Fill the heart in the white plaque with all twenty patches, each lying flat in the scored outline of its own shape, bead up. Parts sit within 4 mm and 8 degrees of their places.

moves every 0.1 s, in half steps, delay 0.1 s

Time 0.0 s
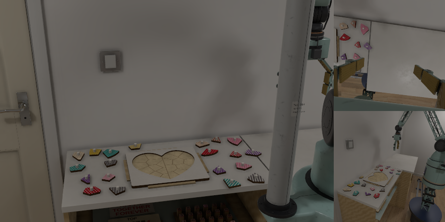C522 R638633624500600500598500518176e627456552

hold
R500504500
R500514500e500514500
R500528500e499530499
R500542500e500542500
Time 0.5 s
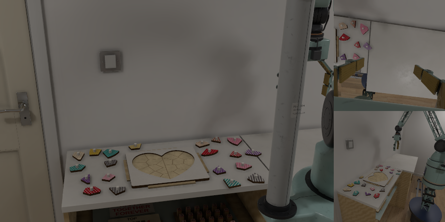C522 R638637624500600500598500518176e627459553

R500552500e501546504
R500554500e501548507
R500548500e500546503
R500542500e500542497
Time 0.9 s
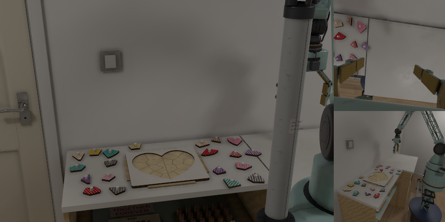C522 R638647624500600500598500518176e627469554

R500542500e500542497
R500544500e500544500
R500542500e500542500
R500540500e500540497
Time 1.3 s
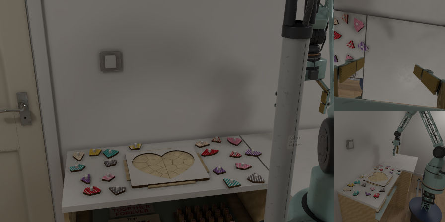C522 R638656624500600500598500518176e627478554

R500542500e499542499
R500542500e500544500
R500540500e500542497
R500532500e497538491
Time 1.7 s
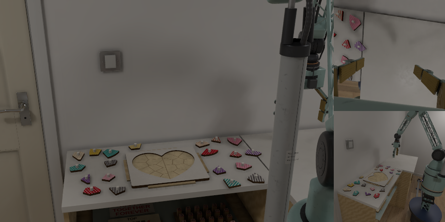C522 R638665624500600500598500518176e627486553

R500518500e499524493
R500506500e499508496
hold
hold
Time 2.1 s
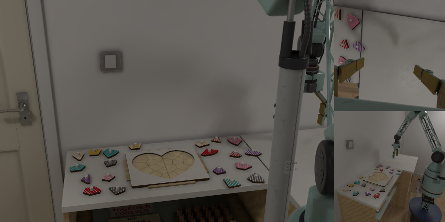C522 R638667624500600500598500518176e627489552

hold
hold
R493500498
R482500498
R459500497
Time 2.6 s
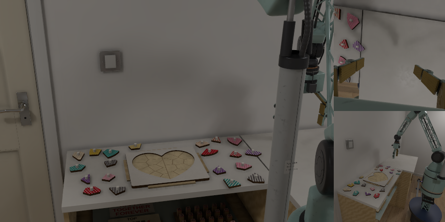C522 R637667624500600500598500518176e626489552

R438502498
R411500496
R394500495
R381500493
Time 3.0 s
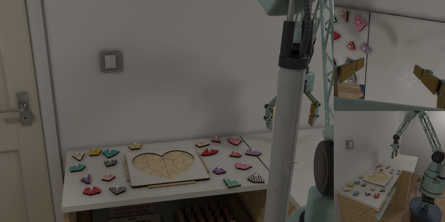C522 R622667623501600500598499518176e616488552

R379500493
R376500493
R377500494
R377500494
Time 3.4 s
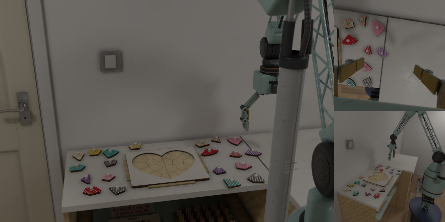C522 R597667622502600500598498518176e601488551

R377500492
R377500492
R376500493
R376500493
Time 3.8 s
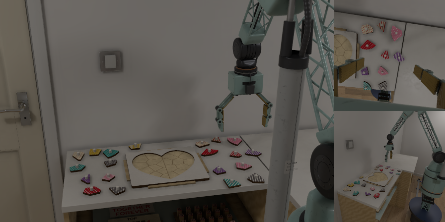C522 R572667620502600500598498518176e587489550

R377500494
R377500494
R377498494
R376500493
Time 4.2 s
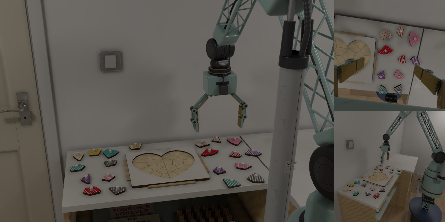C522 R546667618502600500598498518176e573492549

R376500493
R376500493
R377500494
R380502494
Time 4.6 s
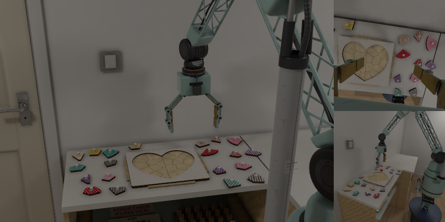C522 R520666617502600500598498518176e559497548

R387500496
R400500495
R417500496
R439500497
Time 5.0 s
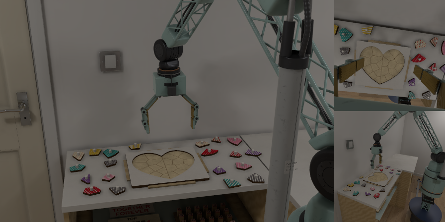C522 R498667616502600500598498518176e547502547

R458500499
R477502502
R490500501
R497500500
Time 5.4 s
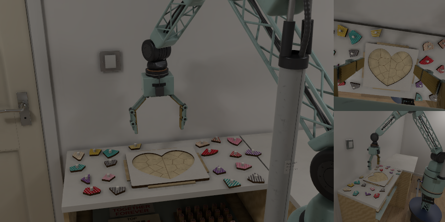C522 R490667615501600500598499518176e544503547

hold
hold
hold
hold
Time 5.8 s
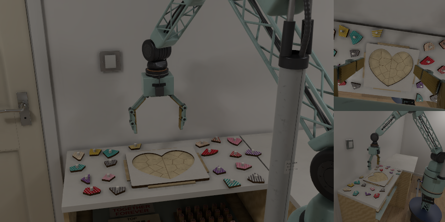C522 R490667615500600500598500518176e545503547

R507500496500500500476
R516502488500500500460
R536502474500500500460
R557506461500500500460
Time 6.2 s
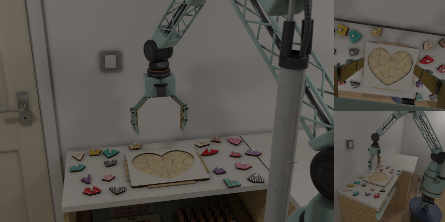C522 R494667613500600500598500518164e547501546

R577508447500498500460
R586510439500498500460
R591514434499498499460
R591518434497498497460
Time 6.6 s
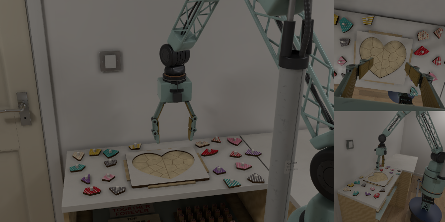C522 R511669601499600501598501519107e556493540

R593520435497498497460
R591522434497498497463
R591524434
R593526435
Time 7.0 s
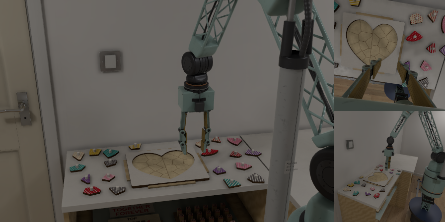C522 R530674587499600501598501521056e564488536

R593526435497498497500
R590526435
R584528438
R577528445
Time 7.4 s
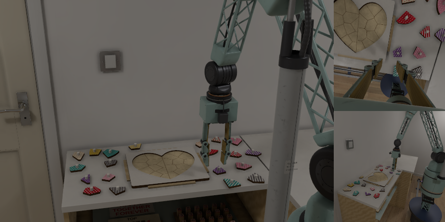C522 R549680574498600501598501522056e571485536

R559524458497498497500
R541522470
R520518484
R509512495
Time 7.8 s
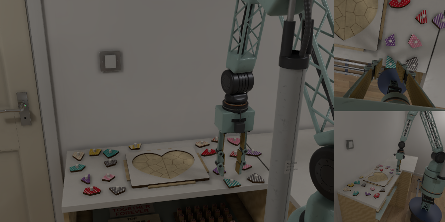C522 R558684567498600501597501522056e574486539

R503506497
R500504500
hold
hold
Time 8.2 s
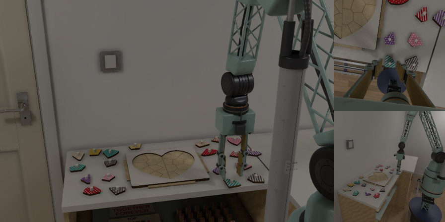C522 R559685567499600500597501522056e573487540

hold
R500504500500500500466
R503508500
R503516500
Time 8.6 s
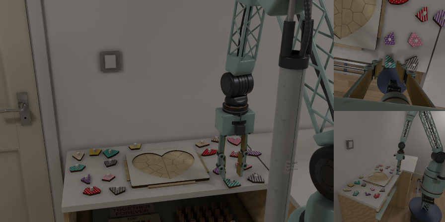C522 R559686567500600500597500522048e573487541

R503522500
R500524500
R500522500
R500514500
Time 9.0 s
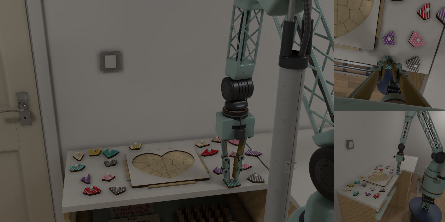C522 R559691567500600500597500522022e570491545

R500508500
hold
R500502500
R500500500501500499478
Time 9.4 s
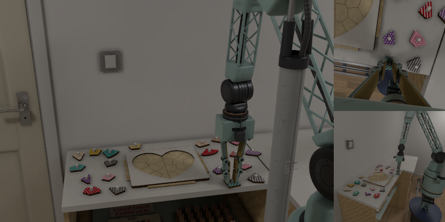C522 R559692567500600500597500522022e570492546

R500500500
R500500500500500500500
hold
hold
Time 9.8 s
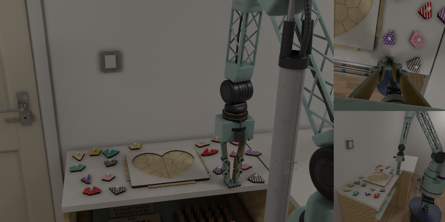C522 R559692567500600500597500523021e570492546

hold
hold
hold
R500498500
R500490500
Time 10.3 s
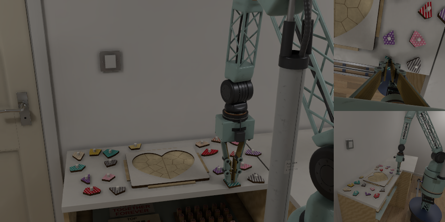C522 R559692567500600500597500522010e570492546

R500480500
R499462501
R494450505500498500500
R482448519499492499500
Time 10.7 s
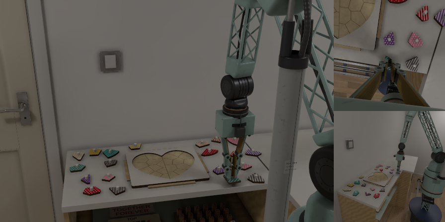C522 R559685567500600500597500523010e573486539

R468462539499486499500
R450478558499480499500
R437490573500474500500
R428498581501472501500
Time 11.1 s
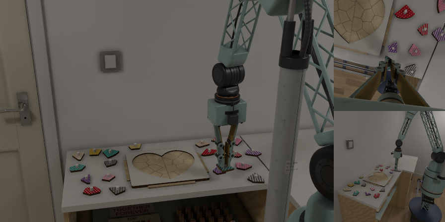C522 R549679578501600499593499536010e571486537

R426502585501470501500
R426502585503470503500
R426502585503470503500
R426500582504470504500
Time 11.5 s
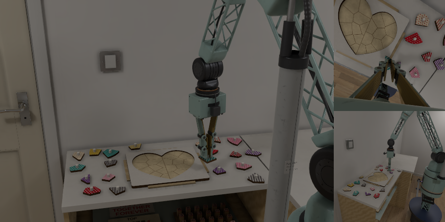C522 R534679595502600498583500555010e563493545

R426502582504470504500
R426502585504470504500
R426504585503470503500
R431510578503472503500
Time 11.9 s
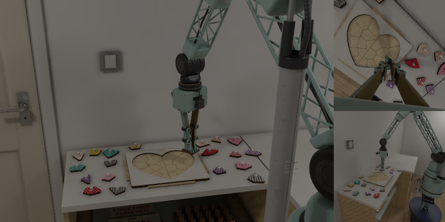C522 R519679613501600498569500572010e556501553

R438520569503476503500
R453526555504482504500
R466528540504486504500
R482524519
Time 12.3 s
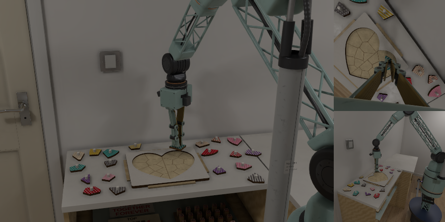C522 R508683625501600498558501582010e550511560

R493520507
R499512501504500502500
R501506501
hold
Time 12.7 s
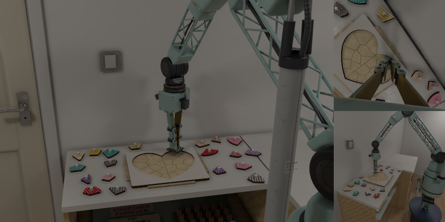C522 R507686626500600500557500582010e549512561

hold
hold
R500504500
R500506500
R500510500
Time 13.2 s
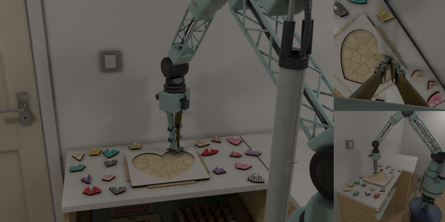C522 R507687626500600500557500582010e549512562

R500510500
R500512500
R500512500
R501510501
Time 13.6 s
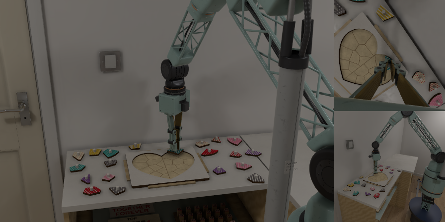C522 R507689626500600500557500582010e548514563

R500506503
hold
R500502500500498500510
R500502500500498500508
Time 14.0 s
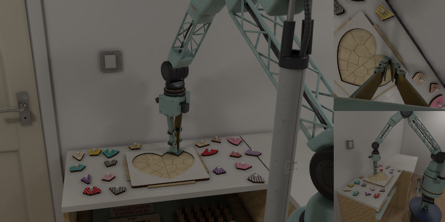C522 R507690626500600500557500582010e548514563

R500502500500500500500
hold
R500498500
R500492500
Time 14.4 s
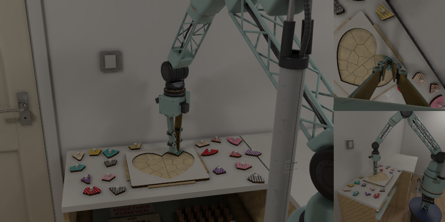C522 R507691626500600500556500583019e548514563

R500482500500500500503
R503468500
R508456503500500500519
R528456512
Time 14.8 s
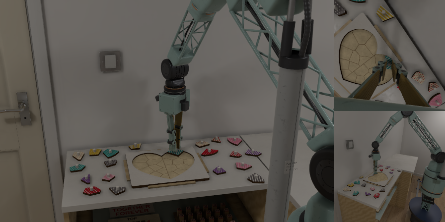C522 R508686626500600500556500583024e550511561

R549466523500500500523
R575480534499498501500
R595490540500498503509
R609500546501498504500
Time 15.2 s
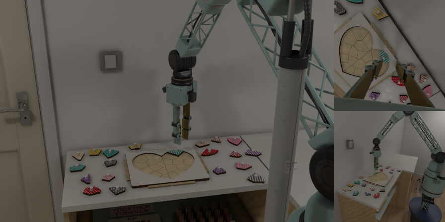C522 R519679631499600500556500583055e560507562

R614500546504498504500
R616498548505498506500
R616498548505498506500
R614500549507498504500
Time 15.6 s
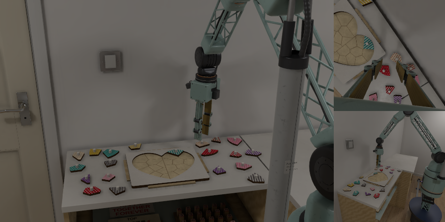C522 R543679641494600502554501584056e577505567

R613502548506500503500
R607506545504500502500
R596512541
R572520534
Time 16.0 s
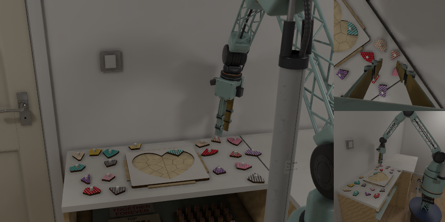C522 R566680651490599505554501584056e592507573

R552522523502498496500
R527520511
R511516503
R501510501
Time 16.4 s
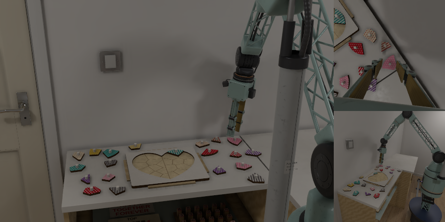C522 R576684655490599505553501585056e595510577

hold
hold
hold
hold
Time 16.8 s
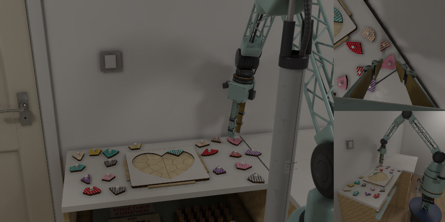C522 R576685656491599505553500585056e595510577

R500504500500500500466
R500508500
R501518501
R501522501
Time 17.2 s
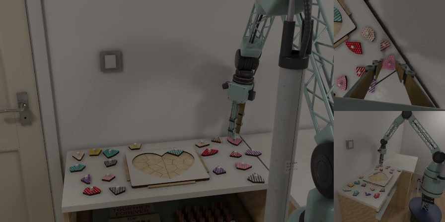C522 R576687656491599505553500585038e595511578

R501526501
R500522500
R500516500
R500508500500500500478
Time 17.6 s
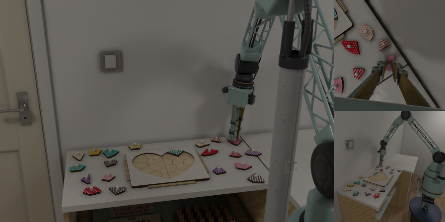C522 R576691656491599505553500585022e594514580

hold
hold
hold
R500498500
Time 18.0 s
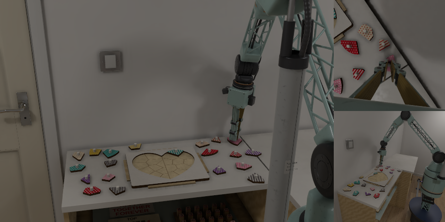C522 R576692656491599505553500585010e594514580

R499490499
R499478499
R497462497500502500500
R493450493
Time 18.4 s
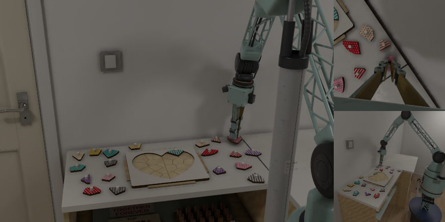C522 R576687655491599506553500585010e595511578

R474450486500508500500
R451458483500514500500
R422478475499522499500
R402490466497526500500
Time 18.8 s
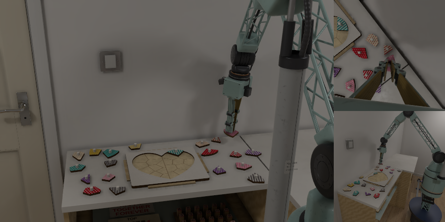C522 R566679652492599507561500579010e589505571

R390498458499530501500
R387498455499532501500
R384500455500532503500
R385500456500532503500
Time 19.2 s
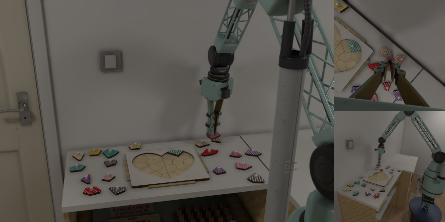C522 R543679643495600508578499563010e574504565

R387500455500532503500
R387500455499532501500
R384500455499530501500
R384500455498530504500
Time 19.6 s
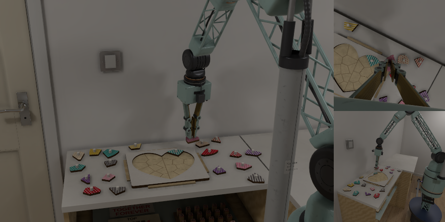C522 R519678633497599510590498543010e559504558

R386500454498532504500
R387502455500532503500
R387502455500532503500
R388502457500532503500
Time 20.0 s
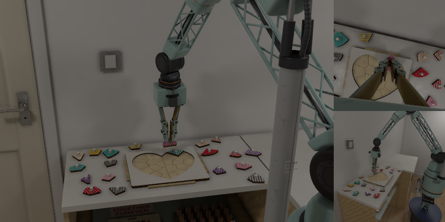C522 R495679624499599510598499520010e544507552

R392508458500530503500
R404518461500526503500
R427526469500520503500
R450526478498512504500
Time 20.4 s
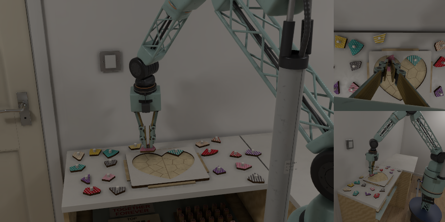C522 R476682616502599511600498501010e531512548

R473524489498506504500
R489518497
R497510500
R500508500
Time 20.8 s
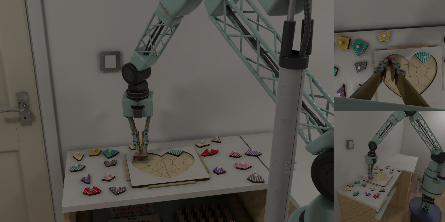C522 R472686614501599510600500498010e528515548

hold
hold
R500500500500502500500
hold
hold
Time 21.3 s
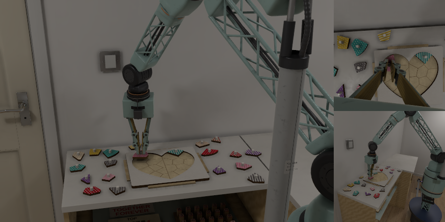C522 R472686614500599510600500497010e528515549

R500502500
R500504500
R500508500
R500512500
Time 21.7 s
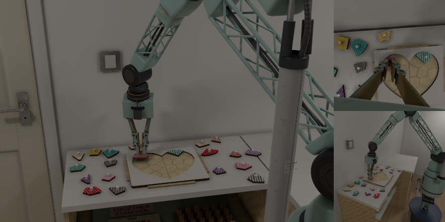C522 R472687614500600510600500497010e527516549

R500512500
R499512501
R499508501
R499506501
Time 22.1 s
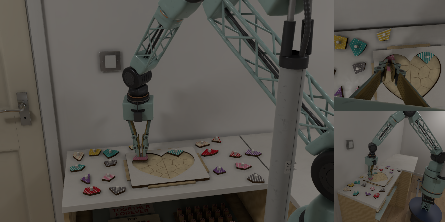C522 R472690614501600510600500497010e526517550

R499504501
R499502501501500501510
R500502500500500500508
hold
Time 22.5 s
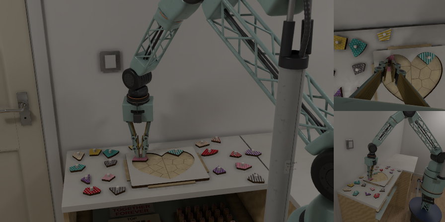C522 R472690614500599510600500497019e526518550

hold
R500498500
R500492500
R499482501500500500503
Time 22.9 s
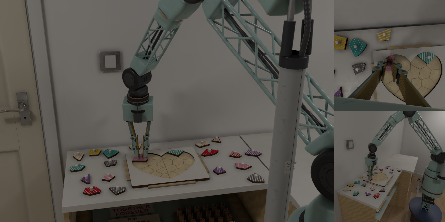C522 R472690614500600510600500497019e526517550

R496468501500498500500
R490456504500494500518
R471458513497482500500
R448468524492466500523
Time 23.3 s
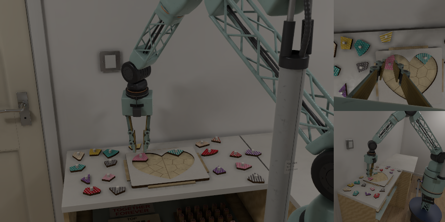C522 R469681615499600510600500503038e528514548

R418484535489448497500
R398496543490436498509
R390510543497432500500
R398518540503436503500
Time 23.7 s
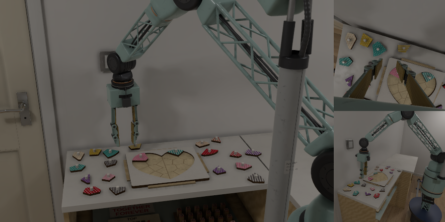C522 R450679623500600503590499544056e519527553

R418522533504448504500
R441526525503464506500
R468524513503480506500
R486518505
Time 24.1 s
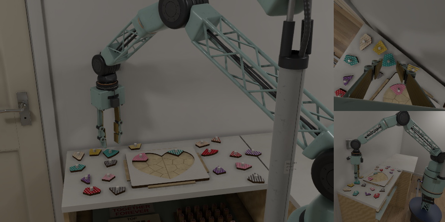C522 R437684628498600503574500567056e512538557

R496510501503498503500
hold
hold
R501500501
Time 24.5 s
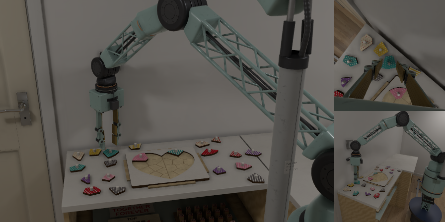C522 R436685628497600504573500568056e512538557

hold
hold
R500504500500500500466
R500508500
R500516500
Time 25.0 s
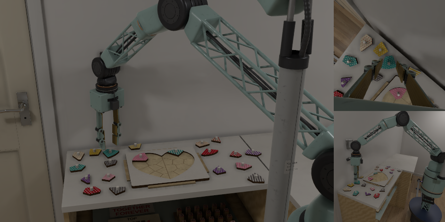C522 R437686629497600504573500568050e512538557

R500522500
R500526500
R501524499
R501516499
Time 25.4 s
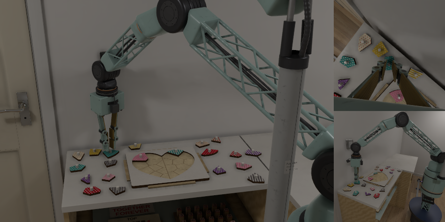C522 R437690629497600504573500568022e511541558

R500508500500500500478
hold
hold
hold
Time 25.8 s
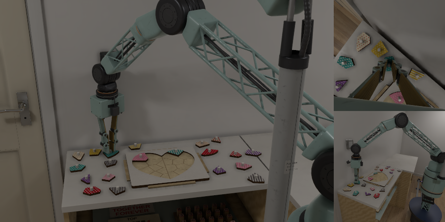C522 R437692629497600504573500568011e511542558

R500498500
R500490500
R500480500
R501462499500502500500
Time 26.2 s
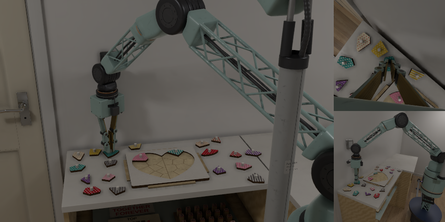C522 R437691629497600504573500568010e511540558

R504450496500506500500
R513448491500520500500
R522458485500538500500
R533476474499558499500
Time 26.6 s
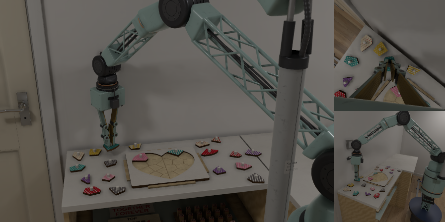C522 R438681627496600505580500560010e515533554

R544490468499572499500
R546498465499578499500
R546498465499578499500
R548498463497578497500
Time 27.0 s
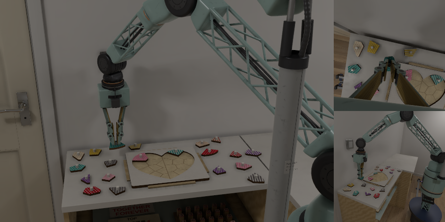C522 R447679621498600506599501512010e519524550

R548500463497578497500
R547500462497580497500
R547500462497582497500
R548500461497582497500
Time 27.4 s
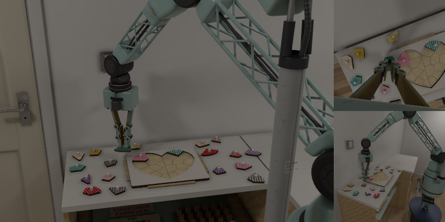C522 R457679613502600505590501456010e522518546

R548502461499582499500
R548504461499580499500
R545510463499576499500
R538520467496566498500
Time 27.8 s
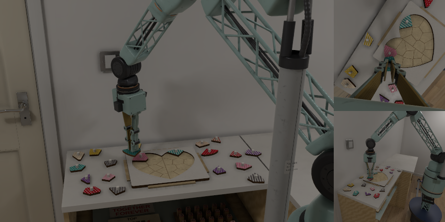C522 R467680605504600504550501413010e526513543

R529524476496550498500
R519526485499532499500
R509522492499516499500
R502516496
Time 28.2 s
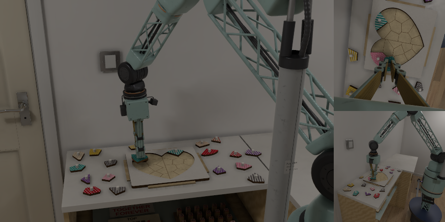C522 R473685600505600501519500402010e526514545

R499510499500502500500
hold
R500500500
hold
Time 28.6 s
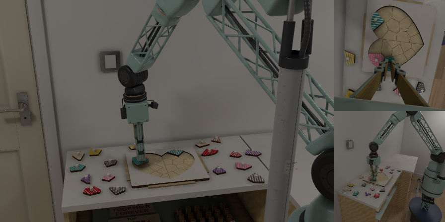C522 R473686600505600501518500402010e526514545

hold
R500502500
R501506501
R501510501
R500510500
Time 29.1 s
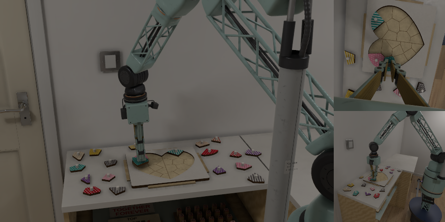C522 R473687600505600501518500402010e525515545

R500512500
R500512500
R499510499
R499506499
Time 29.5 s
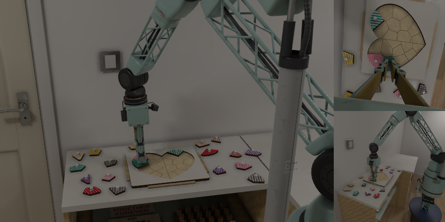C522 R473690600505600501518500402010e524516546

R497504500
R499502501500500500510
R499500501500500500508
R500500500
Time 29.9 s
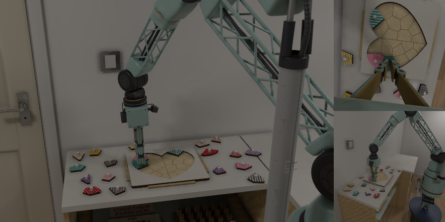C522 R472690600505600501518500402016e524517546

hold
R500498500
R500492500
R500482500500500500503
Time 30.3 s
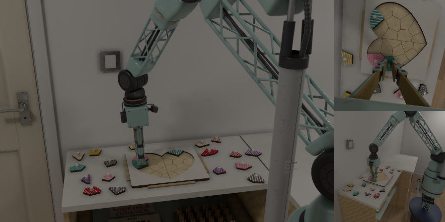C522 R472690600505600501518500402019e524516546

R499468501500498500500
R493456504500496500519
R475458515500486500500
R455466528499472501521
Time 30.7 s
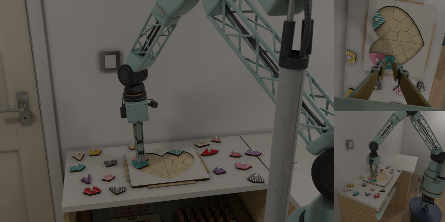C522 R471683601505600501520500402037e526513544

R429482544500458500500
R412492555500448497509
R397500560503440494500
R393504564507436493500
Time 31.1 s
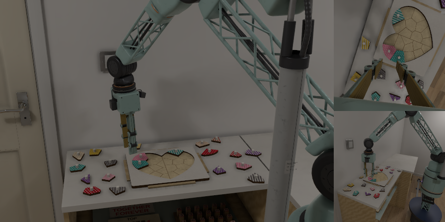C522 R456679610506600502550499413055e518523547

R390502561510436493500
R392504560513436493500
R400510557511440498500
R409516552510446502500
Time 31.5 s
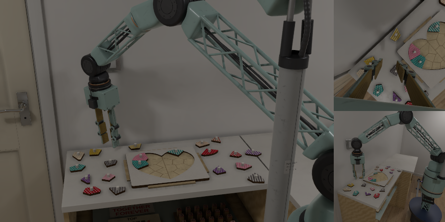C522 R434679622509599509583497445055e505539550

R431522543507458504500
R451524527506470503500
R473522517504484504500
R485518511504492504500
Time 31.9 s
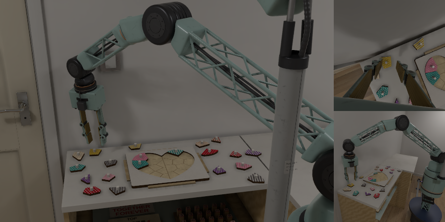C522 R421683630507599513595498469055e499550552

R497512506
R499504501
hold
hold
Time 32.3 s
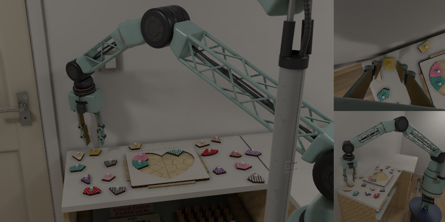C522 R420685631505599514596500471055e499550552

hold
R500504500500500500466
R500510500
R499518499
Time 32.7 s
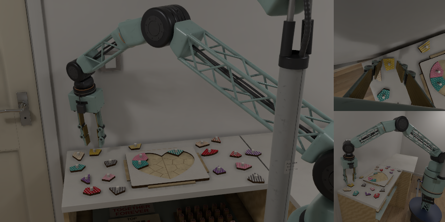C522 R420685631505599515596500471055e499550552

R499522499
R499524499
R500522500
R500516500
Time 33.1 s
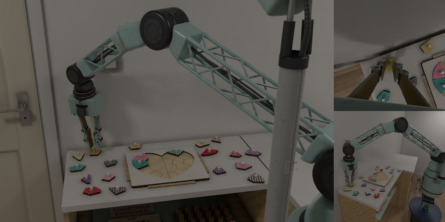C522 R420690631505599515596500471021e498553553

R500508500501500501478
hold
R501500499500500500500
hold
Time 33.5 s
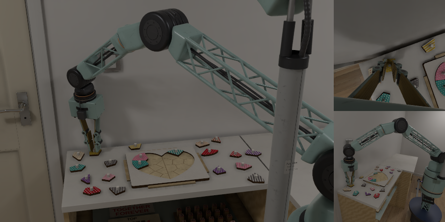C522 R420691631504599515596500471011e498553553

R500500500
R500492500
R500480500
R503460497
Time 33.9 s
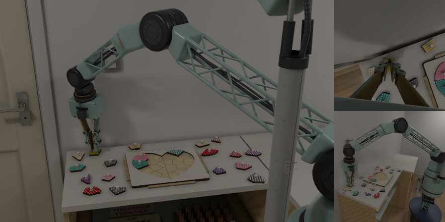C522 R420690631505599515596500471010e498552553

R507448496500498500500
R523448484500490500500
R542460472499484499500
R565474456499476499500
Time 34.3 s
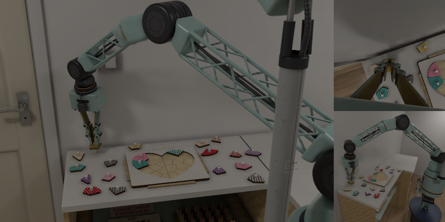C522 R423681628503599516597501475010e503541549

R583486442499470499500
R594496434497466497500
R599496433497466497500
R600498434496464496500
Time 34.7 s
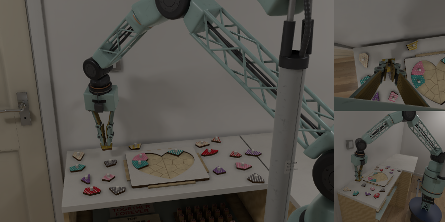C522 R440679616499598518600502498010e515521542

R600498431494464497500
R599500433493464496500
R597502434495464494500
R593510438496466496500
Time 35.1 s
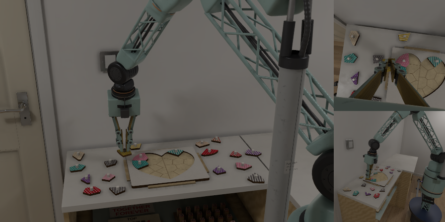C522 R461678602494598517597502524010e528506536

R583518445496470496500
R564524457496478496500
R543526470496486496500
R523526484497492497500
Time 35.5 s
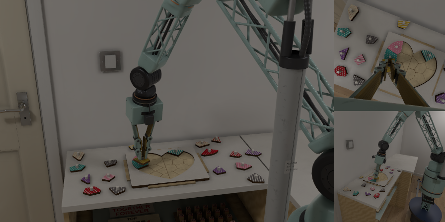C522 R477682591492599515590501543010e533502534

R510520493497496497500
R503512500
hold
R499502501
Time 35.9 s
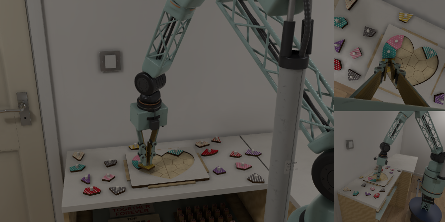C522 R479686590493599513589500545010e532503535

hold
hold
hold
R500502500
R500506500
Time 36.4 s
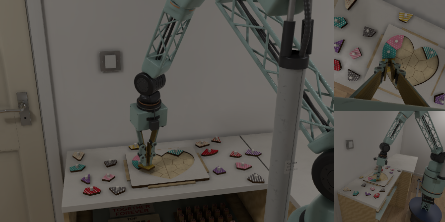C522 R479686590493599514589500545010e532503536

R500510500
R500512500
R500512500
R500512500
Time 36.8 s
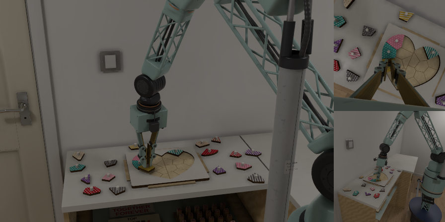C522 R479688590493599513589500545010e531505536

R499510501
R497506500
R497502500
R497502500501500501510
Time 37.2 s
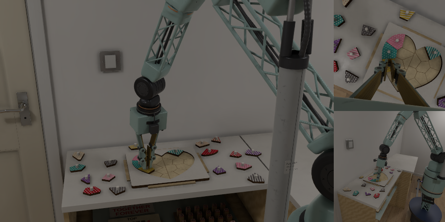C522 R478690590493599514589500545010e530506537

R500502500500500500508
hold
hold
R500498500
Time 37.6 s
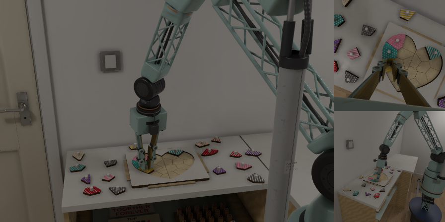C522 R478690590493599513589500545018e530506537

R499492501
R499482501500500500503
R497468500
R494458497500504500519
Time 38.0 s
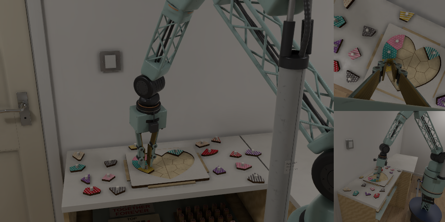C522 R478686590493599514589500545019e532504536

R479458492496516498500
R459466489492530497523
R437484485483544494500
R421496480478554494509
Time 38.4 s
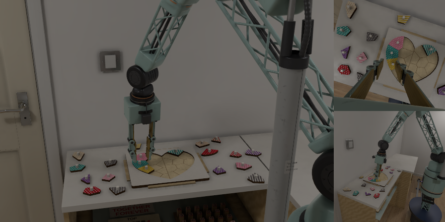C522 R471679588497600509596501527053e530503533

R410504474480562496500
R409506470489564500500
R415510470496562501500
R423516473500556503500
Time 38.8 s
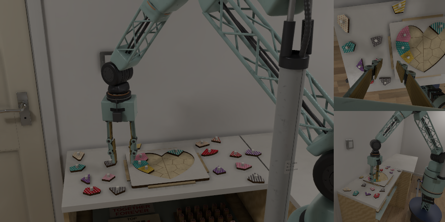C522 R452680582502600500598498482055e518512532

R438522478500544503500
R457524486500530503500
R478522494498516504500
R490516495
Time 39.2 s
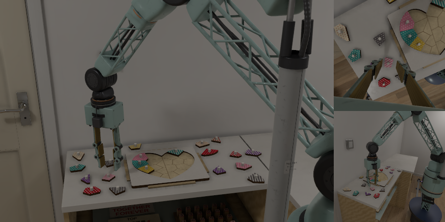C522 R443684579502600500591498459055e511517532

R499508499
hold
R500500500501500501500
hold
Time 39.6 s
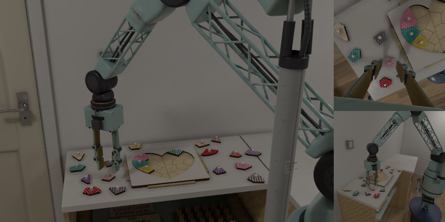C522 R442685579500600500591500459055e511518532

hold
hold
R500504500500500500467
R501508501
R501516501
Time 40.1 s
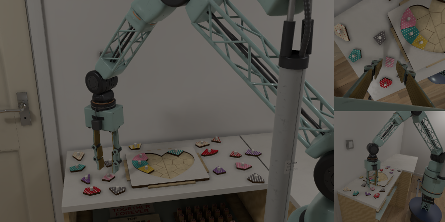C522 R442686579500600500591500458048e511518532

R501522499
R500526500
R500524500
R500516500
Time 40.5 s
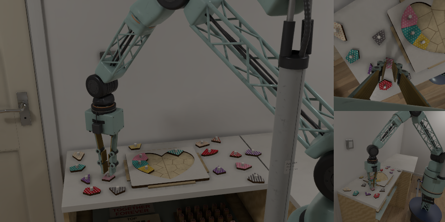C522 R443690579500600500591500459022e509521533

R500508500500500500478
R500502500
hold
hold
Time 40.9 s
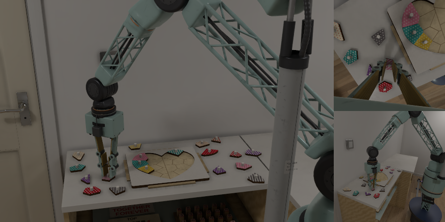C522 R443692579500600500591499458019e509521533

hold
hold
R500498500
R500490500
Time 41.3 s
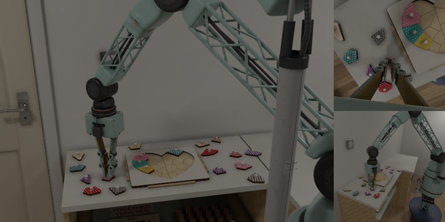C522 R443692579500600500591500459010e509521533

R500478500
R503462500500498500500
R506450500500494500500
R521450502500480500500
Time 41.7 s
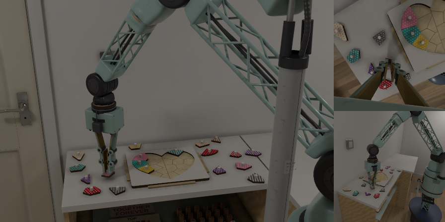C522 R443685579500600500592500460010e512517531

R539458504499464499500
R561478506499446499500
R576490508499432499500
R582498508499426499500
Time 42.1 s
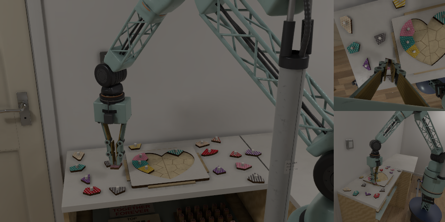C522 R455679580499600500600501496010e520509531

R582498508499426499500
R580500507500426497500
R583500507500424497500
R582504506500426497500
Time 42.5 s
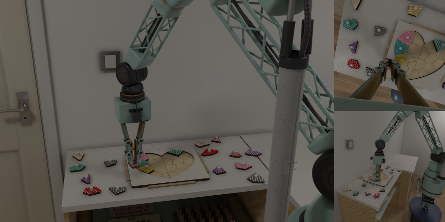C522 R472679581498600500587501549010e530503533

R579514506500430497500
R565522505499442496500
R547526503502456496500
R528526501502472496500
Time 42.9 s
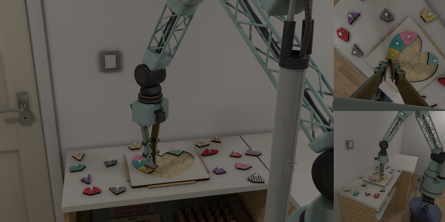C522 R486683583499600499559501581010e535502536

R514522500
R506514500500496497500
R500508500
R499502499500500500500
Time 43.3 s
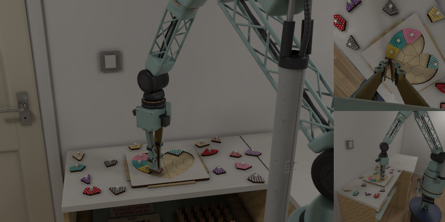C522 R487686583500600500554500584010e534503538

hold
hold
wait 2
R499502501
R499506501
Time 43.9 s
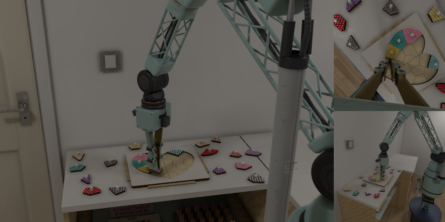C522 R487686583500600500554500584010e534503538

R500510500
R500512500
R500512500
R500512500
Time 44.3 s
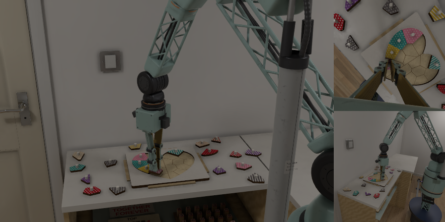C522 R487689583500600500554500584010e533505539

R499508499
R499506499
R499504499
R499502499500500500510
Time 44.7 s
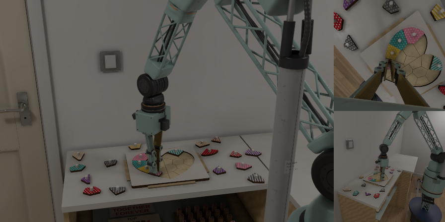C522 R487690582500600500554500584010e532506539

R500500500500500500508
R500500500
hold
hold
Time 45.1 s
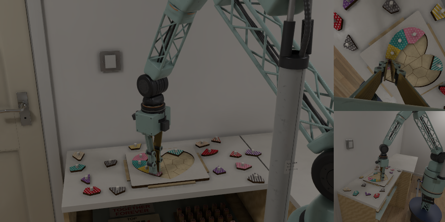C522 R487691582500600500554500584013e532506539

hold
R500498500
R500492500
R500482500500500500503
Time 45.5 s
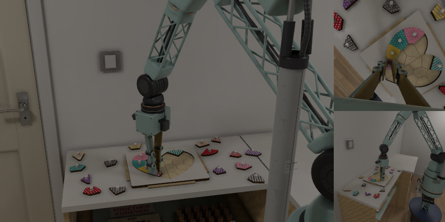C522 R487690582500600500554500584019e532505539

R503468500
R510458499500502500519
R528458498500508500500
R551466496500514500522
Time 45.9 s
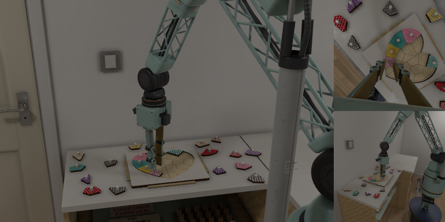C522 R489682582500600500556500583038e537500536

R579480494500520500500
R602490492499526499509
R615498491499530499500
R618500491499532499500
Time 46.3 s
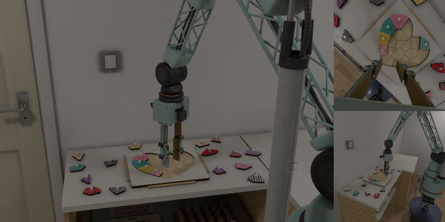C522 R509679581499600500570500572056e549493535

R621500491499532499500
R621500491499532496500
R619500490499532496500
R619500490499532496500
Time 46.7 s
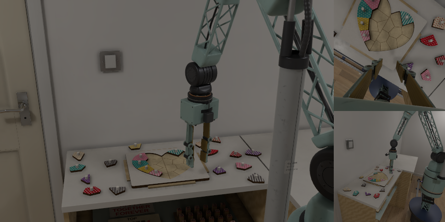C522 R534679579498600500584502553056e563488537

R621500491499532496500
R619500490499532496500
R619500490499534496500
R619502490497532494500
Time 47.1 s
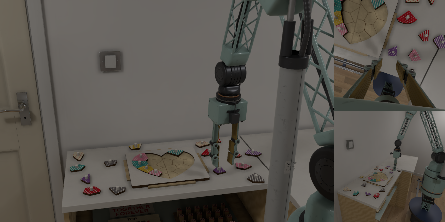C522 R559679577497600500595502532056e578485539

R612508491499530493500
R601514491500526494500
R579520494500522494500
R555522495499514496500
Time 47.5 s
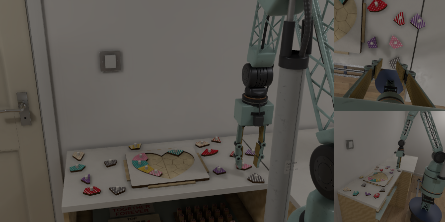C522 R580682575498600500599502513056e591484542

R528520498500508494500
R513516499
R503510500499500496500
R500506500
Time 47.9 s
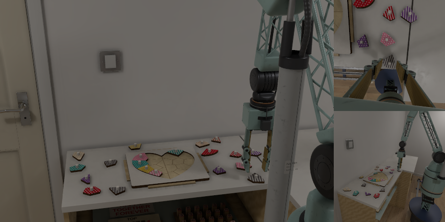C522 R584685575499600500600501509056e592486546

R500502500
hold
hold
hold
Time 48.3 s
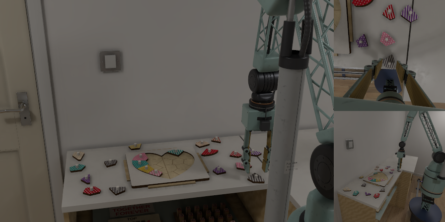C522 R584685575500600500600500510056e591487547

R500504500500500500466
R500508500
R501516499
R501522499
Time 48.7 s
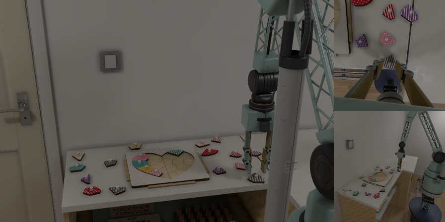C522 R584687575500600500600500510033e591488548

R501524499
R501522501
R500514500
R499508501
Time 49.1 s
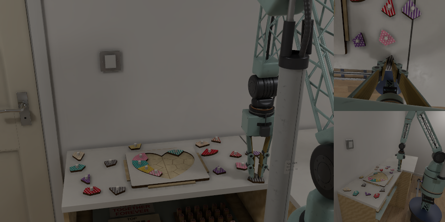C522 R584692575500600499600500510022e590491553

hold
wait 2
R500500500500500500478
hold
hold
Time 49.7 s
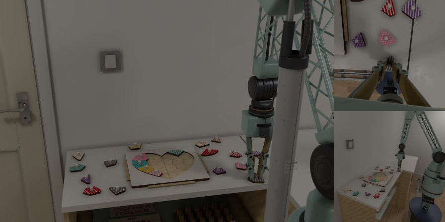C522 R584692575500600500600500510022e589492554

hold
hold
hold
R500496500
R500486500
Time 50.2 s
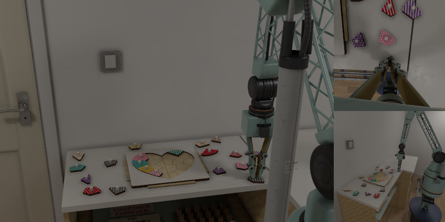C522 R584692575500600500600500510010e589491553

R500470500
R499454501
R487448509500498500500
R470454520
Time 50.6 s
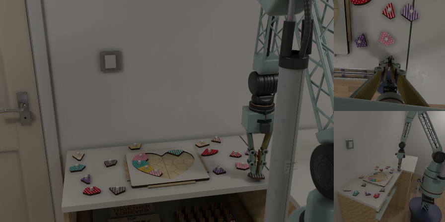C522 R583685575500600500600500510010e591485544

R448470535499494499500
R428484551500492500500
R413496559500490500500
R407500562500490503500
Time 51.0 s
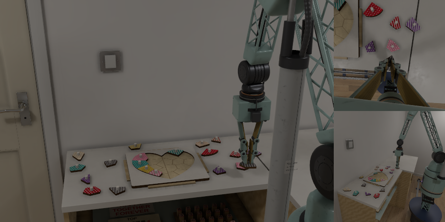C522 R572679583501600500599499514010e584486542

R406500563501490504500
R406502563501490504500
R406502563503490506500
R406502563503490506500
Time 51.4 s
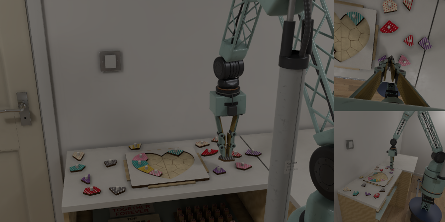C522 R552679596502600498598498521010e573491547

R406500563503490506500
R404502565503490503500
R410508562503490503500
R416516559503490503500
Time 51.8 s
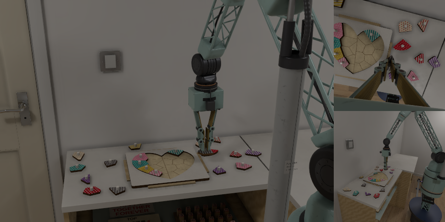C522 R533679610502600499596499528010e562499553

R430524549503492506500
R448528535503494506500
R468526522504496504500
R485522511
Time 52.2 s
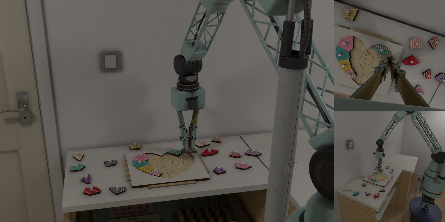C522 R519684619501600498594499534010e555506558

R496516504
R500508500
R501504499
hold
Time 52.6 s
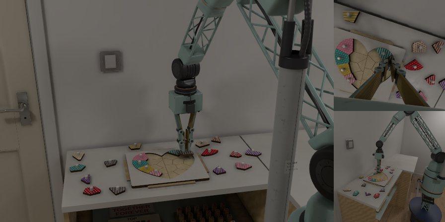C522 R518686619500600500594500534010e554507559

hold
hold
R499502501
R500506503
R501510501
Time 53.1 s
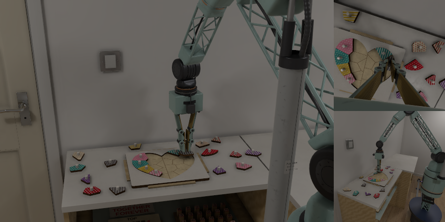C522 R518687620500600500594500534010e554508560

R501512501
R500512500
R500512500
R500508500
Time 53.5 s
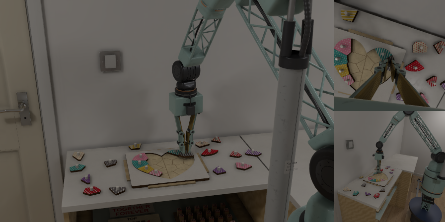C522 R518689620500600500594500534010e554509561

R501506501
hold
R500502503500500500510
R499502501500500500508
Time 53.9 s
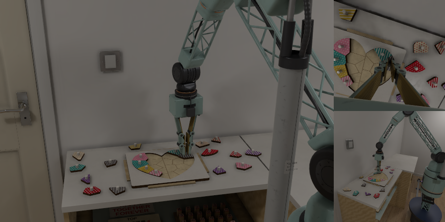C522 R518690620500600500594500534010e553510562

R500502500
hold
R500498500
R500492500
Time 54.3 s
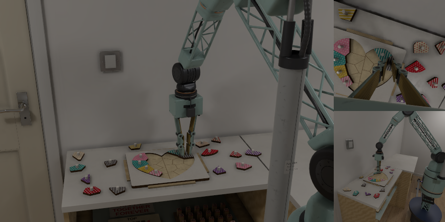C522 R518691620500600500594500534019e553510562

R500482500500500500503
R503466503
R507456507500502500519
R518458519500508500500
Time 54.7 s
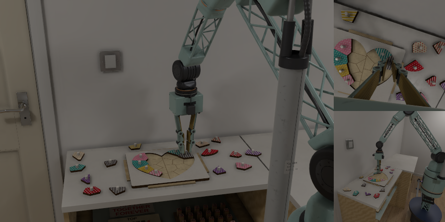C522 R519686621500600500594500534023e556506559

R533466535500514500524
R552480553503520500500
R566490564508524503509
R573498572515528502500
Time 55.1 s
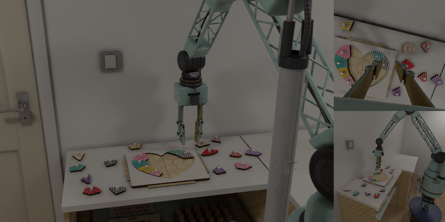C522 R527679629499600502597500523055e564504561

R575498575521530502500
R575498575524530499500
R575500575523528498500
R570506572517526498500
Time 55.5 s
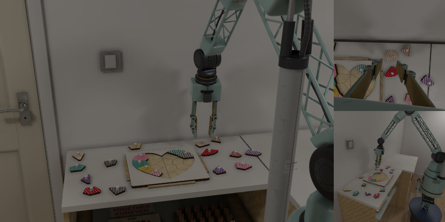C522 R543679644499599514600501502056e572504564

R564512566511526498500
R551518551506520497500
R535522538503514497500
R519520520503508497500
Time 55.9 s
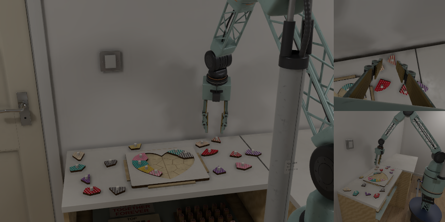C522 R555682657502598519599501486056e577508570

R508516509
R501508501
hold
R500502500
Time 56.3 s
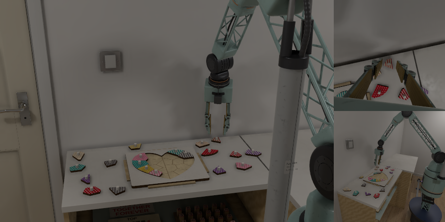C522 R556685658503598520599500484056e577509572

hold
hold
hold
R499502501500500500466
R499508501
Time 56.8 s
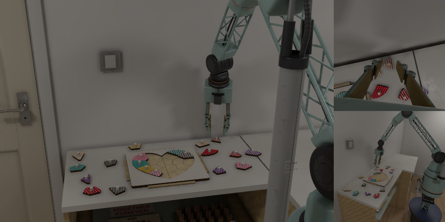C522 R556685659503598520599500484056e576510572

R499516501
R500522500
R501524501
R501522501
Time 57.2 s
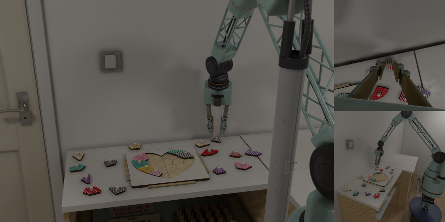C522 R556688659503598520599500484022e576512574

R500516500
R499508499501500499478
R500502500
hold
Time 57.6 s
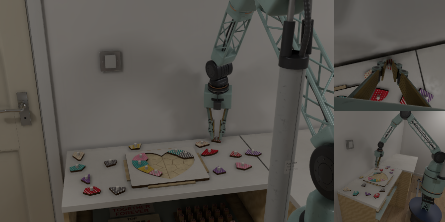C522 R556691659504598520599500484021e575513575

hold
hold
hold
R500498500
R500490500
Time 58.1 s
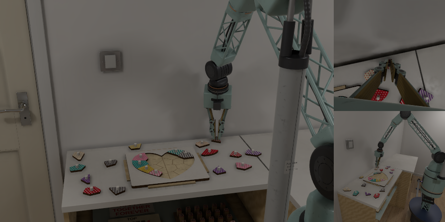C522 R556691659504598521599499484010e575513575

R499478499
R499462496
R495450491
R484450477499500501500
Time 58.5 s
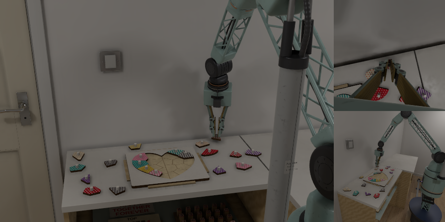C522 R556685658504598521599500484010e576509571

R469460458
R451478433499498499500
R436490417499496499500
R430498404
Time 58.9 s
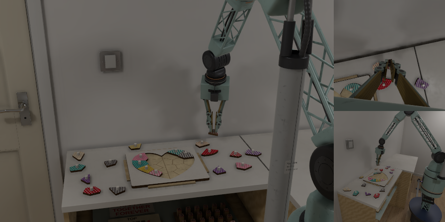C522 R548678648503598521599500484010e571502561

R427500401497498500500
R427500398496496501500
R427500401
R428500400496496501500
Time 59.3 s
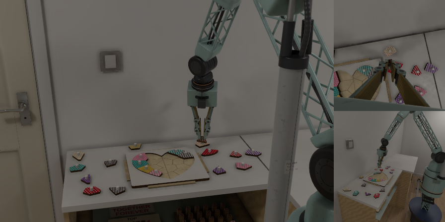C522 R533678627504597522599499487012e561497550

R427502398
R427502398
R427502398496496501500
R427504398
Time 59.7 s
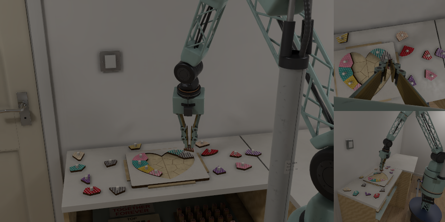C522 R518678607503597522599499488010e551494538

R427504401496496501500
R431512406
R438520416
R453526435496498504500
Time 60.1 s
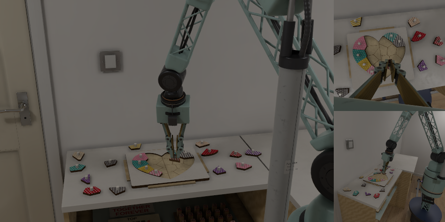C522 R504679587503597522600499490010e541494528

R468528454
R482528475
R492522488
R499514499
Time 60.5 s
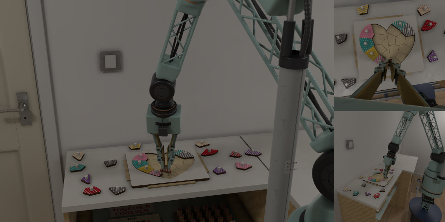C522 R498684578502598521600500491010e536496527

hold
hold
R500500500
hold
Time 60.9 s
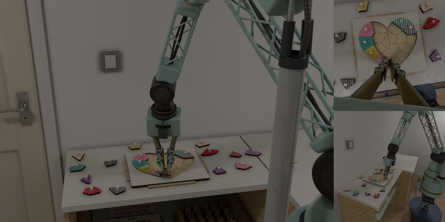C522 R498685578501598520600500491010e536496527

hold
R500502500
R500506500500498500500
R500510500
R501512501
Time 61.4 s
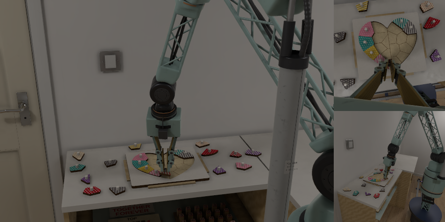C522 R498686578501598521600500492010e535497528

R500512500
R500512500
R499508499
R497506500
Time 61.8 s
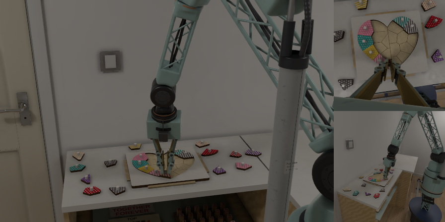C522 R498689578501598521600500492010e534499529

R497504500
R497504500500500500510
R499502499500500500508
hold
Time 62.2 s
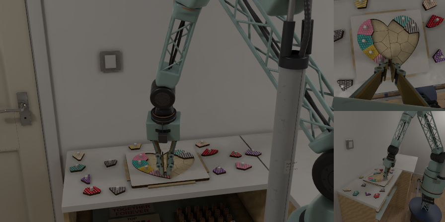C522 R497690578501598521600500492010e533499529

R500500500
hold
hold
hold
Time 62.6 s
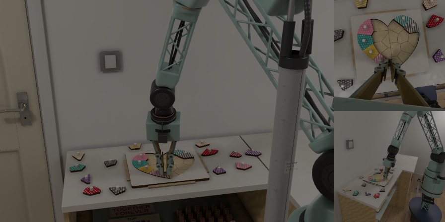C522 R497690578501598521600500492016e533499529

hold
R500498500
R500492500
R500482500500500500503
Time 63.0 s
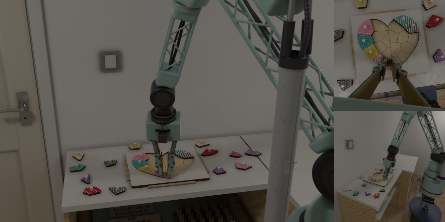C522 R497689578501598521600500492018e533499529

R499468499
R493458496499500499519
R475458488496498498500
R454468480490494501522
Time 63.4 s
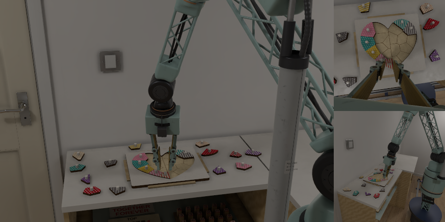C522 R495681577501598520600500493037e537494525

R443484474483492499500
R437496474477492499500
R432502471474492502503
R416504463479492504500
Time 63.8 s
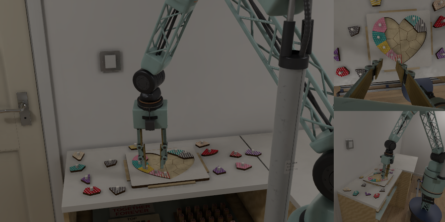C522 R482679571501600507600499498056e533497525

R400504451486488502500
R394510445493488501500
R401516447496488501500
R422520458497490503500
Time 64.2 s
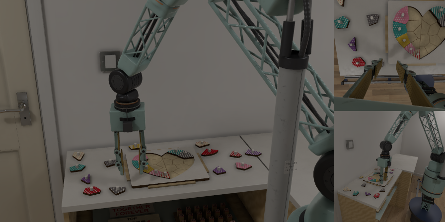C522 R462680561502600501600498506056e521503521

R443524471498494504500
R471522483
R488518493
R496510498498498504500
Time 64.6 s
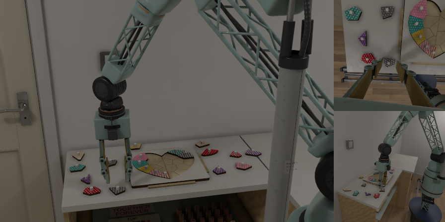C522 R454685556502600500600498509056e515507519

R499504501
hold
R501502501
hold
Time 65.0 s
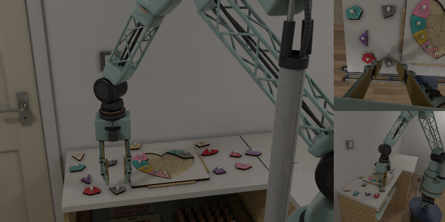C522 R453685557500600500599500510056e515507520

hold
R501504499500502500466
R501508499
R501516499500500500500
R501522499
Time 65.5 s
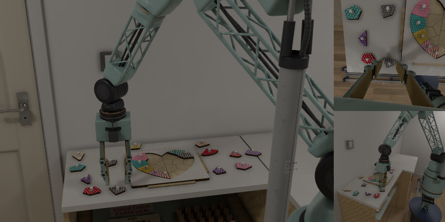C522 R454687556500600500600500509056e514508520

R500526500
R500522500
R500514500
R500508500500500500471
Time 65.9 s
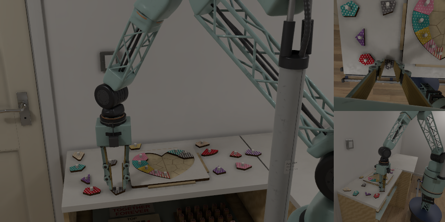C522 R454691556500600500600500509023e512511522

hold
hold
hold
R500498500
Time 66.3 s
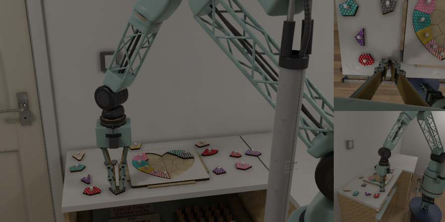C522 R454692556500600500600500509010e512511522

R500490500
R501480501
R503462500500498500500
R506448503500494500500
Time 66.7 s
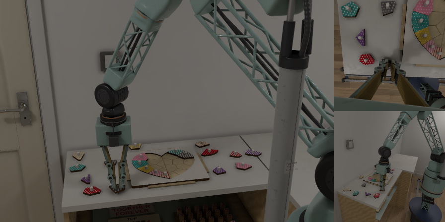C522 R454688557500600500599500510010e514508521

R519448509500482500500
R536462518500466500500
R553478527499448499500
R565488535499436499500
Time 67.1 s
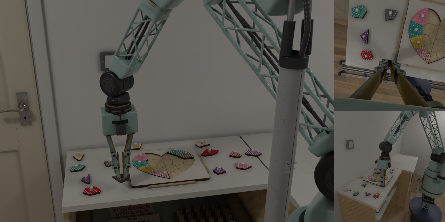C522 R461679560499600500594501533010e522502520

R572498536500430497500
R575500537501428499500
R575500537501428499500
R575498537500428497500
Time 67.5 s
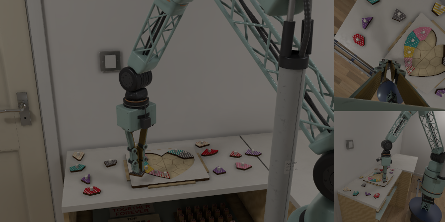C522 R476679568498600500565501576010e531498526

R574500535502428496500
R574502532502430496500
R572504534503430497500
R572510534501432499500
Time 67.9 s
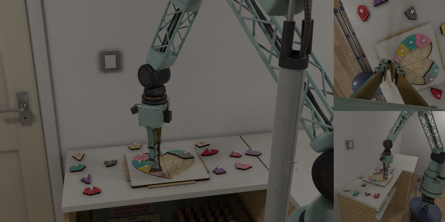C522 R492679575499600500519501598010e540496531

R565518532500438497500
R552524523502452496500
R533526515503466497500
R518522508503482497500
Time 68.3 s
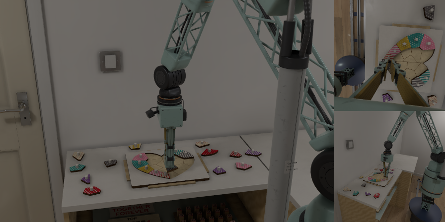C522 R503684580499600500482500598010e544497537

R507518502
R500512500
hold
hold
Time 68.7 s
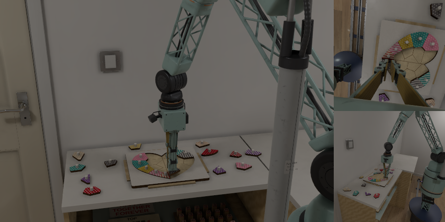C522 R503686580500600500480500598010e542499538

hold
R500504500
R500506500
R500510500
R500510500
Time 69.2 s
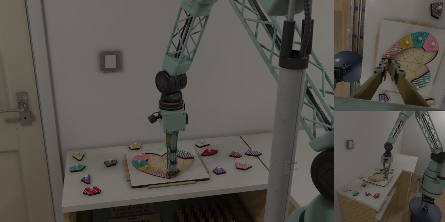C522 R503687580500600500480500598010e542499539

R500512500
R501512499
R500510497
hold
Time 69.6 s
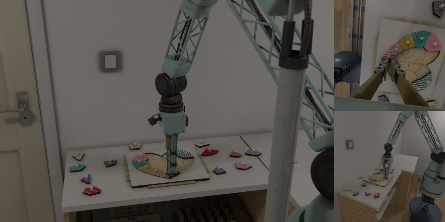C522 R504690580500600500480500598010e541501540

R499504499
R499504499500498500510
R500502500500498500508
hold
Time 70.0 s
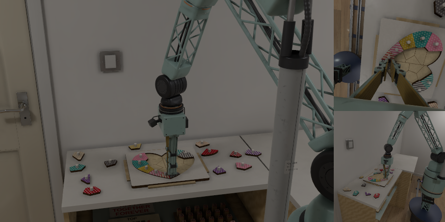C522 R503690580500600500479500598013e540501540

R500500500
hold
R500492500
R500482500500500500503
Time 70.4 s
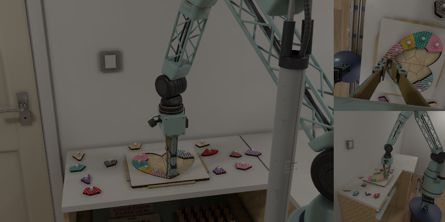C522 R503690580500600500479500598018e540501540

R503466500500502500500
R510458502500502500519
R528456507500506500500
R551466510500512500523
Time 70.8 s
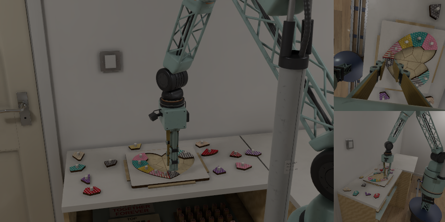C522 R506682580500600501481499598037e546496536

R577480515500518500500
R598492520499524499509
R610500524499526499500
R614502522499526499500
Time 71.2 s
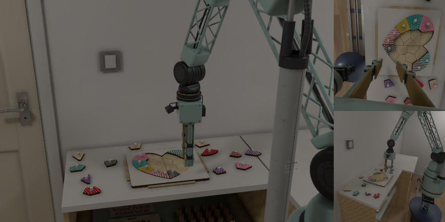C522 R525680584499600500497500600055e558491539

R610506521500526497500
R598514520500524497500
R576520514500518497500
R553522510502512496500
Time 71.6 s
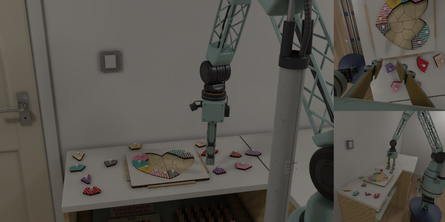C522 R545682588498600500513501599055e570490544

R528520504500506494500
R511516503
R501510501
R500504500
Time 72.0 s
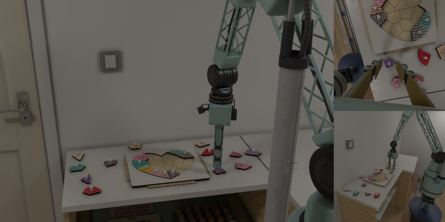C522 R549685589499600499516501599055e570492548

R500502500501502499500
hold
hold
hold
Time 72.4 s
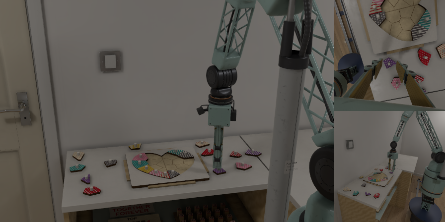C522 R549685589500600500517500599055e570492548

R501502499500500500467
R503508500
R503516500
R503522500
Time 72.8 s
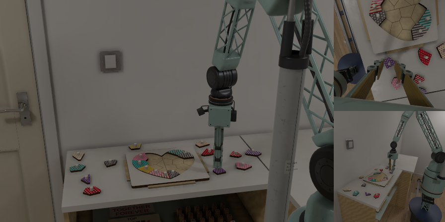C522 R549687589500600500517500599028e569493549

R501524501
R501522501
R500516500
R500508500500500500478
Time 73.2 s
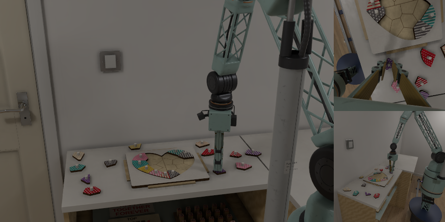C522 R550692589500600500517500599022e568496553

hold
hold
hold
hold
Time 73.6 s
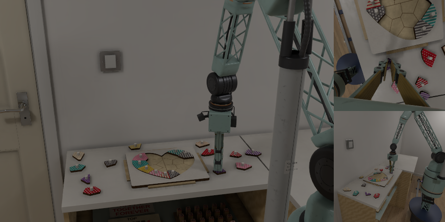C522 R549692589500600500517500599011e568497553

hold
R500498500
R500490500
R500478500
R497462500
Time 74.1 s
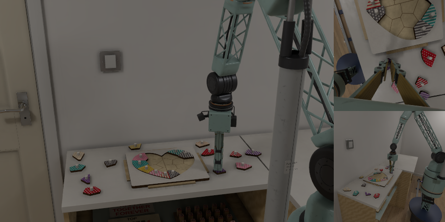C522 R549691589500600500517500599010e569495551

R493450498500506500500
R477450499500520500500
R459460500499536499500
R439478502499552499500
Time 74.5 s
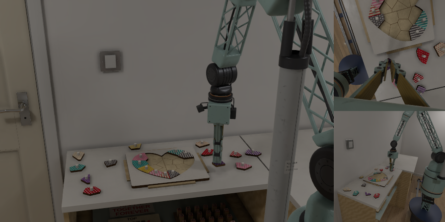C522 R546681589500600501526499596010e569490543

R426492500500562500500
R421500500500568503500
R418502500500570503500
R419504499500570503500
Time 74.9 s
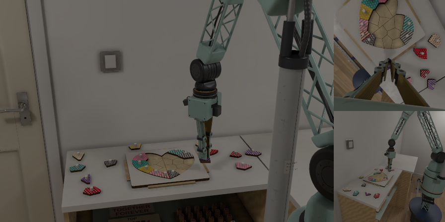C522 R531679589502600500566499575010e560492541

R419512499500570503500
R427520497501566504500
R443526498501550504500
R463528499501532504500
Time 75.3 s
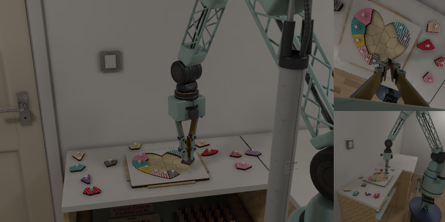C522 R515682589502600500594498535010e550497541

R482522501500518506500
R493516501
R500510500
R500506500500500500500
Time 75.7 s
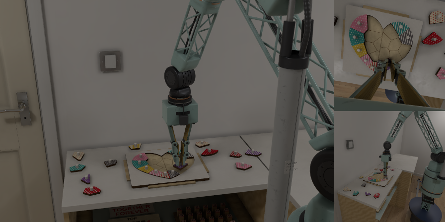C522 R512686589500600500597500524010e548499544

hold
R500500500
hold
hold
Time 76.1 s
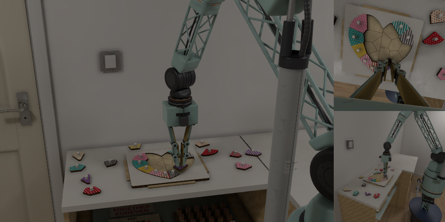C522 R512686589500600500597500524010e548499544

R500502500
R500506500500502500500
R500510500
R500512500
R500512500
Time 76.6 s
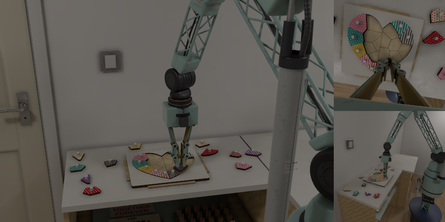C522 R512688589500600500597500523010e547500545

R501510499
R500508497
R500506497
R500506497
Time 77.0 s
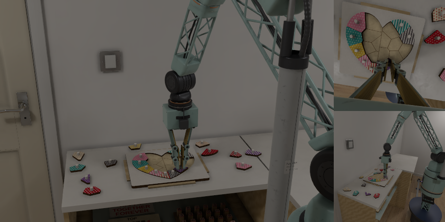C522 R512690589500600500597500523010e546501545

R501504499500500500510
R500502500500500500508
R500500500
hold
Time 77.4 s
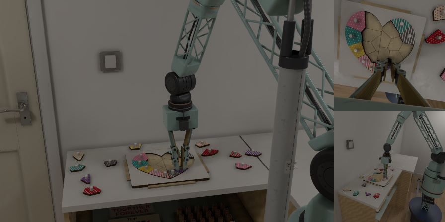C522 R512690588500600500597500523020e546501546

R500498500
R500492500
R500482500500500500503
R503468500
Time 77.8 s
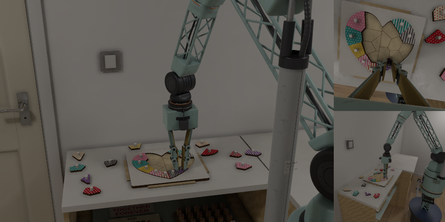C522 R512689588500600500597500523018e547500545

R508458500500500500519
R530456505
R555466509500500500522
R587480514
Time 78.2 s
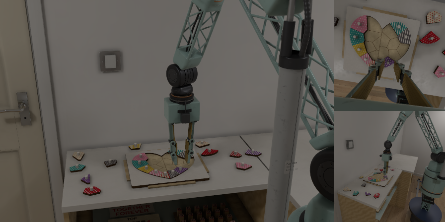C522 R516681589500600500597500523041e554494541

R608492516499502499509
R620498520499502499500
R624500521
R628500520
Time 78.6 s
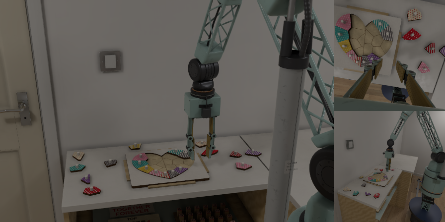C522 R538679593499600500597501523055e569491544

R625502520
R618508518
R608514516
R583520516
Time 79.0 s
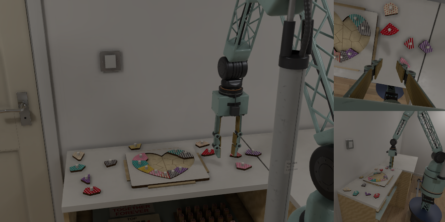C522 R563680597498600500597502523055e584490549

R558522509
R531520504
R513516502
R503510500
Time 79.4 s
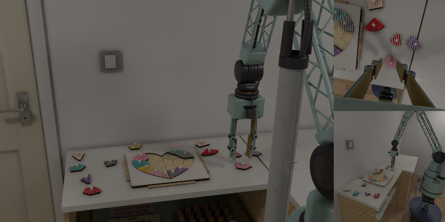C522 R574684598499600500597501522055e588492554

hold
hold
R499500501
hold
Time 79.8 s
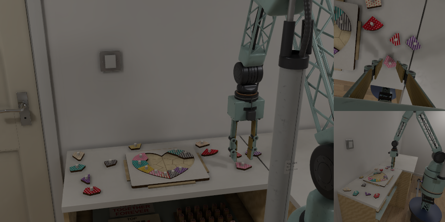C522 R574685598500600500597500523055e587492554

hold
R503504500500500500467
R503508500
R504516502
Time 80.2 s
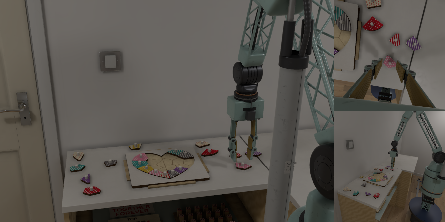C522 R575686599500600500597500523049e587493555

R501522501
R501524501
R500522500
R500516500
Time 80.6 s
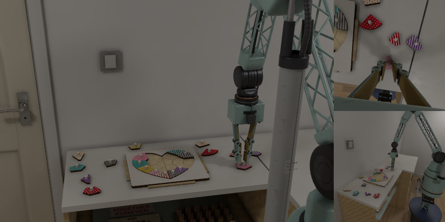C522 R575690599500600500597500523022e586496559

R500508500500500500478
R500502500
hold
hold
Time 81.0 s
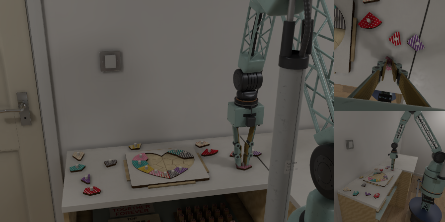C522 R575692599500600500597500523011e586497560

hold
hold
R500498500
R500490500
R500480500
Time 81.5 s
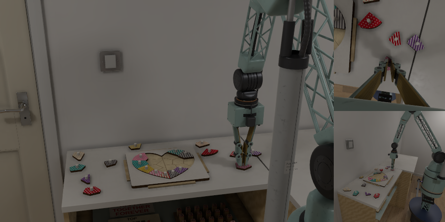C522 R575691599500600500597500523010e586496559

R499462501500502500500
R493450501500506500500
R476450503500518500500
R454460507500532500500
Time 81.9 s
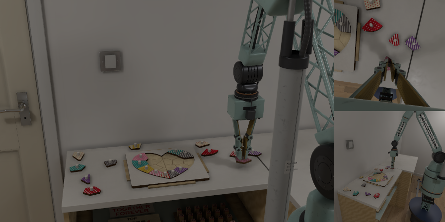C522 R573682599500600501599500517010e587490551

R430478513499548499500
R415490514499558501500
R406500517499564501500
R405500515500566503500
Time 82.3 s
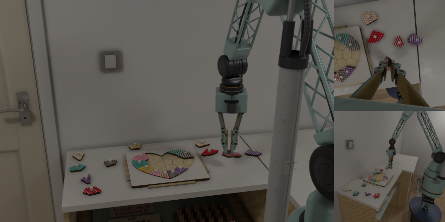C522 R557679602502600499597498477010e577491549

R402502515501568504500
R403504514501568504500
R406506514501566504500
R408514512501564504500
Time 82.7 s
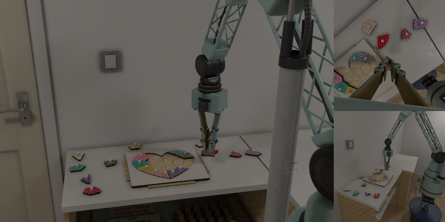C522 R537679605502600499575498434010e565495549

R420522511501556504500
R440526509501542504500
R463528504501526504500
R483524502501512504500
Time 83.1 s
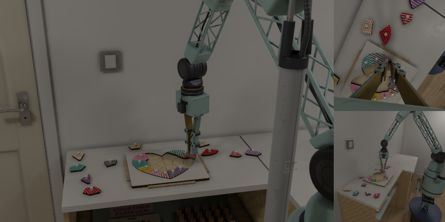C522 R523684607502600499550499414010e556501552

R496516498
R500508500
R500504500
R501502501500502500500
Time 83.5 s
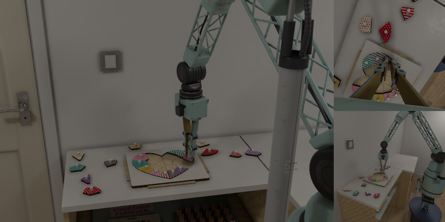C522 R523686607500600500549500413010e556502553

hold
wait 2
R500502500
R501506501
R501510501500498500500
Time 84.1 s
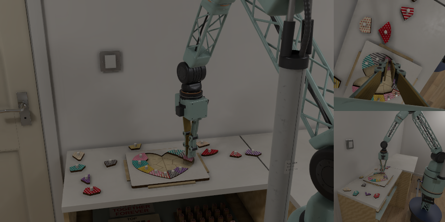C522 R523687607500600500548500412010e556502554

R500512500
R500512500
R500512500
R503508500
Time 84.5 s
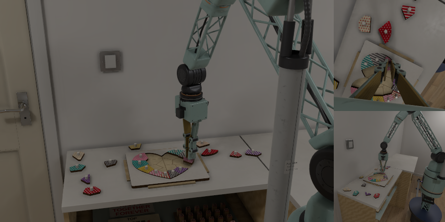C522 R523689607500600500549500413010e555504555

R503506500
R501504501
R501504501500500500510
R501502501500500500508
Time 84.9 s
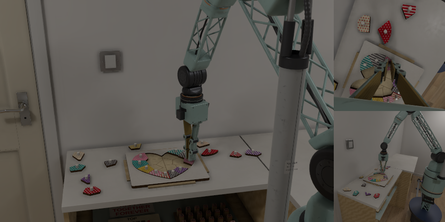C522 R523690607500600500549500413010e555504556

hold
hold
R500498500
R500492500
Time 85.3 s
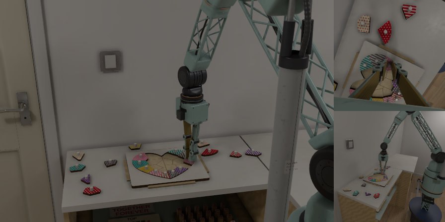C522 R524691607500600500549500413018e555504556

R500482500500500500503
R501468501
R505456506500500500519
R519456518
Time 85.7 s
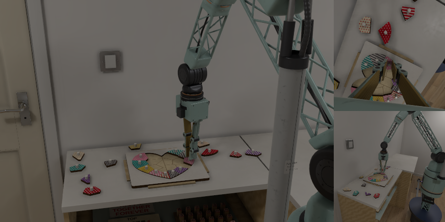C522 R524686608500600500549500413022e557501553

R534466531500502500526
R552482550
R564494560499502499509
R568506567
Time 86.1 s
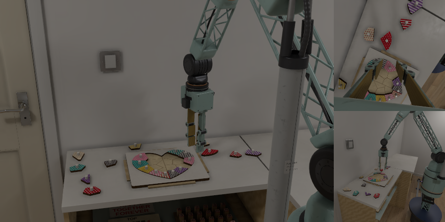C522 R532679615499600500548500412055e565499555

R564514560501502499500
R551518548
R537524534501502499500
R521522519
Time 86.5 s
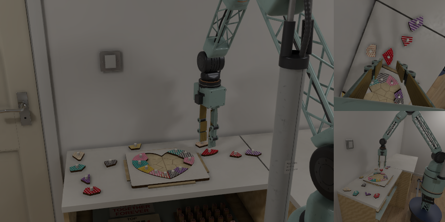C522 R544682627499600499547500412056e572503563

R508516509
hold
R500504500
hold
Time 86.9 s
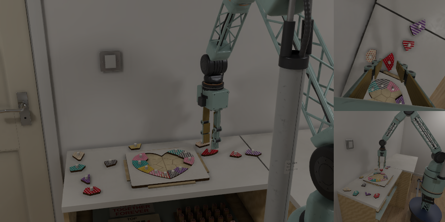C522 R546685629500600499547500412056e572505565

hold
hold
R500504500500500500466
R500510500
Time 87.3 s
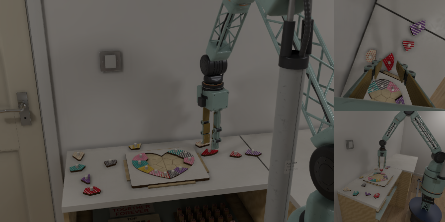C522 R546685628500600500547500412056e571505565

R503518500
R503522500
R501524501
R501522501
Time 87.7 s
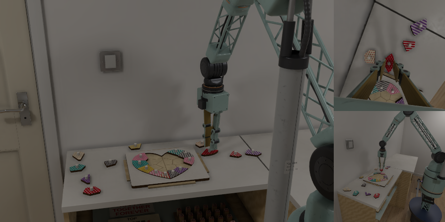C522 R546689628500600500547500412022e571507568

R500516500
R500508500501500499478
hold
hold
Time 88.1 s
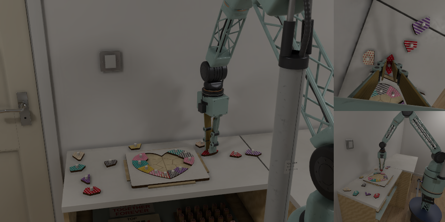C522 R546692629500600500547500412021e570509569

hold
hold
hold
hold
R500492500
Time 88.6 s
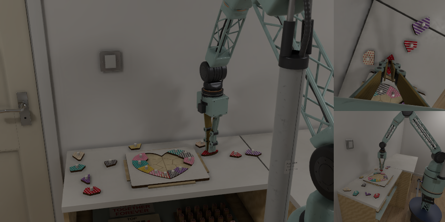C522 R546692629500600500547500412010e570509569

R500480500
R499460499500498500500
R493448498499492501500
R480448496499478501500
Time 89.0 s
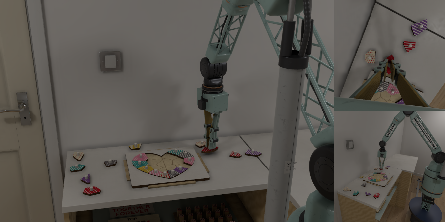C522 R546685628500600501549501413010e571504564

R462460497499462499500
R439478494499442499500
R423490490499424499500
R414500490500414500500
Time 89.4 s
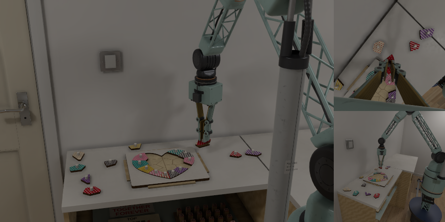C522 R534679627501600500579499439010e566503560

R410500488499412501500
R410500486500412503500
R410502486500412503500
R410502486500410503500
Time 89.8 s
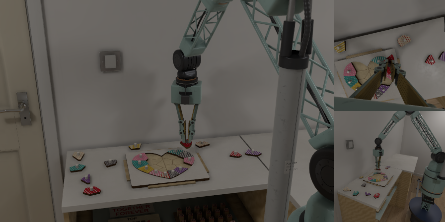C522 R516679624501600500600499499010e555506558

R411500487500410503500
R410500486498412504500
R411502484498412504500
R416512486500416503500
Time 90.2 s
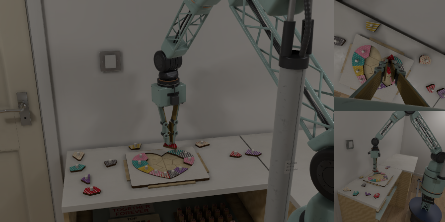C522 R497679621501600500580499560010e544509555

R427518486500426503500
R444524490500442503500
R461526493500460503500
R477524496500478503500
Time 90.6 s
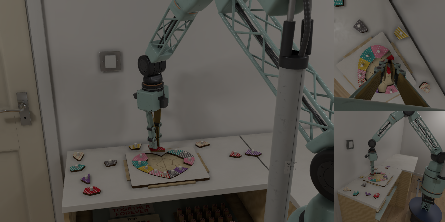C522 R484684619501600500546500589010e536515555

R492520497500490503500
R500512500
hold
R500500500
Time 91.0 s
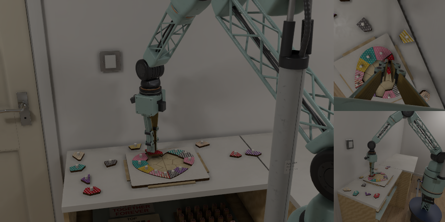C522 R483686619500600500542500591010e535516556

hold
hold
R500504500
R497506500
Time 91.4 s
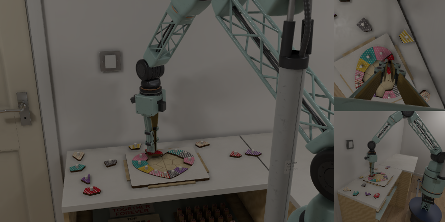C522 R483687619500600500542500591010e535516556

R497510500
R500510500
R500512500
R500512500
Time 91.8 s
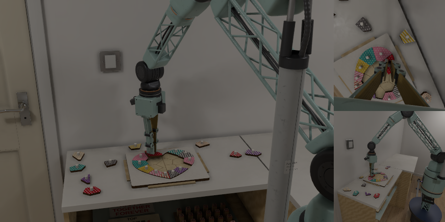C522 R483689619500600500542500591010e534518557

R499510501
R499506501
R499504501
R500504500500500500510
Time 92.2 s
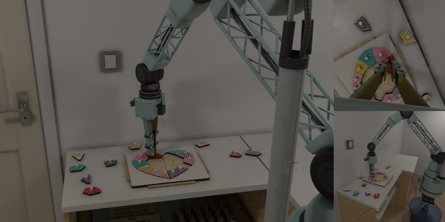C522 R483690619500600500542500591010e534519558

R500502500500500500508
hold
hold
hold
R500492500
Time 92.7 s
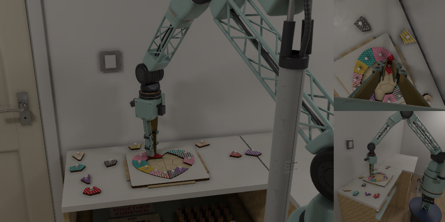C522 R483691619500600500542500591018e533519558

R500482500500502500503
R497466500
R492456500500506500518
R475456493500518500500
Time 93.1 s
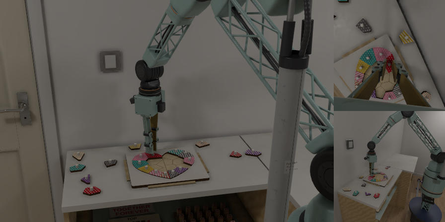C522 R482684619500600500544500590031e535516555

R454466489500534500523
R430482481500552500500
R415492476500564500509
R406500473500570500500
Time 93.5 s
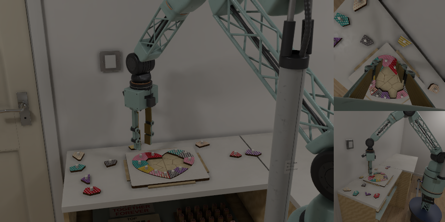C522 R469679615500600500572500569056e529516551

R403502473500570500500
R403500473500570500500
R405500471500572503500
R405502471500572503500
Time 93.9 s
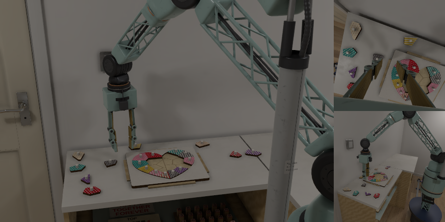C522 R449679609501600500597499524056e518523547

R405500471501570504500
R403504473500570503500
R405502471500572503500
R405504471501572504500
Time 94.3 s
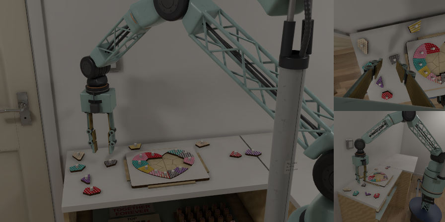C522 R429680603502600499596498472056e507531543

R408508469503568503500
R413514472503562503500
R431522479500550503500
R454524486501534504500
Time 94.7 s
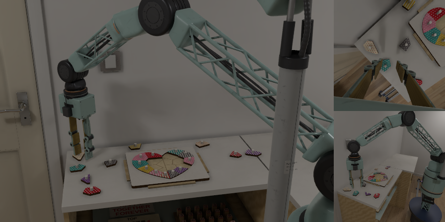C522 R411682597502600500574498433056e496541540

R478520494501518504500
R490514498
R499508501
hold
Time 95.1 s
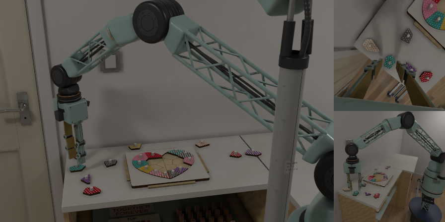C522 R408685597501600500568500427056e494544540

hold
R500500500499500501466
R500504500
R503510500
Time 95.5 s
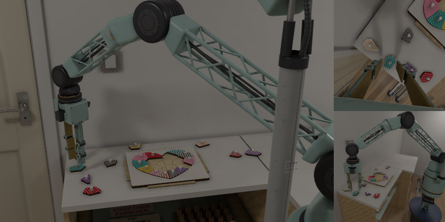C522 R408686596500600500568500427056e494544540

R503516500
R503522500
R501524501
R500524500
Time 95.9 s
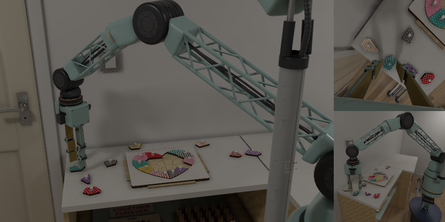C522 R409690597500600500568500427051e494546541

R500516500
R500508500500500500461
hold
hold
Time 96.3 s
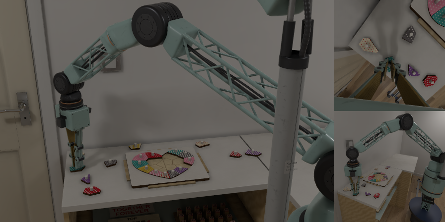C522 R409692597500600499568499427010e493547541

hold
R500498500
R500490500
R500480500
R503462500
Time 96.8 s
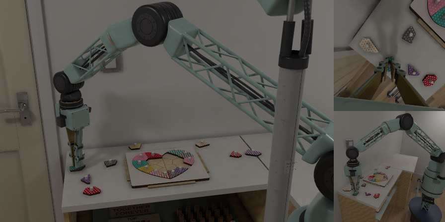C522 R409690597500600500568500427010e494546541

R508448500500496500500
R527448500500484500500
R550460500500468500500
R576476503499452499500
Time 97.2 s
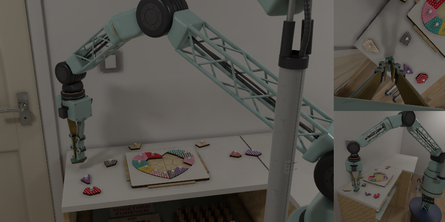C522 R414681597499600501577501436010e499536539

R599488503499442499500
R610496504499436499500
R615498502499432496500
R613498501499430496500
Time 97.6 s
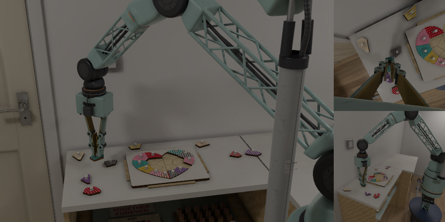C522 R436679597498600501597502476010e512522540

R613500501500430494500
R616498501499430496500
R616500501499432496500
R615500500497432494500
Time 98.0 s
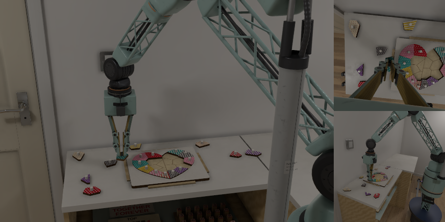C522 R460679597498600501596502527010e525512541

R613500501500430494500
R615500500500430494500
R615500500499430496500
R615500500499430496500
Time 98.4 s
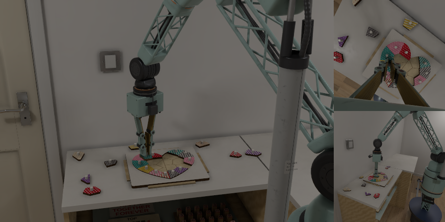C522 R484679597498600501571501571010e537504542

R615502500499432496500
R608508498500436494500
R598516499500442494500
R575524501499454496500
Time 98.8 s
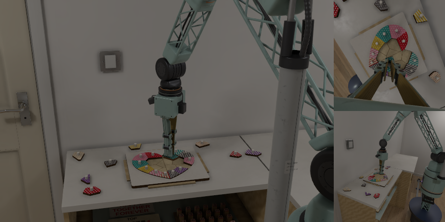C522 R506681597499600500531500595010e549499544

R552526500500468497500
R527524500500482497500
R511518500
R501512501
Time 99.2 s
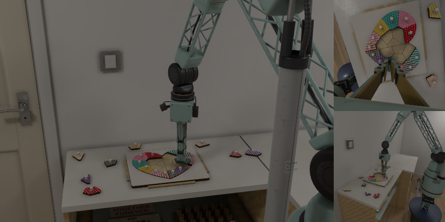C522 R514685597499600500516500599010e551500548

R500508500
hold
hold
hold
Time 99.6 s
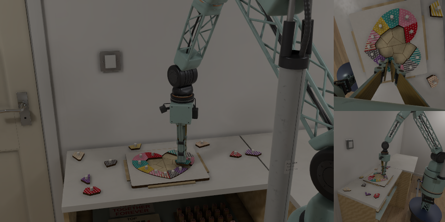C522 R514686597500600500516500599010e550501548

R501502501
R501506501500498500500
R503510500
R501512499
R500512500
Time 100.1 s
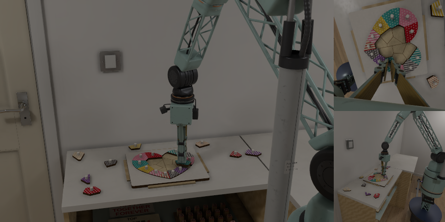C522 R514688597500600500515500599010e549502549

R500510500
R501508499
R501506499
hold
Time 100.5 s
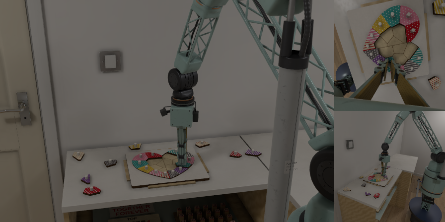C522 R514690597500600500515500599010e549503550

R500502500500500500510
R500502500500500500508
hold
hold
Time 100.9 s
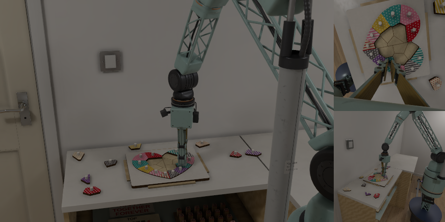C522 R514691597500600500515500599016e549503550

R500498500
R500490500
R501482501500500500503
R503468503
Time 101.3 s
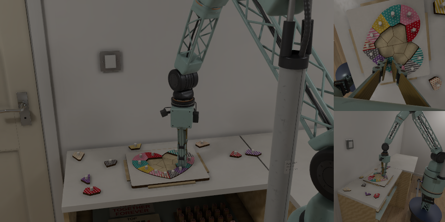C522 R514689597500600500515500599018e549502549

R504458507500502500519
R511456523500504500500
R520466545500508500523
R532482569499510501500
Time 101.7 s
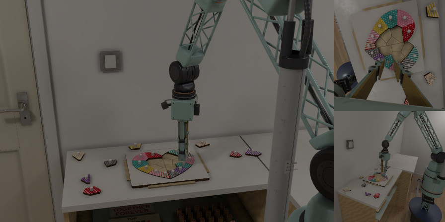C522 R516681600500600501517499599041e554498547

R538492588500514503509
R546498599501516507500
R548498601504516510500
R550500604507516510500
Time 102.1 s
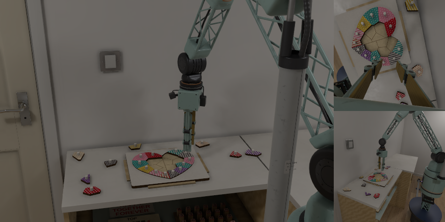C522 R524679619496600500527501596055e563501557

R546504602505516509500
R543508596505514506500
R538514588506514503500
R530520568506510500500
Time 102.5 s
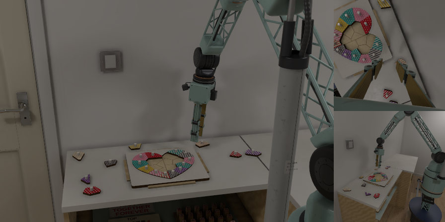C522 R534680639490600502537502593055e571507568

R522522547504508499500
R510520526
R504516510
R501508501
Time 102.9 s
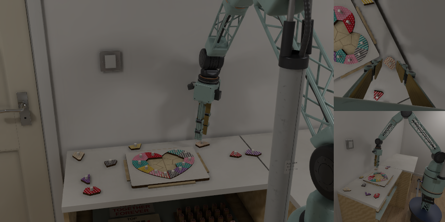C522 R538684648490600503541501591055e572512573

R500504500
hold
hold
R500504500500500500467
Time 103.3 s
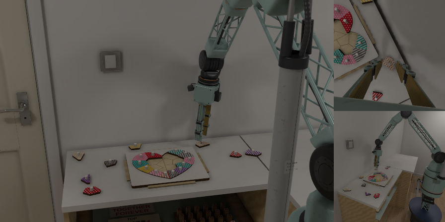C522 R538685648491599504541500591055e572511572

R501510501
R501518501
R503522500
R503524500
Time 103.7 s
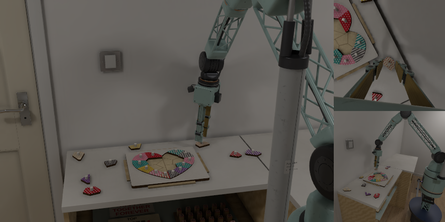C522 R538687648491599504541500591035e572513574

R501522501
R500516500
R499508499501500501478
hold
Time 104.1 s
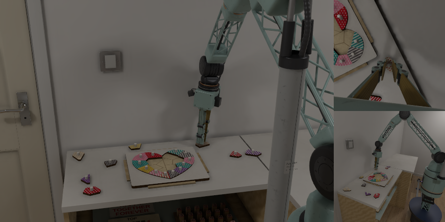C522 R538691648491599504541500591022e571515576

R500500500
hold
hold
R500492500
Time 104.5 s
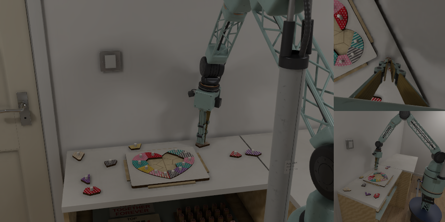C522 R538692648490599504541500591010e571515576

R500480497
R499460496500502500500
R496448493500506500500
R489448483499518499500
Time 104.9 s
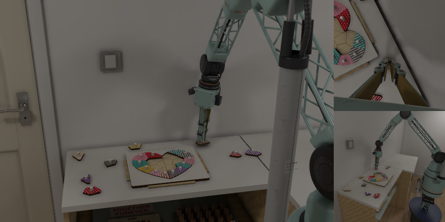C522 R538686648490599505542500591010e573510571

R478460471499532499500
R469476458499546499500
R462490448499556499500
R461498443500558500500
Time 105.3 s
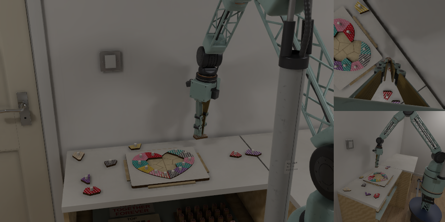C522 R533679641492599507565500576010e569504563

R461500443499556499500
R462500445497556500500
R464500446497558500500
R465498445499558501500
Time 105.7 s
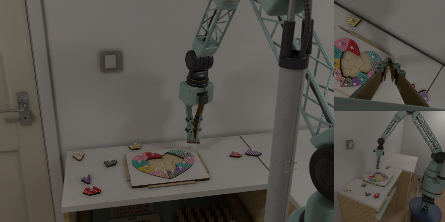C522 R525679629496599510590499543010e562501556

R462500445499556501500
R464500444497556500500
R464500444497558500500
R464500444499558501500
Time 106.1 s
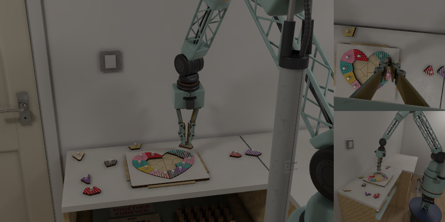C522 R518679617500599511600500503010e555499549

R461502441499560501500
R460504439497562500500
R458508438497564500500
R461516441497560500500
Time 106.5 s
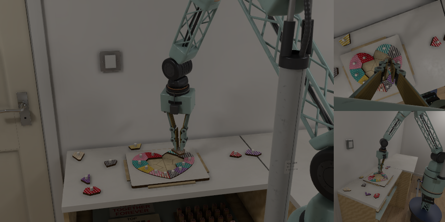C522 R509679605504599510591500459010e547499543

R468524451499550501500
R479528465499536501500
R488524481499520501500
R495518491
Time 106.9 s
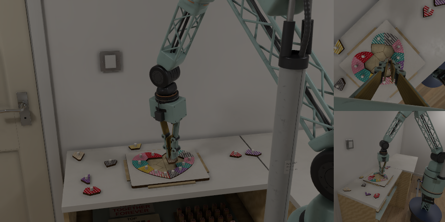C522 R503684596508599508573500432010e540502541

R499512499
R500506500
hold
hold
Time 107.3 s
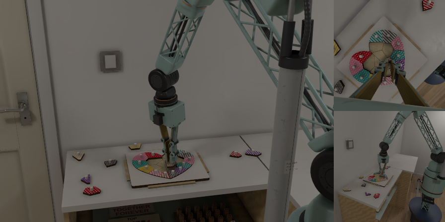C522 R503686595507599507572500431010e540503542

hold
hold
R500504500
R500506500
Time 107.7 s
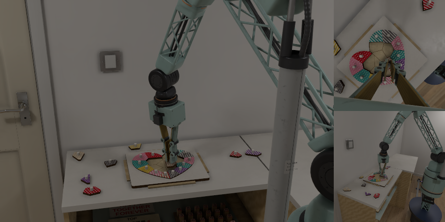C522 R503686595507599507573500431010e540503542

R500510500
R500510500
R500512500
R501512499
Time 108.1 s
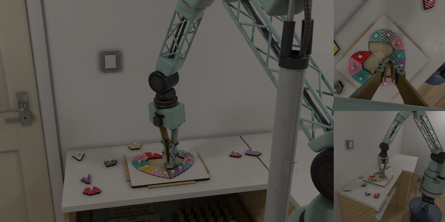C522 R503688595507599507573500431010e539504543

R501510499
R501508499
R500504497
R500502497500502500510
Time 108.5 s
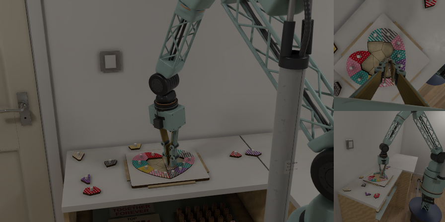C522 R503690595507599508573500431010e538505544

R501500499500502500508
hold
hold
hold
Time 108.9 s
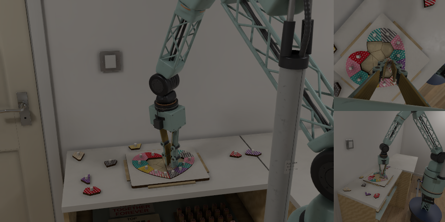C522 R503690595507599508572500431019e538505544

R499492501
R500482500500500500503
R503468500
R508458503500500500517
R527456511499498501500
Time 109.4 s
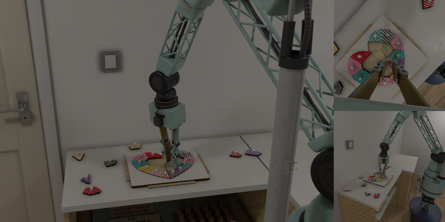C522 R504686595507599508572500431025e541501541

R550466522497498503523
R580482532494498505500
R599492542491498505510
R612498546490496507500
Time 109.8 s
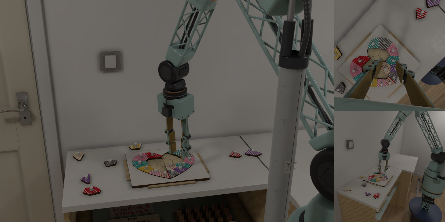C522 R516679600504600505573501432056e554497544

R614500549490496507500
R616500548
R616502548499498501500
R613502545501496499500
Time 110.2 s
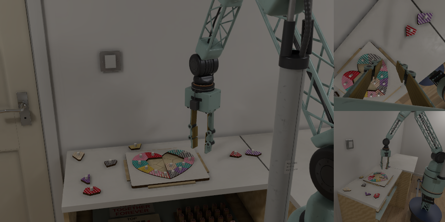C522 R540679610499600499575500434056e571496553

R613502545502496496500
R606508543
R596514539502498496500
R574520529502498496500
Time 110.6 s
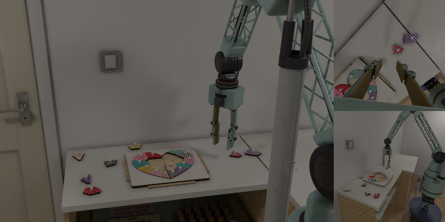C522 R563680619498600499576501435056e584497560

R552522520
R528520512
R511516506502498496500
R501508501
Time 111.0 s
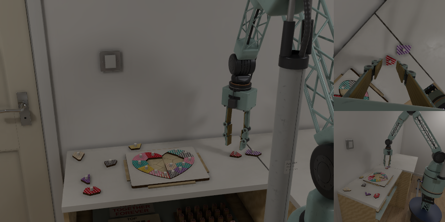C522 R573685623499600499577501436056e588500564

R499504499
R499502499
hold
hold
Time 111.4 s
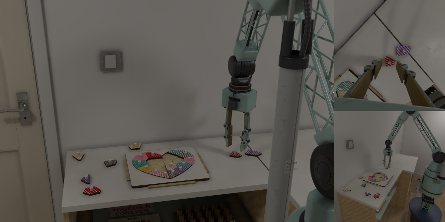C522 R572686623500600500577500437056e587500564

hold
R501504501500500500466
R501508501
R501516501
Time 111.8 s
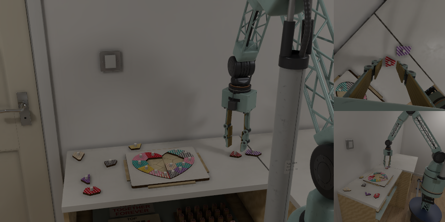C522 R573686623500600500577500437051e587500565

R501522501
R501526501
R500522500
R500514500
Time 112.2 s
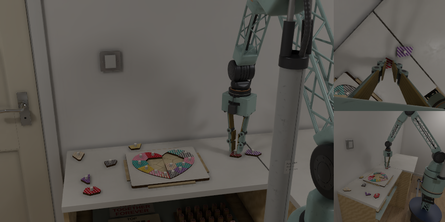C522 R573691624500600500577500437022e587503568

R500506500501500499478
R500502500
hold
hold
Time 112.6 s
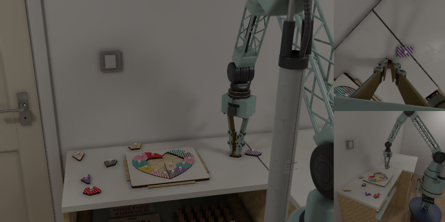C522 R573692624500600500577500437011e586504568

hold
R500492500
R500480500
R499460499
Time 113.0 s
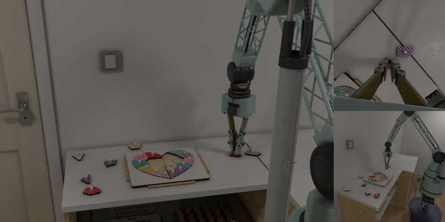C522 R573690624500600500577500437010e586503567

R492448497500502500500
R475450488499504501500
R451462480499506501500
R426478468499510499500
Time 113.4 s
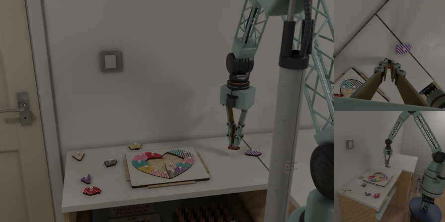C522 R568680621500600501576501434010e585497559

R405490460499512499500
R395498455499512501500
R391498454498514504500
R390500452498514504500
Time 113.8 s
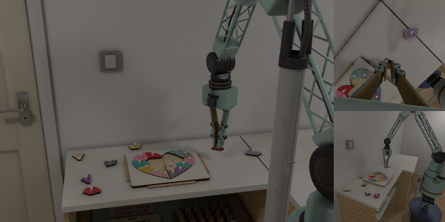C522 R547679612502600501569500428010e572495553

R388500451498514504500
R388502451498514504500
R390500452498514504500
R390502452498514504500
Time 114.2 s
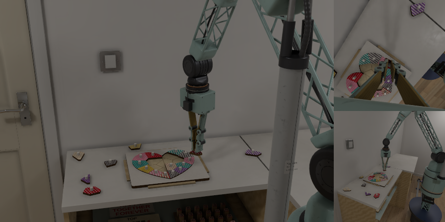C522 R524679602502600501561500421010e558496546

R393504452498514504500
R397510454498512504500
R405518460498512504500
R426524468498508504500
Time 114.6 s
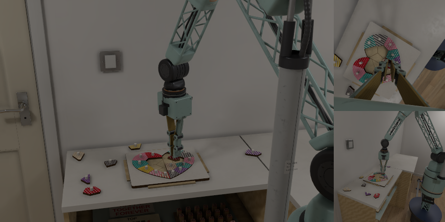C522 R503681593502600501553500415010e545499541

R450528478498506504500
R473524489
R489522497498502504500
R499512499
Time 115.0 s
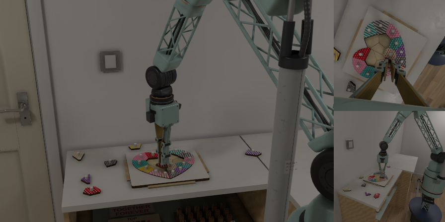C522 R495686590501600500551500414010e539503542

R500506500
hold
hold
R500502500
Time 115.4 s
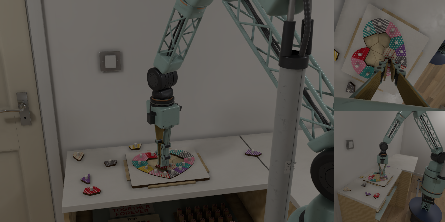C522 R495687589500600500550500414010e539503542

R500506500
R500510500
R500510500
R500512500
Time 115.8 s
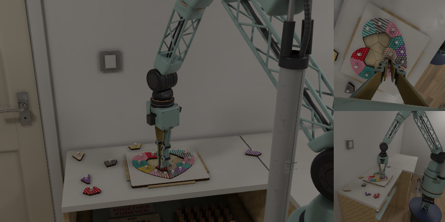C522 R495688590500600500551500414010e538504543

R500512500
R501510499
R503506497
R501504499
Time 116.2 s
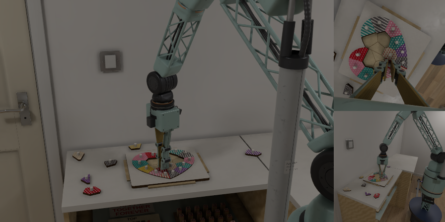C522 R496690589500600500551500414010e537505544

R501504499500500500510
R500502500500500500508
hold
hold
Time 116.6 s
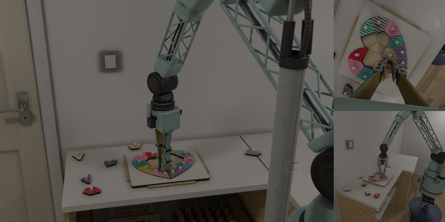C522 R496691589500600500551500414019e537505544

R500498500
R500492500
R500482500500500500503
R497468500
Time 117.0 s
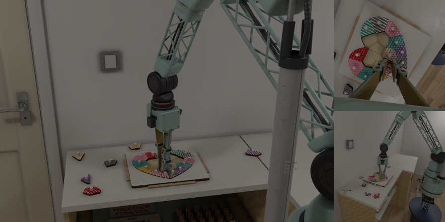C522 R496689589500600500551500414019e538504543

R493456501500500500518
R474456508
R451466515500502500523
R426484523
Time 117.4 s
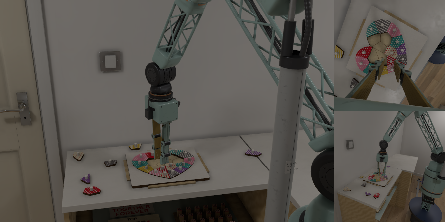C522 R490680591500600501550501413046e539501539

R408494531499502499510
R394500536
R390502534499502501500
R390502534500504503500
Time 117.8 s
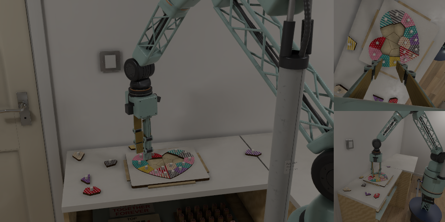C522 R470679597502600499549498413056e528510542

R391504536
R397510533
R406516531504502504500
R426522523
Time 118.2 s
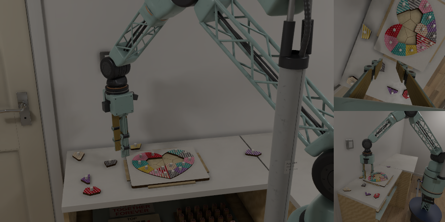C522 R449681604502600499547498412056e517522545

R450524517
R473522509
R487516504
R497510500
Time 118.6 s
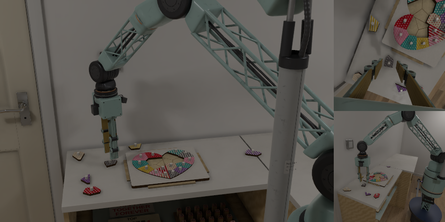C522 R441685606501600500547499412056e512528547

hold
hold
hold
hold
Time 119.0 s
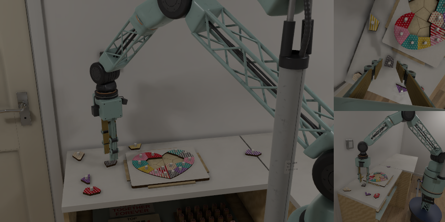C522 R441685606500600500547500412056e512528546

R500504500500500500466
R501510501
R501518501
R501522501
R500524500
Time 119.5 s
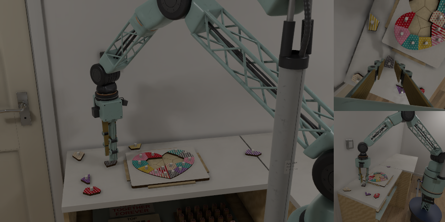C522 R442688606500600500547500412026e511529547

R500522500
R501516499
R501508499500500500478
hold
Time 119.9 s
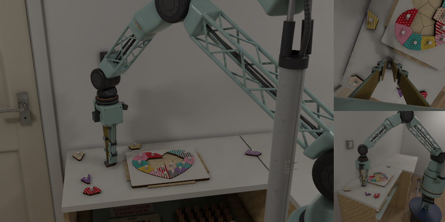C522 R442692606500600500547500412022e510531548

hold
hold
hold
hold
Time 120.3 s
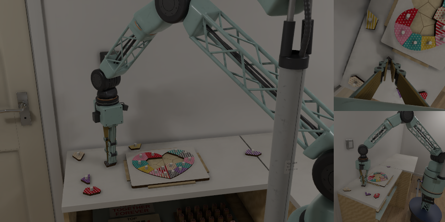C522 R442692606500600500547500412010e510531548

hold
R500492500
R500480500
R503460500500498500500
R506448500500494500500
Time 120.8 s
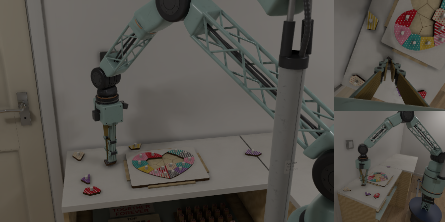C522 R442688606500600500547500412010e512529547

R517448498499478499500
R531460493499462499500
R548478490499442499500
R561488489499428499500
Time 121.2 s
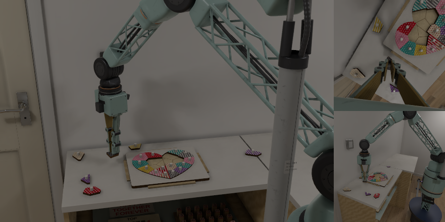C522 R448679605500600501569501428010e518521544

R564498489499422499500
R565498488499422499500
R564498487499422499500
R564500487497422497500
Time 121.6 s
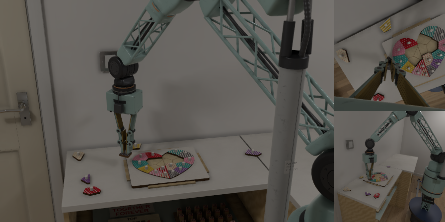C522 R462679603499600501597501477010e525513544

R564500487499422496500
R563500485500422497500
R563502482500422497500
R563508485500422497500
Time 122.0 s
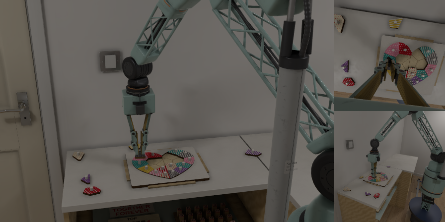C522 R475679599499600501594501533010e532508543

R560516485497426497500
R549524488497442497500
R533526491499458499500
R519524496500478497500
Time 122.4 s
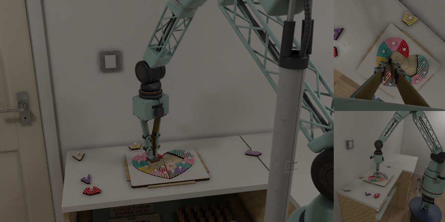C522 R485684597499600500571501570010e536506544

R507518499500490497500
R501510499
R500506500
hold
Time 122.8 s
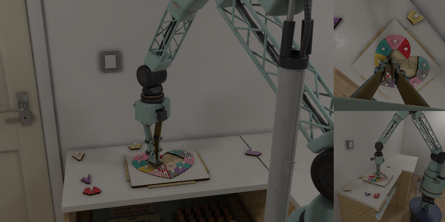C522 R486686597501600500568500573010e535508545

hold
hold
R500502500501500501500
R500506500
R500510500
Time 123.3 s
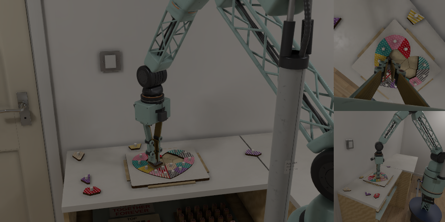C522 R486687597500600500568500573010e535508545

R500512500
R500512500
R500510500
R500508497
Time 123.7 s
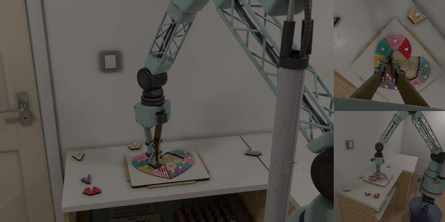C522 R486689597500600500568500573010e534509546

R500506497
R499504499
R499502499500500500510
R500500500500500500508
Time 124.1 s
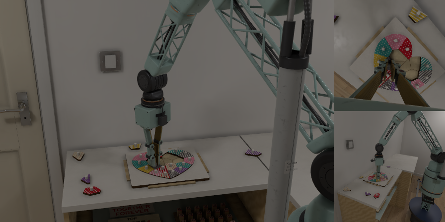C522 R486691596500600500568500573010e533510546

R500500500
hold
hold
R500492500
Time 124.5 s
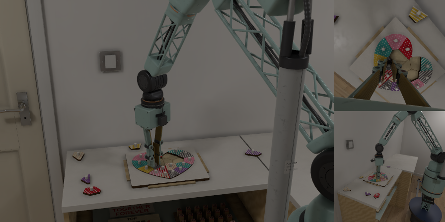C522 R486691596500600500568500573018e533510546

R500482500500500500503
R499466499
R492458497500502500519
R473458492499506499500
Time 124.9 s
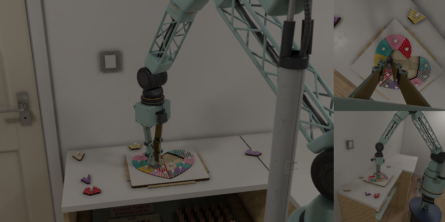C522 R486686596500600501568500573025e535506543

R454466486499512499523
R427482478499518499500
R408492469500524500509
R395500467500528500500
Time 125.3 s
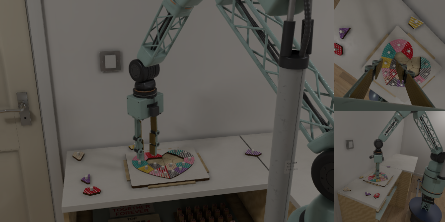C522 R474679593500600500575500566055e529507538

R394500465501528501500
R391502465500528503500
R391502465500528503500
R391502465500528503500
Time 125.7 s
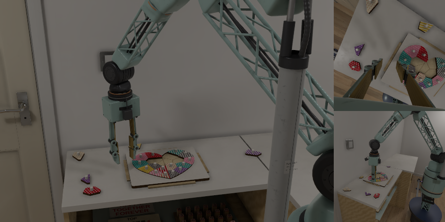C522 R452679585501600500587499548055e517514533

R391504465500528503500
R398508467498526504500
R409514470500522506500
R430520478500518506500
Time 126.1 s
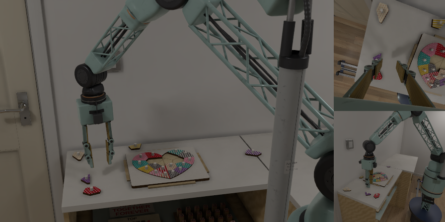C522 R430680578502600500595498530055e505522529

R451522486501512504500
R475522493501506504500
R489516497
R497510500
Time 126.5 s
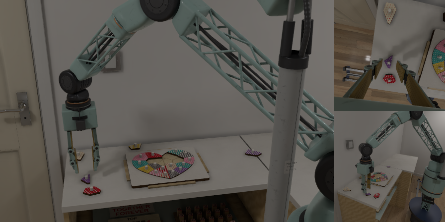C522 R421685575501600500597499523055e500527528

hold
R503502500499500501500
R501500501
hold
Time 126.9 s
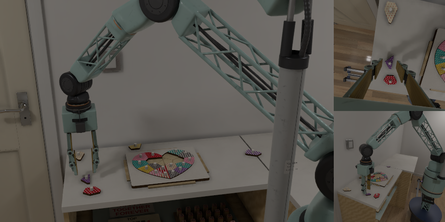C522 R421685575500600500597500523055e500527529

hold
R503504500500500500466
R503508500
R503516500
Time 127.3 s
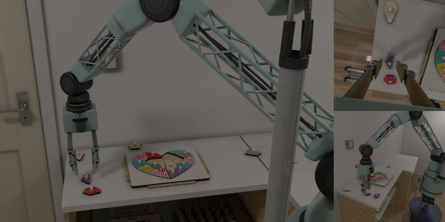C522 R421686575500600500597500523055e500527529

R501522501
R501524501
R501522501
R500514500
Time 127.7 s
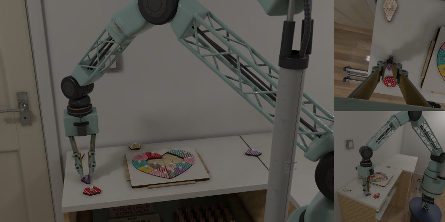C522 R422690575500600500597500523021e499530530

R500508500501500501478
hold
R500500500500500500500
hold
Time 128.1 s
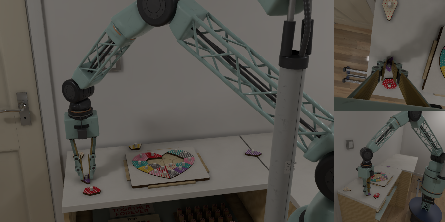C522 R422692575500600500597500523012e498530530

hold
hold
R500498500
R500490500
R500480500
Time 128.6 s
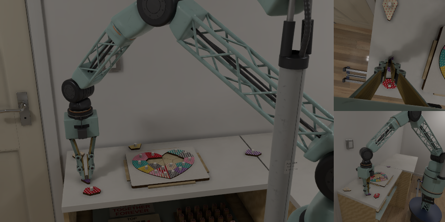C522 R422692575500600500597500523010e499530530

R503462500
R508448503
R528448509
R552460520
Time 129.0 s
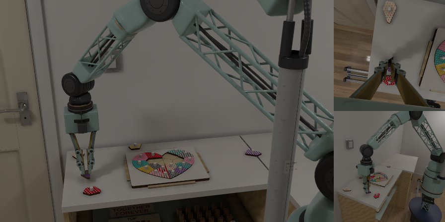C522 R423683576500600500597500523010e503524528

R580478532
R601488540
R613498545
R617498546
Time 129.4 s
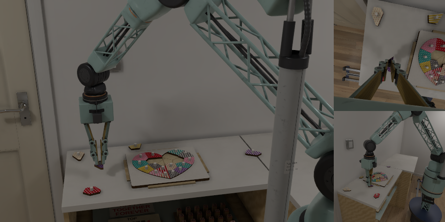C522 R440679583499600500597501523010e515515533

R620500547
R619500548
R617500546
R617502546
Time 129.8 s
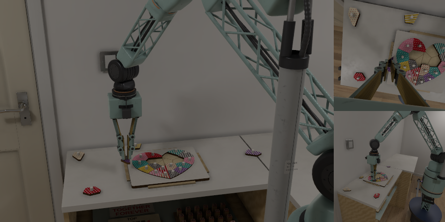C522 R465679593498600500597502523010e529508540

R612510543
R601518540
R575524531
R552526520
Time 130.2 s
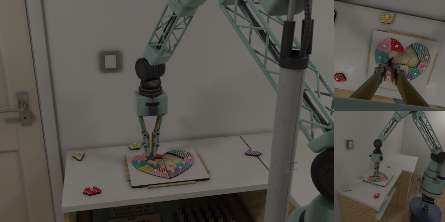C522 R487681602498600499597502523010e539506547

R529526511
R511518506
R501510501
R500506500
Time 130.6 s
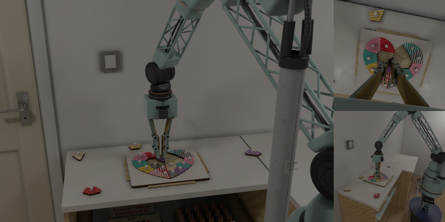C522 R493686604500600500597500523010e539508549

hold
R500502500
hold
hold
R500502500
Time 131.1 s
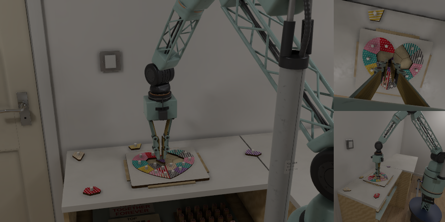C522 R493687604500600500597500523010e539508549

R499506501
R499510501
R500512500
R500510500
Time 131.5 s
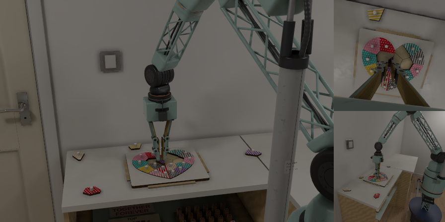C522 R493688604500600500597500523010e538509550

R500510500
R501508499
R501508499
R501504499
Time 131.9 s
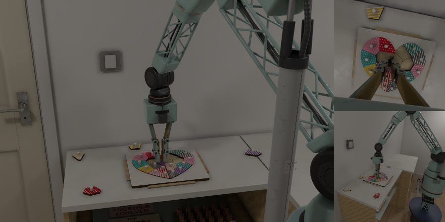C522 R493690604500600500597500523010e537510551

R501502499500500500510
R501500499500500500508
hold
hold
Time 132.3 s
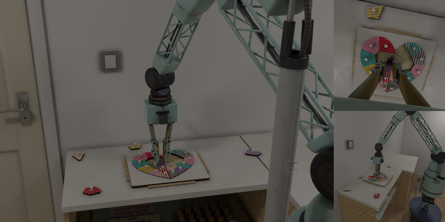C522 R493691603500600500597500523019e538510551

hold
R500492500
R500482500500500500503
R497466500
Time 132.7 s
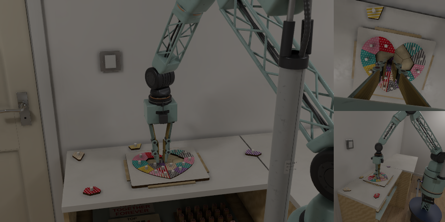C522 R493689603500600500597500523018e538509550

R491458503500502500519
R474458508500508500500
R453466511500514500523
R426480517500522500500
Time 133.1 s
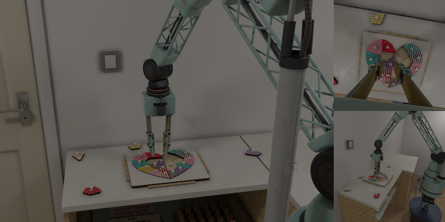C522 R488680605500600500598500517046e539506547

R407492521500526500509
R396500526501530499500
R392502525506532500500
R389502525507532502500
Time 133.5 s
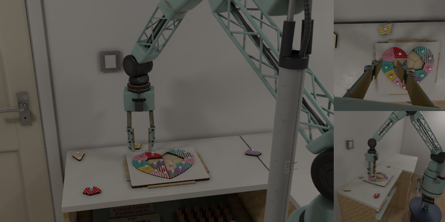C522 R467679609502600501600498496055e528515547

R389502525508532503500
R389502525510532502500
R389502525510532502500
R389502525510532502500
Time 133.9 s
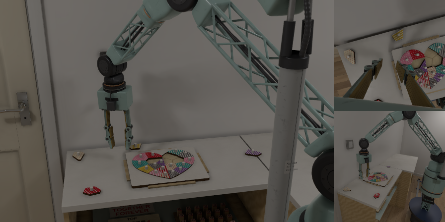C522 R444679614503600505596498473055e514526547

R390502526510532502500
R389502525507532502500
R389506527507532502500
R396512526506530503500
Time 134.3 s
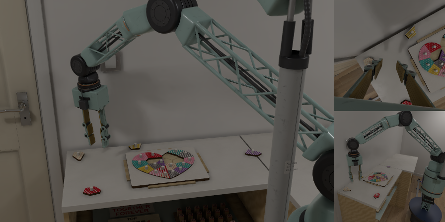C522 R421679619507600507587498451055e500544548

R406518522504526504500
R427524519504520504500
R449526512503514503500
R471522508503508503500
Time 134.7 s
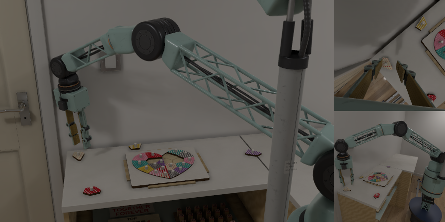C522 R406682623508599507578498438055e490563551

R487518507
R497512503
hold
hold
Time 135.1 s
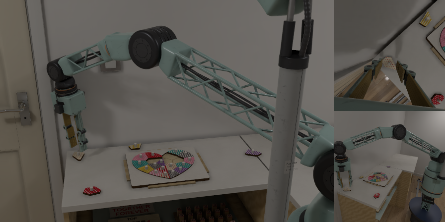C522 R404685623507599508577499436055e489566551

hold
R500504500501500501467
R500508500
R499516499
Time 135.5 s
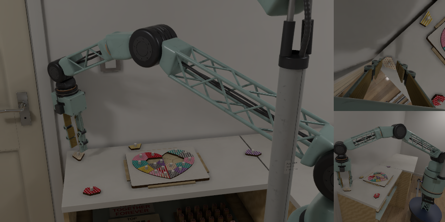C522 R404686623507599508577500436055e490565551

R499522499
R499526499
R500522500
R500516500
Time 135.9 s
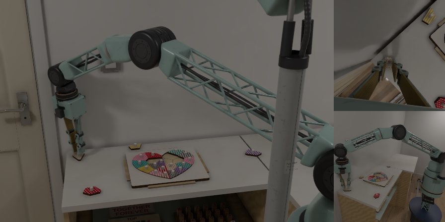C522 R404690623507599508577500436022e489567551

R500508500500500500478
hold
hold
hold
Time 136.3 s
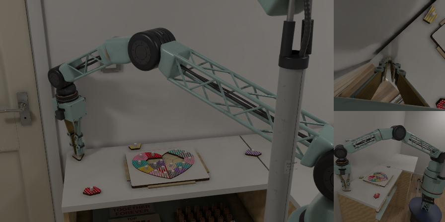C522 R404691623507599508577500436010e489568551

hold
R500492500
R500480500
R503460500
R507448499500496500500
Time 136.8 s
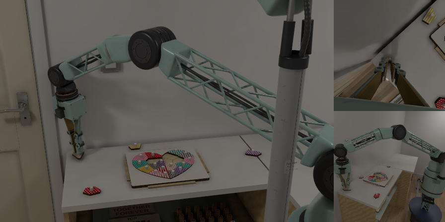C522 R404688623506599509577500437010e489565551

R527448497499482499500
R550458492499468499500
R575476487497452500500
R593486482497442500500
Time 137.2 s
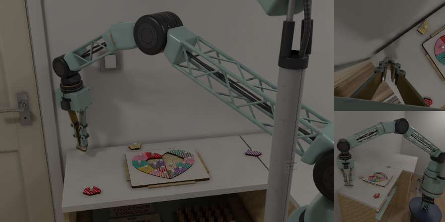C522 R414679622504599510589501455010e497549548

R605496478499434499500
R611496478497430497500
R613496477497428497500
R611498478496430496500
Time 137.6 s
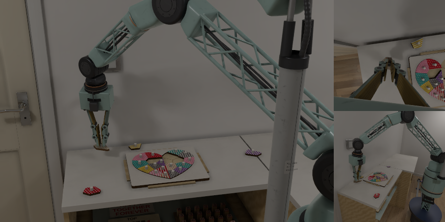C522 R436679617498599512600502504010e512527546

R607498480497432494500
R604498482497434494500
R601500482496436496500
R597500481497436497500
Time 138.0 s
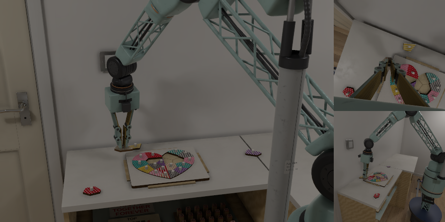C522 R458679613494599510586500551010e526514545

R594504481497438497500
R593510482497440497500
R587518485497444497500
R570524487497456497500
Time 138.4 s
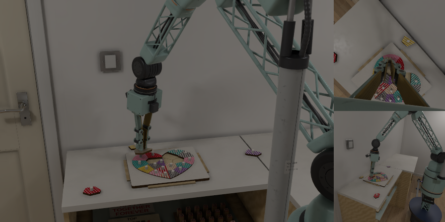C522 R478681609490599507556500583010e537507546

R550526489499470496500
R526524495499484496500
R509518497500492497500
R501510499
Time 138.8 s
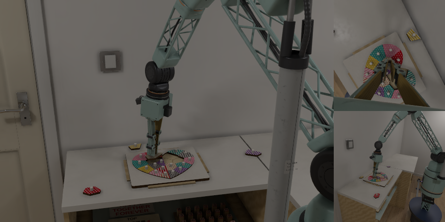C522 R484685608490599505543500590010e539508549

R500506500
hold
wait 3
R500504500
R500506500
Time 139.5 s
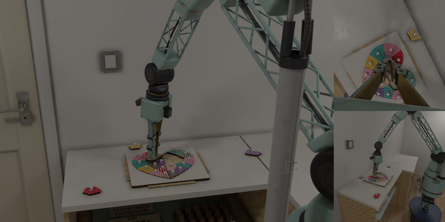C522 R484686608491599505543500590010e539508549

R500510500
R500510500
R500512500
R500510500
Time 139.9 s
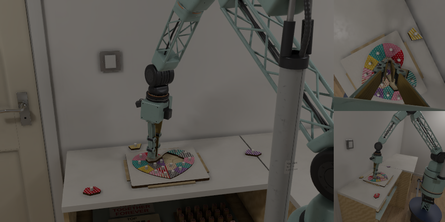C522 R484688608491599505543500590010e538510550

R500508500
R500506500
R500504500
R500502500500500500510
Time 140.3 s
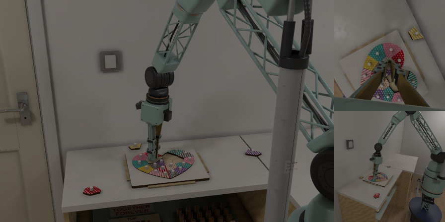C522 R484690608491599505543500590010e537510551

R500502500500500500508
hold
hold
R500498500
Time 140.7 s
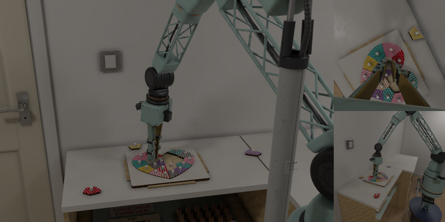C522 R484690608491599505543500590018e537511551

R500492500
R500482500
R500466503
R496456507500502500509
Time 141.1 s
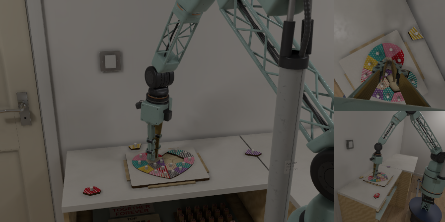C522 R484688608490599505543500590018e539508549

R487458521499510499500
R475468540497516497516
R463480562497524497500
R455490578501532501500
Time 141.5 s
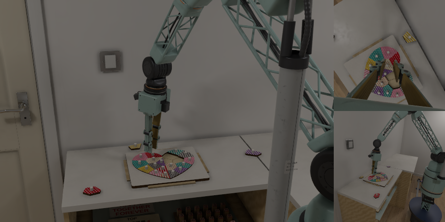C522 R481679614492600505550500587034e539509550

R450500585510536510500
R450502585518536519500
R452506580518534519500
R455512575515532513500
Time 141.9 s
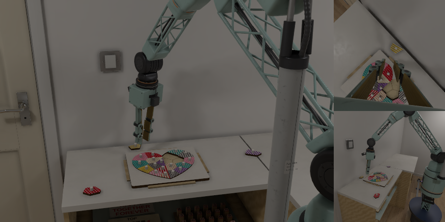C522 R471679631487598513570500571034e536515555

R464520561510526507500
R474522543507518504500
R485520525506510503500
R493518510
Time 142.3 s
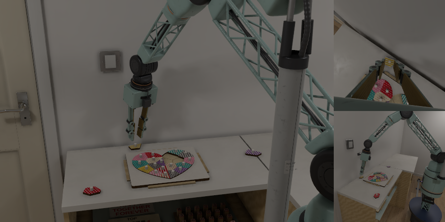C522 R464683642486597518581500559034e532522559

hold
R501504501
hold
R500502500
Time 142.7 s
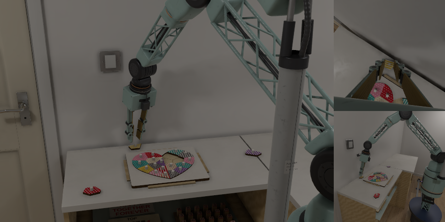C522 R463684643485597520581500558034e531522559

hold
hold
R500504500500500500487
R500508500
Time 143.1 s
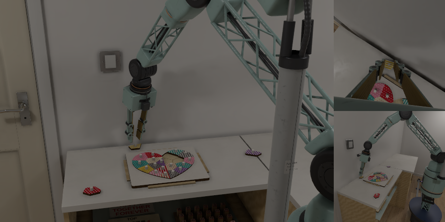C522 R463684642485597520581500558034e531522559

R501516499
R501522499
R501526499
R500524500
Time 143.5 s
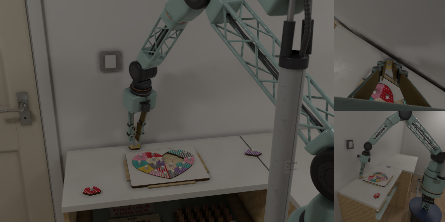C522 R464688642485597520581500558021e530524561

R500514500
R500506500500500500478
hold
R500502500
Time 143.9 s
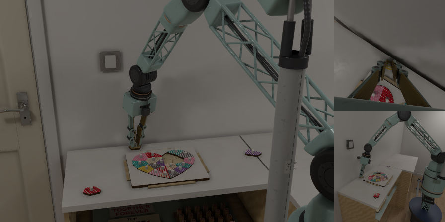C522 R464691642485597520581500558019e530525561

hold
R500500500
R500492500
R500480500
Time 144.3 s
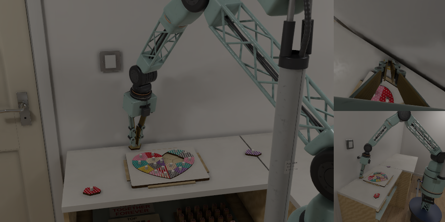C522 R464691642486597520581500558010e530525561

R501460499
R506448495500496500500
R518450484500482500500
R531460471500468500500
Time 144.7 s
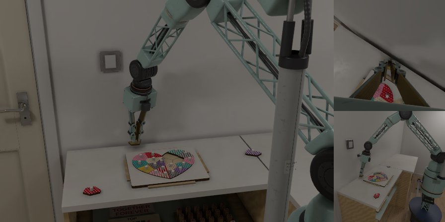C522 R464682641485597521580500560010e533519557

R541476462497458500500
R545488458497454500500
R547500456496452498500
R548500455497450500500
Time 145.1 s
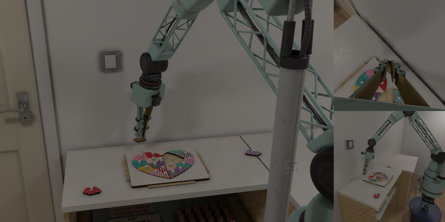C522 R473678633479597516558499581010e542511555

R547500453497450500500
R548500452496450498500
R551502452496448498500
R553504451496444498500
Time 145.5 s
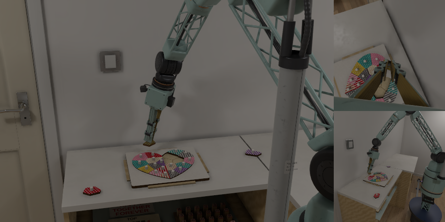C522 R483678624475597508526498597010e549506554

R554504447496442498500
R559512443497440497500
R554522447497444497500
R542528460496456498500
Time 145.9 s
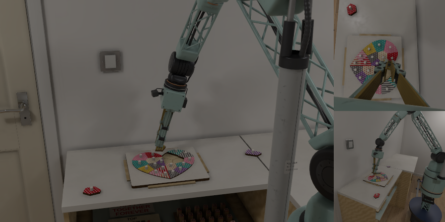C522 R495680613475597498484498599010e555503555

R526528475496470498500
R512524486496484498500
R504518493
R501510499
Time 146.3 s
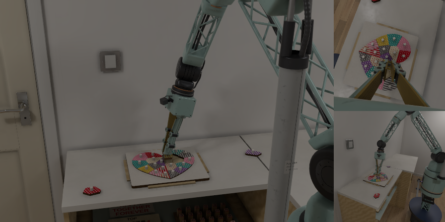C522 R500685608476597491466500594010e555506558

R500504500501500499500
hold
hold
hold
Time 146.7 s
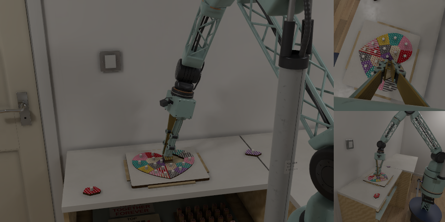C522 R500685608477597492466500594010e554506558

R500502500
R499506501
R499510501
R500512500500498500500
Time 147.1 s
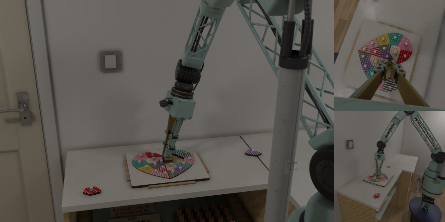C522 R500687608477597492466500594010e554507559

R500512500
R500512500
R499510499
R499506499
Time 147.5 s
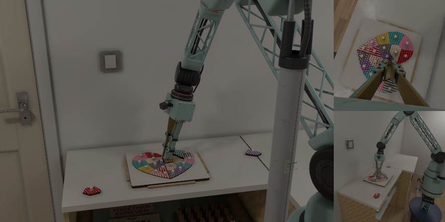C522 R500689608477597491465500594010e553508560

R499504499
R499502499500500500510
R500502500500500500508
hold
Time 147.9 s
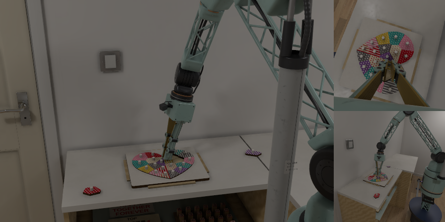C522 R499689608477597492465500594018e553509560

R500500500
hold
R500492500
R500482500500500500503
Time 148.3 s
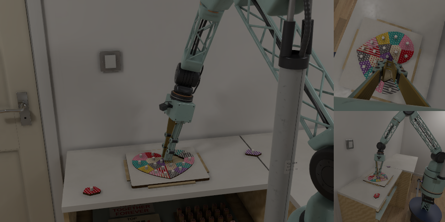C522 R499689608477597492465500594019e553508560

R499466499
R492456494500500500519
R475458482
R456466467500500494535
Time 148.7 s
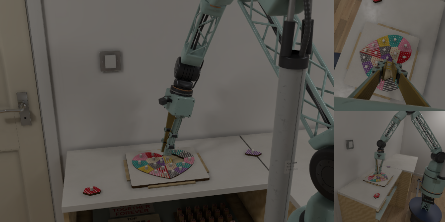C522 R497681606476597492465499594019e554504555

R430484448503500486500
R412492435506500480537
R402500427509500478500
R403502429509500475500
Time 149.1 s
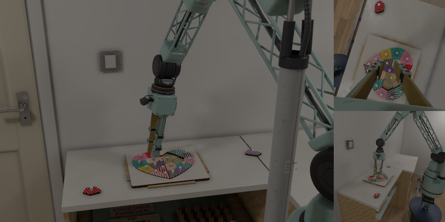C522 R481679594488599496466500594052e540503543

R401502429508500479500
R401502426506500486500
R401502423503500494500
R401502423
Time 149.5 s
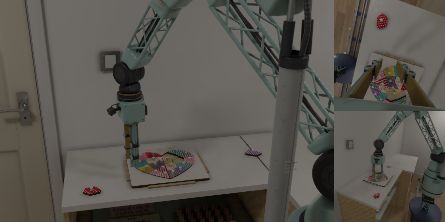C522 R460679578501600501466500594056e523507530

R401502426499498501500
R402504425
R406508429
R416514433
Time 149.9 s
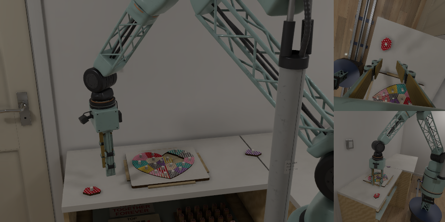C522 R440680563502600501465500594056e511511521

R432520448
R452524463
R472520479
R489516491
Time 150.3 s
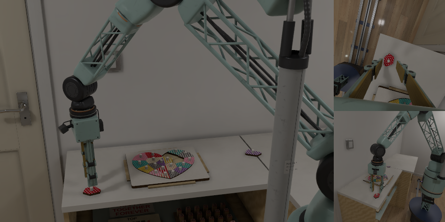C522 R429684554502600501465500594056e503517516

R497510500
R501506501
hold
hold
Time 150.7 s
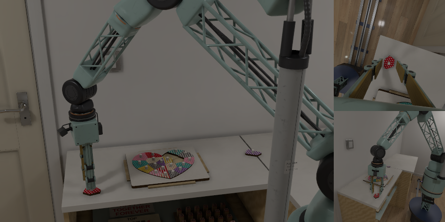C522 R429686554500600500465500594056e503517517

hold
R500504500500500500466
R501508501
R503516500
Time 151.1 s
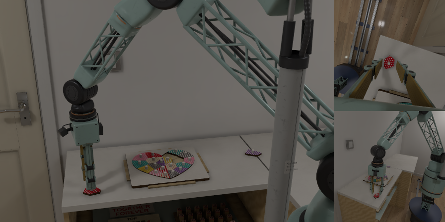C522 R429686554500600500465500594052e503517517

R503522500
R501524499
R500522500
R500516500
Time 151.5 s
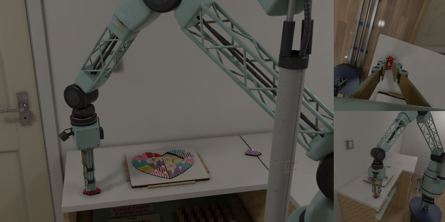C522 R429691554500600500465500594022e501520518

R500510500500500500478
hold
hold
hold
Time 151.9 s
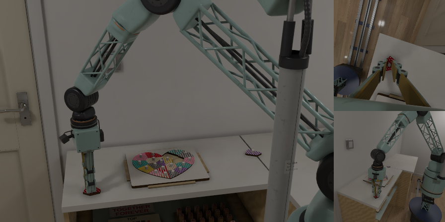C522 R429692554500600500465500594011e500520518

hold
hold
R500498500
R500490500
R500480500
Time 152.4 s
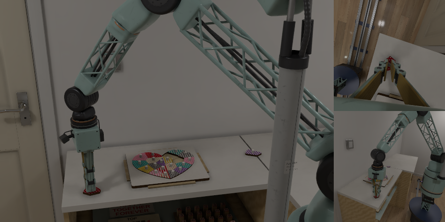C522 R429691554500600500465500594010e501520518

R501462501500502500500
R508450506500506500500
R523448516500518500500
R543460531500532500500
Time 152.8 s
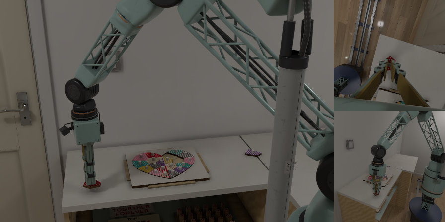C522 R431682555499600501470499596010e506514517

R566478548499548499500
R584490558499560499500
R594496565499568499500
R597498568499570499500
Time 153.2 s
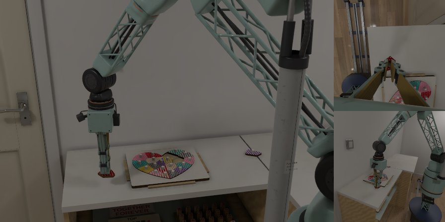C522 R447679567499600500511500599010e516508524

R600500568500570497500
R601502570502572496500
R601500570502572496500
R600498568502572496500
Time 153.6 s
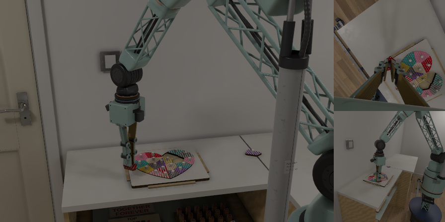C522 R468679581498600500560501580010e528504533

R601500567502570496500
R601500567502572496500
R601502567500572497500
R601502567500570497500
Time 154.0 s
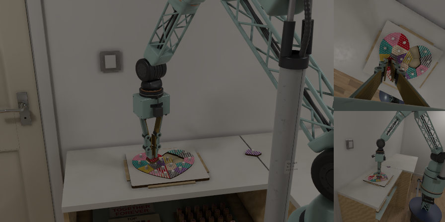C522 R489679595498600499592502539010e540502542

R595508564502566496500
R586516557502560496500
R565526543502546496500
R546528528502532496500
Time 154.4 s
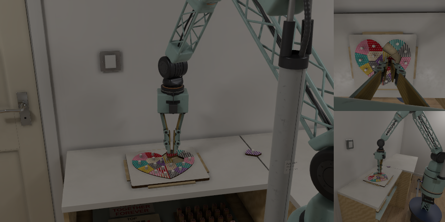C522 R507682607499600499600501497010e549503551

R523524516503518497500
R510520507
R501512501
R500506500501500499500
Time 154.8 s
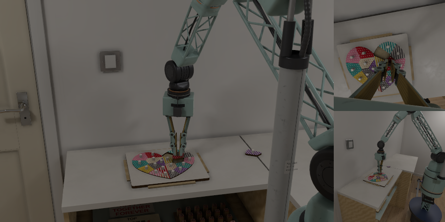C522 R510686609499600500599500489010e550505554

hold
hold
hold
R499504499
R499508499
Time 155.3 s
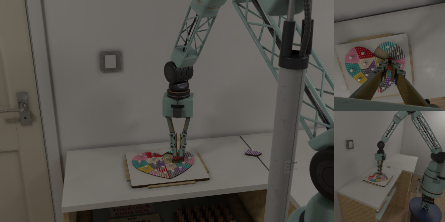C522 R510687609500600500599500489010e549505554

R499510499
R500510500
R500510500
R500512500
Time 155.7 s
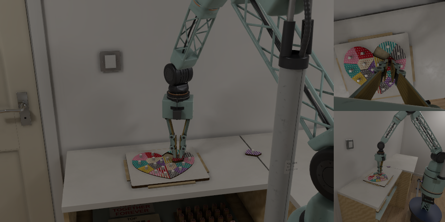C522 R510689609500600500599500489010e548507555

R501510499
R503508500
hold
R500502500500498500510
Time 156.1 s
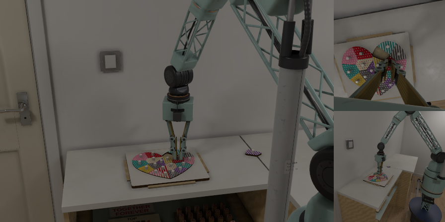C522 R511690609500600500599500489010e548507555

R500502500500498500508
R500500500500500500500
hold
hold
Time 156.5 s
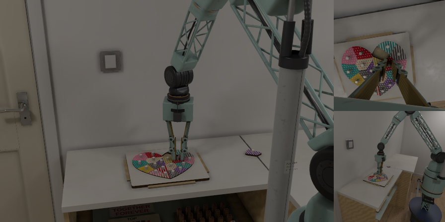C522 R511690609500600500599500489018e548507555

R500494500
R501482499500500500503
R503466500
R510456502500500500519
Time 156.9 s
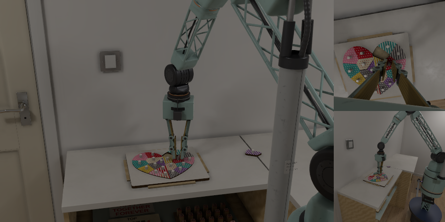C522 R511687609500600500599500489021e549505554

R527458505
R549466512499498499523
R576480517
R597492522499498499509
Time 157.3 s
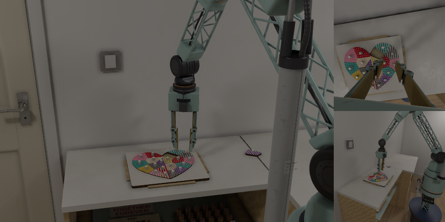C522 R520680611500600500600500490053e557500552

R610500524500498500500
R614500525500498500500
R614498525500496497500
R614500525
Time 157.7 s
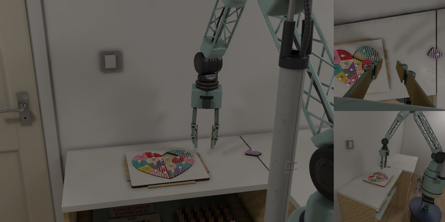C522 R544679616498600500600502492055e572497556

R614500525500498497500
R615500524500498497500
R615502524502496496500
R611502525
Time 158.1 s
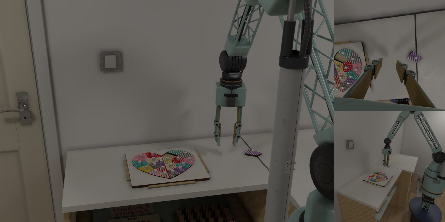C522 R567680621498600500600502494055e586496559

R605506525502498496500
R597514522499498496500
R576520517500498494500
R552522512502498496500
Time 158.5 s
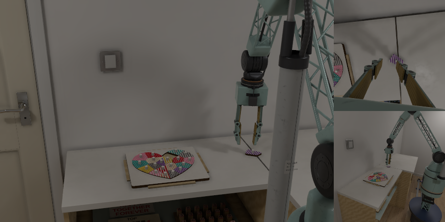C522 R587682626498600499600502496055e598498564

R525520507
R511516503
R501510501
hold
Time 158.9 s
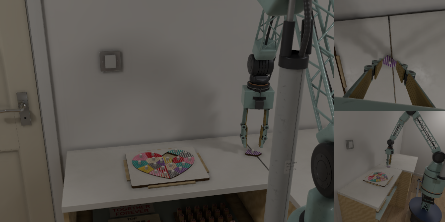C522 R591685626499600500600501496055e600500566

hold
hold
R501504501500500500466
R501508501
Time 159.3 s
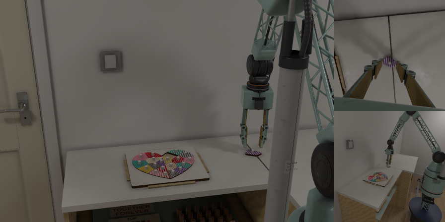C522 R591686627500600500600500496055e599500566

R503516503
R503522503
R501526501
R500522500
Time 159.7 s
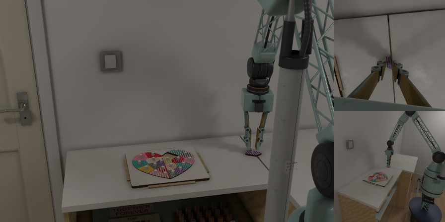C522 R592690627499600500600501496021e599503570

R500514500
R500508500501500499478
hold
hold
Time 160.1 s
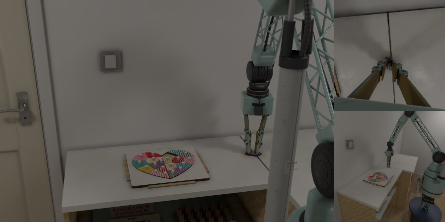C522 R591692627500600500600500496015e599504571

hold
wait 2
R500498500
R500490500
R500480500
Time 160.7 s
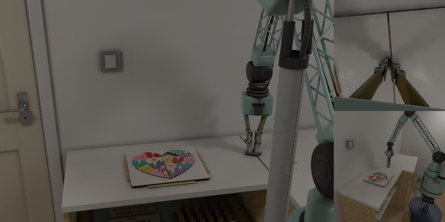C522 R591692627500600500600500496010e599503570

R497462500
R492448500
R470448498
R444462495
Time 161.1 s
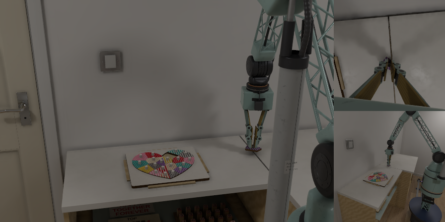C522 R590683627500600501600500496010e598498564

R412480494
R391490492497500500500
R379498490499502501500
R374500489
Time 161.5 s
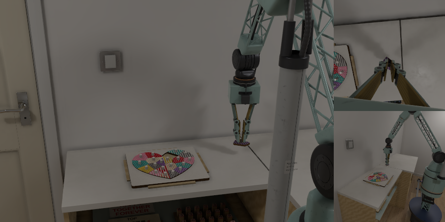C522 R571679625502600500600498496010e585497560

R372500489
R372502489
R372502489
R372500489500502506500
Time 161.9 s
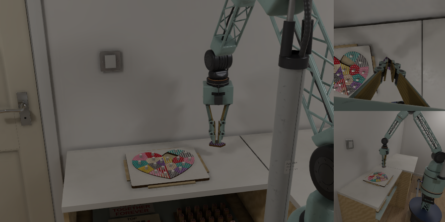C522 R545679623502600500600498495010e569500558

R372500489
R373504490
R379512490
R393518491
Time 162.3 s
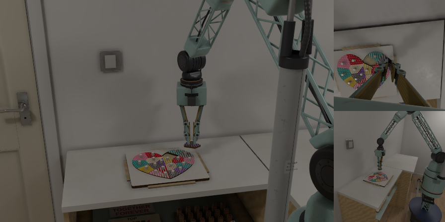C522 R518679621502600500600498494010e554505556

R417524493500502506500
R441528495
R469526496
R487520501
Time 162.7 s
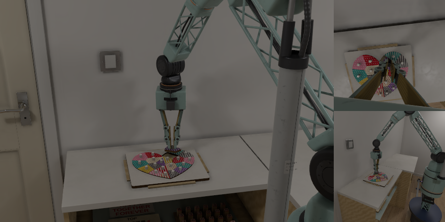C522 R502684619501600500600499493010e545510557

R499510501
R500506500
R500504500500500500500
hold
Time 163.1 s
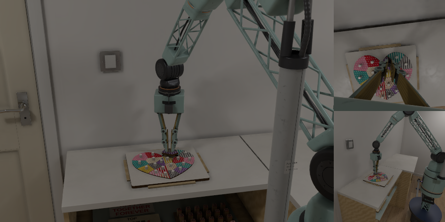C522 R502686619499600500600501493010e545511558

hold
hold
R501502501
R501506501
R501508501
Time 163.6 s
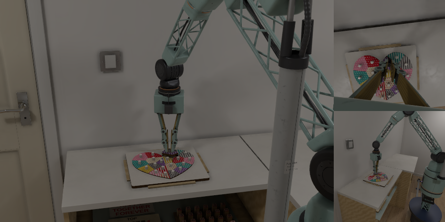C522 R502687619500600500600500493010e545511558

R500510500
R500512500
R500512500
R500510500
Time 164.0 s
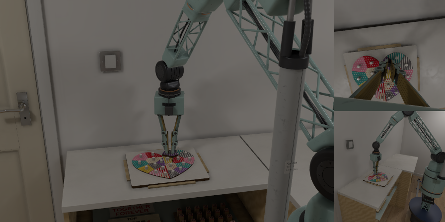C522 R502689619500600500600500493010e544513559

R500506500
R499504501
R499502501500500500510
R500500500500500500508
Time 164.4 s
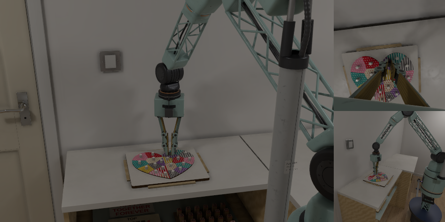C522 R502690619500600500600500493010e544513560

hold
R500500500
R500500500
R500494500
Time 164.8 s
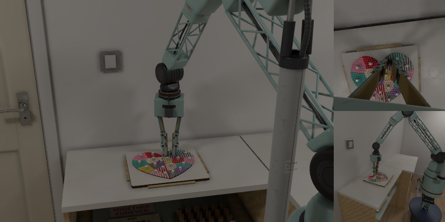C522 R502691619500600500600500493018e544513560

R500484500
R500470500
R500456500500500500525
R497448497
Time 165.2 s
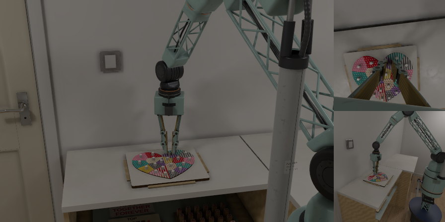C522 R502686619500600500600500493018e546510557

R492446494500500500540
R486448491499500499540
R482450489499500499540
R479454487499500499540
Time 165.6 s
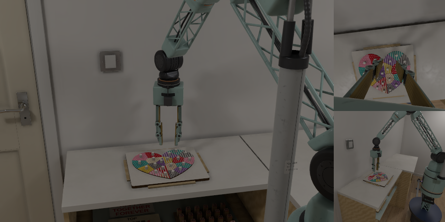C522 R500675618500600500600500493066e548504551

R481458485500500500540
R482466487500500500540
R485474490500500500540
R488486493497500500534
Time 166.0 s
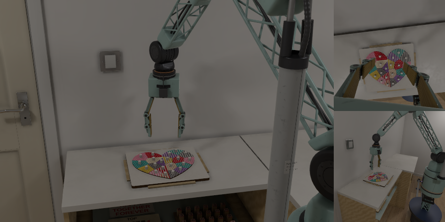C522 R496666615500600501600500493123e548501546

R493492496
R496496498
R499500499500500500500
hold
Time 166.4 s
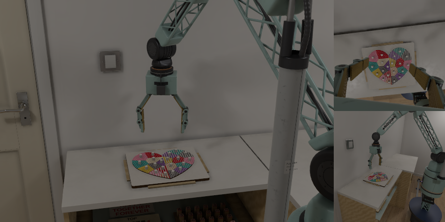C522 R494665614500600500600500493150e548501546

R500500500
hold
hold
hold
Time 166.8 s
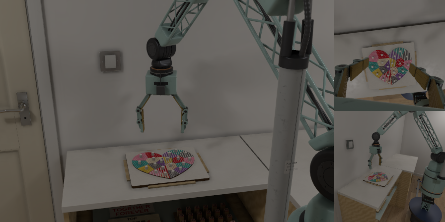C522 R494665614500600500600500493150e548501546

hold
hold
hold
hold
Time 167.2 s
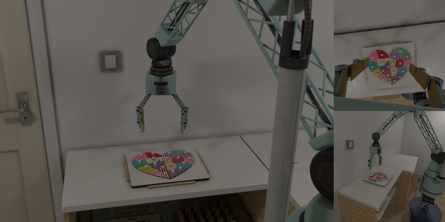C522 R494665614500600500600500493150e548501546

hold
hold
hold
hold
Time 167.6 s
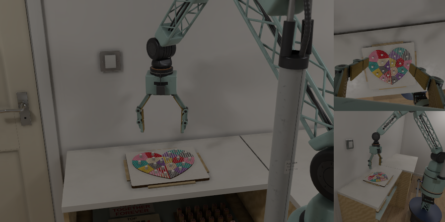C522 R494665614500600500600500493150e548501546

done
